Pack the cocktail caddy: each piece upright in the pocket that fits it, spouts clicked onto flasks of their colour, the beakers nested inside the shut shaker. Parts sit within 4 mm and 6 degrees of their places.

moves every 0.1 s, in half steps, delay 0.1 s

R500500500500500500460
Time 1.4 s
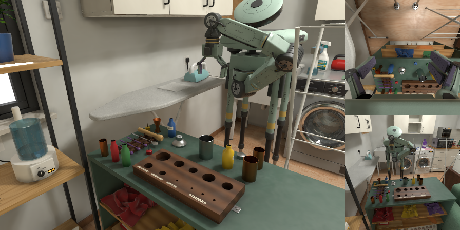C522 R544559525500600500576500435120e620537496

R500496506504502500460
R497492518511502500460
R493484534519506501460
R493472551528510500460
R494464560533512498460
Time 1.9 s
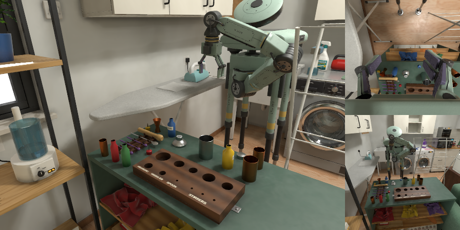C522 R543557530500599511574507433096e619537495

R498460561536512497460
R501456558536512495460e454522476
R506454556536514495460e450526474
R510452551534516494460
R516448547533518491463e450524481
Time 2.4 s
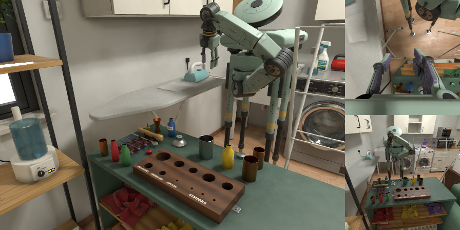C522 R543545546507591541566527430051e608540491

R519448539533518491500e444530479
R521448534531520491500e456522487
R527446530532522489500
R529446524530522488500e449524489
R530446516528524487500e442528489
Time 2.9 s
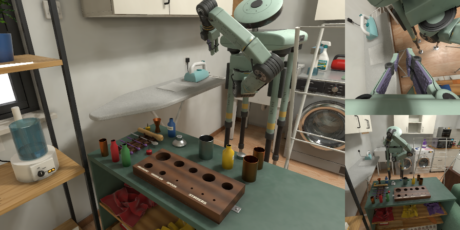C522 R550530556524574563556542429018e596545487

R533450508526524488500e453522493
R536452501526526488500e451526494
R537454493524528488500e440534494
R534460485521530489500
R534462479520530488500e452526501
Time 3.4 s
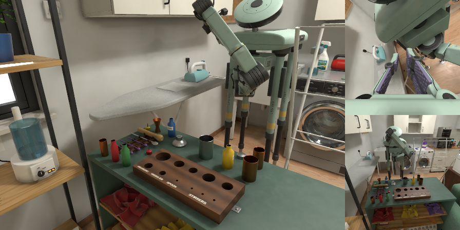C522 R559517556547554569544554428018e581552485

R535468471517532489500e441534503
R534476462516534491500e436540505
R532484455514536492500e430546510
R531492448510538495500e421550517
R526500444510538497500e401560530
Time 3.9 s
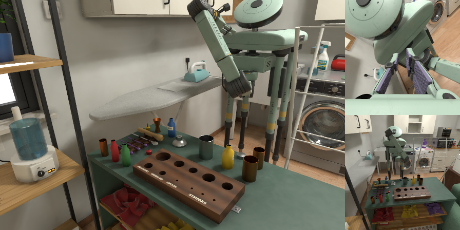C522 R568510546571540558525562426018e566562487

R524506438507538498500e385564548
R521510435504538501500e388552562
R517512434500538504500e397538572
R512516430497538507500e404524583
R507520426496538509500e413514589
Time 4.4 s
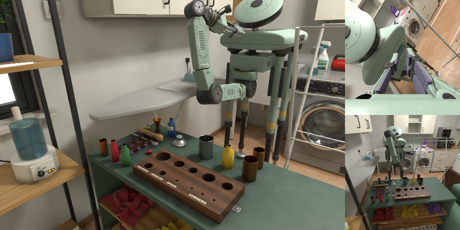C522 R574512529586540532498565424018e538576500

R500522423495536513500e424502591
R494526425494534517500e435488593
R486534424495534519500e441482597
R475538426494532521500e454476592
R465542429494530526500e464468589
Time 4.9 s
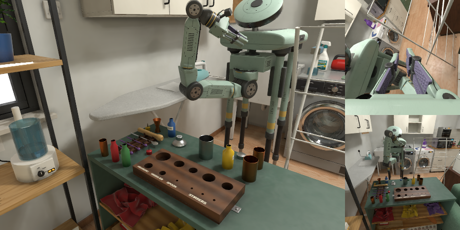C522 R573519508585553502465559428018e519575524

R457548432496526528500e471460592
R448554439499524532500e479452595
R437556446500522532500e488452587
R427560455502518533500e495448580
R421564465506516534500e503446576
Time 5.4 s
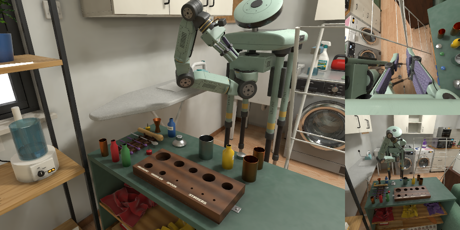C522 R558533491566574485436545438018e512565547

R413566475510514536500e510442570
R411564485510510536500e515444561
R412564496512506535500e519448552
R409562508515504534500e520450542
R408560516516500532500e521456536
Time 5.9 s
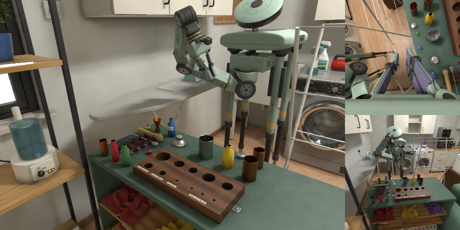C522 R534551487538592489419528448018e515551564

R410556521516496532500e520462527
R410554528516492532500e516472521
R411552530516486532500e511482517
R419548527514482531500e504492512
R428540521510476530500e499502513
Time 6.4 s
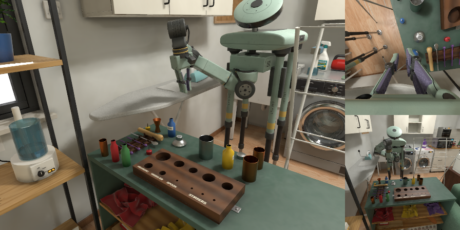C522 R509567494511599505417512445018e519543571

R434538522507472526500
R430542527509472527500
R429544535510474523500
R432544543510478519500
R449548538508484512500
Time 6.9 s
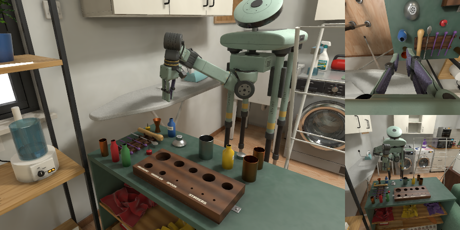C522 R490578502487598514431501427018e518546576

R475552520504492506500
R493546508
R500530500
R500516500
hold
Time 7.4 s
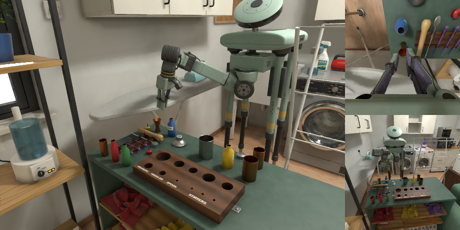C522 R485589506482597516435500424018e516551582

hold
hold
B505500500
B516499500
B532498500
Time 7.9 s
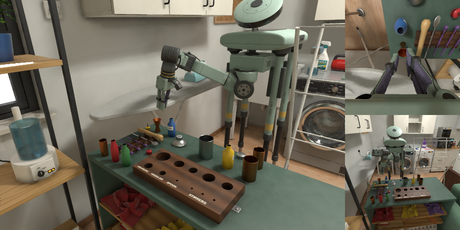C522 R484589505482597515435500424018e516552582

R499504497 B545497500
B553497500
B557496500
B555496500
B547497500
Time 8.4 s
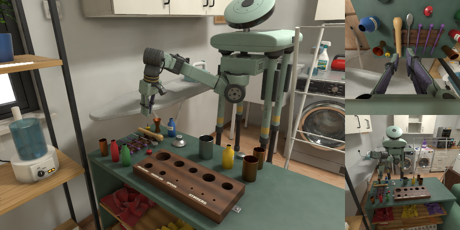C522 R466590486482597516435500424018e499552565

B534498500
B520499500
hold
hold
hold
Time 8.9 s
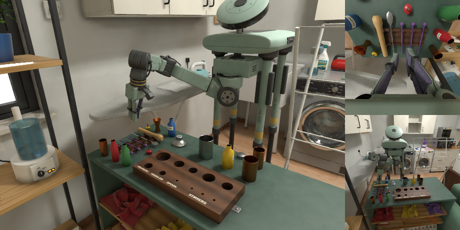C522 R457590477482597516435500424018e488552553

hold
hold
hold
R499518502
R497540501500498500500
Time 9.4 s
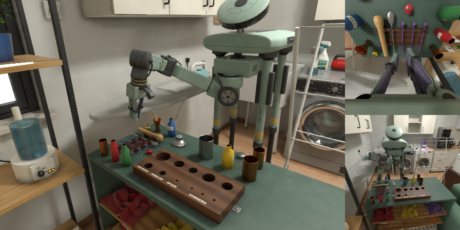C522 R457590477482597515435500424018e488552553

R497568501
R497582501500498500500
R498578499
R500564500
R500542500
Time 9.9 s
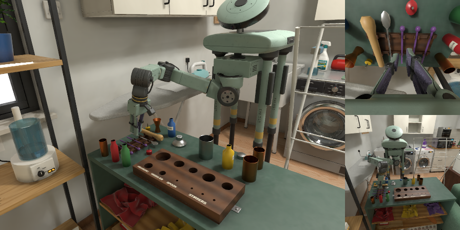C522 R456609477482597516436500423018e485560556

R500526500
hold
R500502500
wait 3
R500510500
R499520502
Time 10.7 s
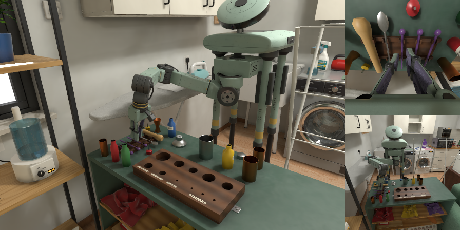C522 R456613477482597515436500423018e485563556

R499528502
R502528501
R502522501
R500514500
hold
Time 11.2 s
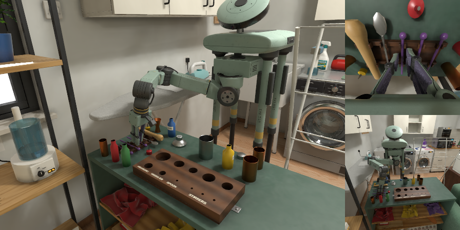C522 R456620478482597515436500423018e484565557

hold
R500500500500500500482
hold
hold
hold
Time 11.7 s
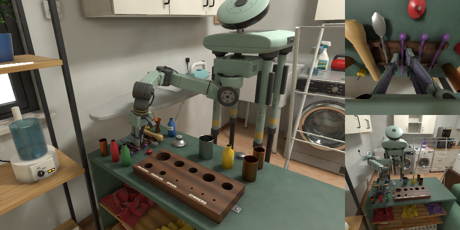C522 R456620478482597515436500423013e484566557

hold
hold
hold
hold
R500496500
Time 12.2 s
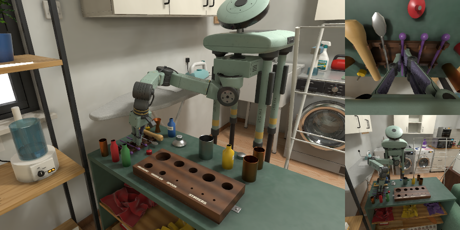C522 R456620478482597515436500423005e484566557

R500480500
R501462496
R513450483491506501500
R526448467483514500500
R537462454477520500500
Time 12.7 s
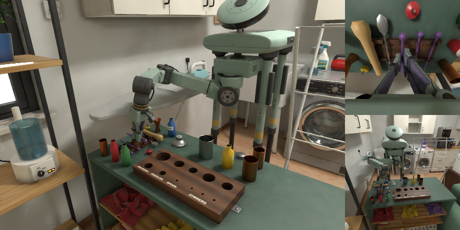C522 R457613476482597513435498424005e485563557

R543480444470522499500
R546488441468522499500
R546488441468524499500
R547488439468524499500
R546488441468522499500e494518493
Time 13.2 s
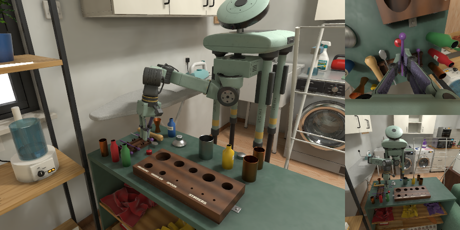C522 R469607461482598491421480442005e484563556

R546488443468522499500
R544488440468524500500
R544488442468524500500
R546488441468524499500
R546486443468522499500
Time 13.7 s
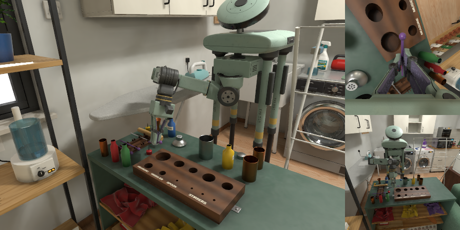C522 R481603445477592468411467469005e483565553

R546486443468522500500
R546488443468522500500
R543488444470524499500
R544488442468524499500
R544486442468522499500
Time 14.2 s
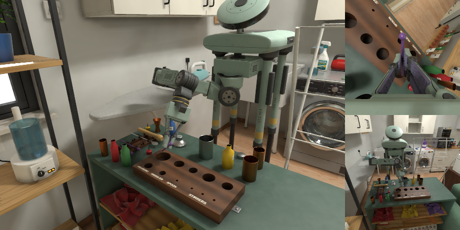C522 R493600429468580449407463499005e482565545

R545486444470522499500
R545486444470524501500
R545486444468524500500
R546486443468524500500
R543486444470524499500
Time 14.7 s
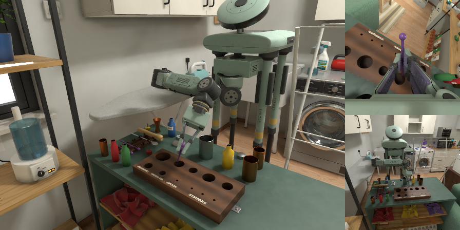C522 R505596413455563436410467530005e483564528

R543486444470524499500
R543488444470522501500
R545488444468522500500
R545488444468524499500
R544488446470524499500e550494408
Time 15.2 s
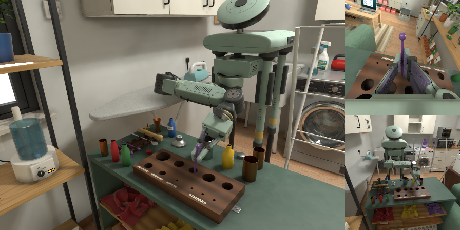C522 R517592398441543432420480557005e489565503

R543488448471522502500e558480415
R540492451471520502500e560486422
R531514463478516500500e549496439
R520532476487510499500e537496459
R509532486494504500500e523492479
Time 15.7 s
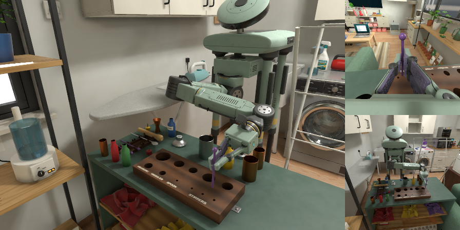C522 R528591384427526436433497575005e504563481

R504524495e509494493
R500512500e503494499
Re502494501
hold
hold
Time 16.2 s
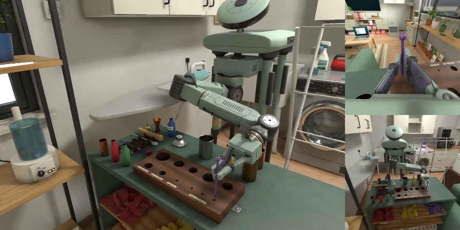C522 R530596383426524437435500576005e507561478

hold
R498502499498500499500
R495502496
R493502495
hold
R498500499
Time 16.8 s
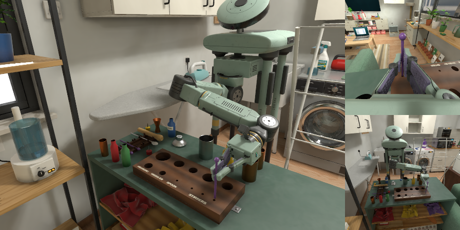C522 R529597382426524437435500576005e507562478

hold
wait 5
R500502500
R500504500
R501506498
R501508498
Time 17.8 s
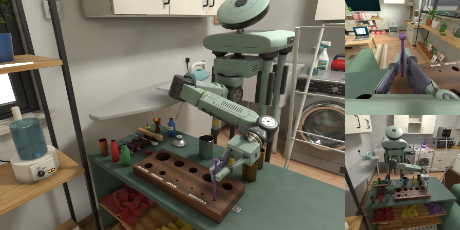C522 R528597382426524437435500576005e507562478

R500510500
R499510502
R500510500
R500510500
R500510500
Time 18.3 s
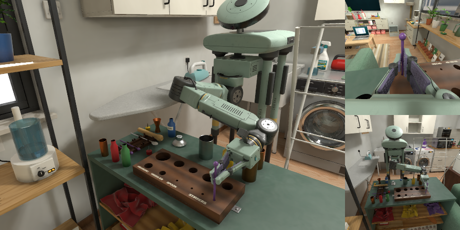C522 R528600382426524437435500576005e507563478

R500510500
R500510500
R500510500e505492498
R500510500e510486495
R500508500e510484497
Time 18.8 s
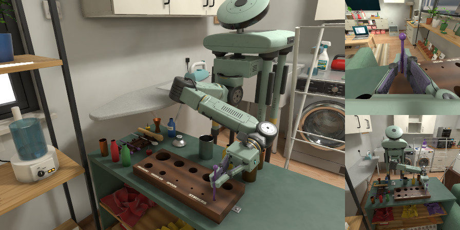C522 R528603382426524437435500576005e507564477

R500510500e507488498
R498510499499500502500
R497510501
hold
hold
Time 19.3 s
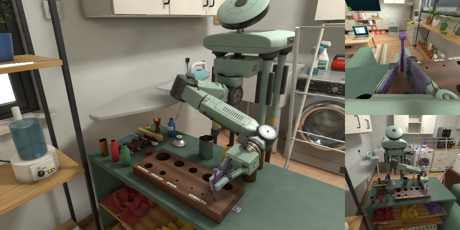C522 R528605382426523436435500576005e508562477

R498500499500500500513
hold
hold
hold
hold
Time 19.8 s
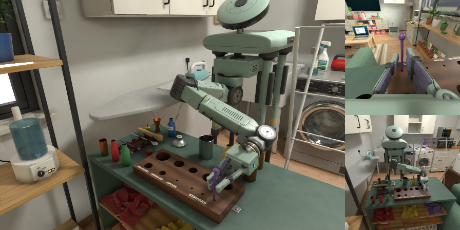C522 R528605382426523436435500576019e508562477

hold
hold
hold
R515496512
R527488525502500501500
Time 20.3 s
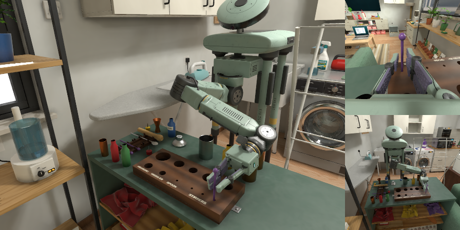C522 R528605382426523437435500576019e508562477

R516474536508496501500
R495466541515490501500
R472478545522484500500
R458498548529478498500e442480589
R450508547530478499500e435502597
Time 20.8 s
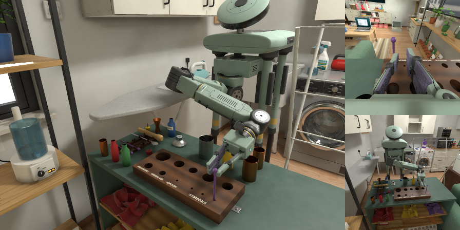C522 R528600393432531433428490569019e503555486

R449508549532478501500e434518601
R449506549532476501500e442524602
R450504547530476499500e457512601
R447506550530478499500e462522599
R448506551530478501500e471522594
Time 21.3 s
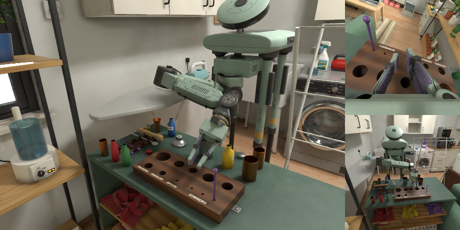C522 R514601406447552432415473546019e488558513

R449508549530476501500
R449506549532476501500
R449506549532478500500
R449506549532476500500
R449506549530476499500
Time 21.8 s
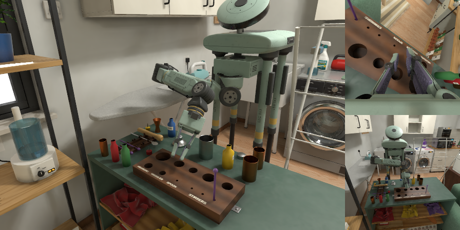C522 R500603420462570440408464517019e484559536

R449506549530478501500
R448508551532478501500
R448508551532476500500
R448506551532476500500
R448506551532478501500
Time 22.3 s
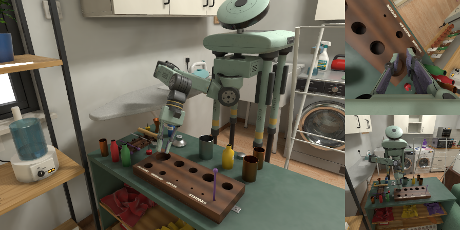C522 R486605434473586456408464486019e485558549

R449506549532478501500
R448506551532476501500
R448506553532476500500
R448506553532478500500
R449506549530478501500
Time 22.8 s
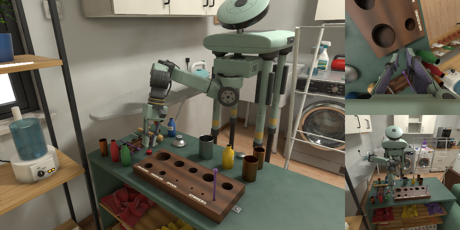C522 R472606448481596477414473457019e486557552

R447506550532476501500
R448504551532476501500
R449504549532478501500
R449504549530478501500
R452506548530480501500
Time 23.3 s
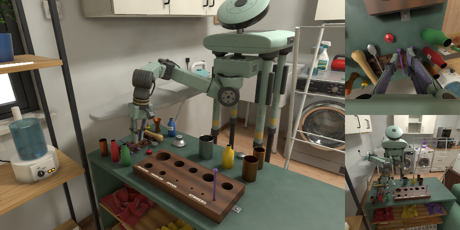C522 R458608462483599502426488433019e486555550

R462514539525484503500
R472520528518488503500
R484522515510492502500
R493520506
hold
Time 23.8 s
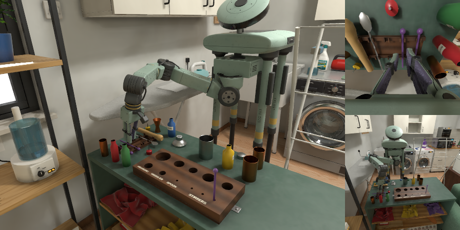C522 R450612470481597516435500424019e486555547

R500504500500500500500
hold
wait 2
R501508498
R499518497
R499528497
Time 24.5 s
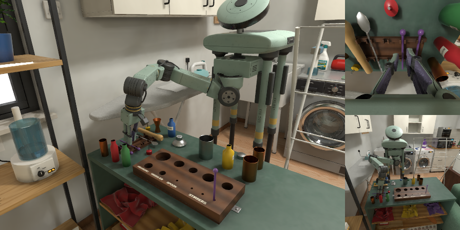C522 R450614470481597516435500424019e485556547

R500530500
R500524500
R500514500
R500506500
R500502500
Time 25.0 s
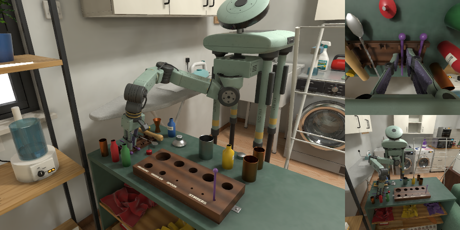C522 R450620470481597516435500424019e484559547

R500500500500500500481
hold
R500500500
hold
hold
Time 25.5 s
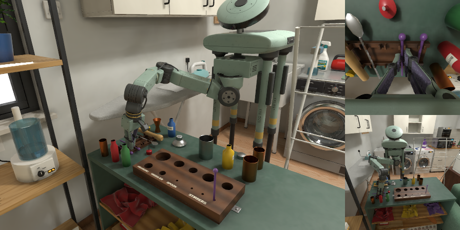C522 R450620470481597516435500424006e484559547

hold
hold
hold
R500498500
R500480500
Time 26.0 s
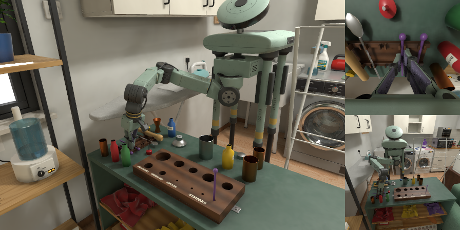C522 R450620470481597516435500424005e484559547

R503462497498502499500
R514448486491508501500
R524446471483514500500
R535462460477518500500
R541480454472522500500
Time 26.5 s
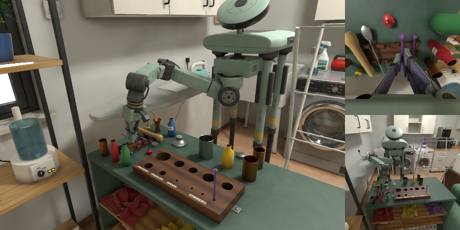C522 R454609465482598508430493429005e486555548

R545488451468522499500
R545488449468522499500
R543488448468524500500
R543488448468524500500
R543488450468524499500
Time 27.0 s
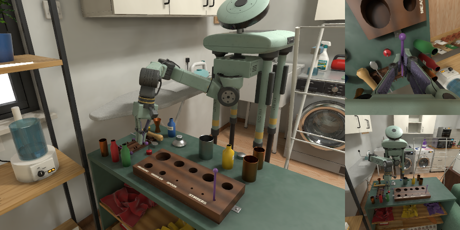C522 R465606451480597484417475451005e486555551

R543488450468524499500
R543488448468522499500
R543486450470522501500
R545486451468522500500e498504495
R545486451468522500500e497504490
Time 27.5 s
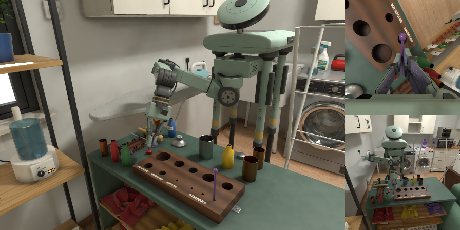C522 R477602438474589462409465479005e486556551

R543488448468524499500
R543488450468524499500
R545486451468524500500e489522468
R543486450470524501500e484534458
R543488450470524501500e490522449
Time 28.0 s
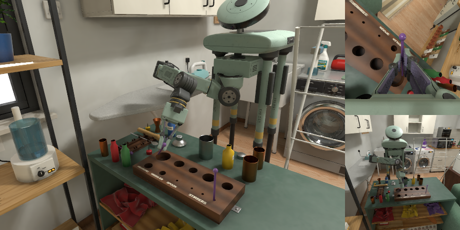C522 R489598424464575444408463510005e485557546

R542486452470522501500e498502448
R542484452468522500500e503498443
R542486452468524499500e504502433
R542486452468524499500e507504426
R544486453470524501500e510506418
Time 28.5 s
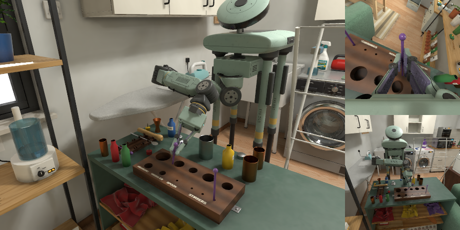C522 R501594410450557435413471540005e484560530

R544486453470524501500e517506412
R543488450470524501500
R542486452470522501500
R544486453470522501500e540496408
R541490454470524499500e545494410
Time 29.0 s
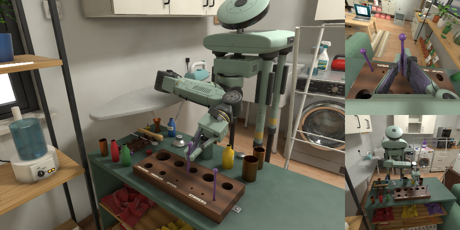C522 R513590396434536434426487567005e491561501

R537494459472522500500
R529514468478516500500
R521532478485510501500e529510453
R509532488e516506476
R503522497498502499500e506506490
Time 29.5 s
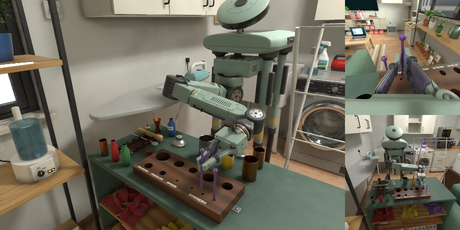C522 R520594388425524438436500577005e499563487

R500514500
R500506500500500500500
hold
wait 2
R502500501
R504504501e505488498
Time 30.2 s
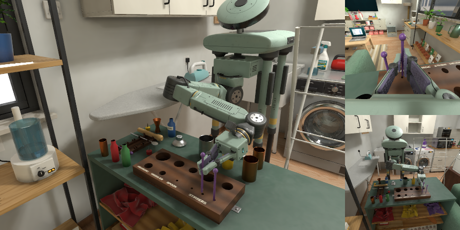C522 R520596388425524438436500577005e500564485

R504508500e507480498
R503508499e507482498
R500510500e504490500
R497510501e503498499
R500512500
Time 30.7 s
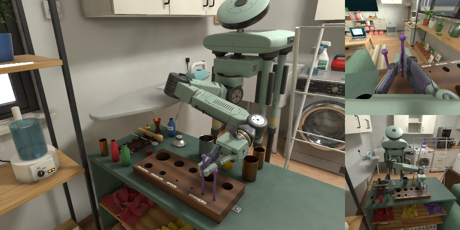C522 R521598388425524438436500577005e502561485

R500510500
R500510500
R500510500
R500512500
R500512500
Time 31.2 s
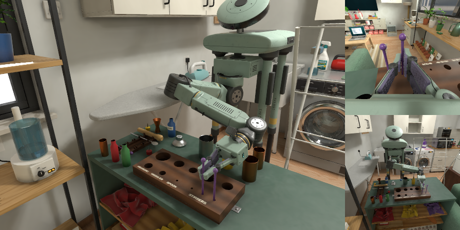C522 R521601388425524438436500577005e502562484

R500510500
R500510500
R500510500
R498510499499500502500
R497508501
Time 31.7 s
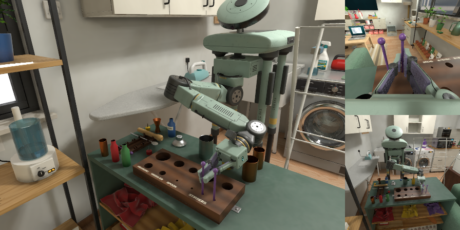C522 R521604388425524438436500577005e501564483

R497506501
hold
hold
R498500499500500500513
hold
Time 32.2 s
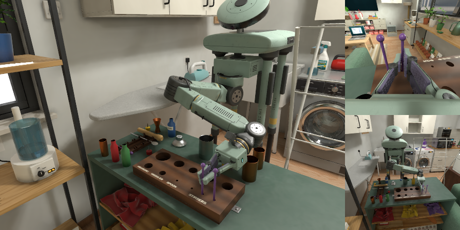C522 R521605388425524438436500577005e501564483

hold
hold
hold
hold
hold
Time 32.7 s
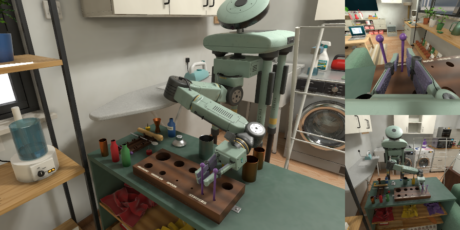C522 R520605388425523438436500577019e501564483

hold
hold
hold
R513496511
R526488523502500501500
R520474531506496500500
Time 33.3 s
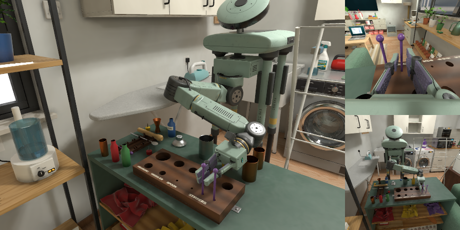C522 R521605389425523438436500577019e501564483

R501464537513490501500
R477474538522484500500
R459490540528480500500
R451502539528478500500
R452502537528478500500e455504596
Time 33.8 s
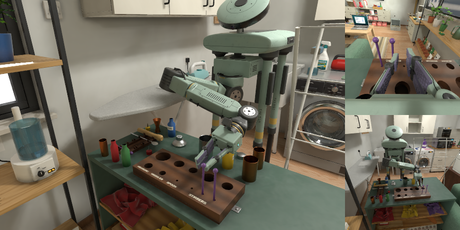C522 R519599399432533434428489568019e495556497

R453502538530478499500e458510598
R451502539530478499500e466516594
R451500539530478501500e471522587
R451502539530476501500
R452502537528478500500
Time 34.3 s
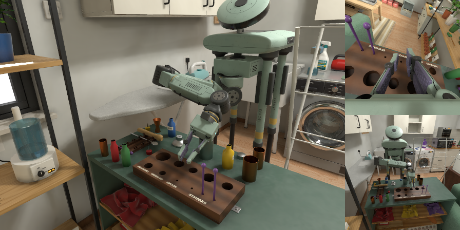C522 R506599410447552433416473546019e485559523

R451502539530478499500
R453502540530478499500
R453502540530478501500
R451500539530478501500
R450500541530476499500
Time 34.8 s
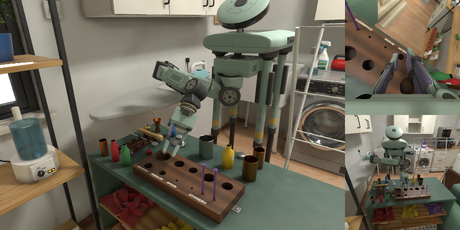C522 R493600420460570441409464519019e485556541

R450502541530476499500
R450504541530478501500
R453502540530478501500
R450500541530478501500
R450500541530476501500
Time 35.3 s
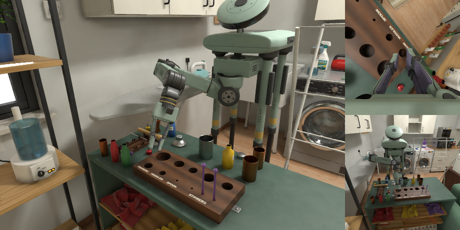C522 R480600432472585455408463488019e486555549

R452502542532476500500
R450502541532478500500
R451502539530478501500
R450502541530478501500e496508483
R450500541530478501500e491520477
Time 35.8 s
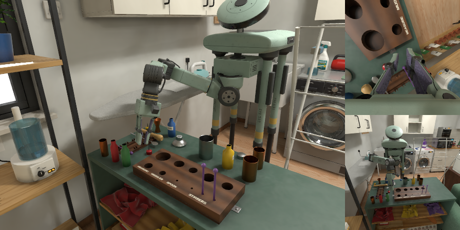C522 R466601443480595476413471459019e486555547

R450500541532478501500e493514474
R450500541532478501500
R450500541532478501500
R450504541530478501500
R453516538527478502500
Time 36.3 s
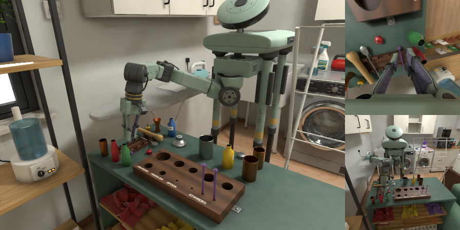C522 R453601454483599499425487436019e485556541

R459532536525480501500e501498485
R472546523519488501500e500502489
R485550511510494502500
R494540504
R499526502
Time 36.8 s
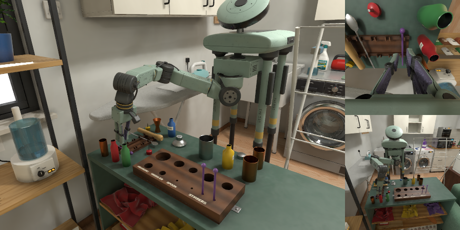C522 R444609462482597516435500424019e484557537

R500512500
hold
hold
hold
hold
R500510500
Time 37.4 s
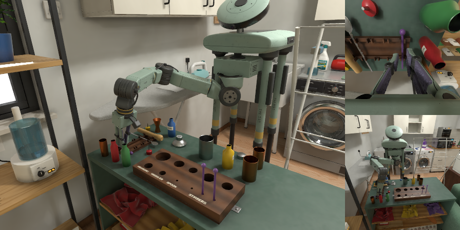C522 R443613462482597516435500424019e484559538

R498520499
R498528499
R500530500
R500524500
R500516500
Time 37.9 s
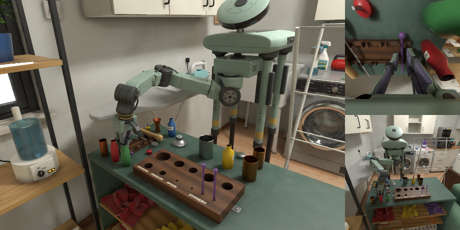C522 R443619462482597516435500424019e483561538

hold
hold
R500500500500500500481
hold
hold
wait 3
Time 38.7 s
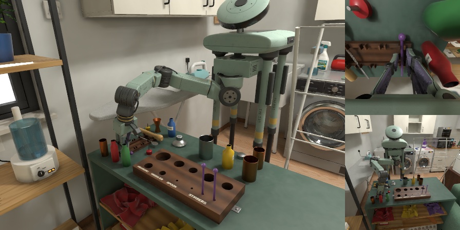C522 R443621462482597516435500424017e483562538

hold
hold
hold
hold
R500496500
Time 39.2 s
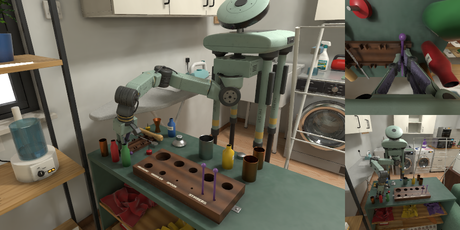C522 R443621462482597516435500424005e483562538

R500480500
R501460498
R507430494496504500500
R513412488491508501500
R524428477482514502500
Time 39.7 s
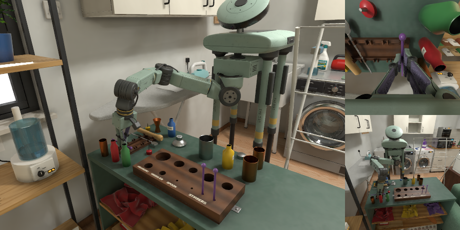C522 R444612461482597514434499425005e484558538

R537462465476520501500
R541484460471524502500
R541492460469526503500
R541496460469524503500
R541496460470524501500
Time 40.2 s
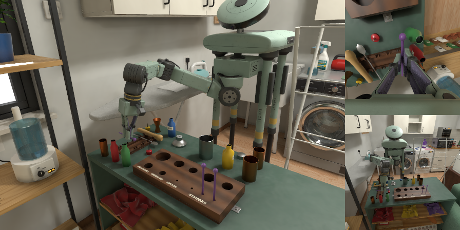C522 R453601452480598496422481441005e486554542

R541496460470524501500
R542494458470524501500
R541494460470524501500
R540494462470524501500
R541494460469524503500
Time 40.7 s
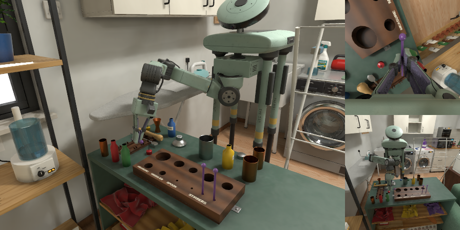C522 R464599441474593474412466468005e486555547

R541494460471524504500
R541494460471524502500e495512496
R538494461471524502500e485536488
R539494459469524503500e487530482
R538494461469524503500e495510479
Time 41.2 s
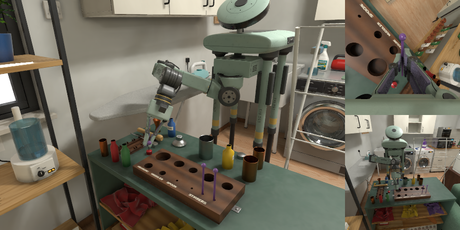C522 R476598429462581455409459502005e484559545

R540494462469524503500
R540494462471524502500
R540494462471524502500
R540494462471524504500
R540494462471524504500
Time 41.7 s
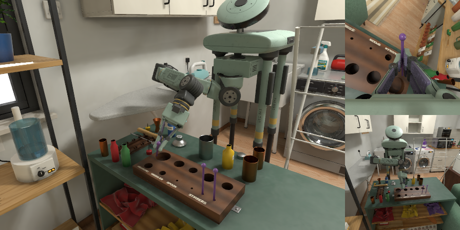C522 R486596420450567445413461531005e484559537

R541494460469524503500
R538492461469524503500
R540494462471524502500
R540494462471524502500
R540494462471526504500
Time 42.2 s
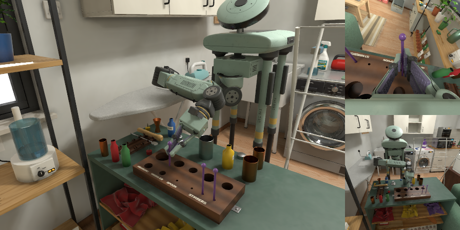C522 R497594409436549442425472559005e485560519

R540494462471526504500e534492412
R540492462471524504500e540494412
R537492465471522502500e539504421
R536498469473522503500e542502424
R530506473478518502500e540500436
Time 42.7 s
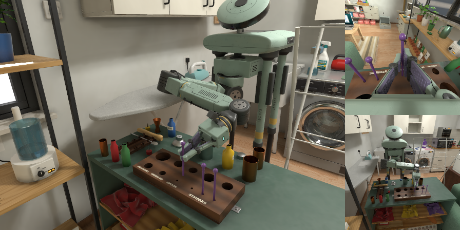C522 R508592399422532447441490580005e494561496

R525512480482514502500e534498451
R512518490e523494473
R504518495498502499500e512490490
R501512498
R500504500500500500500
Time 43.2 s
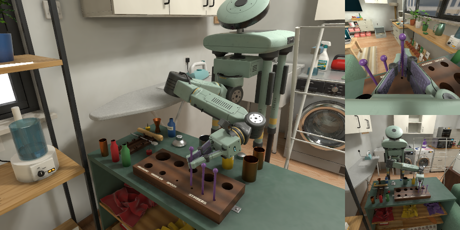C522 R513596394416524452451500587005e502559485

hold
hold
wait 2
R500502500
R501506503
R501508503
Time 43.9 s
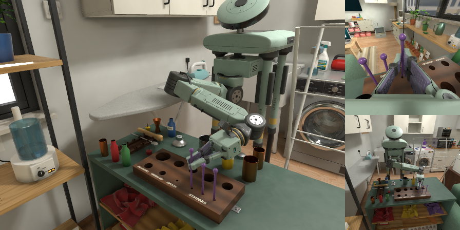C522 R513596394416524452451500587005e502559485

R500510500
R500510500
R500510500
R500512500
R500512500
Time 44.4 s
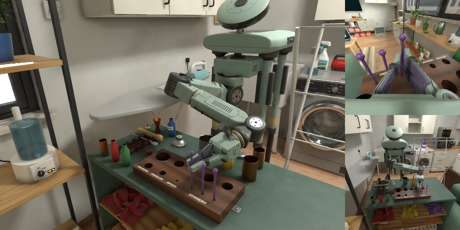C522 R513599394416524452451500587005e502561484

R500512500e503496497
R500512500e508488497
R500510500e507486498
R500510500e508488497
R500510500e506494496
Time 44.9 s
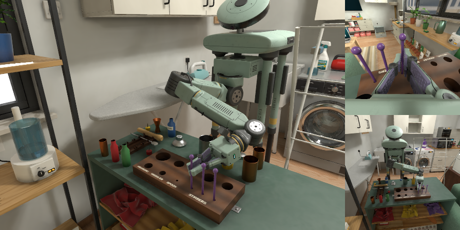C522 R513602394416524452451500587005e503559484

R500510500
R499510502
R501510503
R501508503502500501500
hold
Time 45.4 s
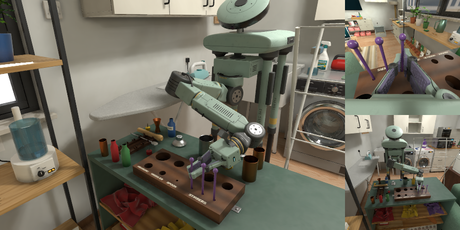C522 R513605395416524452450500587005e503559483

hold
R499502502500500500513
hold
hold
hold
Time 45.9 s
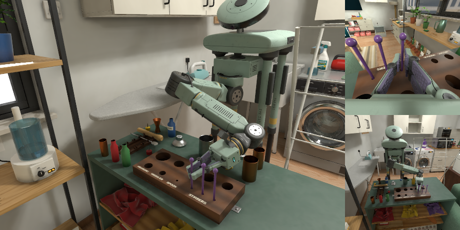C522 R513605395416524452450500587013e503560483

hold
hold
hold
R500498500
hold
hold
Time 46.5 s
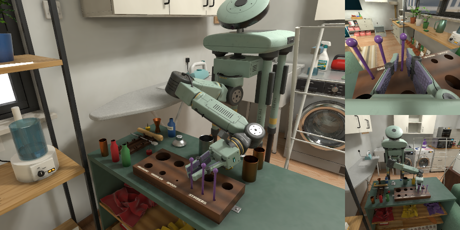C522 R513605395416524452450500587019e503560483

hold
R516496508
R530488518502500501500
R525474529506496500500
R509466538513490499500
R490476543520482497500
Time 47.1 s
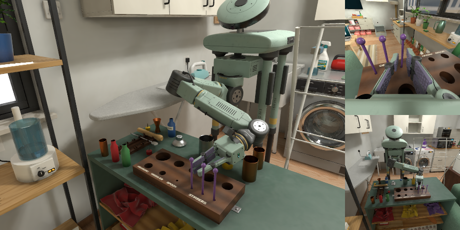C522 R518602398416525451449498586019e504557484

R474496546527478497500
R467506547531476497500e450496590
R467508547529476496500e449512594
R467508547529478496500e452524593
R466506549529476496500e456530597
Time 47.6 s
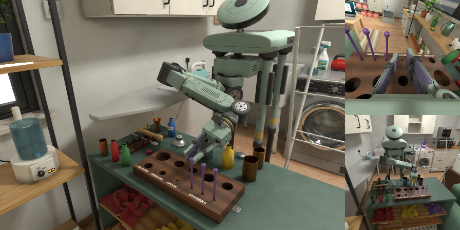C522 R512600411428540443433480572019e493553506

R467506547529476498500e462536595
R465506547529476498500e471532592
R468506545529476498500e483516590
R467506547529476498500e494500588
R466506549529476496500
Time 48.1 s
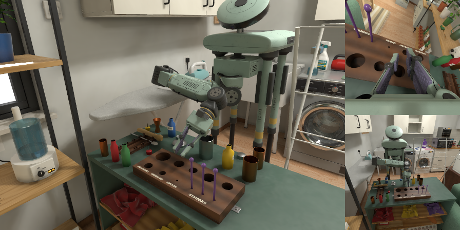C522 R503602424442557442419465547019e484560531

R467506547529478496500
R467506547529476496500
R468506550529476496500
R465506551531476497500
R466506549530476499500
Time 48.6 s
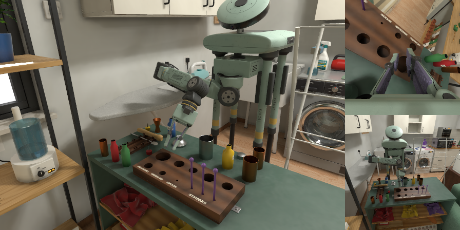C522 R494604438457574449410459517019e485559552

R466506549529476498500
R469506548529476496500
R466506549531476497500
R466506549530476499500
R465506551531476497500
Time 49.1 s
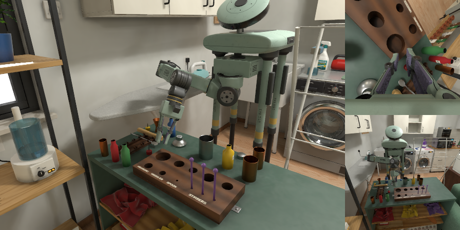C522 R485605451469588463409461485019e487559562

R467506552531476497500
R468506550529476498500
R466506549529476498500
R465506551531476497500
R466506549531478497500
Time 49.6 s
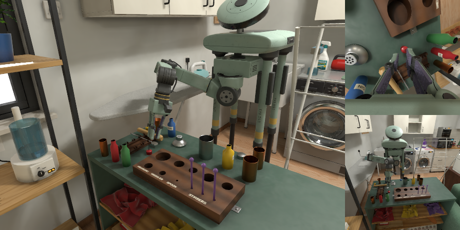C522 R476607465478596482415472455019e489558566

R466506549530476499500
R466504549529476498500
R469504548529478498500
R470506544527480497500
R476512536522482498500
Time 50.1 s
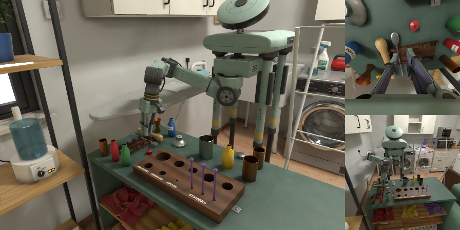C522 R467608479482598505428490432019e489556565

R482518525517488500500
R490522515510494502500
R498520506
R499512502500498500500
hold
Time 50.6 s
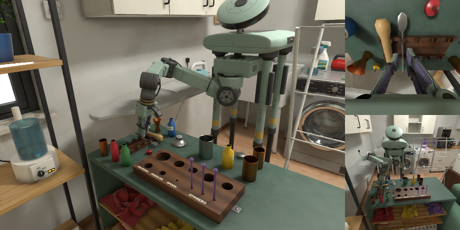C522 R463613485481597516435500424019e489556564

hold
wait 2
R500508500
R498520499
R498528499
R500530500
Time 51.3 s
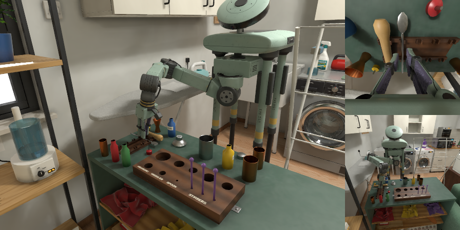C522 R462615485482597515435500424019e489558565

R500524500
R500514500
R500506500
R500502500
hold
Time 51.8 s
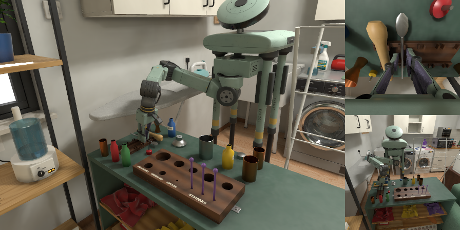C522 R462621485481597516435500424019e488560565

R500500500500500500481
hold
hold
hold
hold
hold
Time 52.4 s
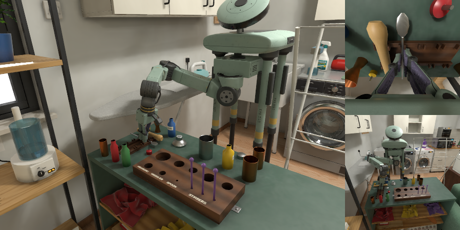C522 R462621485482597515435500424006e488560565

hold
hold
R500490500
R500470500
R500442500
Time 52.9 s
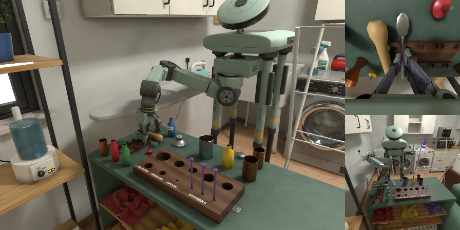C522 R462620485481597516435500424005e488560565

R500414500
R501394496
R503388493499502497500
R510394480491504495500
R518404464483508489500
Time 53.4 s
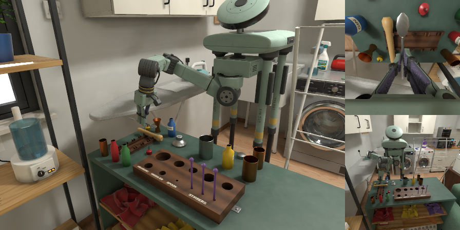C522 R463596484482597515435499424005e492549563

R524422449475510486500
R527446440470512482500
R529462436467514481500
R529470436469512482500
R529470436468512483500
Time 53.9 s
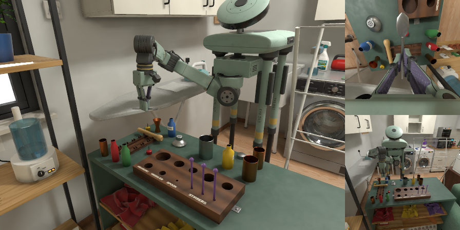C522 R469577470496600492427492432005e491547558

R529470436466512483500
R531468437467512481500
R531468437467512481500
R528468438469512482500
R528468438469514482500
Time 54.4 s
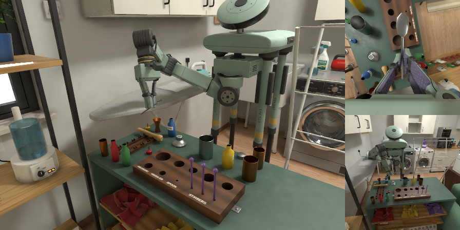C522 R477569453510592463418486444005e488552555

R529468436467514481500
R531468437466512483500
R529468436466512483500
R529468436466514483500
R528468438468512483500
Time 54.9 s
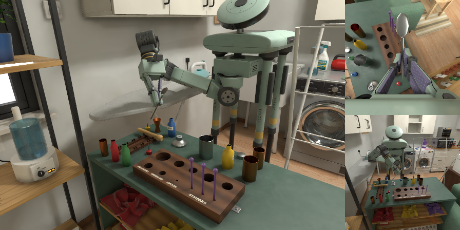C522 R485560435518574436410486459005e485558553

R528466438469512482500
R528468438467512481500
R528468438466512483500
R528474438468514483500
R528484438468514483500
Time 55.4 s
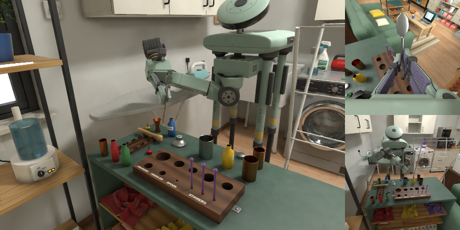C522 R493551418520549415404492473005e483564550

R525514445470512484500
R520558458475508486500
R512592475484506492500
R506608490
R503612499
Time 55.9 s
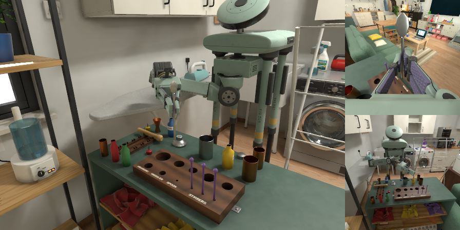C522 R498559405516525404401500484005e481572550

R500606500500500500500
R500594500
R500578500
R501556503
R502536501
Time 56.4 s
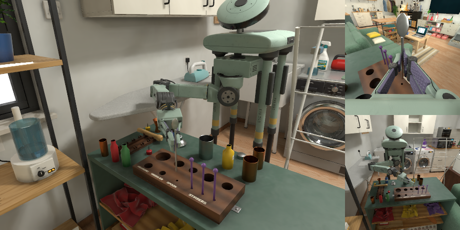C522 R499586405515524404401500484005e481583553

R500518500
R500508500
hold
hold
hold
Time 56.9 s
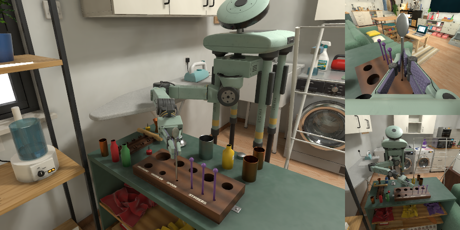C522 R499591405515524404401500484005e481586553

hold
R500500500
R500504500
R500508500
R500510500
R500510500
R502510501
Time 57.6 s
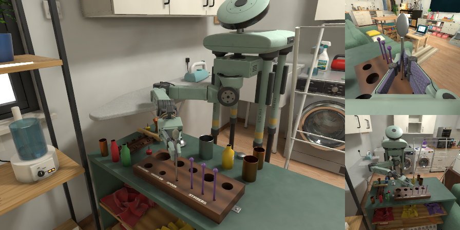C522 R499593405515524404401500484005e481587553

R502510501
R500512500
R500512500
R500510500
R500510500
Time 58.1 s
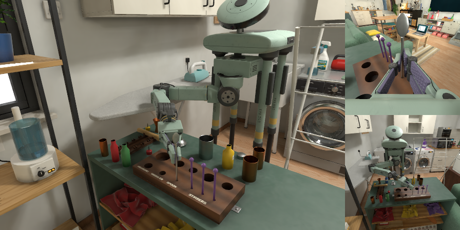C522 R499596405515524404401500484005e481588554

R500510500
R500510500
R500510500
R497510501
R497510501
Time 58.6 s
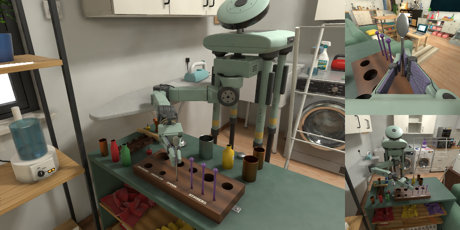C522 R499599405515524404401500484005e481590554

R496510500499500502500
hold
hold
R498500499499500502510
R498500499499500502504
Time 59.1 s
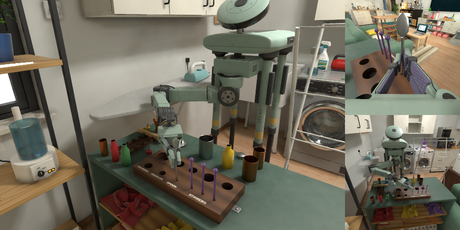C522 R499600405516524404401500484005e481591554

hold
R500500500
hold
hold
hold
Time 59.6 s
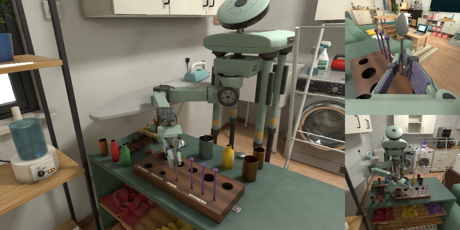C522 R498600405515524404401499484010e481591554

hold
R500500500500500500512
hold
hold
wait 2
R500498506
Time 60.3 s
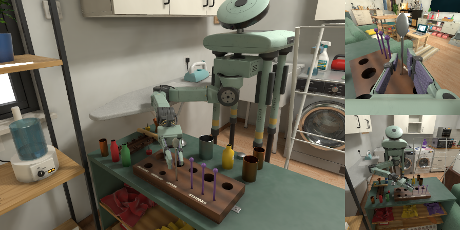C522 R498600405515524404401499484022e481591554

R498496516
R496494522
R495494524
R497496520e505494521
R499496515e503490514
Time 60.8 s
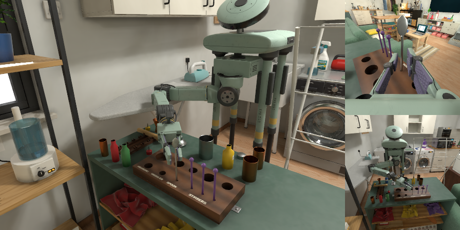C522 R497599410515524404401499484022e482591558

Re502498507
R499500502
hold
hold
R498484506502500501500
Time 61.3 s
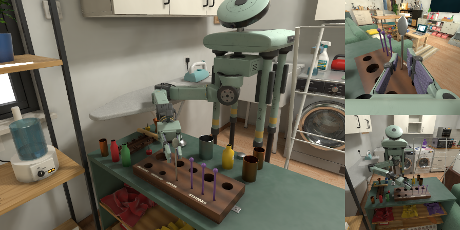C522 R497599411515524404401499484022e482590560

R494472515507498503512
R487482534518494509500
R481500550527490514500
R479508560530486518500
R480512563531486518500
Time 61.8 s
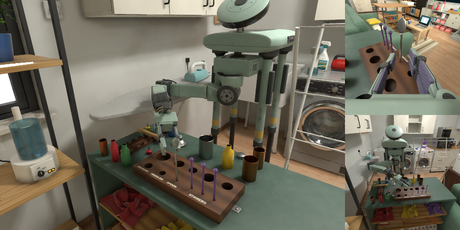C522 R494596420518539410403494478034e483585564

R480512563533486519500
R478512564534486517500
R478512562532488517500
R476512562531488518500
R478512562533486519500
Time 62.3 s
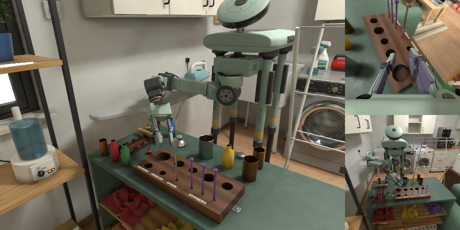C522 R489599437519567428408487464034e486577570

R476512564534488517500
R476512564534488517500
R476512564531488518500
R476512564533488519500
R476510564533488519500
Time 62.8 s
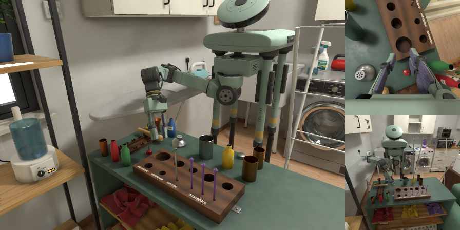C522 R482602455513587453415485449034e488565572

R476510564533486519500
R476512564534488517500
R475512565534488517500e510468495
R476510564531488518500e502490494
R476508564531488518500e503490497
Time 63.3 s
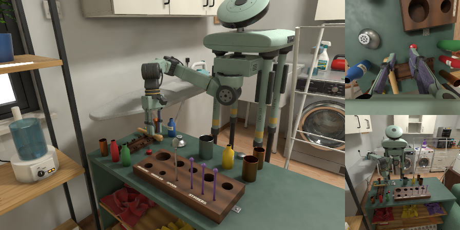C522 R476605472501598482425489435034e492555572

R476510562533488519500e508478497
R477508560531488518500
R479510556530488516500e504488500
R482516547525492514500e494514500
R488522532517494511500e493516502
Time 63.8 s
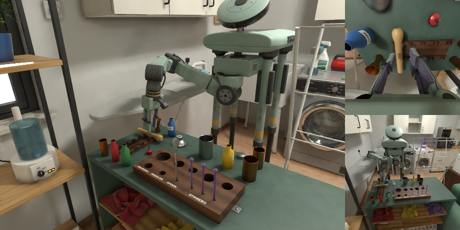C522 R470607489486598510434497425034e494551572

R493524519510496506500
R497520507
R500512500
hold
hold
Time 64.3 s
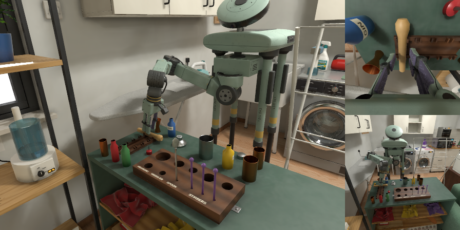C522 R469612492481597515436500424034e492554573

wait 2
R498510499
R499520497
R501528498
R500530500
R500524500
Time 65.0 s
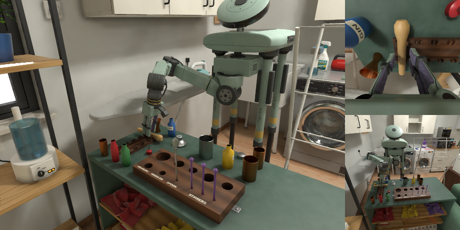C522 R469616492482597516435500424034e492556572

R500514500
R500506500
hold
hold
R500500500500500500478
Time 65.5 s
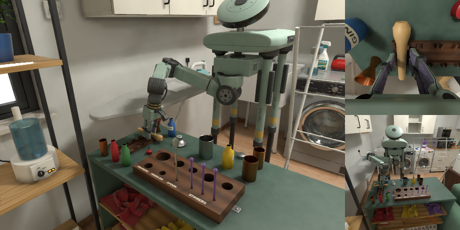C522 R469619492481597515435500424034e491557572

hold
hold
hold
hold
hold
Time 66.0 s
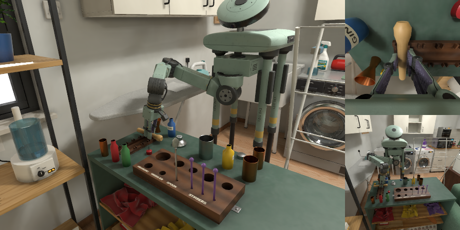C522 R469619492481597515435500424021e491557572

R500496500
R500482500
R501464498
R503448486491506501500
R508446473482514502500
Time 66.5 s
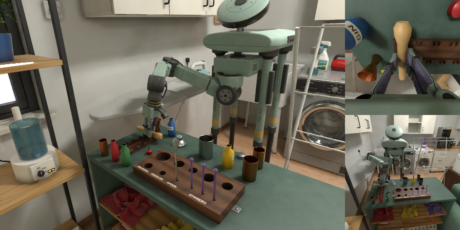C522 R469616492481597515435500424020e492556572

R510462463478520502500
R510480457474522501500
R512488453471524502500
R513488454469524503500
R513488456469524503500
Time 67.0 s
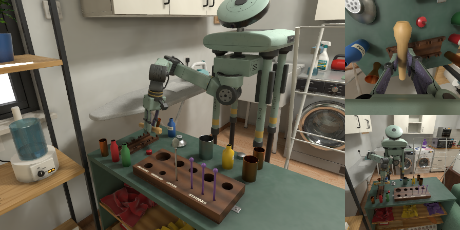C522 R471607482481598498423484438020e492555573

R510490457470524501500
R511488455470524501500
R512488453471524504500
R511488455471524504500
R511488455471524502500
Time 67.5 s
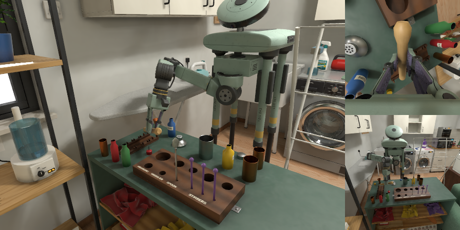C522 R475603469475594476412467465020e492557574

R511486455469524503500
R513488456469522503500
R513488456471522504500
R511488455471524502500
R511488455470524501500
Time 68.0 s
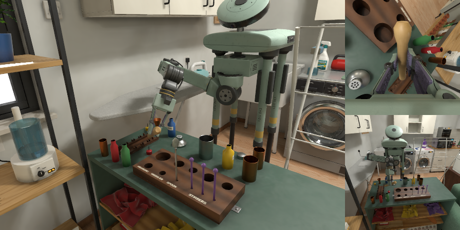C522 R478600457465583458409459495020e491558573

R510486457471524504500
R513486456471524504500
R512486457471524504500
R510488457469524503500
R511488455469524503500
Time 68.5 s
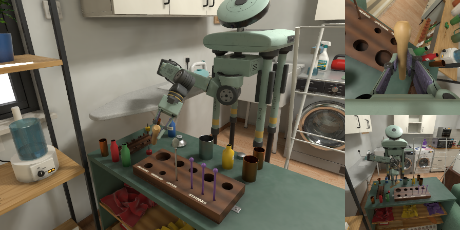C522 R481596445452569446412460527020e488558566

R511486455471524502500
R510486457471524502500
R512486457471524504500
R512488457471524504500
R509488459471524504500
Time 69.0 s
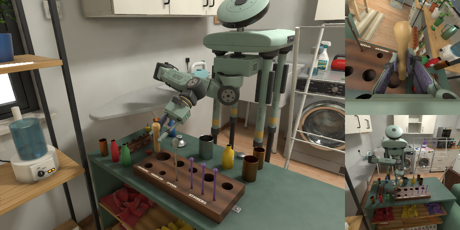C522 R484593432437552442423470556020e484560550

R510486457471524504500
R512486457471524502500
R511488459471524502500
R509490459471524504500
R511496461473522503500e515494422
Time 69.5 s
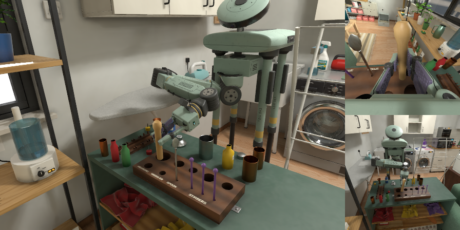C522 R486589421423534446439487578020e483563529

R510514469480516503500e517482440
R507530481487510501500e516482457
R504532491e512486475
R501524498498502499500e506488490
R500512500e503492497
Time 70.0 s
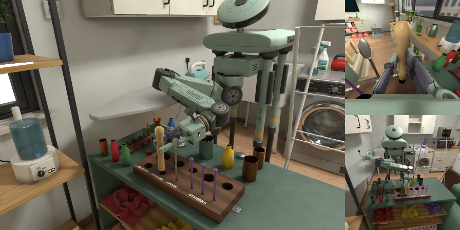C522 R488594414416524452450500587020e486561514

hold
hold
hold
hold
R500502500
R501504503
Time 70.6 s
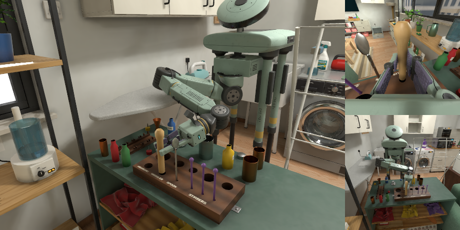C522 R488595414416524452450500587020e487560514

R503506503
R502510501
R501512498
R500510500
R500508500
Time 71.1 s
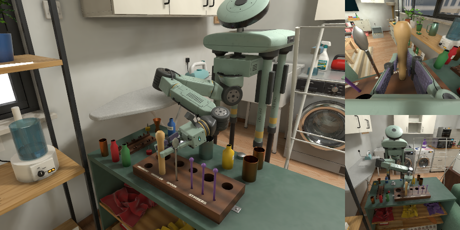C522 R489597414416524452450500587020e486561513

R500508500
R500510500
R500510500
R500512500
R500512500
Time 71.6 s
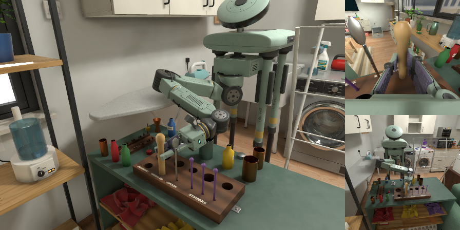C522 R489600414416524452450500587020e486562513

R500510500
R500510500
R500510500
R500510500
R500508500
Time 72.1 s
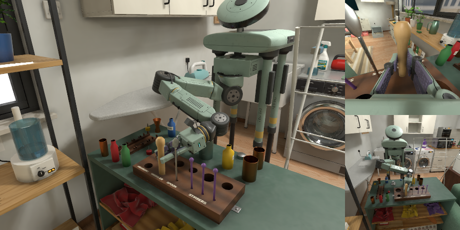C522 R488603414416524452450500587020e486564512

hold
hold
R500502500500500500514
hold
hold
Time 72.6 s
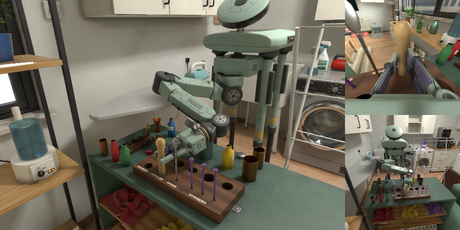C522 R489604414416524452450500587022e486565512

hold
hold
hold
R509496504e506482496
R525492514e514462491
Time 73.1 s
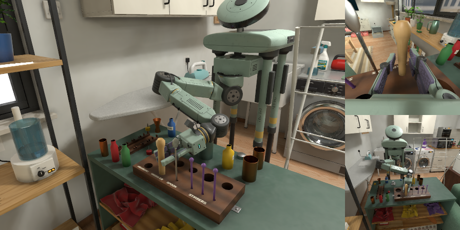C522 R489604414416524452450500587035e486565512

R539478528503500499500e513454501
R544462541504498495500e509460516
R530462556511496489519
R504480574520492482500
R481498583524490477500
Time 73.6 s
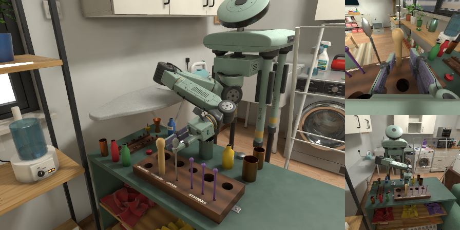C522 R497597425419531451448498585037e488554516

R475502589525488473500
R476502589527488474500e489528641
R475502587527488474500e492554628
R473504586525488473500
R475504589525488473500
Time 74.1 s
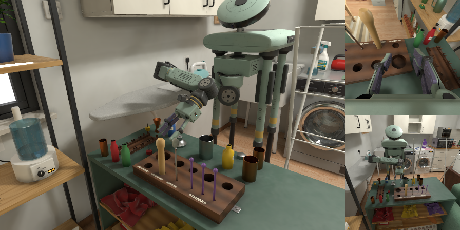C522 R491597448435561454437492578054e484559551

R476502589527488474500
R478502586527488474500e533508592
R476504585527488474500e535506582
R475502587525488473500e532516568
R477502588525490473500e526520551
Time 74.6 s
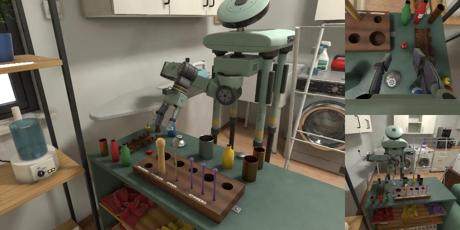C522 R485598472458584465427491568054e492564579

R476502591528490472500
R477502588527488474500
R477502588527488474500
R478502586527488474500e521486523
R476502585527488474500e530458522
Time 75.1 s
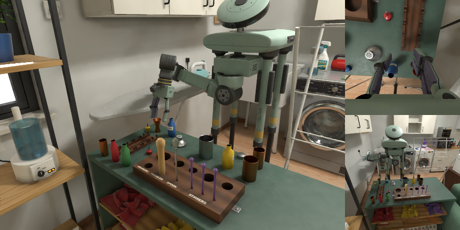C522 R480599496483597484418495557054e499568591

R480504574523492479500e530454518
R484512558519494484500e521468512
R489520539513494488500e514478508
R495522519e513480505
R498516506503500499500e509486504
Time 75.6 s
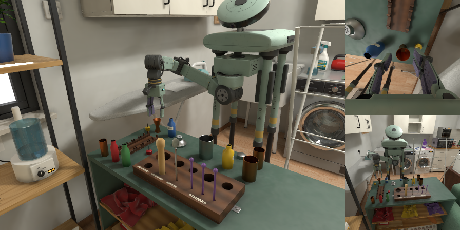C522 R475602512500600499414500550054e505560595

hold
R500502500
hold
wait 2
R500510500
R498520499
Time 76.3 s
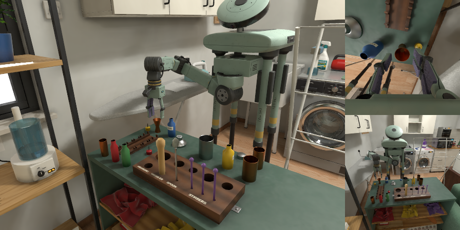C522 R475603512500600500414500551054e506558596

R498528499
R500532500
R499526502
R500516500
hold
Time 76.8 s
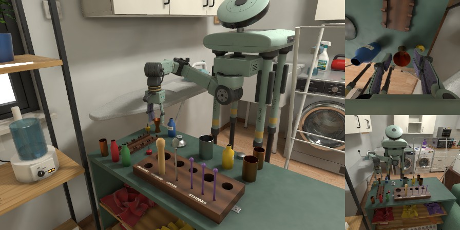C522 R475610512500600500414500551054e505561596

R500502500
hold
R500500500500500500478
hold
hold
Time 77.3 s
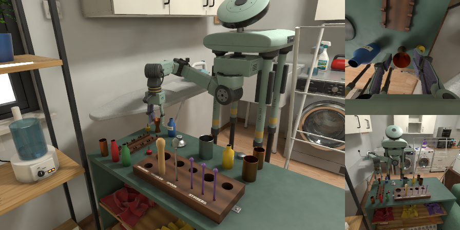C522 R475611512500600500414500551050e505562597

hold
hold
hold
hold
R500500500500500500490
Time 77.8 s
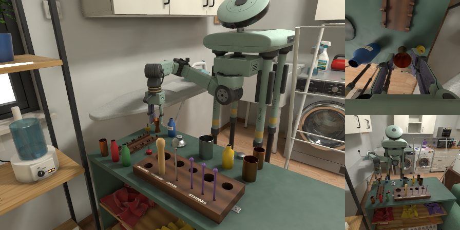C522 R475611512500600500414500551039e505562597

R500490500
R501472498
R500452478500496500500
R498438450498488499500
R496446421497482497500
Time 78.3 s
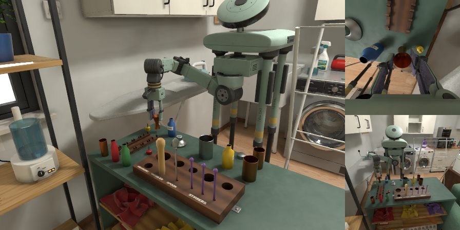C522 R475603509500600500413500548039e505559595

R497472402495478496500
R496492393494476498500
R495498389494474500500
R497498390494474498500
R498498388493474497500
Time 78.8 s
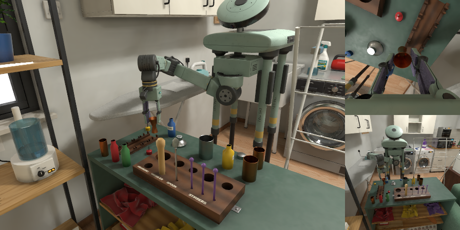C522 R474598481504600496404505528039e492555573

R495498389492474499500
R495498389492474499500
R496498387494474498500
R495498389494476498500
R496498393492476499500
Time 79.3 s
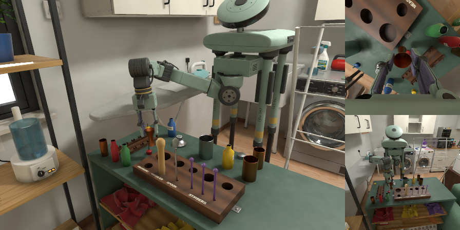C522 R473597451509599493400509503039e484557544

R495498395492476499500
R496504411494480500500
R497512430496484500500
R498518456497490501500
R496520481497496501500
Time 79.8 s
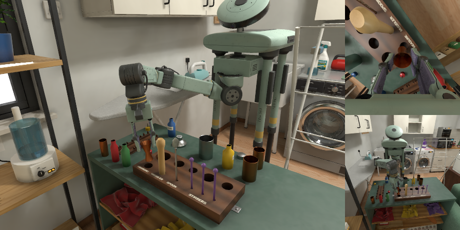C522 R472598427512599491402510484039e485560519

R497516497
hold
R500502500
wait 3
R500502500
R501506498
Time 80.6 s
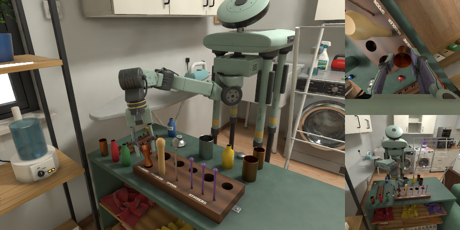C522 R472601426511599490402510483039e485562518

R501508498499500502500
R500506500
R497502501
R497502501
R500504500503500503500
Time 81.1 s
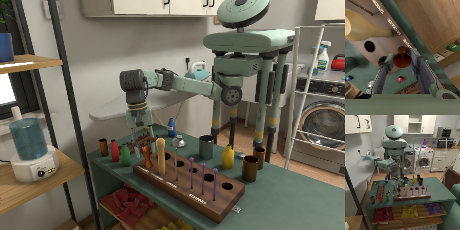C522 R472602426511599489402509483039e485562518

R503504497507500509500
R507504494510500512500
R508504495510500512500
R506506496510500512500
R504506495507500509500
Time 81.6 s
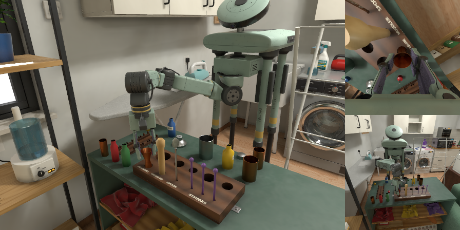C522 R473604425503600496401502484039e486560515

R503510497
R500510500
R500510500
R500510500
R500512500
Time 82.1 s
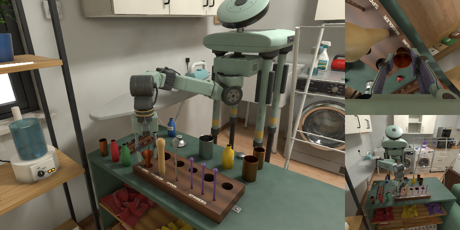C522 R474606424499600499401499484039e487560513

R500512500
R500512500
R500508500
R500504500
hold
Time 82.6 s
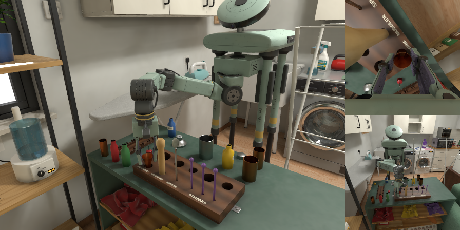C522 R474609424499600499401499484039e486561513

hold
hold
R500502500500500500514
hold
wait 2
R500496500
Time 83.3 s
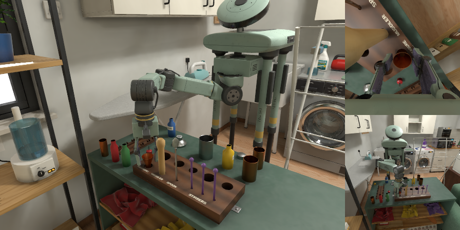C522 R474609424499600499401499484053e486561513

R500482500
R502462501
R507436505
R520420510500500500517
R548438525
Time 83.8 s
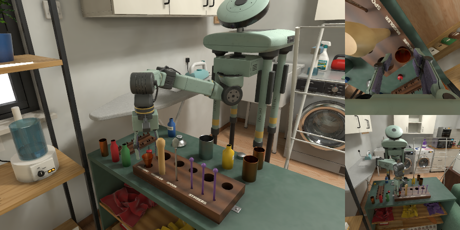C522 R474601424499600499401499484053e488557513

R576468538
R592492546
R594502547
R595506547
R595506547501500496500
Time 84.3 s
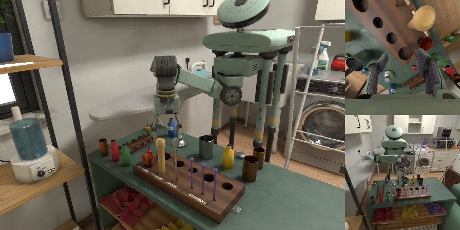C522 R494593434498600499401498484070e488551523

R597506550
R595506547
R591506543
R580508542e496508505
R564514533e488530493
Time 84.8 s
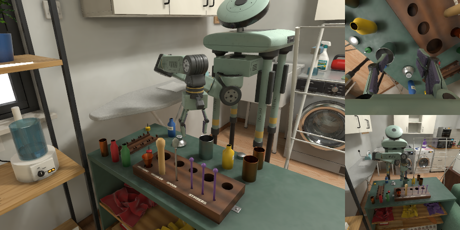C522 R519594446499600499401499484070e489547531

R545522522e486532491
R522524509e493518495
R507520503
hold
hold
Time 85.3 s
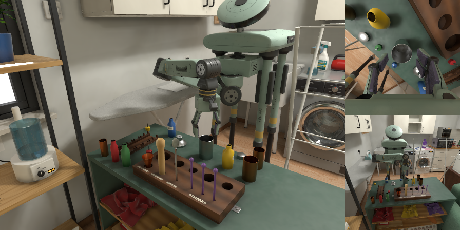C522 R529599451499600499401499484070e486552530

R500500500
hold
hold
R500516500
R503534499
R503548499
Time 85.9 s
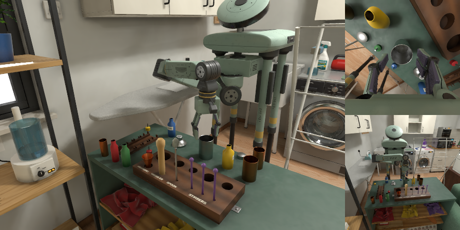C522 R529602452500600500401500484070e486553530

R500552500
R499542502
R500526500
hold
R500502500
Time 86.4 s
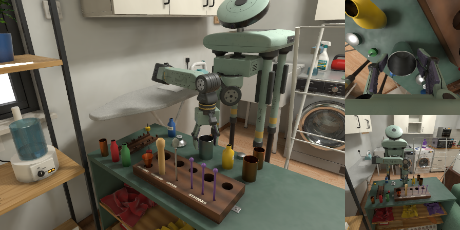C522 R529612451500600500401500484070e484557530

R500500500500500500478
R500500500
hold
hold
hold
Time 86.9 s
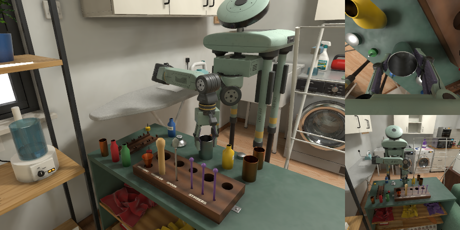C522 R529612451500600500401500484056e484558530

hold
R498498499
R498484499
R493464497
R473444492
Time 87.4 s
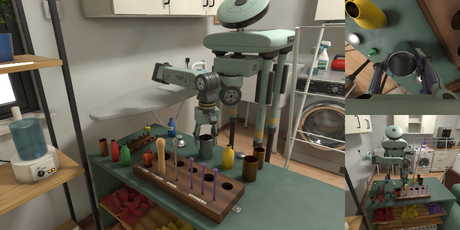C522 R529610451500600500401500484056e484557530

R449438487
R425454478
R407476473
R402490471
R402494471
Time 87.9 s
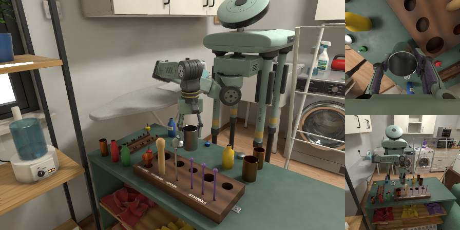C522 R510598446501600500401501484056e485555531

R407494473
R415498476
R432508481
R452516486
R476518491
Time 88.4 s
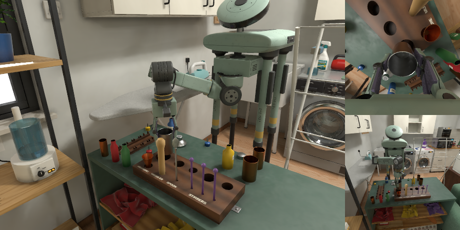C522 R488599440501600500401501484056e484558528

R493516497
R500510500
hold
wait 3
R500502500
R500504500
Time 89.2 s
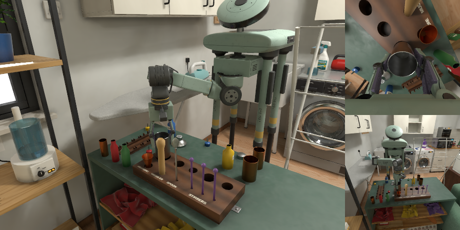C522 R486601439500600500401500484056e484559528

R500506500
R500508500
R500510500
R500510500
R500508500
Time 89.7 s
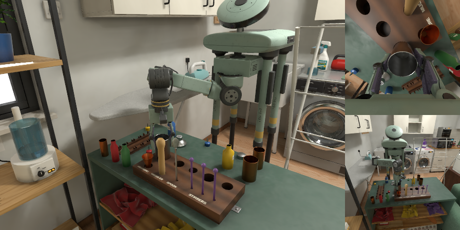C522 R486604439500600500401500484056e484560528

R500508500
R500510500
R500510500
R500510500
R500510500
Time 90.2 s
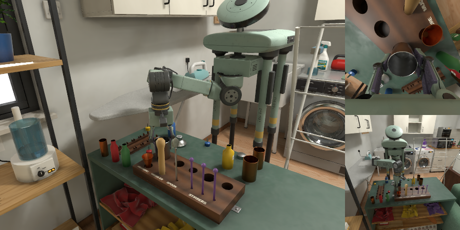C522 R486607439500600500401500484056e483562528

R499510502
R499508502
R500508500
R500510500
R500508500
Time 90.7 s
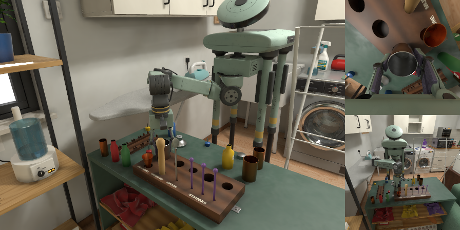C522 R486609439500600500401500484056e483563529

hold
hold
R500500500500500500514
hold
hold
hold
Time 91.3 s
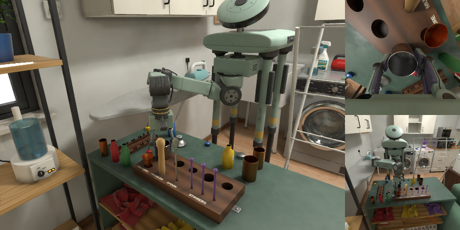C522 R486610439500600500401500484060e483563529

hold
hold
R500492500
R500474500
R500448500
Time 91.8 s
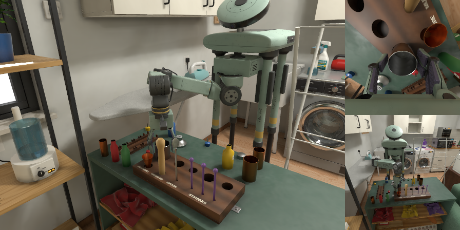C522 R486609439500600500401500484070e483563529

R500420500
R517412496501500498491
R544424487
R569450477502500501500
R588484472
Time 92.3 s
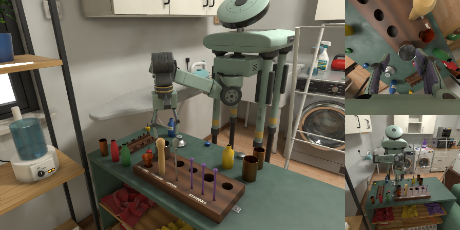C522 R492589437500600500401500484061e486554526

R598506469
R600514468
R602514468
R599512470
R599512470
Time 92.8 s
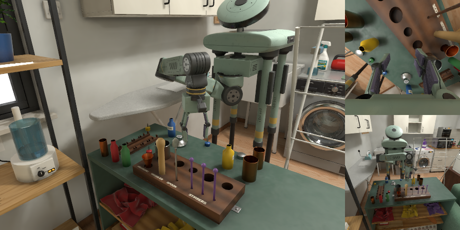C522 R519591429500600500401500484061e491550514

R599514470
R598514469
R602512468
R598512469e535500436
R591510470e534508438
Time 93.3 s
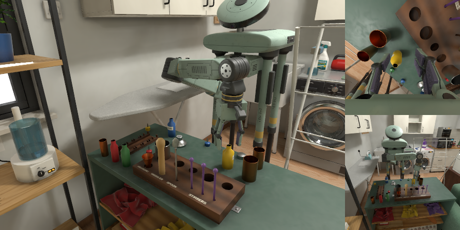C522 R547594420500600501401500484061e499547498

R573514477e526526444
R558522484e518534453
R532526489
R512522496
R502514501
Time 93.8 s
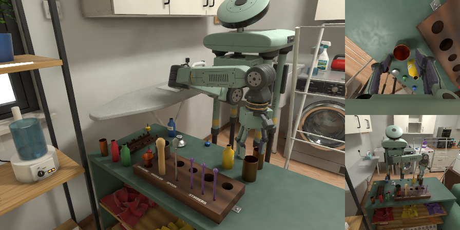C522 R562599415500600500401500484061e505552484

hold
hold
hold
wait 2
R500510500
R500518500
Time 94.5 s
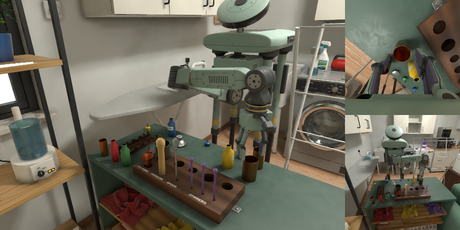C522 R562601415500600500401500484061e505553484

R501518498
R501512498
R502508501
hold
hold
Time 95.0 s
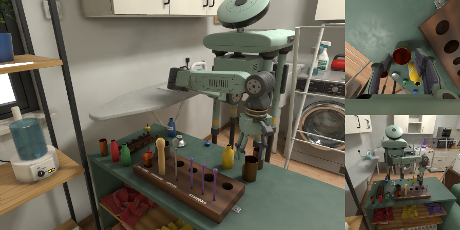C522 R562604415500600500401500484061e504555484

R500500500500500500478
hold
hold
hold
hold
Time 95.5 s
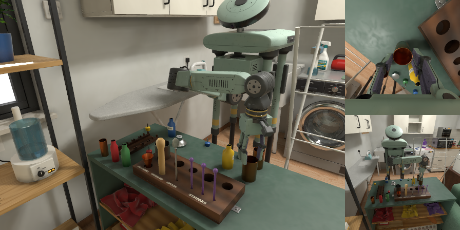C522 R562604415500600500401500484048e504555484

hold
hold
hold
R498496499
R498480499
R495460502
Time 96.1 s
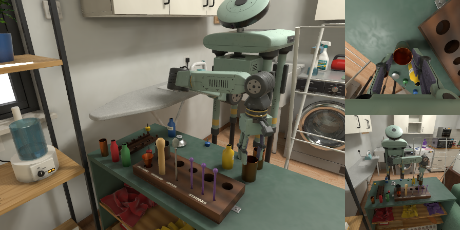C522 R562604415500600500401500484047e504555484

R480434507500500500490
R457416511
R433422519
R413444527
R402466531
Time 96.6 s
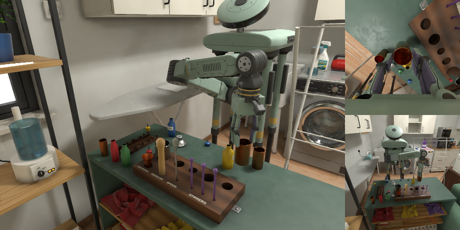C522 R553587418500600500401500484047e503548490

R397476533
R397478533
R395480533
R395480533
R393480532
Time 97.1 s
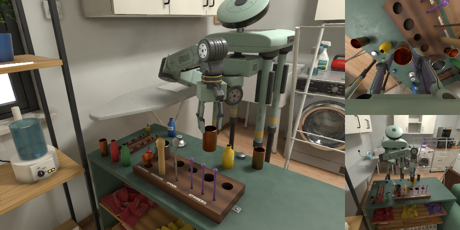C522 R526579427500600500401500484047e494548506

R395478533
R396480531
R398482532
R408488529
R429508522
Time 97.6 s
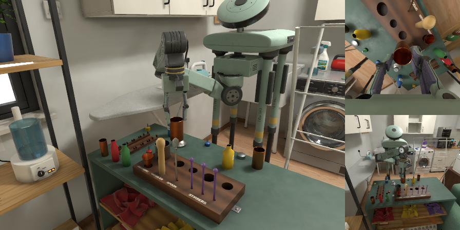C522 R497574436501600500401501484047e490549518

R456530513
R479532505e495504519
R493522502e501492515
R499510502e501494509
hold
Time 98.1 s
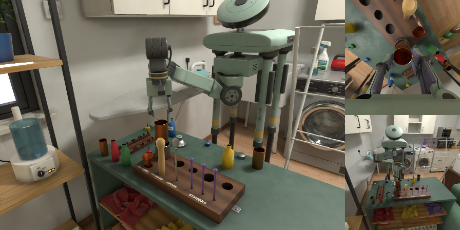C522 R486579439500600500401500484047e488551523

hold
hold
hold
R500506500
R502514501
R500526500
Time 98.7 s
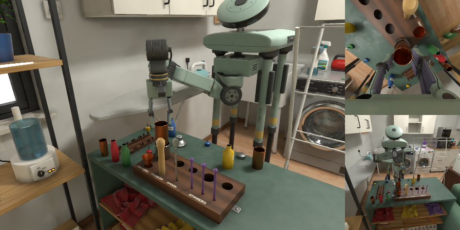C522 R486581439500600500401500484047e488551524

R500538500
R500552500
R500558500
R500556500
R500546500
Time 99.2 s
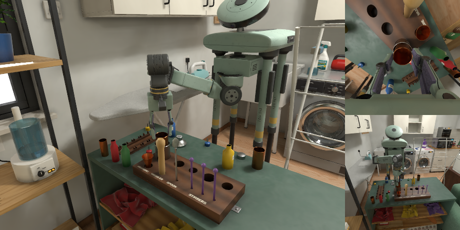C522 R486593439500600500401500484047e485556526

R502532501
R500518500
R500508500
hold
hold
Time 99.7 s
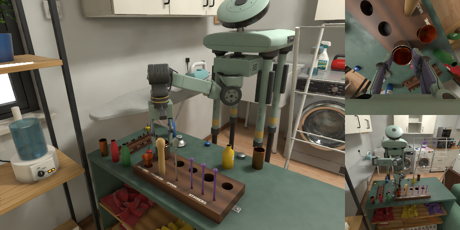C522 R486600439500600500401500484047e484560527

hold
hold
R500500500500500500514
hold
hold
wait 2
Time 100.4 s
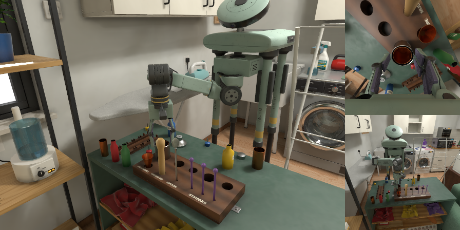C522 R486600439500600500401500484061e484560527

hold
R504492500
R511476500
R536472497500500500491
R573486494
R598496490
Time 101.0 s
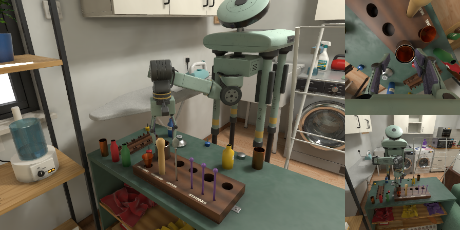C522 R490596439500600500401500484060e485558526

R609500490
R608502492
R611502491
R606500491
R611502491
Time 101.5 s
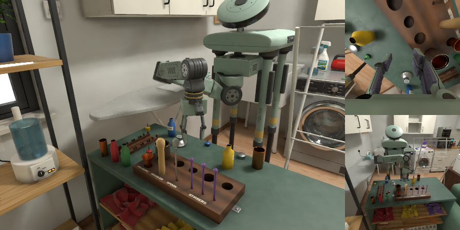C522 R518596437499600500401499484052e487554519

R609502490
R606502491
R609502490
R606502491e530502432
R604502491e529518425
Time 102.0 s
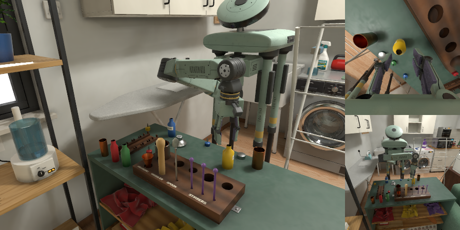C522 R548596434499600500401500484052e494548505

R598502490e535508432
R586506494
R566514495
R540520496
R519522496
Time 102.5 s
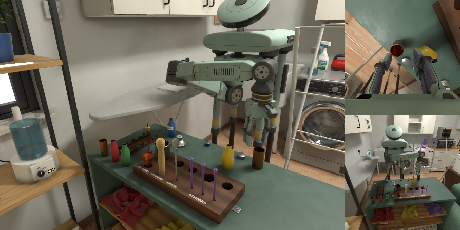C522 R573598432500600500401500484052e504549489

R504516500
R500506500
hold
hold
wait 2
R500510500
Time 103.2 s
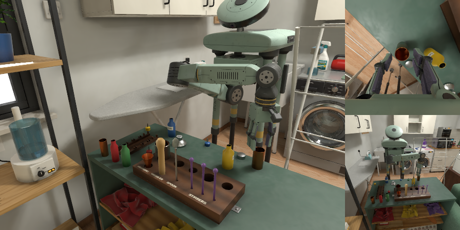C522 R575601432500600500401500484052e504550487

R502518501
R502518501
R500514500
hold
hold
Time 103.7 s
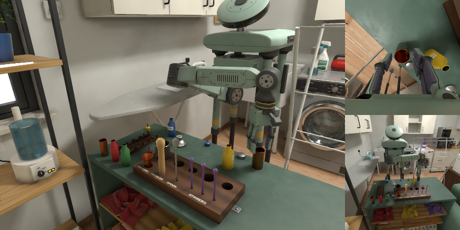C522 R575605432500600500401500484052e504551487

R500500500500500500478
hold
hold
hold
hold
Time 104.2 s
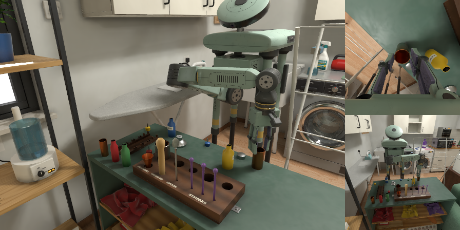C522 R575605432500600500401500484039e504551487

hold
R500498500
R500482500
R500462500
R494434500
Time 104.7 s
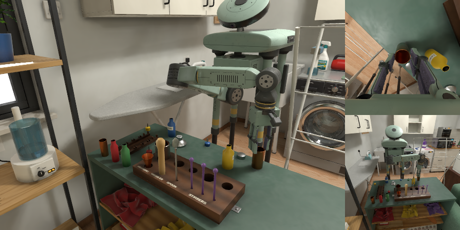C522 R575604432500600500401500484039e504551487

R485412501
R463410503
R438424506
R416446506
R403464508
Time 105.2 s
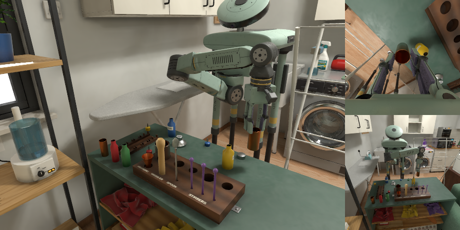C522 R567583432500600500401500484039e504544493

R396478507
R394482509e465520547
R398486510
R394486509
R394484509
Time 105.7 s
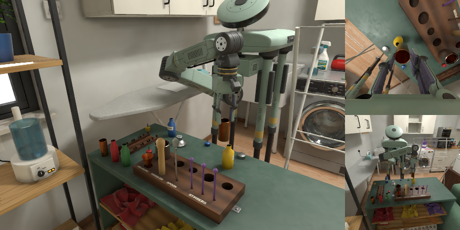C522 R540576435501600500401501484039e494547506

R398484508
R396486507e491494539
R394486509e497482542
R394484509e498486533
R399486506e495500519
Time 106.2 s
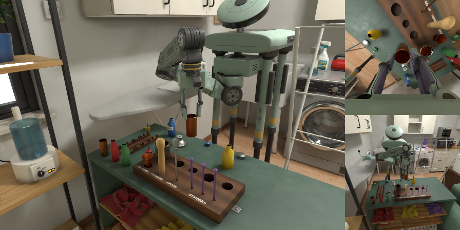C522 R511572437501600501401501484039e491548517

R405504507
R416522506499500502500
R445538505
R474546501
R492538499
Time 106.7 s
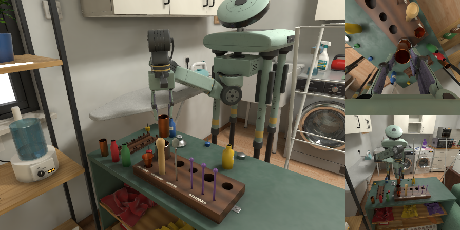C522 R488575439501600500401501484039e488551522

R496524499e498500510
R500510500e502492507
R500502500
hold
hold
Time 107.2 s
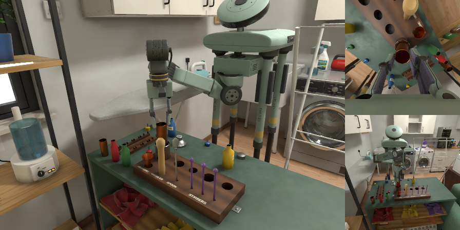C522 R486581439500600500401500484039e487552524

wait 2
R502506501
R502514501
R499526502
R500536500
R500548500
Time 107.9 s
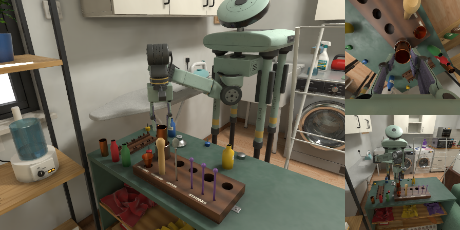C522 R486585439500600500401500483039e486554524

R500556500
R500552500
R500542500
R500530500
R500518500
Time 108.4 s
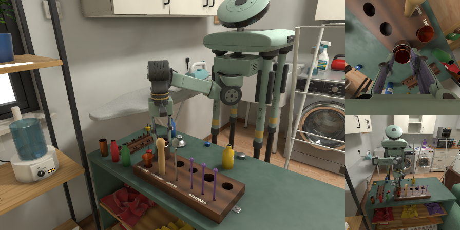C522 R486598439500600500401500483039e484560526

R500508500
hold
hold
hold
R500500500500500500513
hold
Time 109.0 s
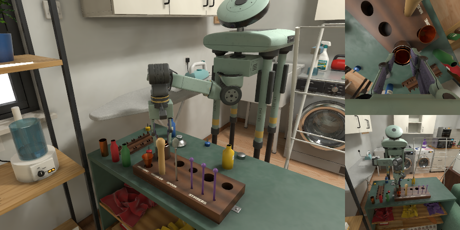C522 R486600439500600500401500484039e483561527

hold
hold
hold
hold
R497492503
R488476504
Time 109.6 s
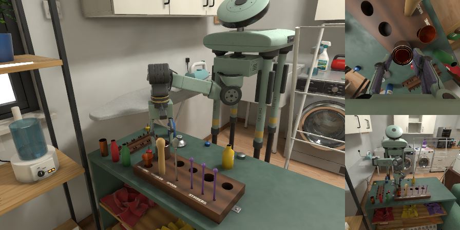C522 R486600439500600500401500484052e483561527

R463474512500500500492
R430486520e504484519
R403498529e504480523
R393502532e501492520
R396504531
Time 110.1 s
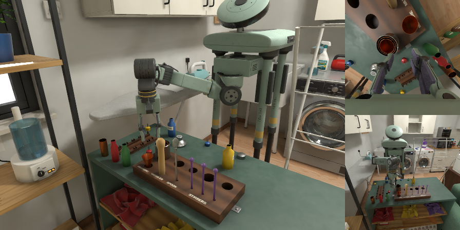C522 R472596444500600500401500483044e484558530

R396506531
R394506530
R396504531
R397504529
R402506527
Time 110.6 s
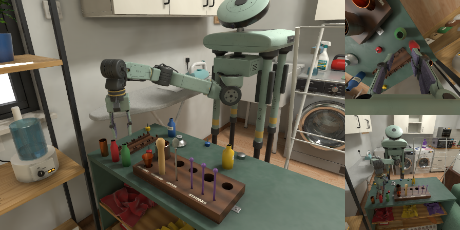C522 R444596452501600500401501484044e484560529

R419510522
R437518519
R460522510
R480522503
R494516500
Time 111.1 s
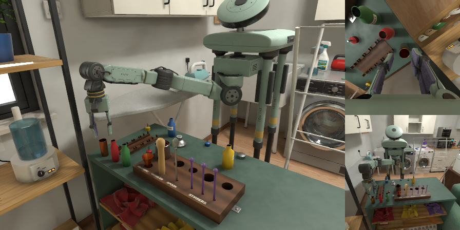C522 R424600458501600500401501484044e484562521

hold
hold
hold
hold
hold
R500510500
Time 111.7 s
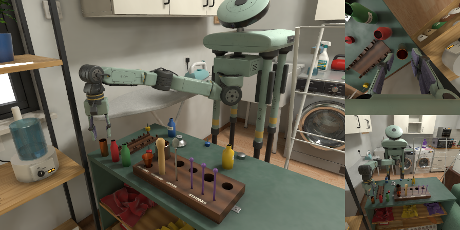C522 R423602458500600500401500483044e484563522

R500518500
R498520499
R500516500
hold
hold
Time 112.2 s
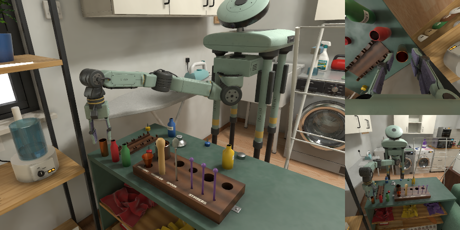C522 R423606458500600500401500484044e483565523

hold
R500500500500500500478
hold
hold
hold
hold
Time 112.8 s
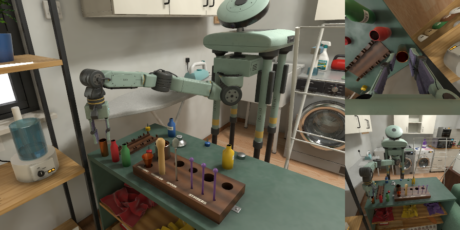C522 R423606458500600500401500484031e483565523

hold
hold
hold
R500490500
R500474500
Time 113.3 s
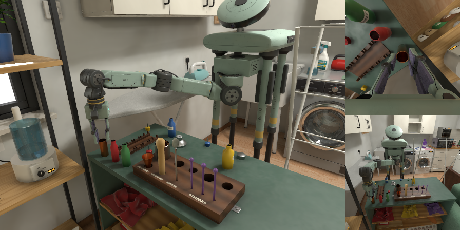C522 R423606458500600500401500484030e483565523

R501446498
R501418498
R510404497
R526402493
R551420485
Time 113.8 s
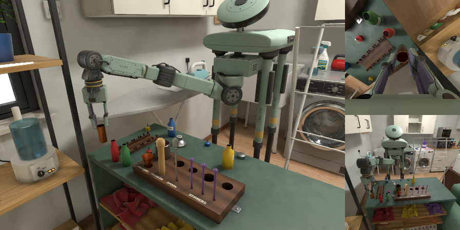C522 R425587458500600500401500483030e487557516

R575446477
R594470472
R601488470
R603500471
R603504471
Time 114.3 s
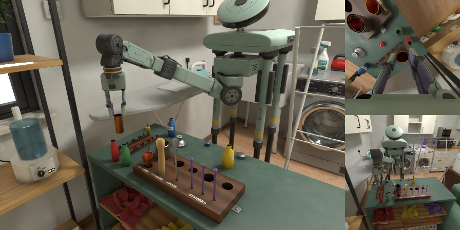C522 R447576451499600500401499483030e489549523

R604502469
R607502468
R599502470
R594502472
R582508476
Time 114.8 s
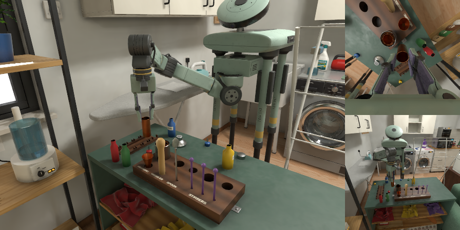C522 R475576443499600500401499484030e489547526

R562516483
R537522488
R517522494
R505514498
R500506500
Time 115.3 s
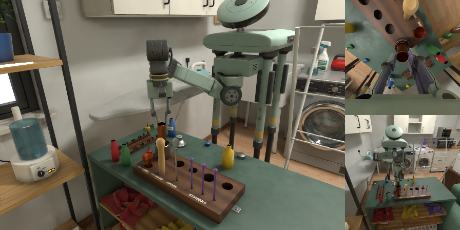C522 R486581439500600500401500483030e489548525

hold
hold
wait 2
R500506500
R499514502
R499524502
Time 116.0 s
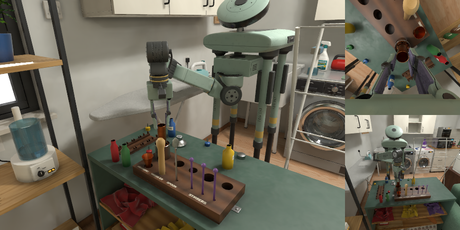C522 R486582439500600500401500483030e488548525

R500532500
R501544498499500502500
R502556501
R502554501
R500540500
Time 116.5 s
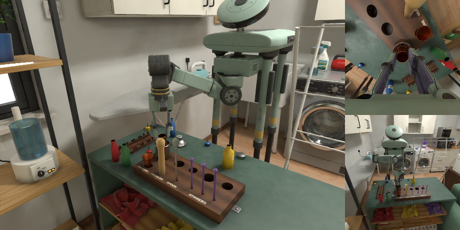C522 R487594439499600500401499484030e486553527

R500528500
R500518500499500502500
hold
hold
R500500500
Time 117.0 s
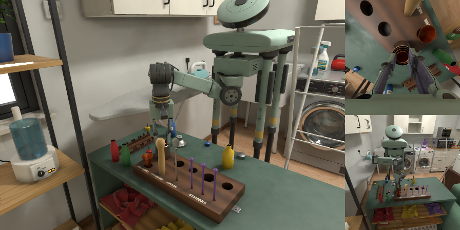C522 R487600439498600500401498484030e485556528

hold
R500500500500500500514
hold
hold
hold
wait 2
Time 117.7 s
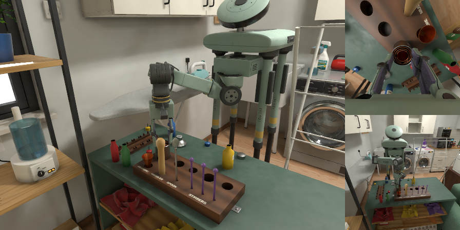C522 R487600439498600500401498484044e485556528

R500498500
R501486503
R505474510500500500496
R514474535
R525488563
R531506581501500498500
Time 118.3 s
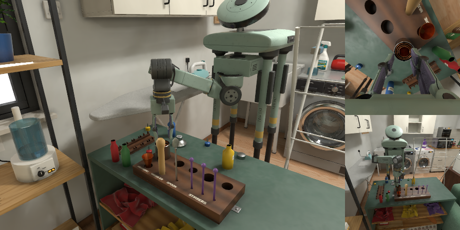C522 R488595443498600499401498484040e485554531

R534522584
R537530587
R536530585
R533530581501500496500
R530528572
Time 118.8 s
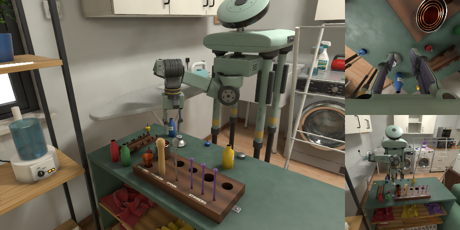C522 R497600465498600499401498484040e486556554

R521530551
R514532535
R506526517
R502518505
R502510501
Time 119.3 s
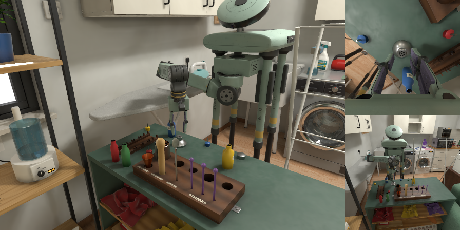C522 R502608478500600499401499484040e487561566

hold
hold
hold
hold
R500516500
R500530500e494522500
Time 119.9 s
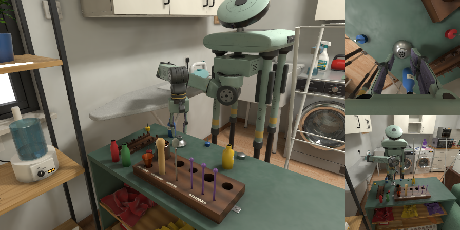C522 R503610478500600500401500484040e487562566

R500532500
R500524500
R500512500
hold
hold
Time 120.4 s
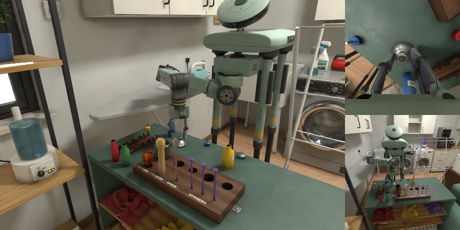C522 R503616478500600500401500484040e486566566

R500498500500500500478
hold
R500500500
hold
hold
hold
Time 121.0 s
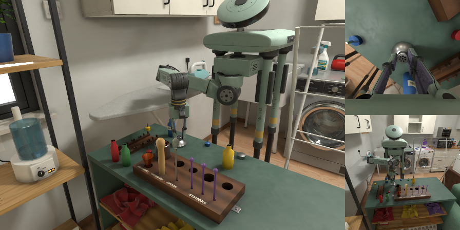C522 R503616478500600500401500484027e486566566

hold
hold
R500498500
R500482500
R498460495
R492432482
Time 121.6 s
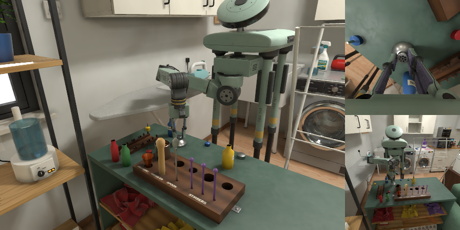C522 R503614478500600500401500484026e486565566

R485414466498500499500
R476418446496500499500
R466432427496500499500
R460446414494500498500
R460458410494500500500
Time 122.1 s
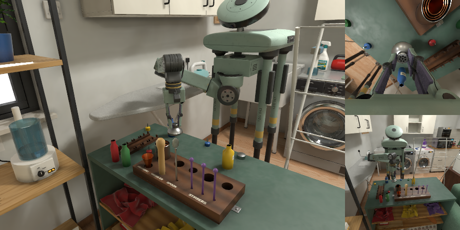C522 R497594466501600498401501483026e486556554

R458464409494500500500
R461474417494500500500
R469498435494500500500
R479522454
R490530477
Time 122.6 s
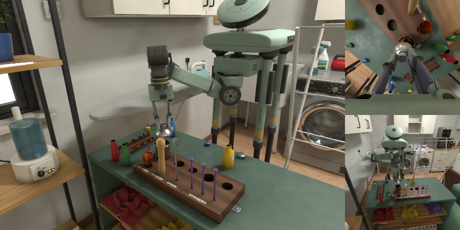C522 R487586444504600493401502483026e486553534

R495524492497500501500
hold
R499504502
hold
hold
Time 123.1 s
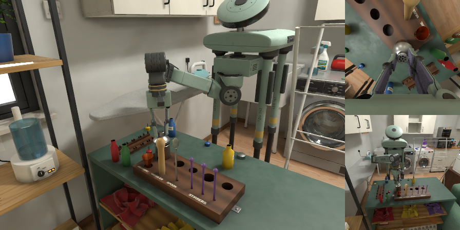C522 R486591441503600492401502483026e485555533

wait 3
R500502500
R500506500
R500506500498500499500
R500504500
R501502498
R501500496
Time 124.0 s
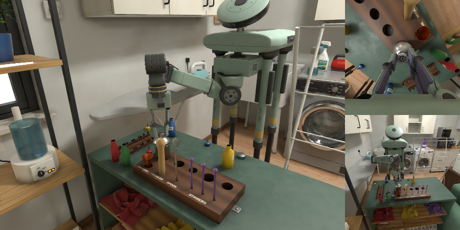C522 R486592441503600491401502483026e484556533

R501500496
R501502498502500501500
R501504498503500503500
R501506498505500504500
R501504496507500503500
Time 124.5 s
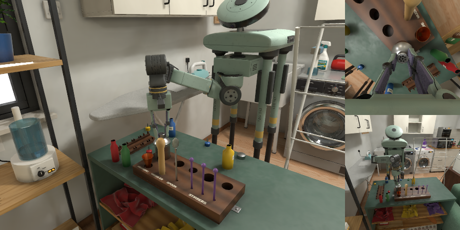C522 R486593440503600492401501483026e485556532

R501502496509500504500
R501502496509500504500
hold
hold
hold
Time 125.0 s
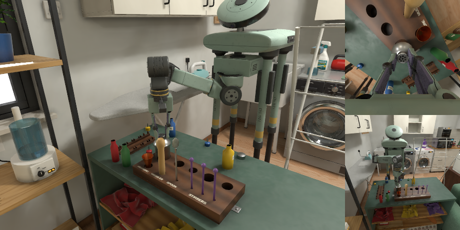C522 R486594439500600499401500483026e486554527

R500506500
R500512500
R500514500
R500520500
hold
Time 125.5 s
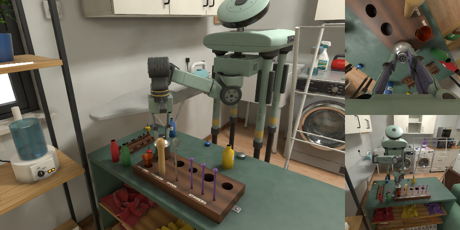C522 R486594439500600499401500483026e486554528

hold
R498510499
R500502500
R500498500
R500494500
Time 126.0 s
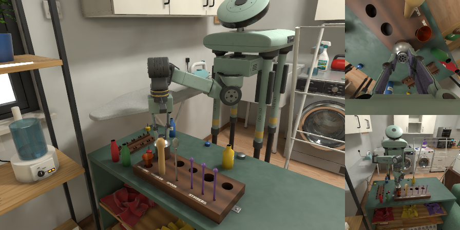C522 R486594439500600499401500483026e486554528

hold
R500494500
hold
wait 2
R500500500
R500502500500500500514
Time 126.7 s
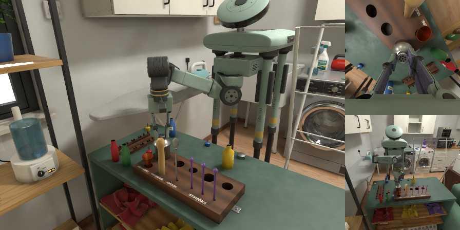C522 R486594439500600499401500483026e486554528

hold
hold
hold
hold
hold
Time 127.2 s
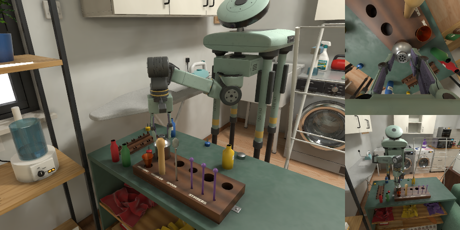C522 R486594439500600499401500483040e486554528

R500498500
R502484501
R506466500
R525444503500498500500
R547436507500496500507
R574460509500496500500
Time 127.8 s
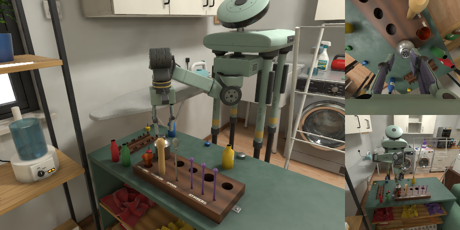C522 R490585440500600499402500482040e487551527

R592494512502494501500
R596520511502494501500
R596530511500494500500
R598532512501494498500
R600534513501494498500
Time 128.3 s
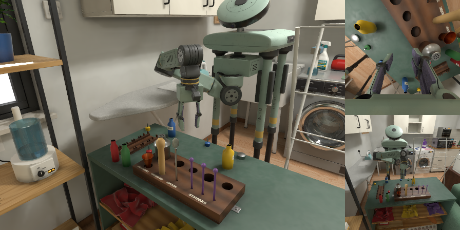C522 R515586443499600499403499477047e489547527

R601534511501494498500
R599534510501494498500e498518465
R598534512501494498500e494532453
R596534511501494498500e502520451
R596534511501492498500
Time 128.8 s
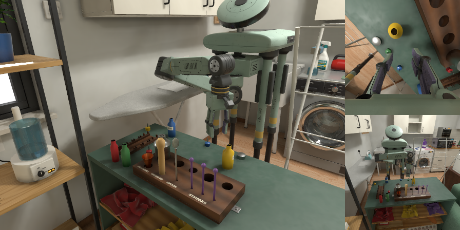C522 R542595446499600500404499472047e489549519

R594538512501492498500e511516442
R580548509e507538438
R562560507501496498500e505536448
R539558504e503524469
R520552503
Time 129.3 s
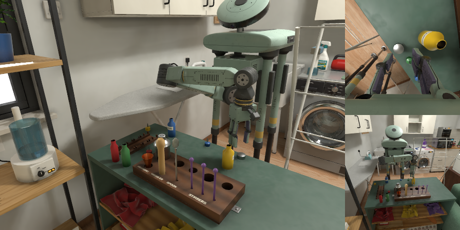C522 R563608448499600500406500466047e492554504

R508538501
R502522501
R500510500
hold
hold
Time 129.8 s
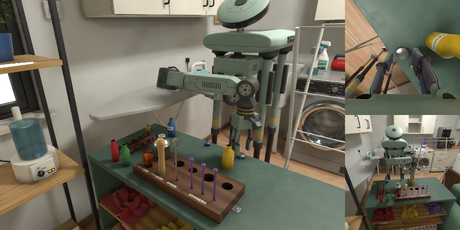C522 R564616448500600500406500467047e492558502

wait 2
R500516500
R500530500
R500532500
R500524500
R500512500
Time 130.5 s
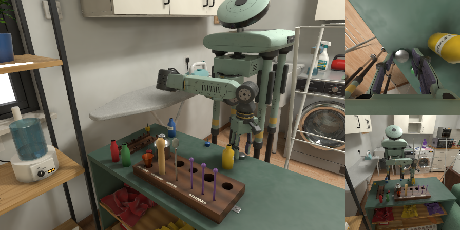C522 R564621448500600500406500467047e491560501

R500504500
hold
R500500500498500499478
hold
R500500500500500500500
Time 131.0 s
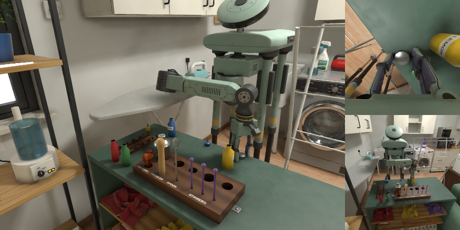C522 R564622448500600500406500467045e491560502

R500500500
hold
hold
hold
hold
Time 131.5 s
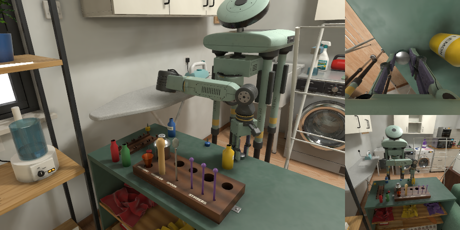C522 R564622448500600500406500467033e491560502

R500492500
R500476500500500500490
R496450499
R492422499
R477412498
R456414496497500501500
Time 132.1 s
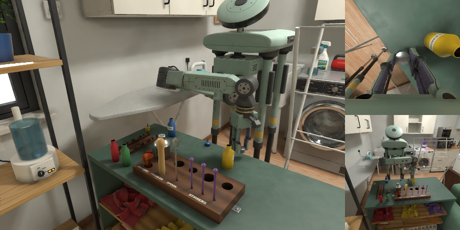C522 R564612448500600500406500467033e492556504

R432430493
R414450490496500500500
R404470489495500502500
R401480490495500502500e477524549
R398482491495500502500
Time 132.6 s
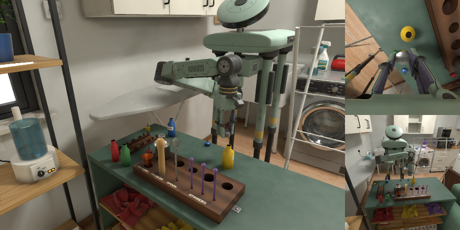C522 R545595446500600496406499467033e488554516

R399484489495500502500
R399482489495500502500
R401482490493500502500e498486549
R395482490492500503500e501480548
R397482490494500504500
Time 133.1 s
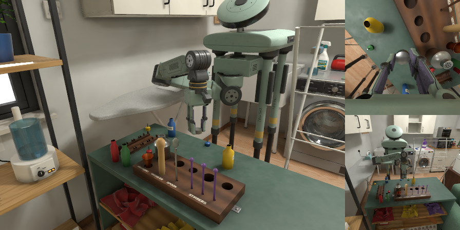C522 R517590444500600491406496466033e484558529

R404484489495500502500
R408486488495502502500
R424492492495502502500
R440504494495500502500
R462514494
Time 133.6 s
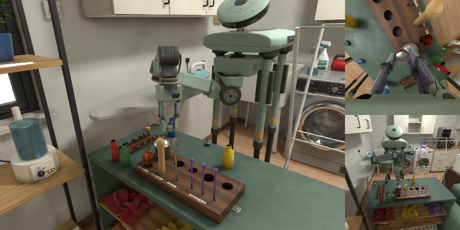C522 R492586441498599486406494467033e484558534

R482518495
R496514499
hold
hold
hold
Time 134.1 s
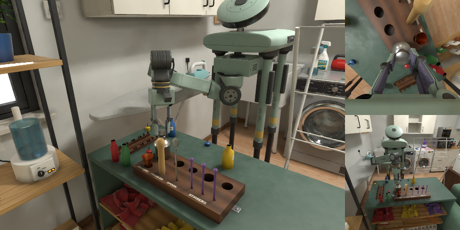C522 R486589441497599485406492467033e483561535

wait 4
R500502500
R502506501498500499500
R502508501
hold
R501502498
R500500496
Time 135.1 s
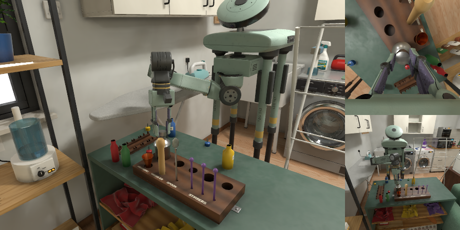C522 R487590441498599484406492467033e483561535

R500500496
R499502497502500501500
R499504497506500500500
R499506497511500498500
R501508498517500496500
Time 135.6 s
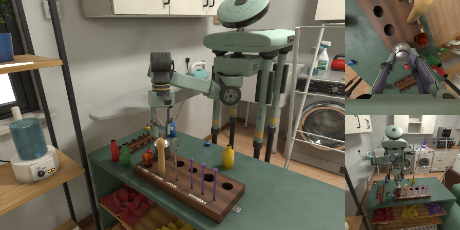C522 R486591440498599487406494467033e483561533

R499508497519500496500
R499506497516500498500e510478474
R501502498
hold
hold
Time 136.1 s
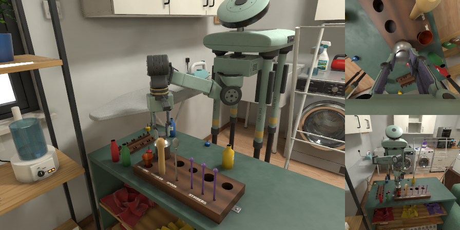C522 R486593439500600499406500467033e485557526

R500506500
R500514500
R500516500
R500520500
hold
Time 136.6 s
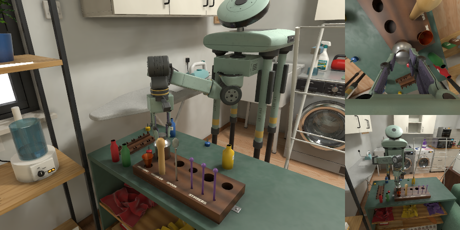C522 R486594439500600499406500467033e484558527

hold
R500510500
R500502500
R500496500
R500492500
hold
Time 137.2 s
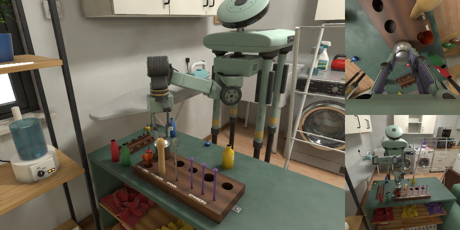C522 R486593439501600499406500467033e485558527

hold
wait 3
R500500500
R500502500500500500514
hold
hold
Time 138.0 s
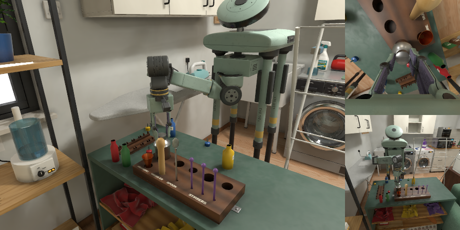C522 R486593439500600499406500467037e485558527

hold
R500498500
R500486500
R497470501
R481452499
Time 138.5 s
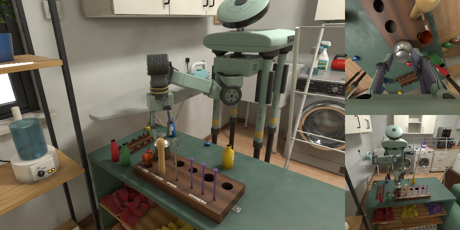C522 R486591439500600499406500467047e485557527

R460448499
R436476499
R415512499
R406532500502500501500
R408532499
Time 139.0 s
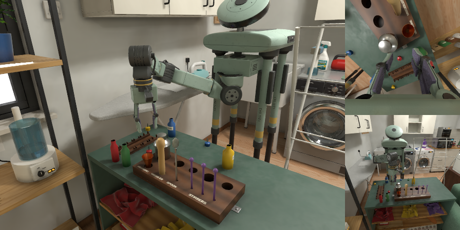C522 R470586439501600499406501467047e486554524

R417528498
R423528500
R444532500
R466532500
R481528499
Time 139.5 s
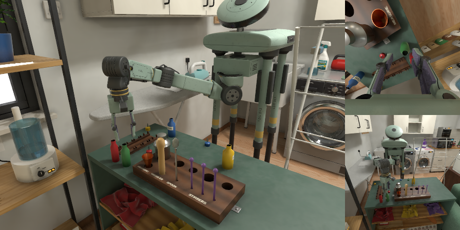C522 R451593439501600500406501467047e486559519

R494520500
R500510500
hold
hold
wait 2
R500510500
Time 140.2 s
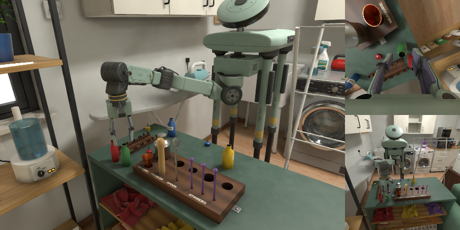C522 R450597439500600500406500467047e485561519

R500524500
R500542500
R501554498
R501552498
R500540500
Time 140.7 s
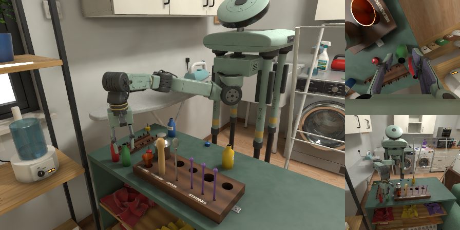C522 R450607439500600500406500466047e483565521

R499528502
R500518500
hold
hold
R500500500500500500477
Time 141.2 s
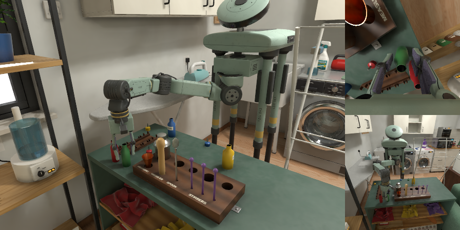C522 R450612439500600500406500467047e482569522

hold
hold
hold
hold
hold
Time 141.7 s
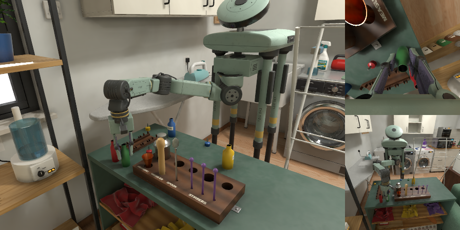C522 R450612439500600500406500467032e482569522

hold
hold
R500496500500500500490
R500480500
R500458500
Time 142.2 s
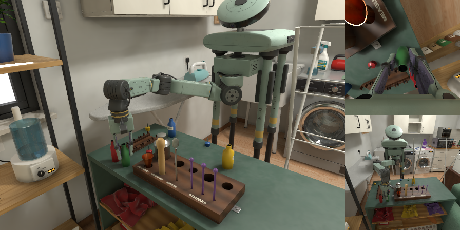C522 R450612439500600500406500467032e482568522

R500428500
R500402500
R502390501
R503386499
R508392495
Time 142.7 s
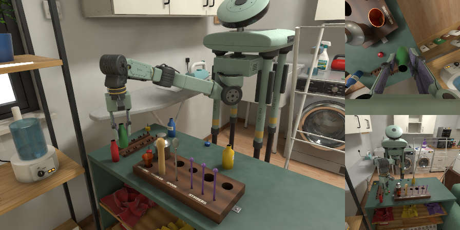C522 R450588439500600500406500467032e486558517

R521398489
R547416477501500503500
R572436463
R588466455
R596488451
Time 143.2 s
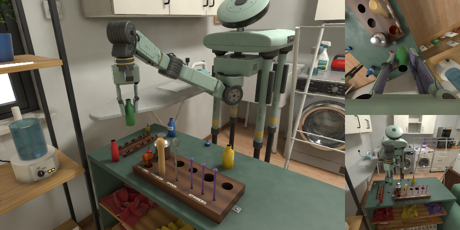C522 R462565433499600500406499467032e495545508

R600498451
R602500451
R600500452
R601500449
R598498450
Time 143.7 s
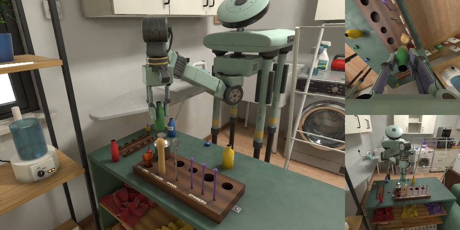C522 R490565420499600500406499467032e499543501

R598498450
R601498449
R600500451
R600502452
R598506452
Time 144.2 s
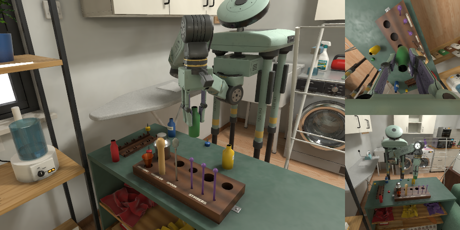C522 R517565406499600500406499467032e508542489

R593522452
R583544457
R559574469
R534594483
R513602494
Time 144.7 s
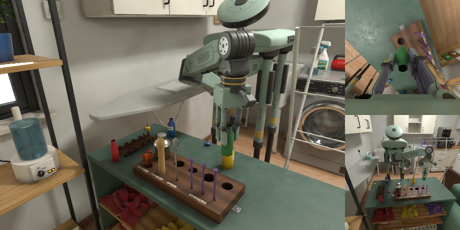C522 R538577395499600500406499467032e516545477

R503598499
R499584502
R499564502
R500542500
R500526500
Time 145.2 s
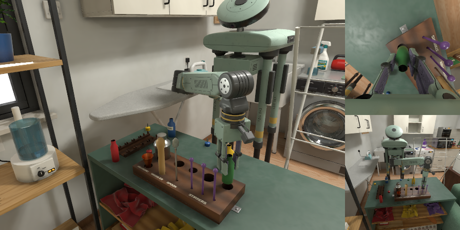C522 R539600395500600500406500467032e509556478

hold
hold
R500500500
R500500500
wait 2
R500500500
R502504501
R503508499
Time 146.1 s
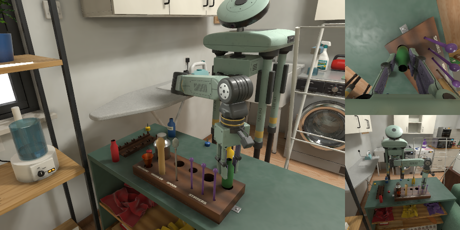C522 R539602395500600500406500467032e508558478

R502510501
R500510500
R500508500
R500508500
R500510500
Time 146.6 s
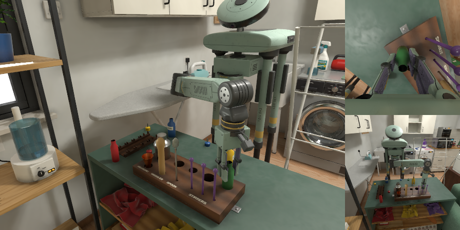C522 R539605395500600500406500467032e508559478

R500510500
R500508500
R500508500
R498510499
R498510499
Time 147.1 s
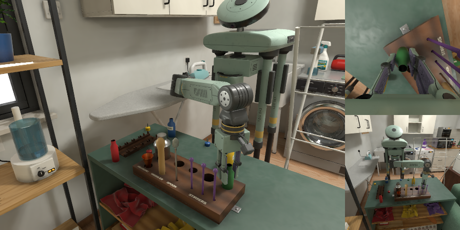C522 R539607395500600500406500467032e507560478

R500510500
R502510501
R500510500
R499506502
R499502502
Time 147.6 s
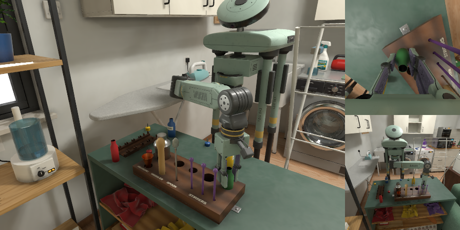C522 R539610395500600500406500467032e507561478

R500500500
hold
hold
R500500500500500500514
hold
hold
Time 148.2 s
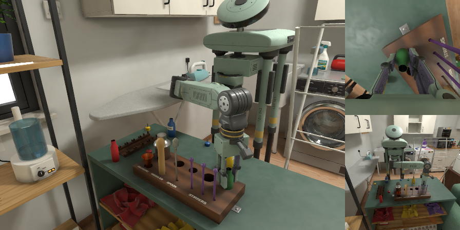C522 R539610395500600500406500467032e506561478

hold
hold
hold
R500490500
R500474500
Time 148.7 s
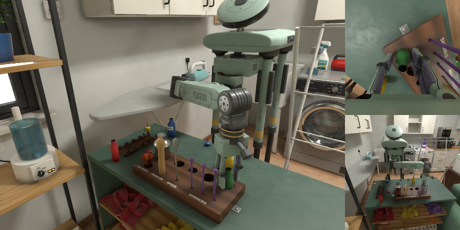C522 R539610395500600500406500467046e506561478

R502446505
R504418512
R507412533500500500508
R512432563
R518460586
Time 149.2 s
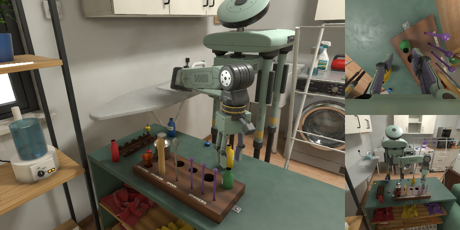C522 R540593400500600500406500467050e508554480

R522490600
R521510602
R520516598
R519518584
R514524565
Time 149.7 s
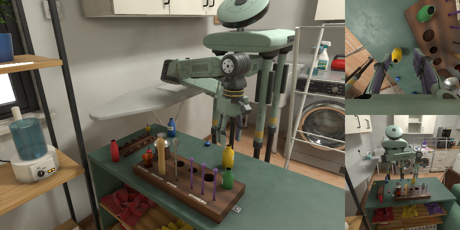C522 R546592426499600499406499466054e497549498

R508528540
R504524519
R502518505
hold
hold
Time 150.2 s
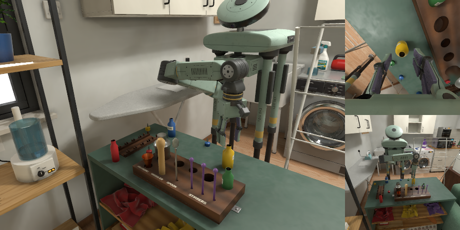C522 R548597433500600500406500467054e493551504

hold
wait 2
R500512500
R500524500
R499542502
R499554502
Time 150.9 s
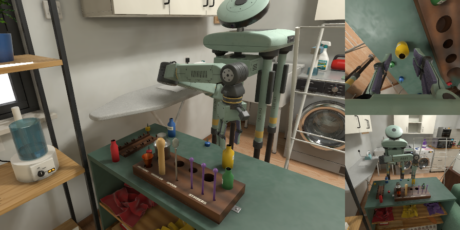C522 R548601433500600500406500467054e493552504

R500550500
R500540500
R500528500
R500516500
R500506500
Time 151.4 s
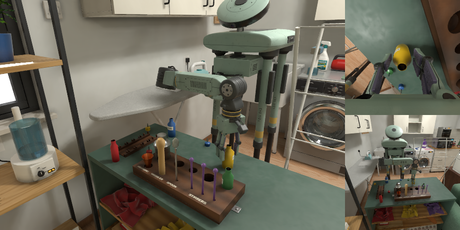C522 R548612433500600500406500466054e491557503

hold
hold
R500500500500500500478
hold
hold
hold
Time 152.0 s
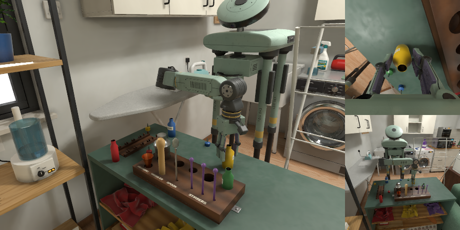C522 R548612433500600500406500466046e491558504

hold
hold
hold
hold
R500498500
R499482497
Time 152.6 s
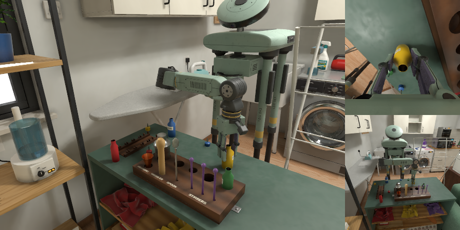C522 R548612433500600500406500466040e491558503

R496464494
R481444476
R464438454
R449452433
R441478424
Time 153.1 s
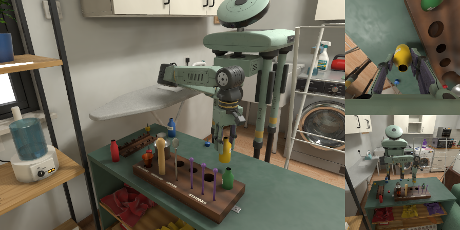C522 R542600426500600500406500466040e493554502

R440490421
R442496427
R454506442
R467516457
R481520476
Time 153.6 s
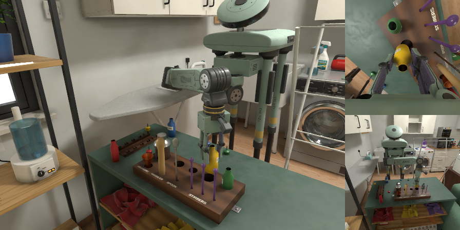C522 R528599408500600501406501467040e498555492

R493518491
R499510497
R500504500
hold
hold
hold
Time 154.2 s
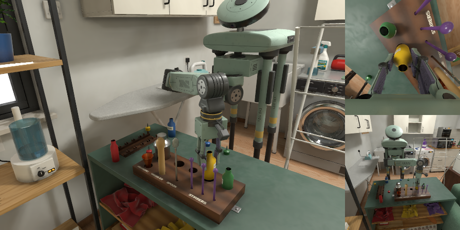C522 R526602406500600500406500467040e498557490

R502502501
R502504501
R501506503
R499508502
R500510500
R500510500
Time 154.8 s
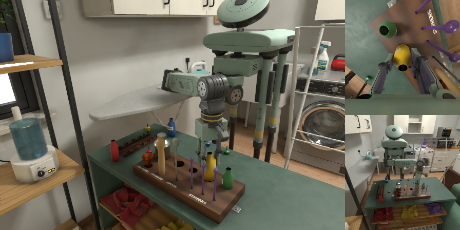C522 R526604406500600500406500466040e498558491

R500510500
R500510500
R500510500
R500508500
R500508500
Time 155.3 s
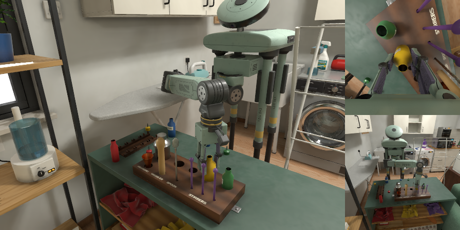C522 R526607406500600500406500466040e497559491

R500510500
R500510500
R500510500
R500510500
R500510500
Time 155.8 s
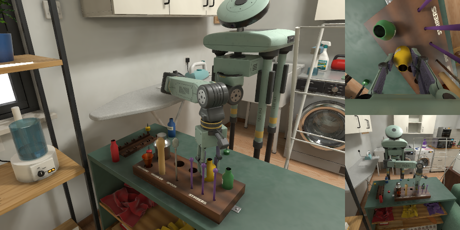C522 R526609406500600500406500466040e497560491

R500508500
hold
hold
R500500500500500500514
hold
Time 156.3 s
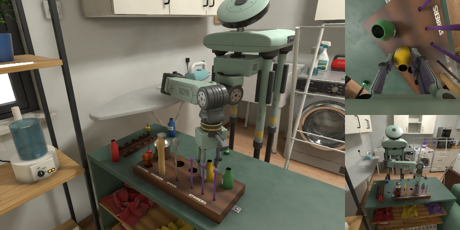C522 R526610406500600500406500466040e497561491

hold
hold
hold
hold
R500490500
R500472500
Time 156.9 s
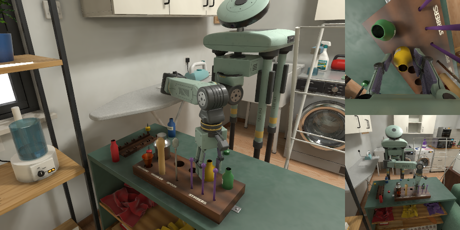C522 R526610406500600500406500466054e497561491

R500446500
R500416500
R500398500500500500488
R500390500
R495390502
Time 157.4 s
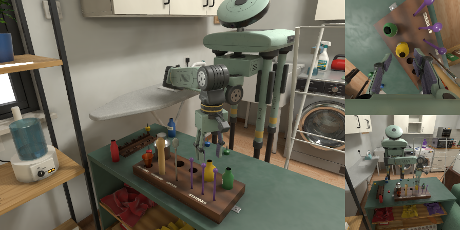C522 R526593406500600500406500467053e500553490

R487394506
R466410517
R435444531
R412482539
R402512544
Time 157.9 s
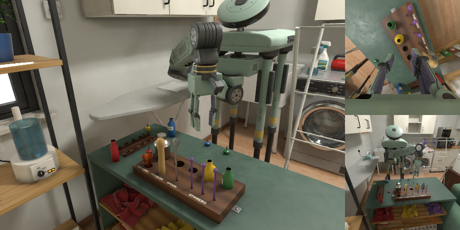C522 R519568410500600500406500466042e505542492

R404528544
R404532544
R404532544
R404532544500500500500
R404532544
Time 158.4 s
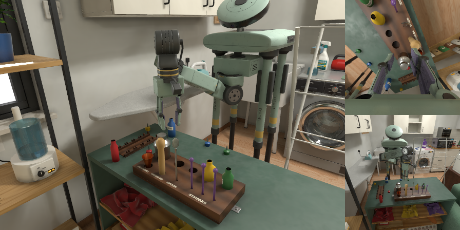C522 R492574422500600500406500466042e495547506

R404532543
R406532543
R406532545
R404532544
R404532543
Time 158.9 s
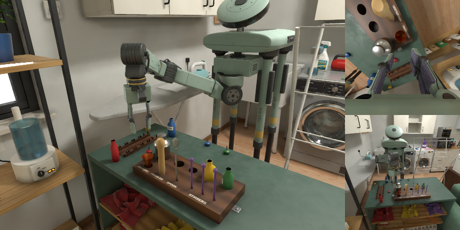C522 R466583434501600500406500466042e488553516

R409530542
R411530541
R424530535
R446532524
R466532515
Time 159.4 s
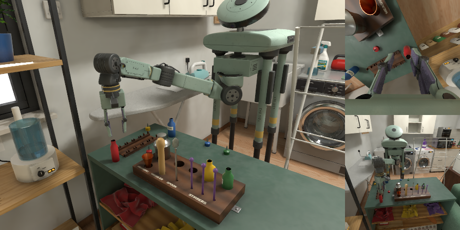C522 R442591445501600500406501466042e486558519

R485524507
R496514500
hold
R501502498
hold
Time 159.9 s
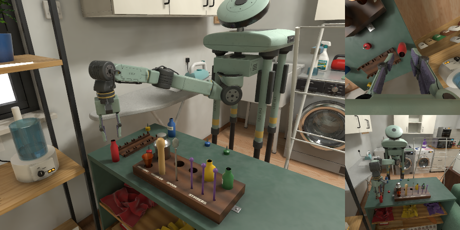C522 R437597447500600500406500467042e485561520

hold
hold
R500512500
R500524500
R499542502
R499554502
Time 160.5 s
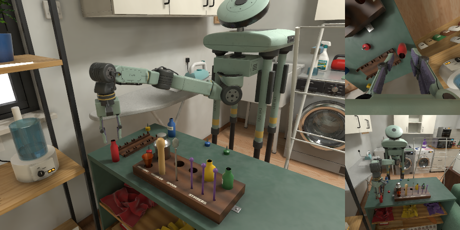C522 R437600447500600500406500466042e484562521

R500554500
R501542498
R500528500
R500518500
hold
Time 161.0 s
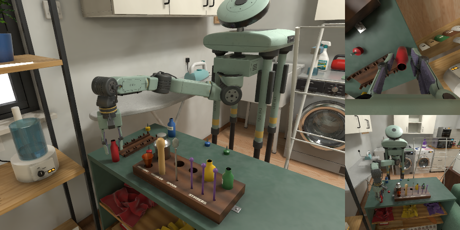C522 R437612447500600500406500466042e482568524

hold
R502500501500500500478
hold
R500500500
hold
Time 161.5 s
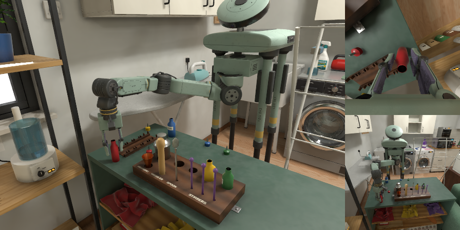C522 R437612447500600500406500467037e482568524

hold
hold
hold
hold
R500498500
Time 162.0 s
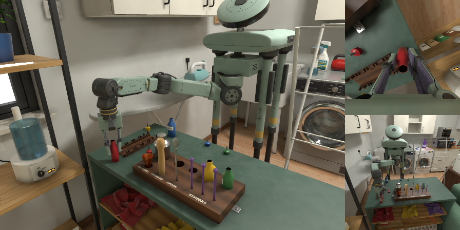C522 R437612447500600500406500467028e482568524

R500482500
R500462500
R504434500
R513412494
R533410487
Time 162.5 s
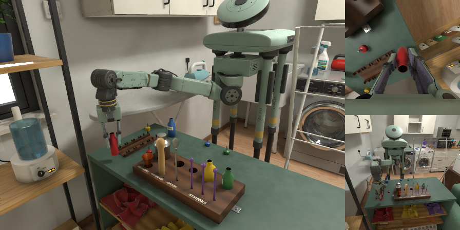C522 R438602447500600500406500467028e483564523

R554420478
R573438470
R586460466e508484490
R592472462
R594478461
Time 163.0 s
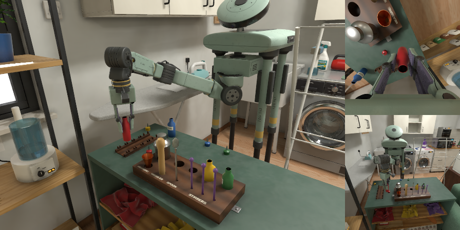C522 R456585440499600500406499466028e487555519

R597478460
R594480461
R593480463
R593480463
R596480462
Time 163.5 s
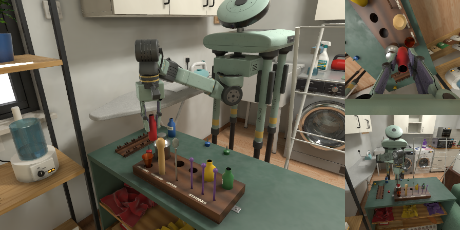C522 R482579429500600500406500467028e490551514

R594482461
R597488460
R594500461
R577532467
R559564475
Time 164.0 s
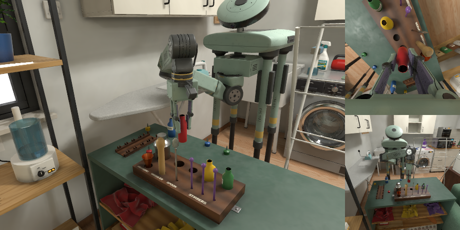C522 R508577419499600500406500466028e496547504

R533584487
R512586496
R502574501
R500558500
R498538499
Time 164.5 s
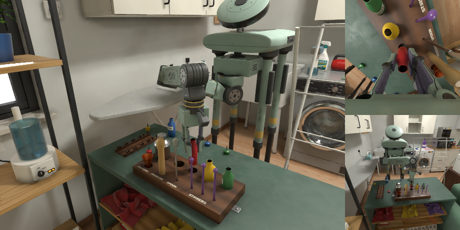C522 R514598416500600500406500466028e493555502

R500522500
R500510500
hold
hold
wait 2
R500506500
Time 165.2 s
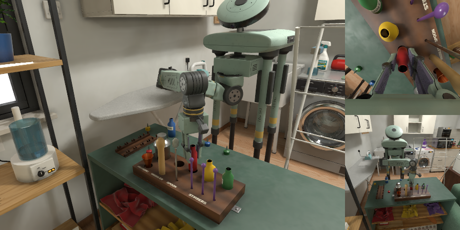C522 R514602416500600500406500467028e492558502

R500516500
R500528500
R500536500
R500532500
R500520500
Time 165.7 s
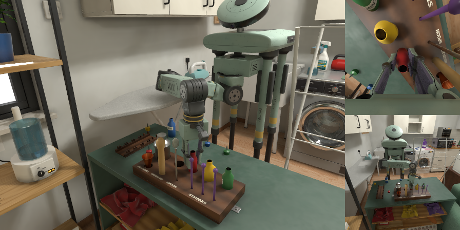C522 R514609416500600500406500466028e491561502

R500510500
hold
hold
R500500500500500500514
hold
hold
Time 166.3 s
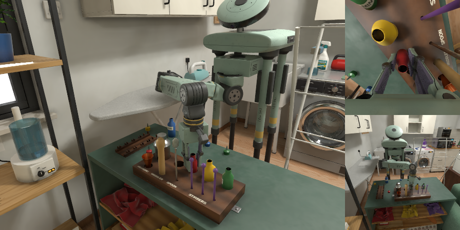C522 R514611416500600500406500467028e490562502

hold
hold
hold
R500492500
R500474500
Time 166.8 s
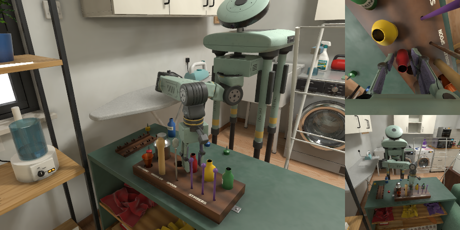C522 R514610416500600500406500466042e490562502

R498448506
R497424514
R490424537500502500508
R484448571500504500500
R478478592500506500500
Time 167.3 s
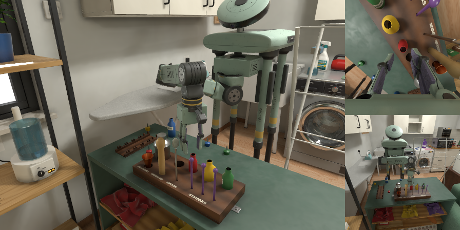C522 R512595422500600500405500467045e491555506

R474492601500508500500
R475500604501506498500e475510598
R474502606503506499500e481514600
R473502603503506499500
R476500602503506499500
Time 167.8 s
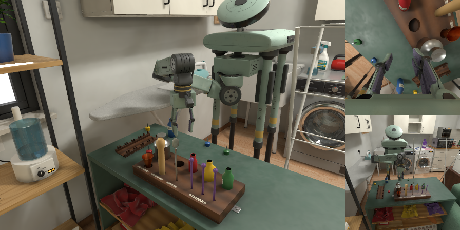C522 R506593449499600499404499473050e485555532

R475500604503506499500
R474500606501506498500e515502611
R475500604501506498500e529488614
R476500602503506499500
R475502600503506499500e540496601
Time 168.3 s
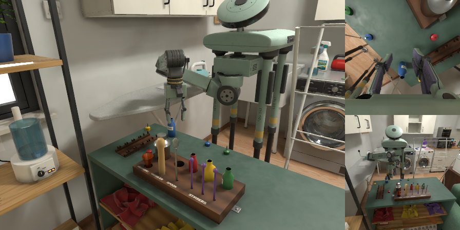C522 R499593478500600499402500479050e488556562

R476502596502506501500e550490598
R482504581502506501500e543500578
R486514559e526516555
R491522535501502498500
R495520513
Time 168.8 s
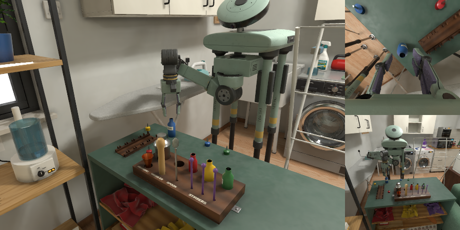C522 R494595499500600499401500483050e498557585

R499514504
R500506500
R500502500
hold
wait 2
R501512498
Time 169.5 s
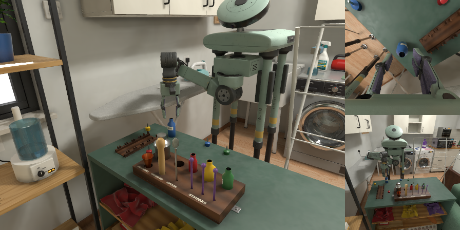C522 R494597500500600500401500483050e499559587

R501524498
R498542499
R500554500
R500550500
R500540500
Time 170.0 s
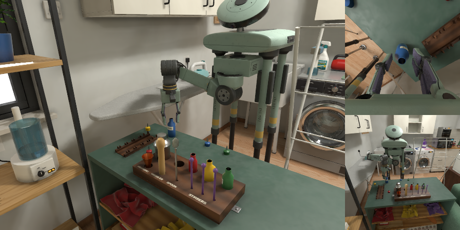C522 R494607499500600500401500483050e498563588

R500528500
R500516500
hold
R500502500
R500500500500500500478
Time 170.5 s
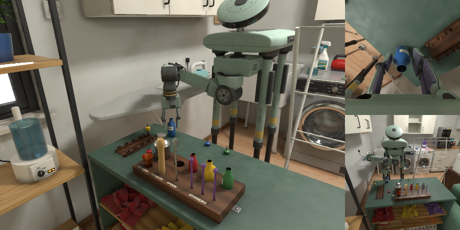C522 R493612499500600500401500483050e497567589

hold
R500500500
hold
hold
hold
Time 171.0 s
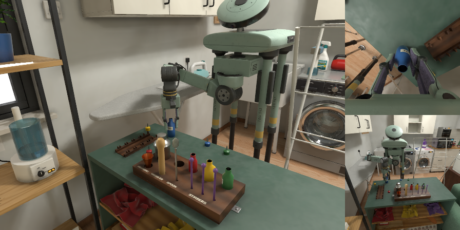C522 R493612499500600500401500483037e497567589

hold
hold
R500498500
R501484498
R500466494
R503444475502498501500
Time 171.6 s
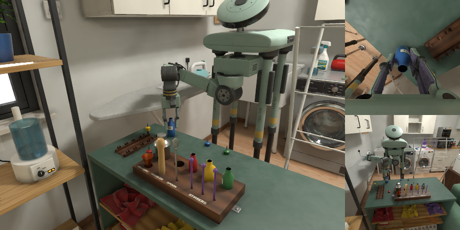C522 R493611499500600500401500483036e497566588

R505428455
R508438430500496500500
R510454414500494500500
R510466406500492500500
R512470402497492501500
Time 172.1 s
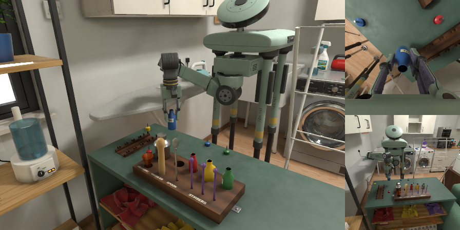C522 R495596485500600501402500480036e492555572

R512472402497494501500
R510472401500494500500
R511470399498494499500
R511472399497494501500
R510472401497492501500
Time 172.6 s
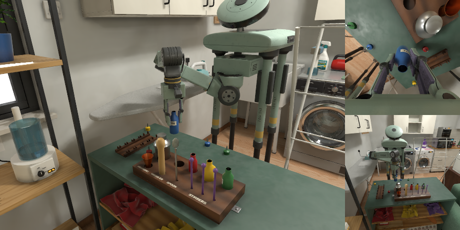C522 R498588458501600501403501474036e488547545

R511476399499492502500
R510496401499494502500
R509520409497494501500
R506550434
R504572463497498501500
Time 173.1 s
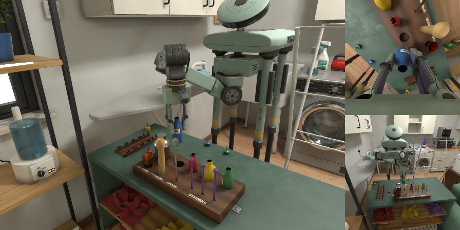C522 R501585431501600501405501468036e491546518

R501572485
R500558496
R497540501
R499524502
hold
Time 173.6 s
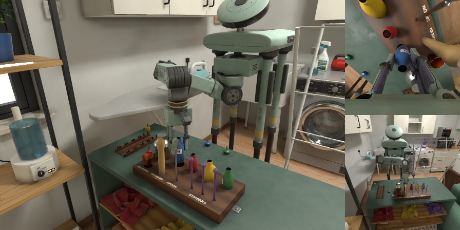C522 R502601426500600500406500467036e489553515

R500502500
hold
hold
R500500500
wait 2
R500502500
R500504500
R500506500
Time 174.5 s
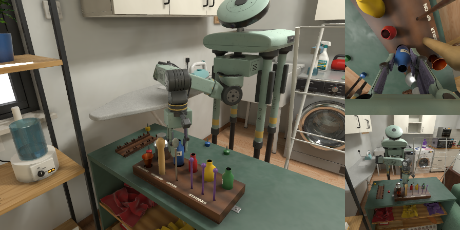C522 R502602426500600500406500467036e489553515

R500508500
R500510500
R500510500
R502510501
R500510500
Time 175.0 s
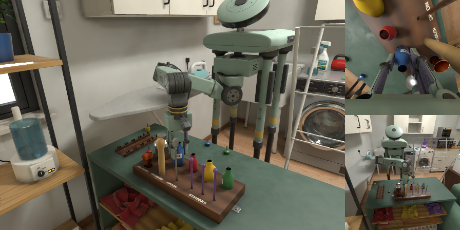C522 R502605426500600500406500467036e488554515

R500510500
R500510500
R500510500
R500510500
R500510500
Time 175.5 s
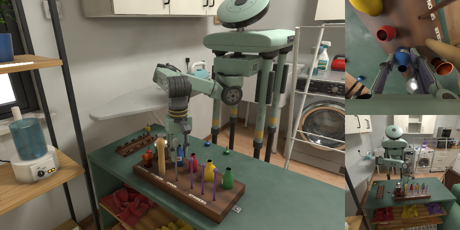C522 R502608426500600500406500467036e488556515

R500508500
R500508500
R500510500
R500508500
hold
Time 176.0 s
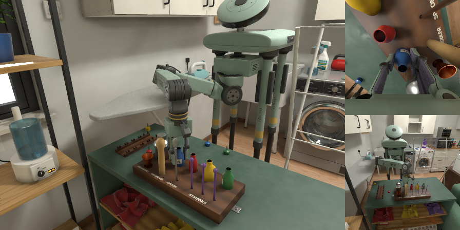C522 R502610426500600500406500467036e487557515

hold
R500502500500500500514
hold
hold
hold
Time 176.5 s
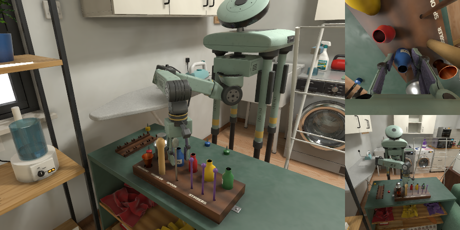C522 R502611426500600500406500467047e487557515

hold
hold
R500490500
R500476500
R500452500
R500424500
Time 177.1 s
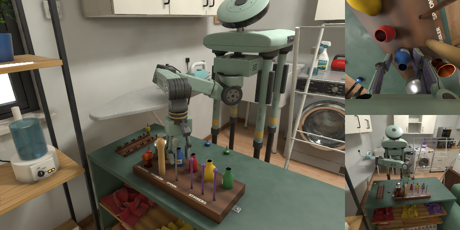C522 R502608426500600500406500467050e487556515

R493408506500500500487
R485404518500502500500
R467422535500506500500
R448450553502508501500
R434480565502510501500
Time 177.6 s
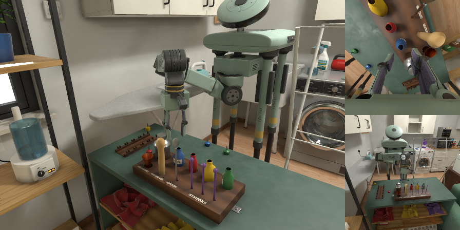C522 R498586430500600499405500469039e491546518

R430500572501510498500
R432514572501510498500
R432520570500512500500
R437534564502510501500
R444554558502508501500
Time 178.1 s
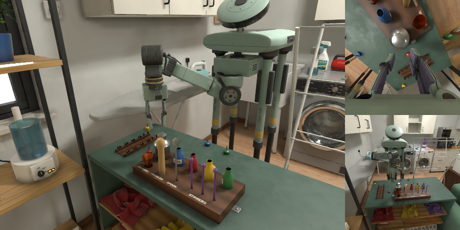C522 R480586449500600499402500478037e488548536

R458570542500506500500
R475578527500504500500
R489572513
R496562505
R500544500
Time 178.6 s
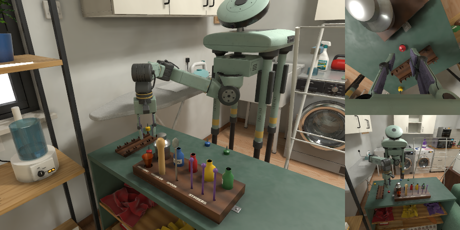C522 R470604459500600500401500483037e484557547

R500528500
R500514500
R500506500
hold
hold
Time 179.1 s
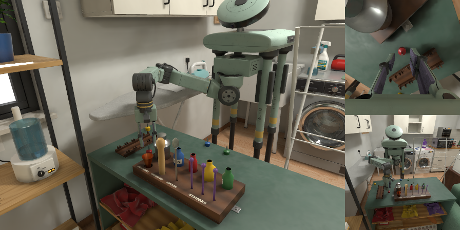C522 R470611459500600500401500483037e484560548

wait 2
R500514500
R500530500
R500544500
R500546500500502500500
R500536500
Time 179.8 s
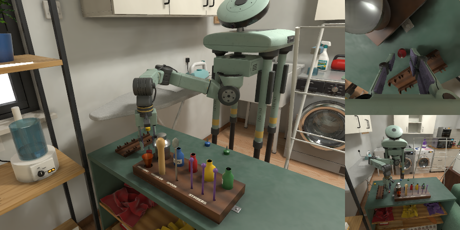C522 R470617459500600500401500483037e483563548

R500522500
R500510500
hold
hold
R500500500500500500478
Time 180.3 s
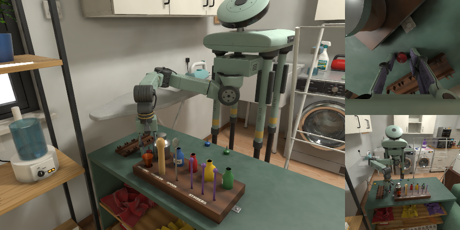C522 R470622459500600500401500484037e482566549

hold
hold
hold
hold
hold
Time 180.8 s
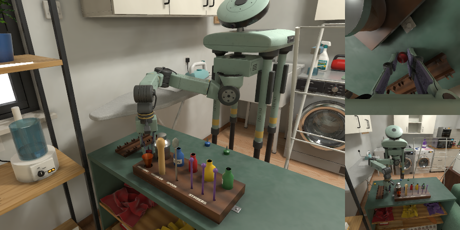C522 R470622459500600500401500484024e482566549

hold
hold
R500496500
R500480500
R500458500
R500428500
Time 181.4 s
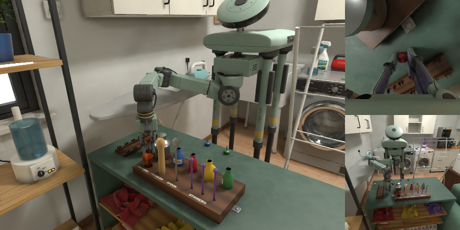C522 R470621459500600500401500484023e482565549

R502404501
R506392496
R511394487
R529406468497500497500
R549426450494500493500
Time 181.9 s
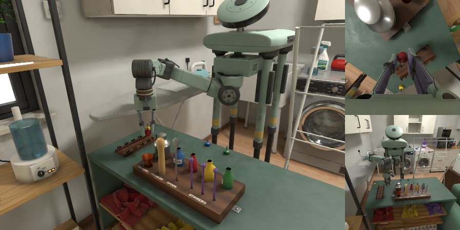C522 R471596458500600500401500484023e486553546

R566452433493500491500
R576478424493500491500
R579494423491500490500
R582498420489500489500
R580498419492500488500
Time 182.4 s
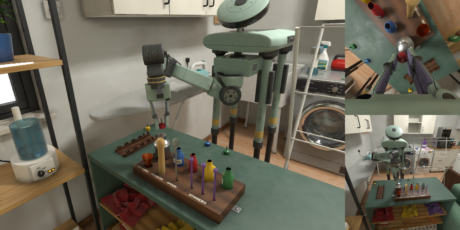C522 R489584441508599493402506484023e488548532

R578502420492500488500
R574514425491500490500
R565530437490500492500
R544544457
R521550478497500497500
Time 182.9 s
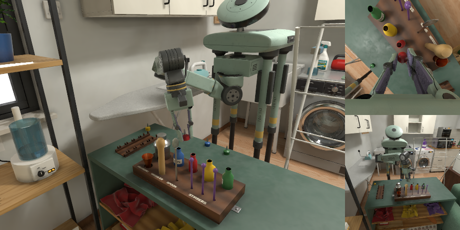C522 R509587420517598486403514483023e489551516

R507542492
R501526498498500499500
R500512500
hold
hold
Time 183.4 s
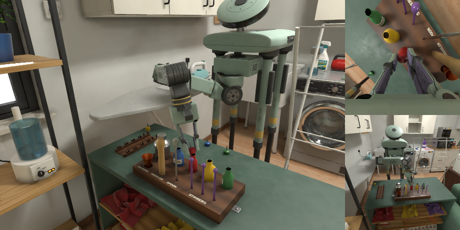C522 R512596417518597484403515482023e488556514

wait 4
R500502500
R500506500
R500508500
R501506498
hold
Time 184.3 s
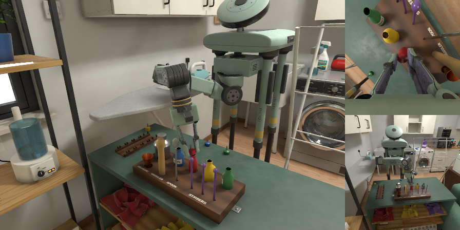C522 R512597417518597484403515482023e488556514

R503502497
R503502497502500501500
R503502499504500501500
R501502498506500507500
R501504498511500515500
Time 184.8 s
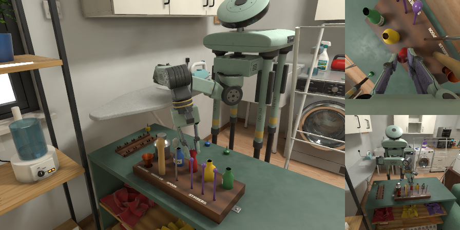C522 R513598417517598486403515483023e488556513

R503506497517500522500
R503510497520500525500
R503506497516500519500
R501502498
hold
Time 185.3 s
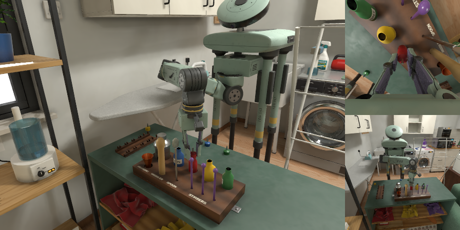C522 R513599416500600501401500484023e494550504

hold
hold
hold
hold
R502500501
hold
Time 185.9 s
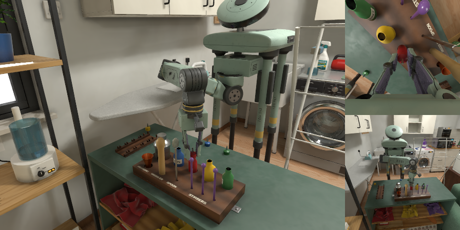C522 R513599416500600501401500484023e495550503

hold
hold
R500506500
R500510500
R499512502
R499516502
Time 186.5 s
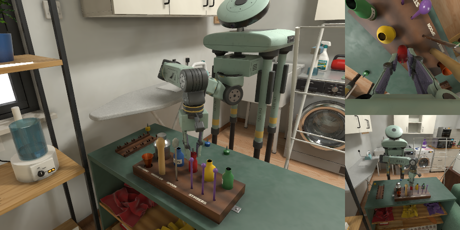C522 R514600416500600500401500484023e494550503

R500516500
R498514499
R498508499
R500502500
R500498500
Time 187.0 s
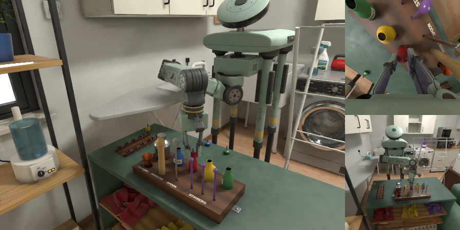C522 R514600416500600500401500484023e494550503

R499494502
hold
R500496500
hold
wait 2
R500504500
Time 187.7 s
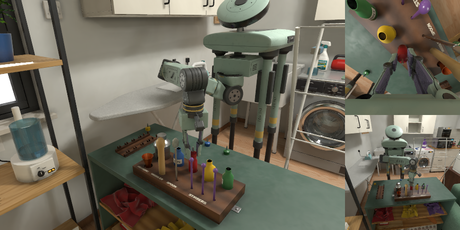C522 R514599416500600501401500484023e495549503

R500506500500500500514
hold
hold
hold
R500498500
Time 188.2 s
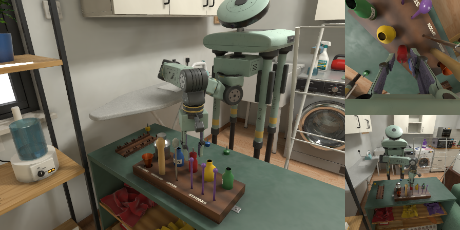C522 R514600416500600501401500484037e494550504

R500484500
R500466500
R506440507e506494496
R515426516e506488502
R535456537e498486521
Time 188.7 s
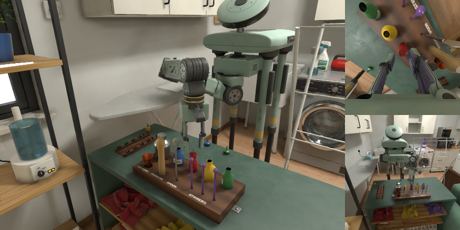C522 R515590417500600500401500484037e495548503

R554500559
R563528569
R563538569e476520536
R566542568e473536526
R565544570e477530526
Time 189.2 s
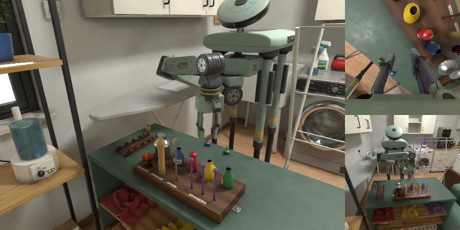C522 R530593433500600500401500484037e492547512

R565542570
R566540568
R561540564501500498500
R554538559
R541536544
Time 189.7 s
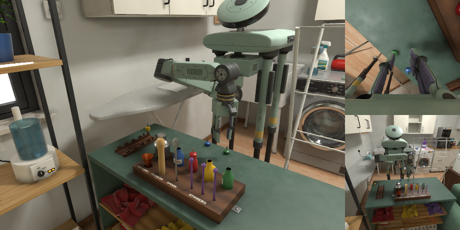C522 R547603451499600500401499484037e488551519

R526534527
R512530513
R505522504
hold
hold
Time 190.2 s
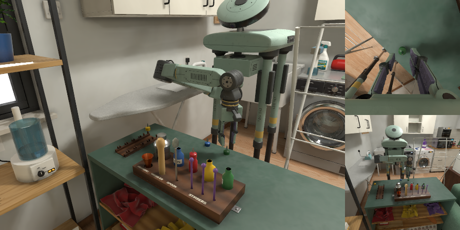C522 R552611456500600500401500484037e488553520

hold
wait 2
R500516500
R500532500
R500542500
R499546502
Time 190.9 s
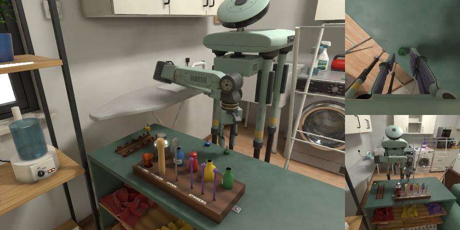C522 R552614456500600500401500484037e487554519

R499536502
R500522500
R500510500
hold
hold
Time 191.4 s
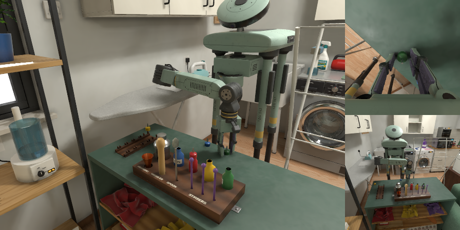C522 R552622456500600500401500484037e486557519

R500500500500500500478
hold
hold
hold
hold
hold
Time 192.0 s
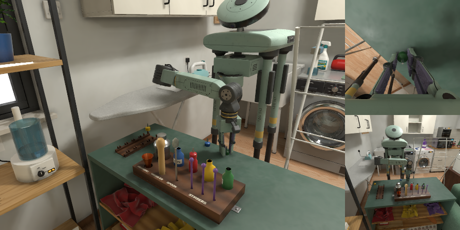C522 R552622456500600500401500484024e486557519

hold
hold
R501492498
R500476496500500500490
R496460481
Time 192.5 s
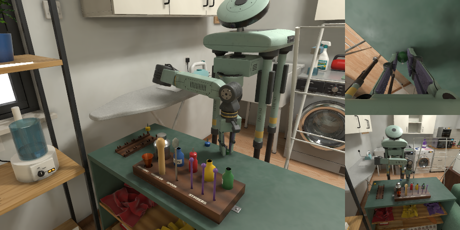C522 R552621456500600500401500484023e486557519

R489446457500500496500
R485446434499500491500
R480456417497500490500
R479466409497500490500
R479468410497500490500
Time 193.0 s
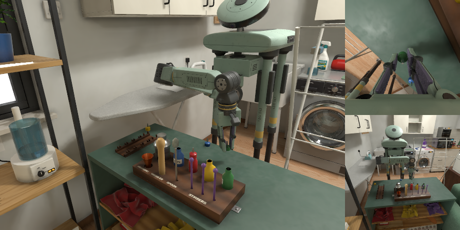C522 R548608440507600499402506484023e488555513

R478466406497500490500
R478466406497500490500
R478468406495500492500
R479468409495500492500
R479468410497500490500
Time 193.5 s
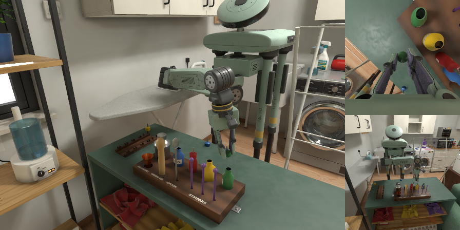C522 R542599415516599498403516483023e494557498

R481470416497500490500
R483482432496502494500
R488496448497502497500
R492508465497500497500
R496514481
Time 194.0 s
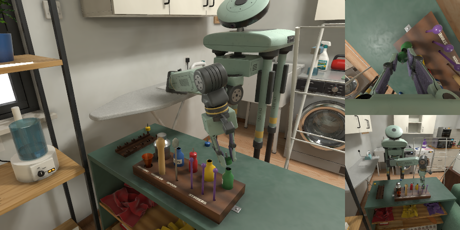C522 R537594396524597496404523483023e502558484

R498512495
hold
hold
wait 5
R500504500
R500508500502500501500
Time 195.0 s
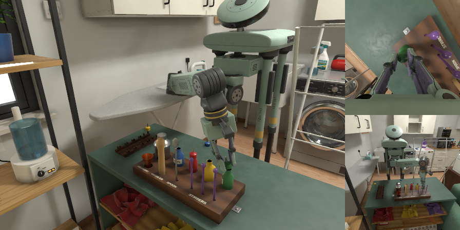C522 R537596395524597495404523483023e503559483

R500508500
R502506501
R502502501
R504500500
R505500498
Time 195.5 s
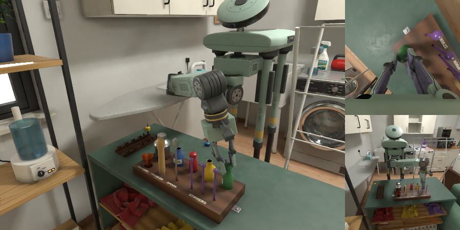C522 R537597395523597496404523483023e503560483

R503502499501500503500
R502504501503500510500
R502506501504500519500
R504506500504500527500
R505506498505500532500
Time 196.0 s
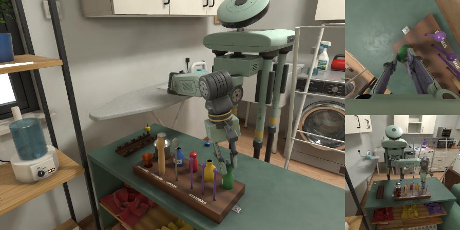C522 R538598395517599498403516483023e505558481

R503506499503500525500
R500504500502500511500
R500500500
hold
hold
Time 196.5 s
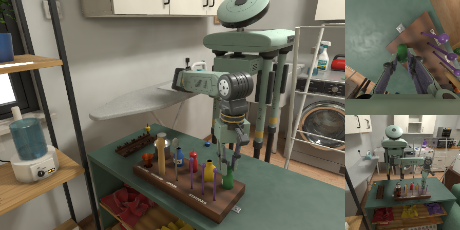C522 R539599395500600501401500484023e510554478

R500506500
R500512500
R500514500
R500516500
hold
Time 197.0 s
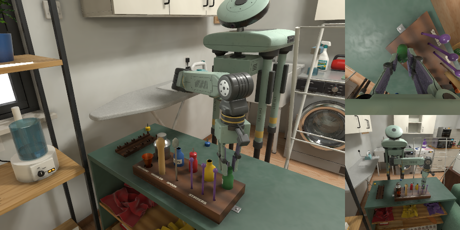C522 R539600395500600500401500483023e509554478

hold
R500508500
R500502500
R500498500
R500494500
hold
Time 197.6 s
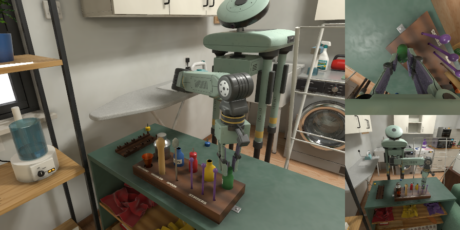C522 R539600395500600501401500483023e509554478

R500496500
hold
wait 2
R500504500
R500506500500500500514
hold
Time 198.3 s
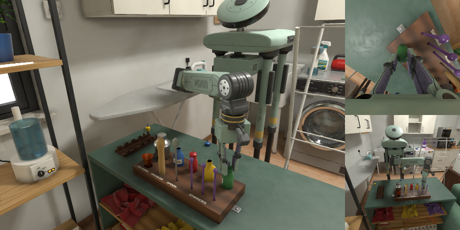C522 R539600395500600501401500483023e510554478

hold
hold
hold
hold
R499498502
R499484502
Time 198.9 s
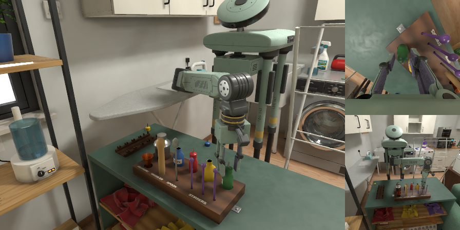C522 R539600395500600501401500483037e509554478

R499466508
R500454534
R496456565
R492480587
R493508598e442502578
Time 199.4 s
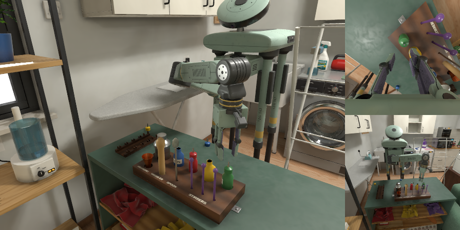C522 R538591405500600500401500483037e507549484

R492522604
R492524604
R492524604
R493526607
R494526605
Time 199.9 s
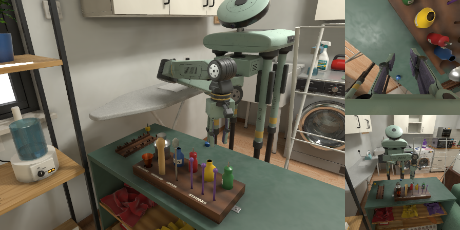C522 R536596432499600500401499483037e493550507

R494526605
R492526604501500498500
R492526604
R494524599
R495524590
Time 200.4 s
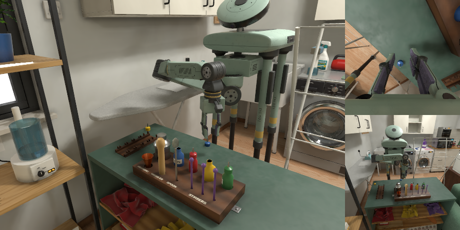C522 R535603460500600499401500483037e485554532

R495526569
R497530548
R499528525
R500520511
R499510502
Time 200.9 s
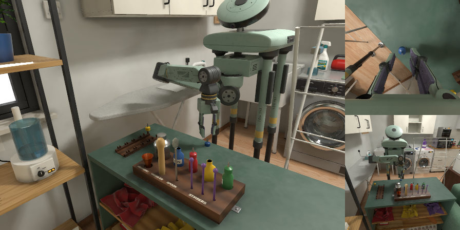C522 R534610474500600500401500483037e484560548

R500504500
hold
hold
hold
R500514500
R500532500
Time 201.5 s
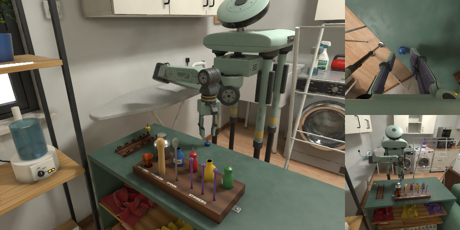C522 R534611474500600500401500483037e484560549

R500544500
R500546500
R500536500
R500522500
R500508500
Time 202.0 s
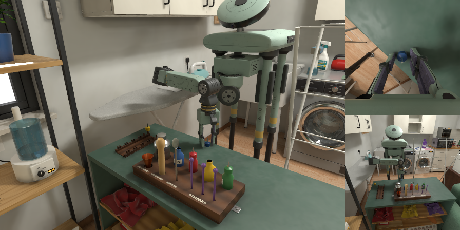C522 R534622474500600501401500483037e482565548

R500502500
hold
R500500500500500500478
hold
hold
hold
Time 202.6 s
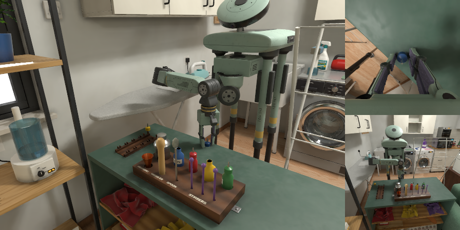C522 R534622474500600500401500483030e482565548

hold
hold
hold
hold
R499492497
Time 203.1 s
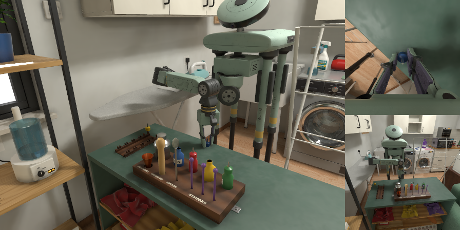C522 R534622474500600500401500483023e482565548

R496478494499500502500
R485464477497500503500
R467454451494500504500
R454452431493500506500
R448454422490500509500
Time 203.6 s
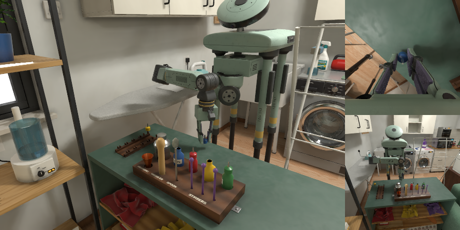C522 R529614467498600497401498483023e483562546

R448456422490500509500
R445454419490500509500e503486458
R446456422490500509500e505488459
R446456422490500509500e508484458
R449458425490500509500
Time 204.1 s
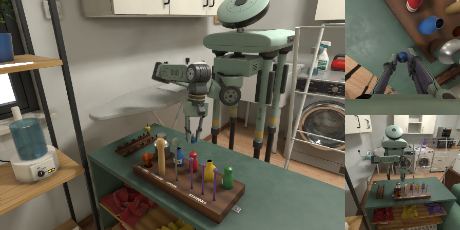C522 R514602445491599490402489484023e484557534

R453460428490500509500
R458470437490500509500
R467488451492500505500
R478502468494500504500
R489512485
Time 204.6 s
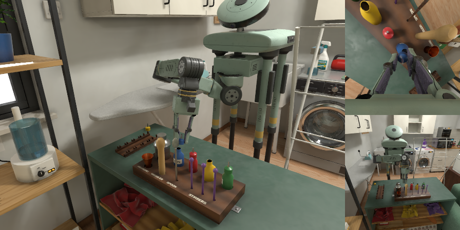C522 R503594429485597483403483485023e486554524

R497512497
R500508500
R500502500
hold
hold
hold
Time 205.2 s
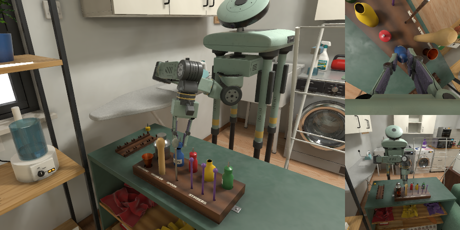C522 R503596428484597482403482485023e486555524

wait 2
R500502500
R500506500502500501500
R500508500
hold
R499502497
R497502497
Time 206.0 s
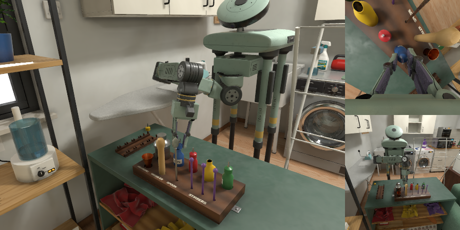C522 R503597428484597483403481485023e486555523

R497502497
R499502497503500499500
R499504497507500494500
R499506497514500486500
R499506497520500482500
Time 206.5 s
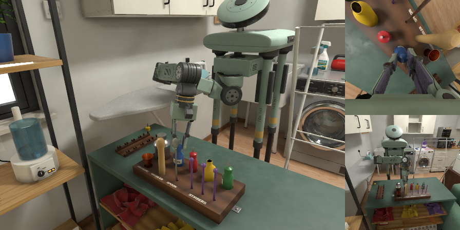C522 R502598427487598486402485484023e486555521

R497508497524500481500
R499506497518500486500
R500504500509500493500
hold
hold
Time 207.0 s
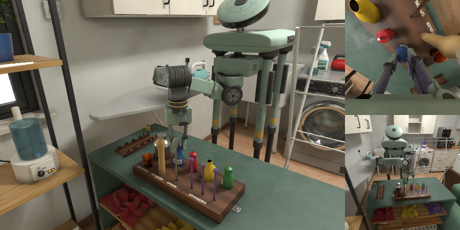C522 R502599426500600501401500483023e488557513

hold
R500506500
R500510500
R498512499
R498514499
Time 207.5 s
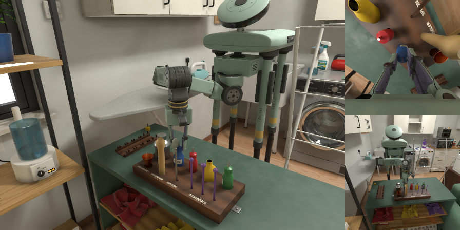C522 R502600426500600500401500483023e487558513

R498514499
hold
R500506500
R500500500
R500496500
R500492500
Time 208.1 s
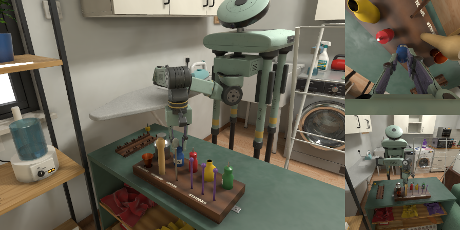C522 R502600426500600501401500483023e487558513

hold
hold
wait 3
R500502500
R500506500500500500514
hold
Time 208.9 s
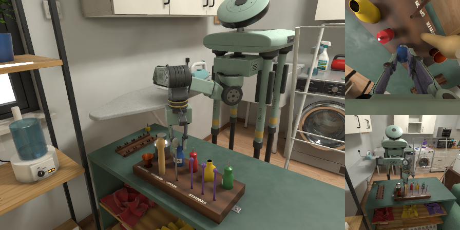C522 R502599426500600501401500483023e488557513

hold
hold
hold
hold
hold
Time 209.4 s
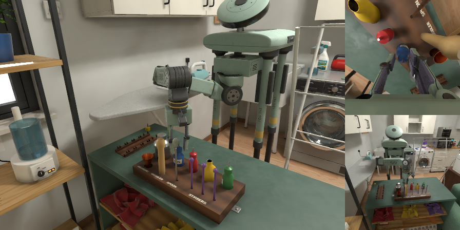C522 R502600426500600501401500483037e488558513

hold
R500498500
R500482500
R499458502
R496430509500502500500
R490412522500506500500
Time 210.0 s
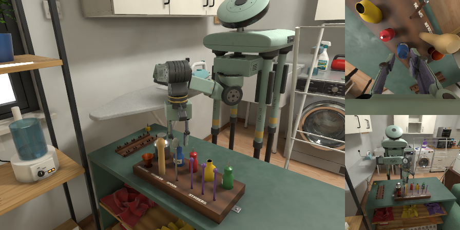C522 R502594427500600501401500483037e488556513

R478428552500514500500
R465462581500522500500
R457498595500526500500
R456522597501528498500
R455534601503528499500
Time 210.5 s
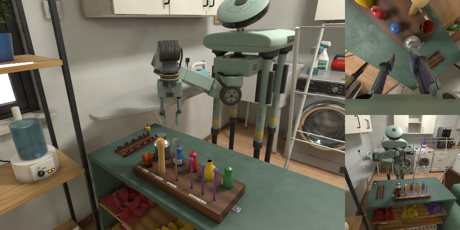C522 R494582445499600500400499501037e488549528

R458534599502526501500e492526600
R458532598500526500500
R456532597501528498500
R456534599501528498500
R458534599502526501500
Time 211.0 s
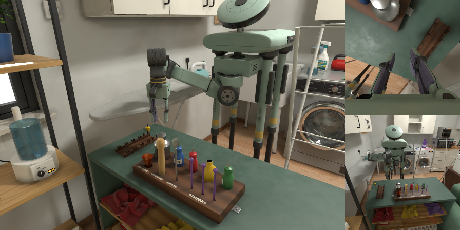C522 R482591472500600500404500527037e487555556

R458532599502526501500e531504591
R458532599503528499500e542490591
R459530596500526500500e541502582
R459532596500526500500e539516577
R459532596500526500500e538520568
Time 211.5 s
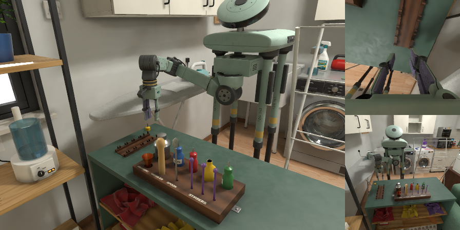C522 R470600499500600500413500550037e496558581

R463528584500524500500e534524558
R470530568502518501500e526524544
R477534549502514501500e518520531
R488530525e511512517
R496522509
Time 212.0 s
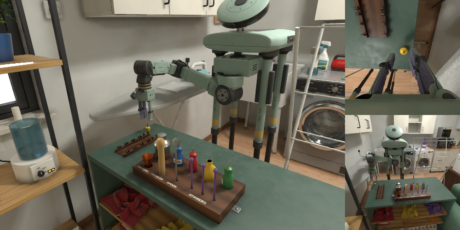C522 R462609518500600500424500565037e504564596

R499510502500500500500
hold
hold
R501500498
hold
hold
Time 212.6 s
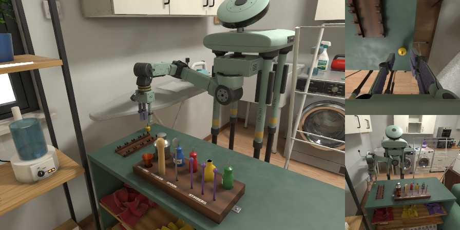C522 R462611518500600500424500565037e504565597

hold
R500516500
R500532500
R501542498
R501544498
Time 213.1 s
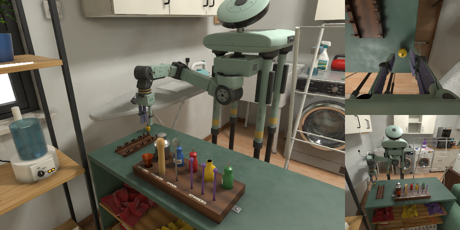C522 R462615518500600500424500565037e504567597

R500538500
R500524500
R500510500
hold
hold
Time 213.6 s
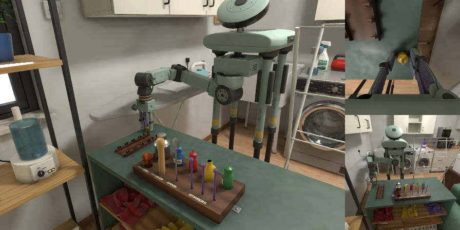C522 R462622518500600500424500565037e504571598

R500500500500500500478
hold
hold
hold
hold
hold
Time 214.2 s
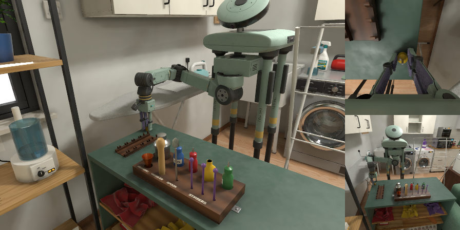C522 R462622518500600500424500565024e504571598

hold
hold
R500490500
R501472498
R508450484
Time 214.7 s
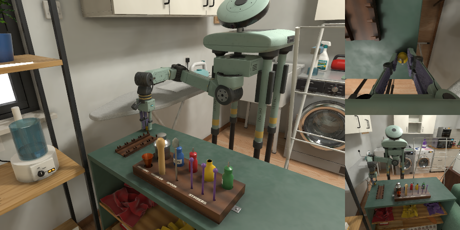C522 R462621518500600500424500565023e504570598

R521432461501500498500
R535434436500500496500
R546454419500500494500
R550470408498500493500
R554478405498500493500
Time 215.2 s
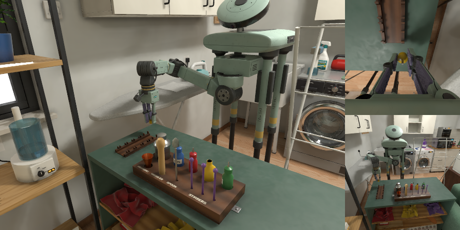C522 R471606503503600500424502565023e499561589

R554478405498500493500
R554478405498500495500
R554478403498500495500
R552478404498502493500
R551478406498500493500
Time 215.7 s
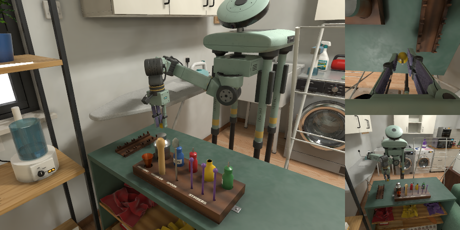C522 R485600476508600499424507565023e491554568

R554478405496500494500
R554478405496500494500
R554478405498500495500
R553478407498500495500
R551478406498500495500e502498406
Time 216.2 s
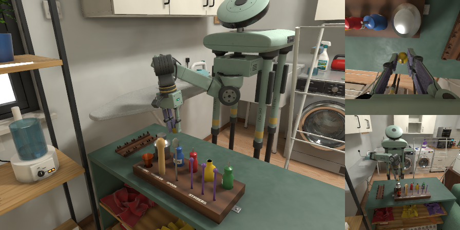C522 R500594450514599498425512565023e487549543

R552478404498500493500e498522399
R554480405498500493500e504524399
R554478405498500495500
R554476405498500495500
R550486408498500495500
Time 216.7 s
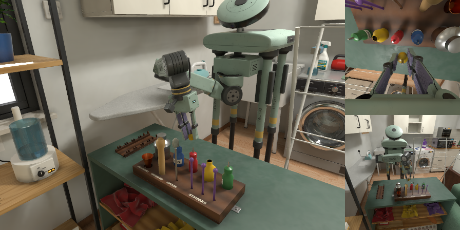C522 R514588424520598497425517564023e489551515

R549502412497502497500
R537522431497502497500
R522540459
R510546480496500499500
R502534494
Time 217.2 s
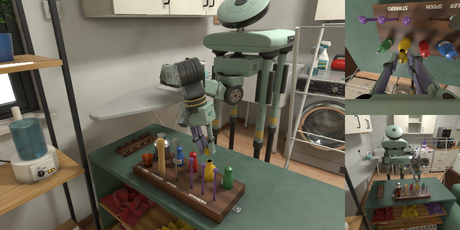C522 R524592406524597497427520565023e497553496

R498518499
hold
hold
R500500500
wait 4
R500502500
R498506499
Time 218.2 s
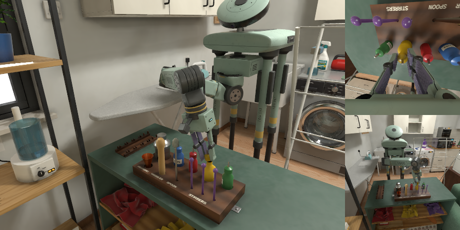C522 R524596406524597495426521564023e496555496

R498510499501500498500
hold
R501502498
R504500500
R504502500
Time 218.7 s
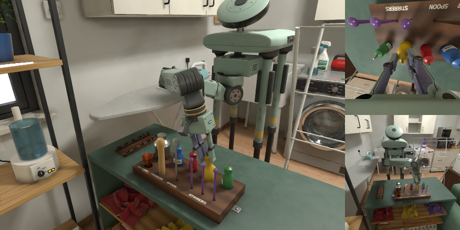C522 R524597406524597496427521565023e495556496

R503502499501500503500
R503502499501500509500
R503504499502500518500
R504506500503500525500
R504508500506500530500
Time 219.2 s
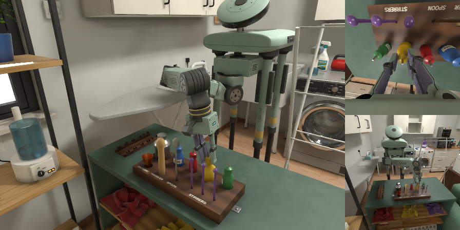C522 R525598406515599497425514565023e497554495

R503506499505500526500
R503502499503500514500
hold
hold
R499506502
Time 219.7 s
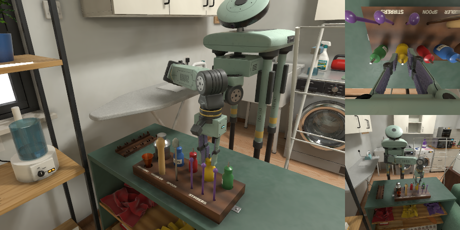C522 R526599405501600500424500565023e501549492

R500512500
R500514500
R500516500
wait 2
R498508499
R498502499
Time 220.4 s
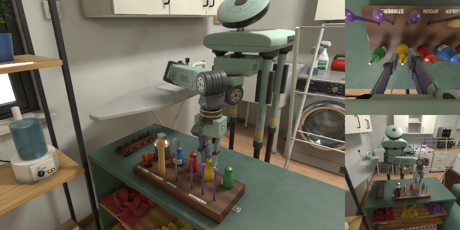C522 R526600406501600500424501565023e501550492

R498498499
R500494500
hold
R500496500
hold
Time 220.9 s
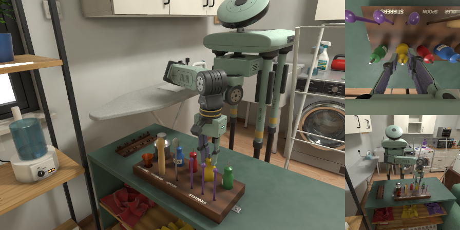C522 R526599405501600500424501565023e501550492

hold
hold
R500502500
R500506500500500500514
hold
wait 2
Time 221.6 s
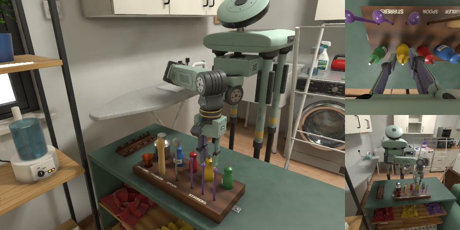C522 R526600405501600500424501565033e501550492

R500498500
R500484500
R502464501
R505436504
R508416507500500500540
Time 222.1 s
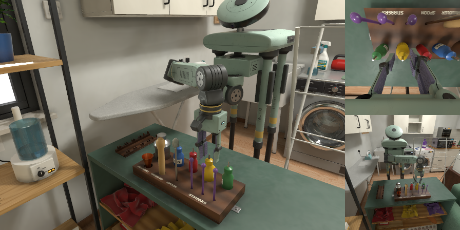C522 R526595406501600500424501565038e502548492

R510404512500500500540e517480496
R513402518500500500540e515482493
R516410521502500501540
R519420522502500501540
R518442520500500500540
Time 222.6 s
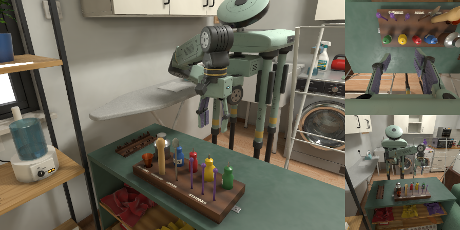C522 R529569410501600500424500565063e507540492

R515460516500500500532
R508486512
R505508504
hold
hold
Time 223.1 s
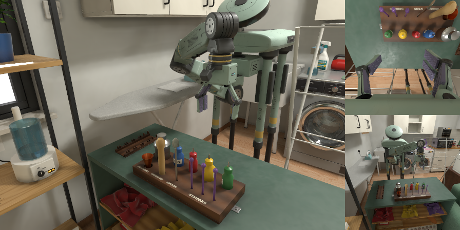C522 R532564413501600500424500565099e509536494

hold
hold
hold
hold
hold
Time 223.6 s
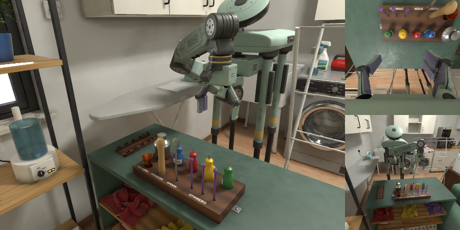C522 R532564413501600500424500565099e509537493

hold
hold
hold
hold
hold
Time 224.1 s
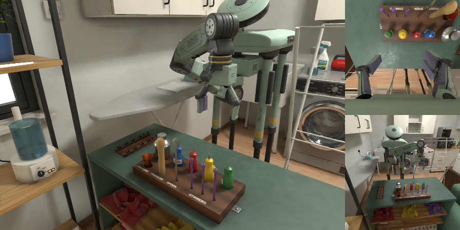C522 R532564413501600500424500565099e509537493

done
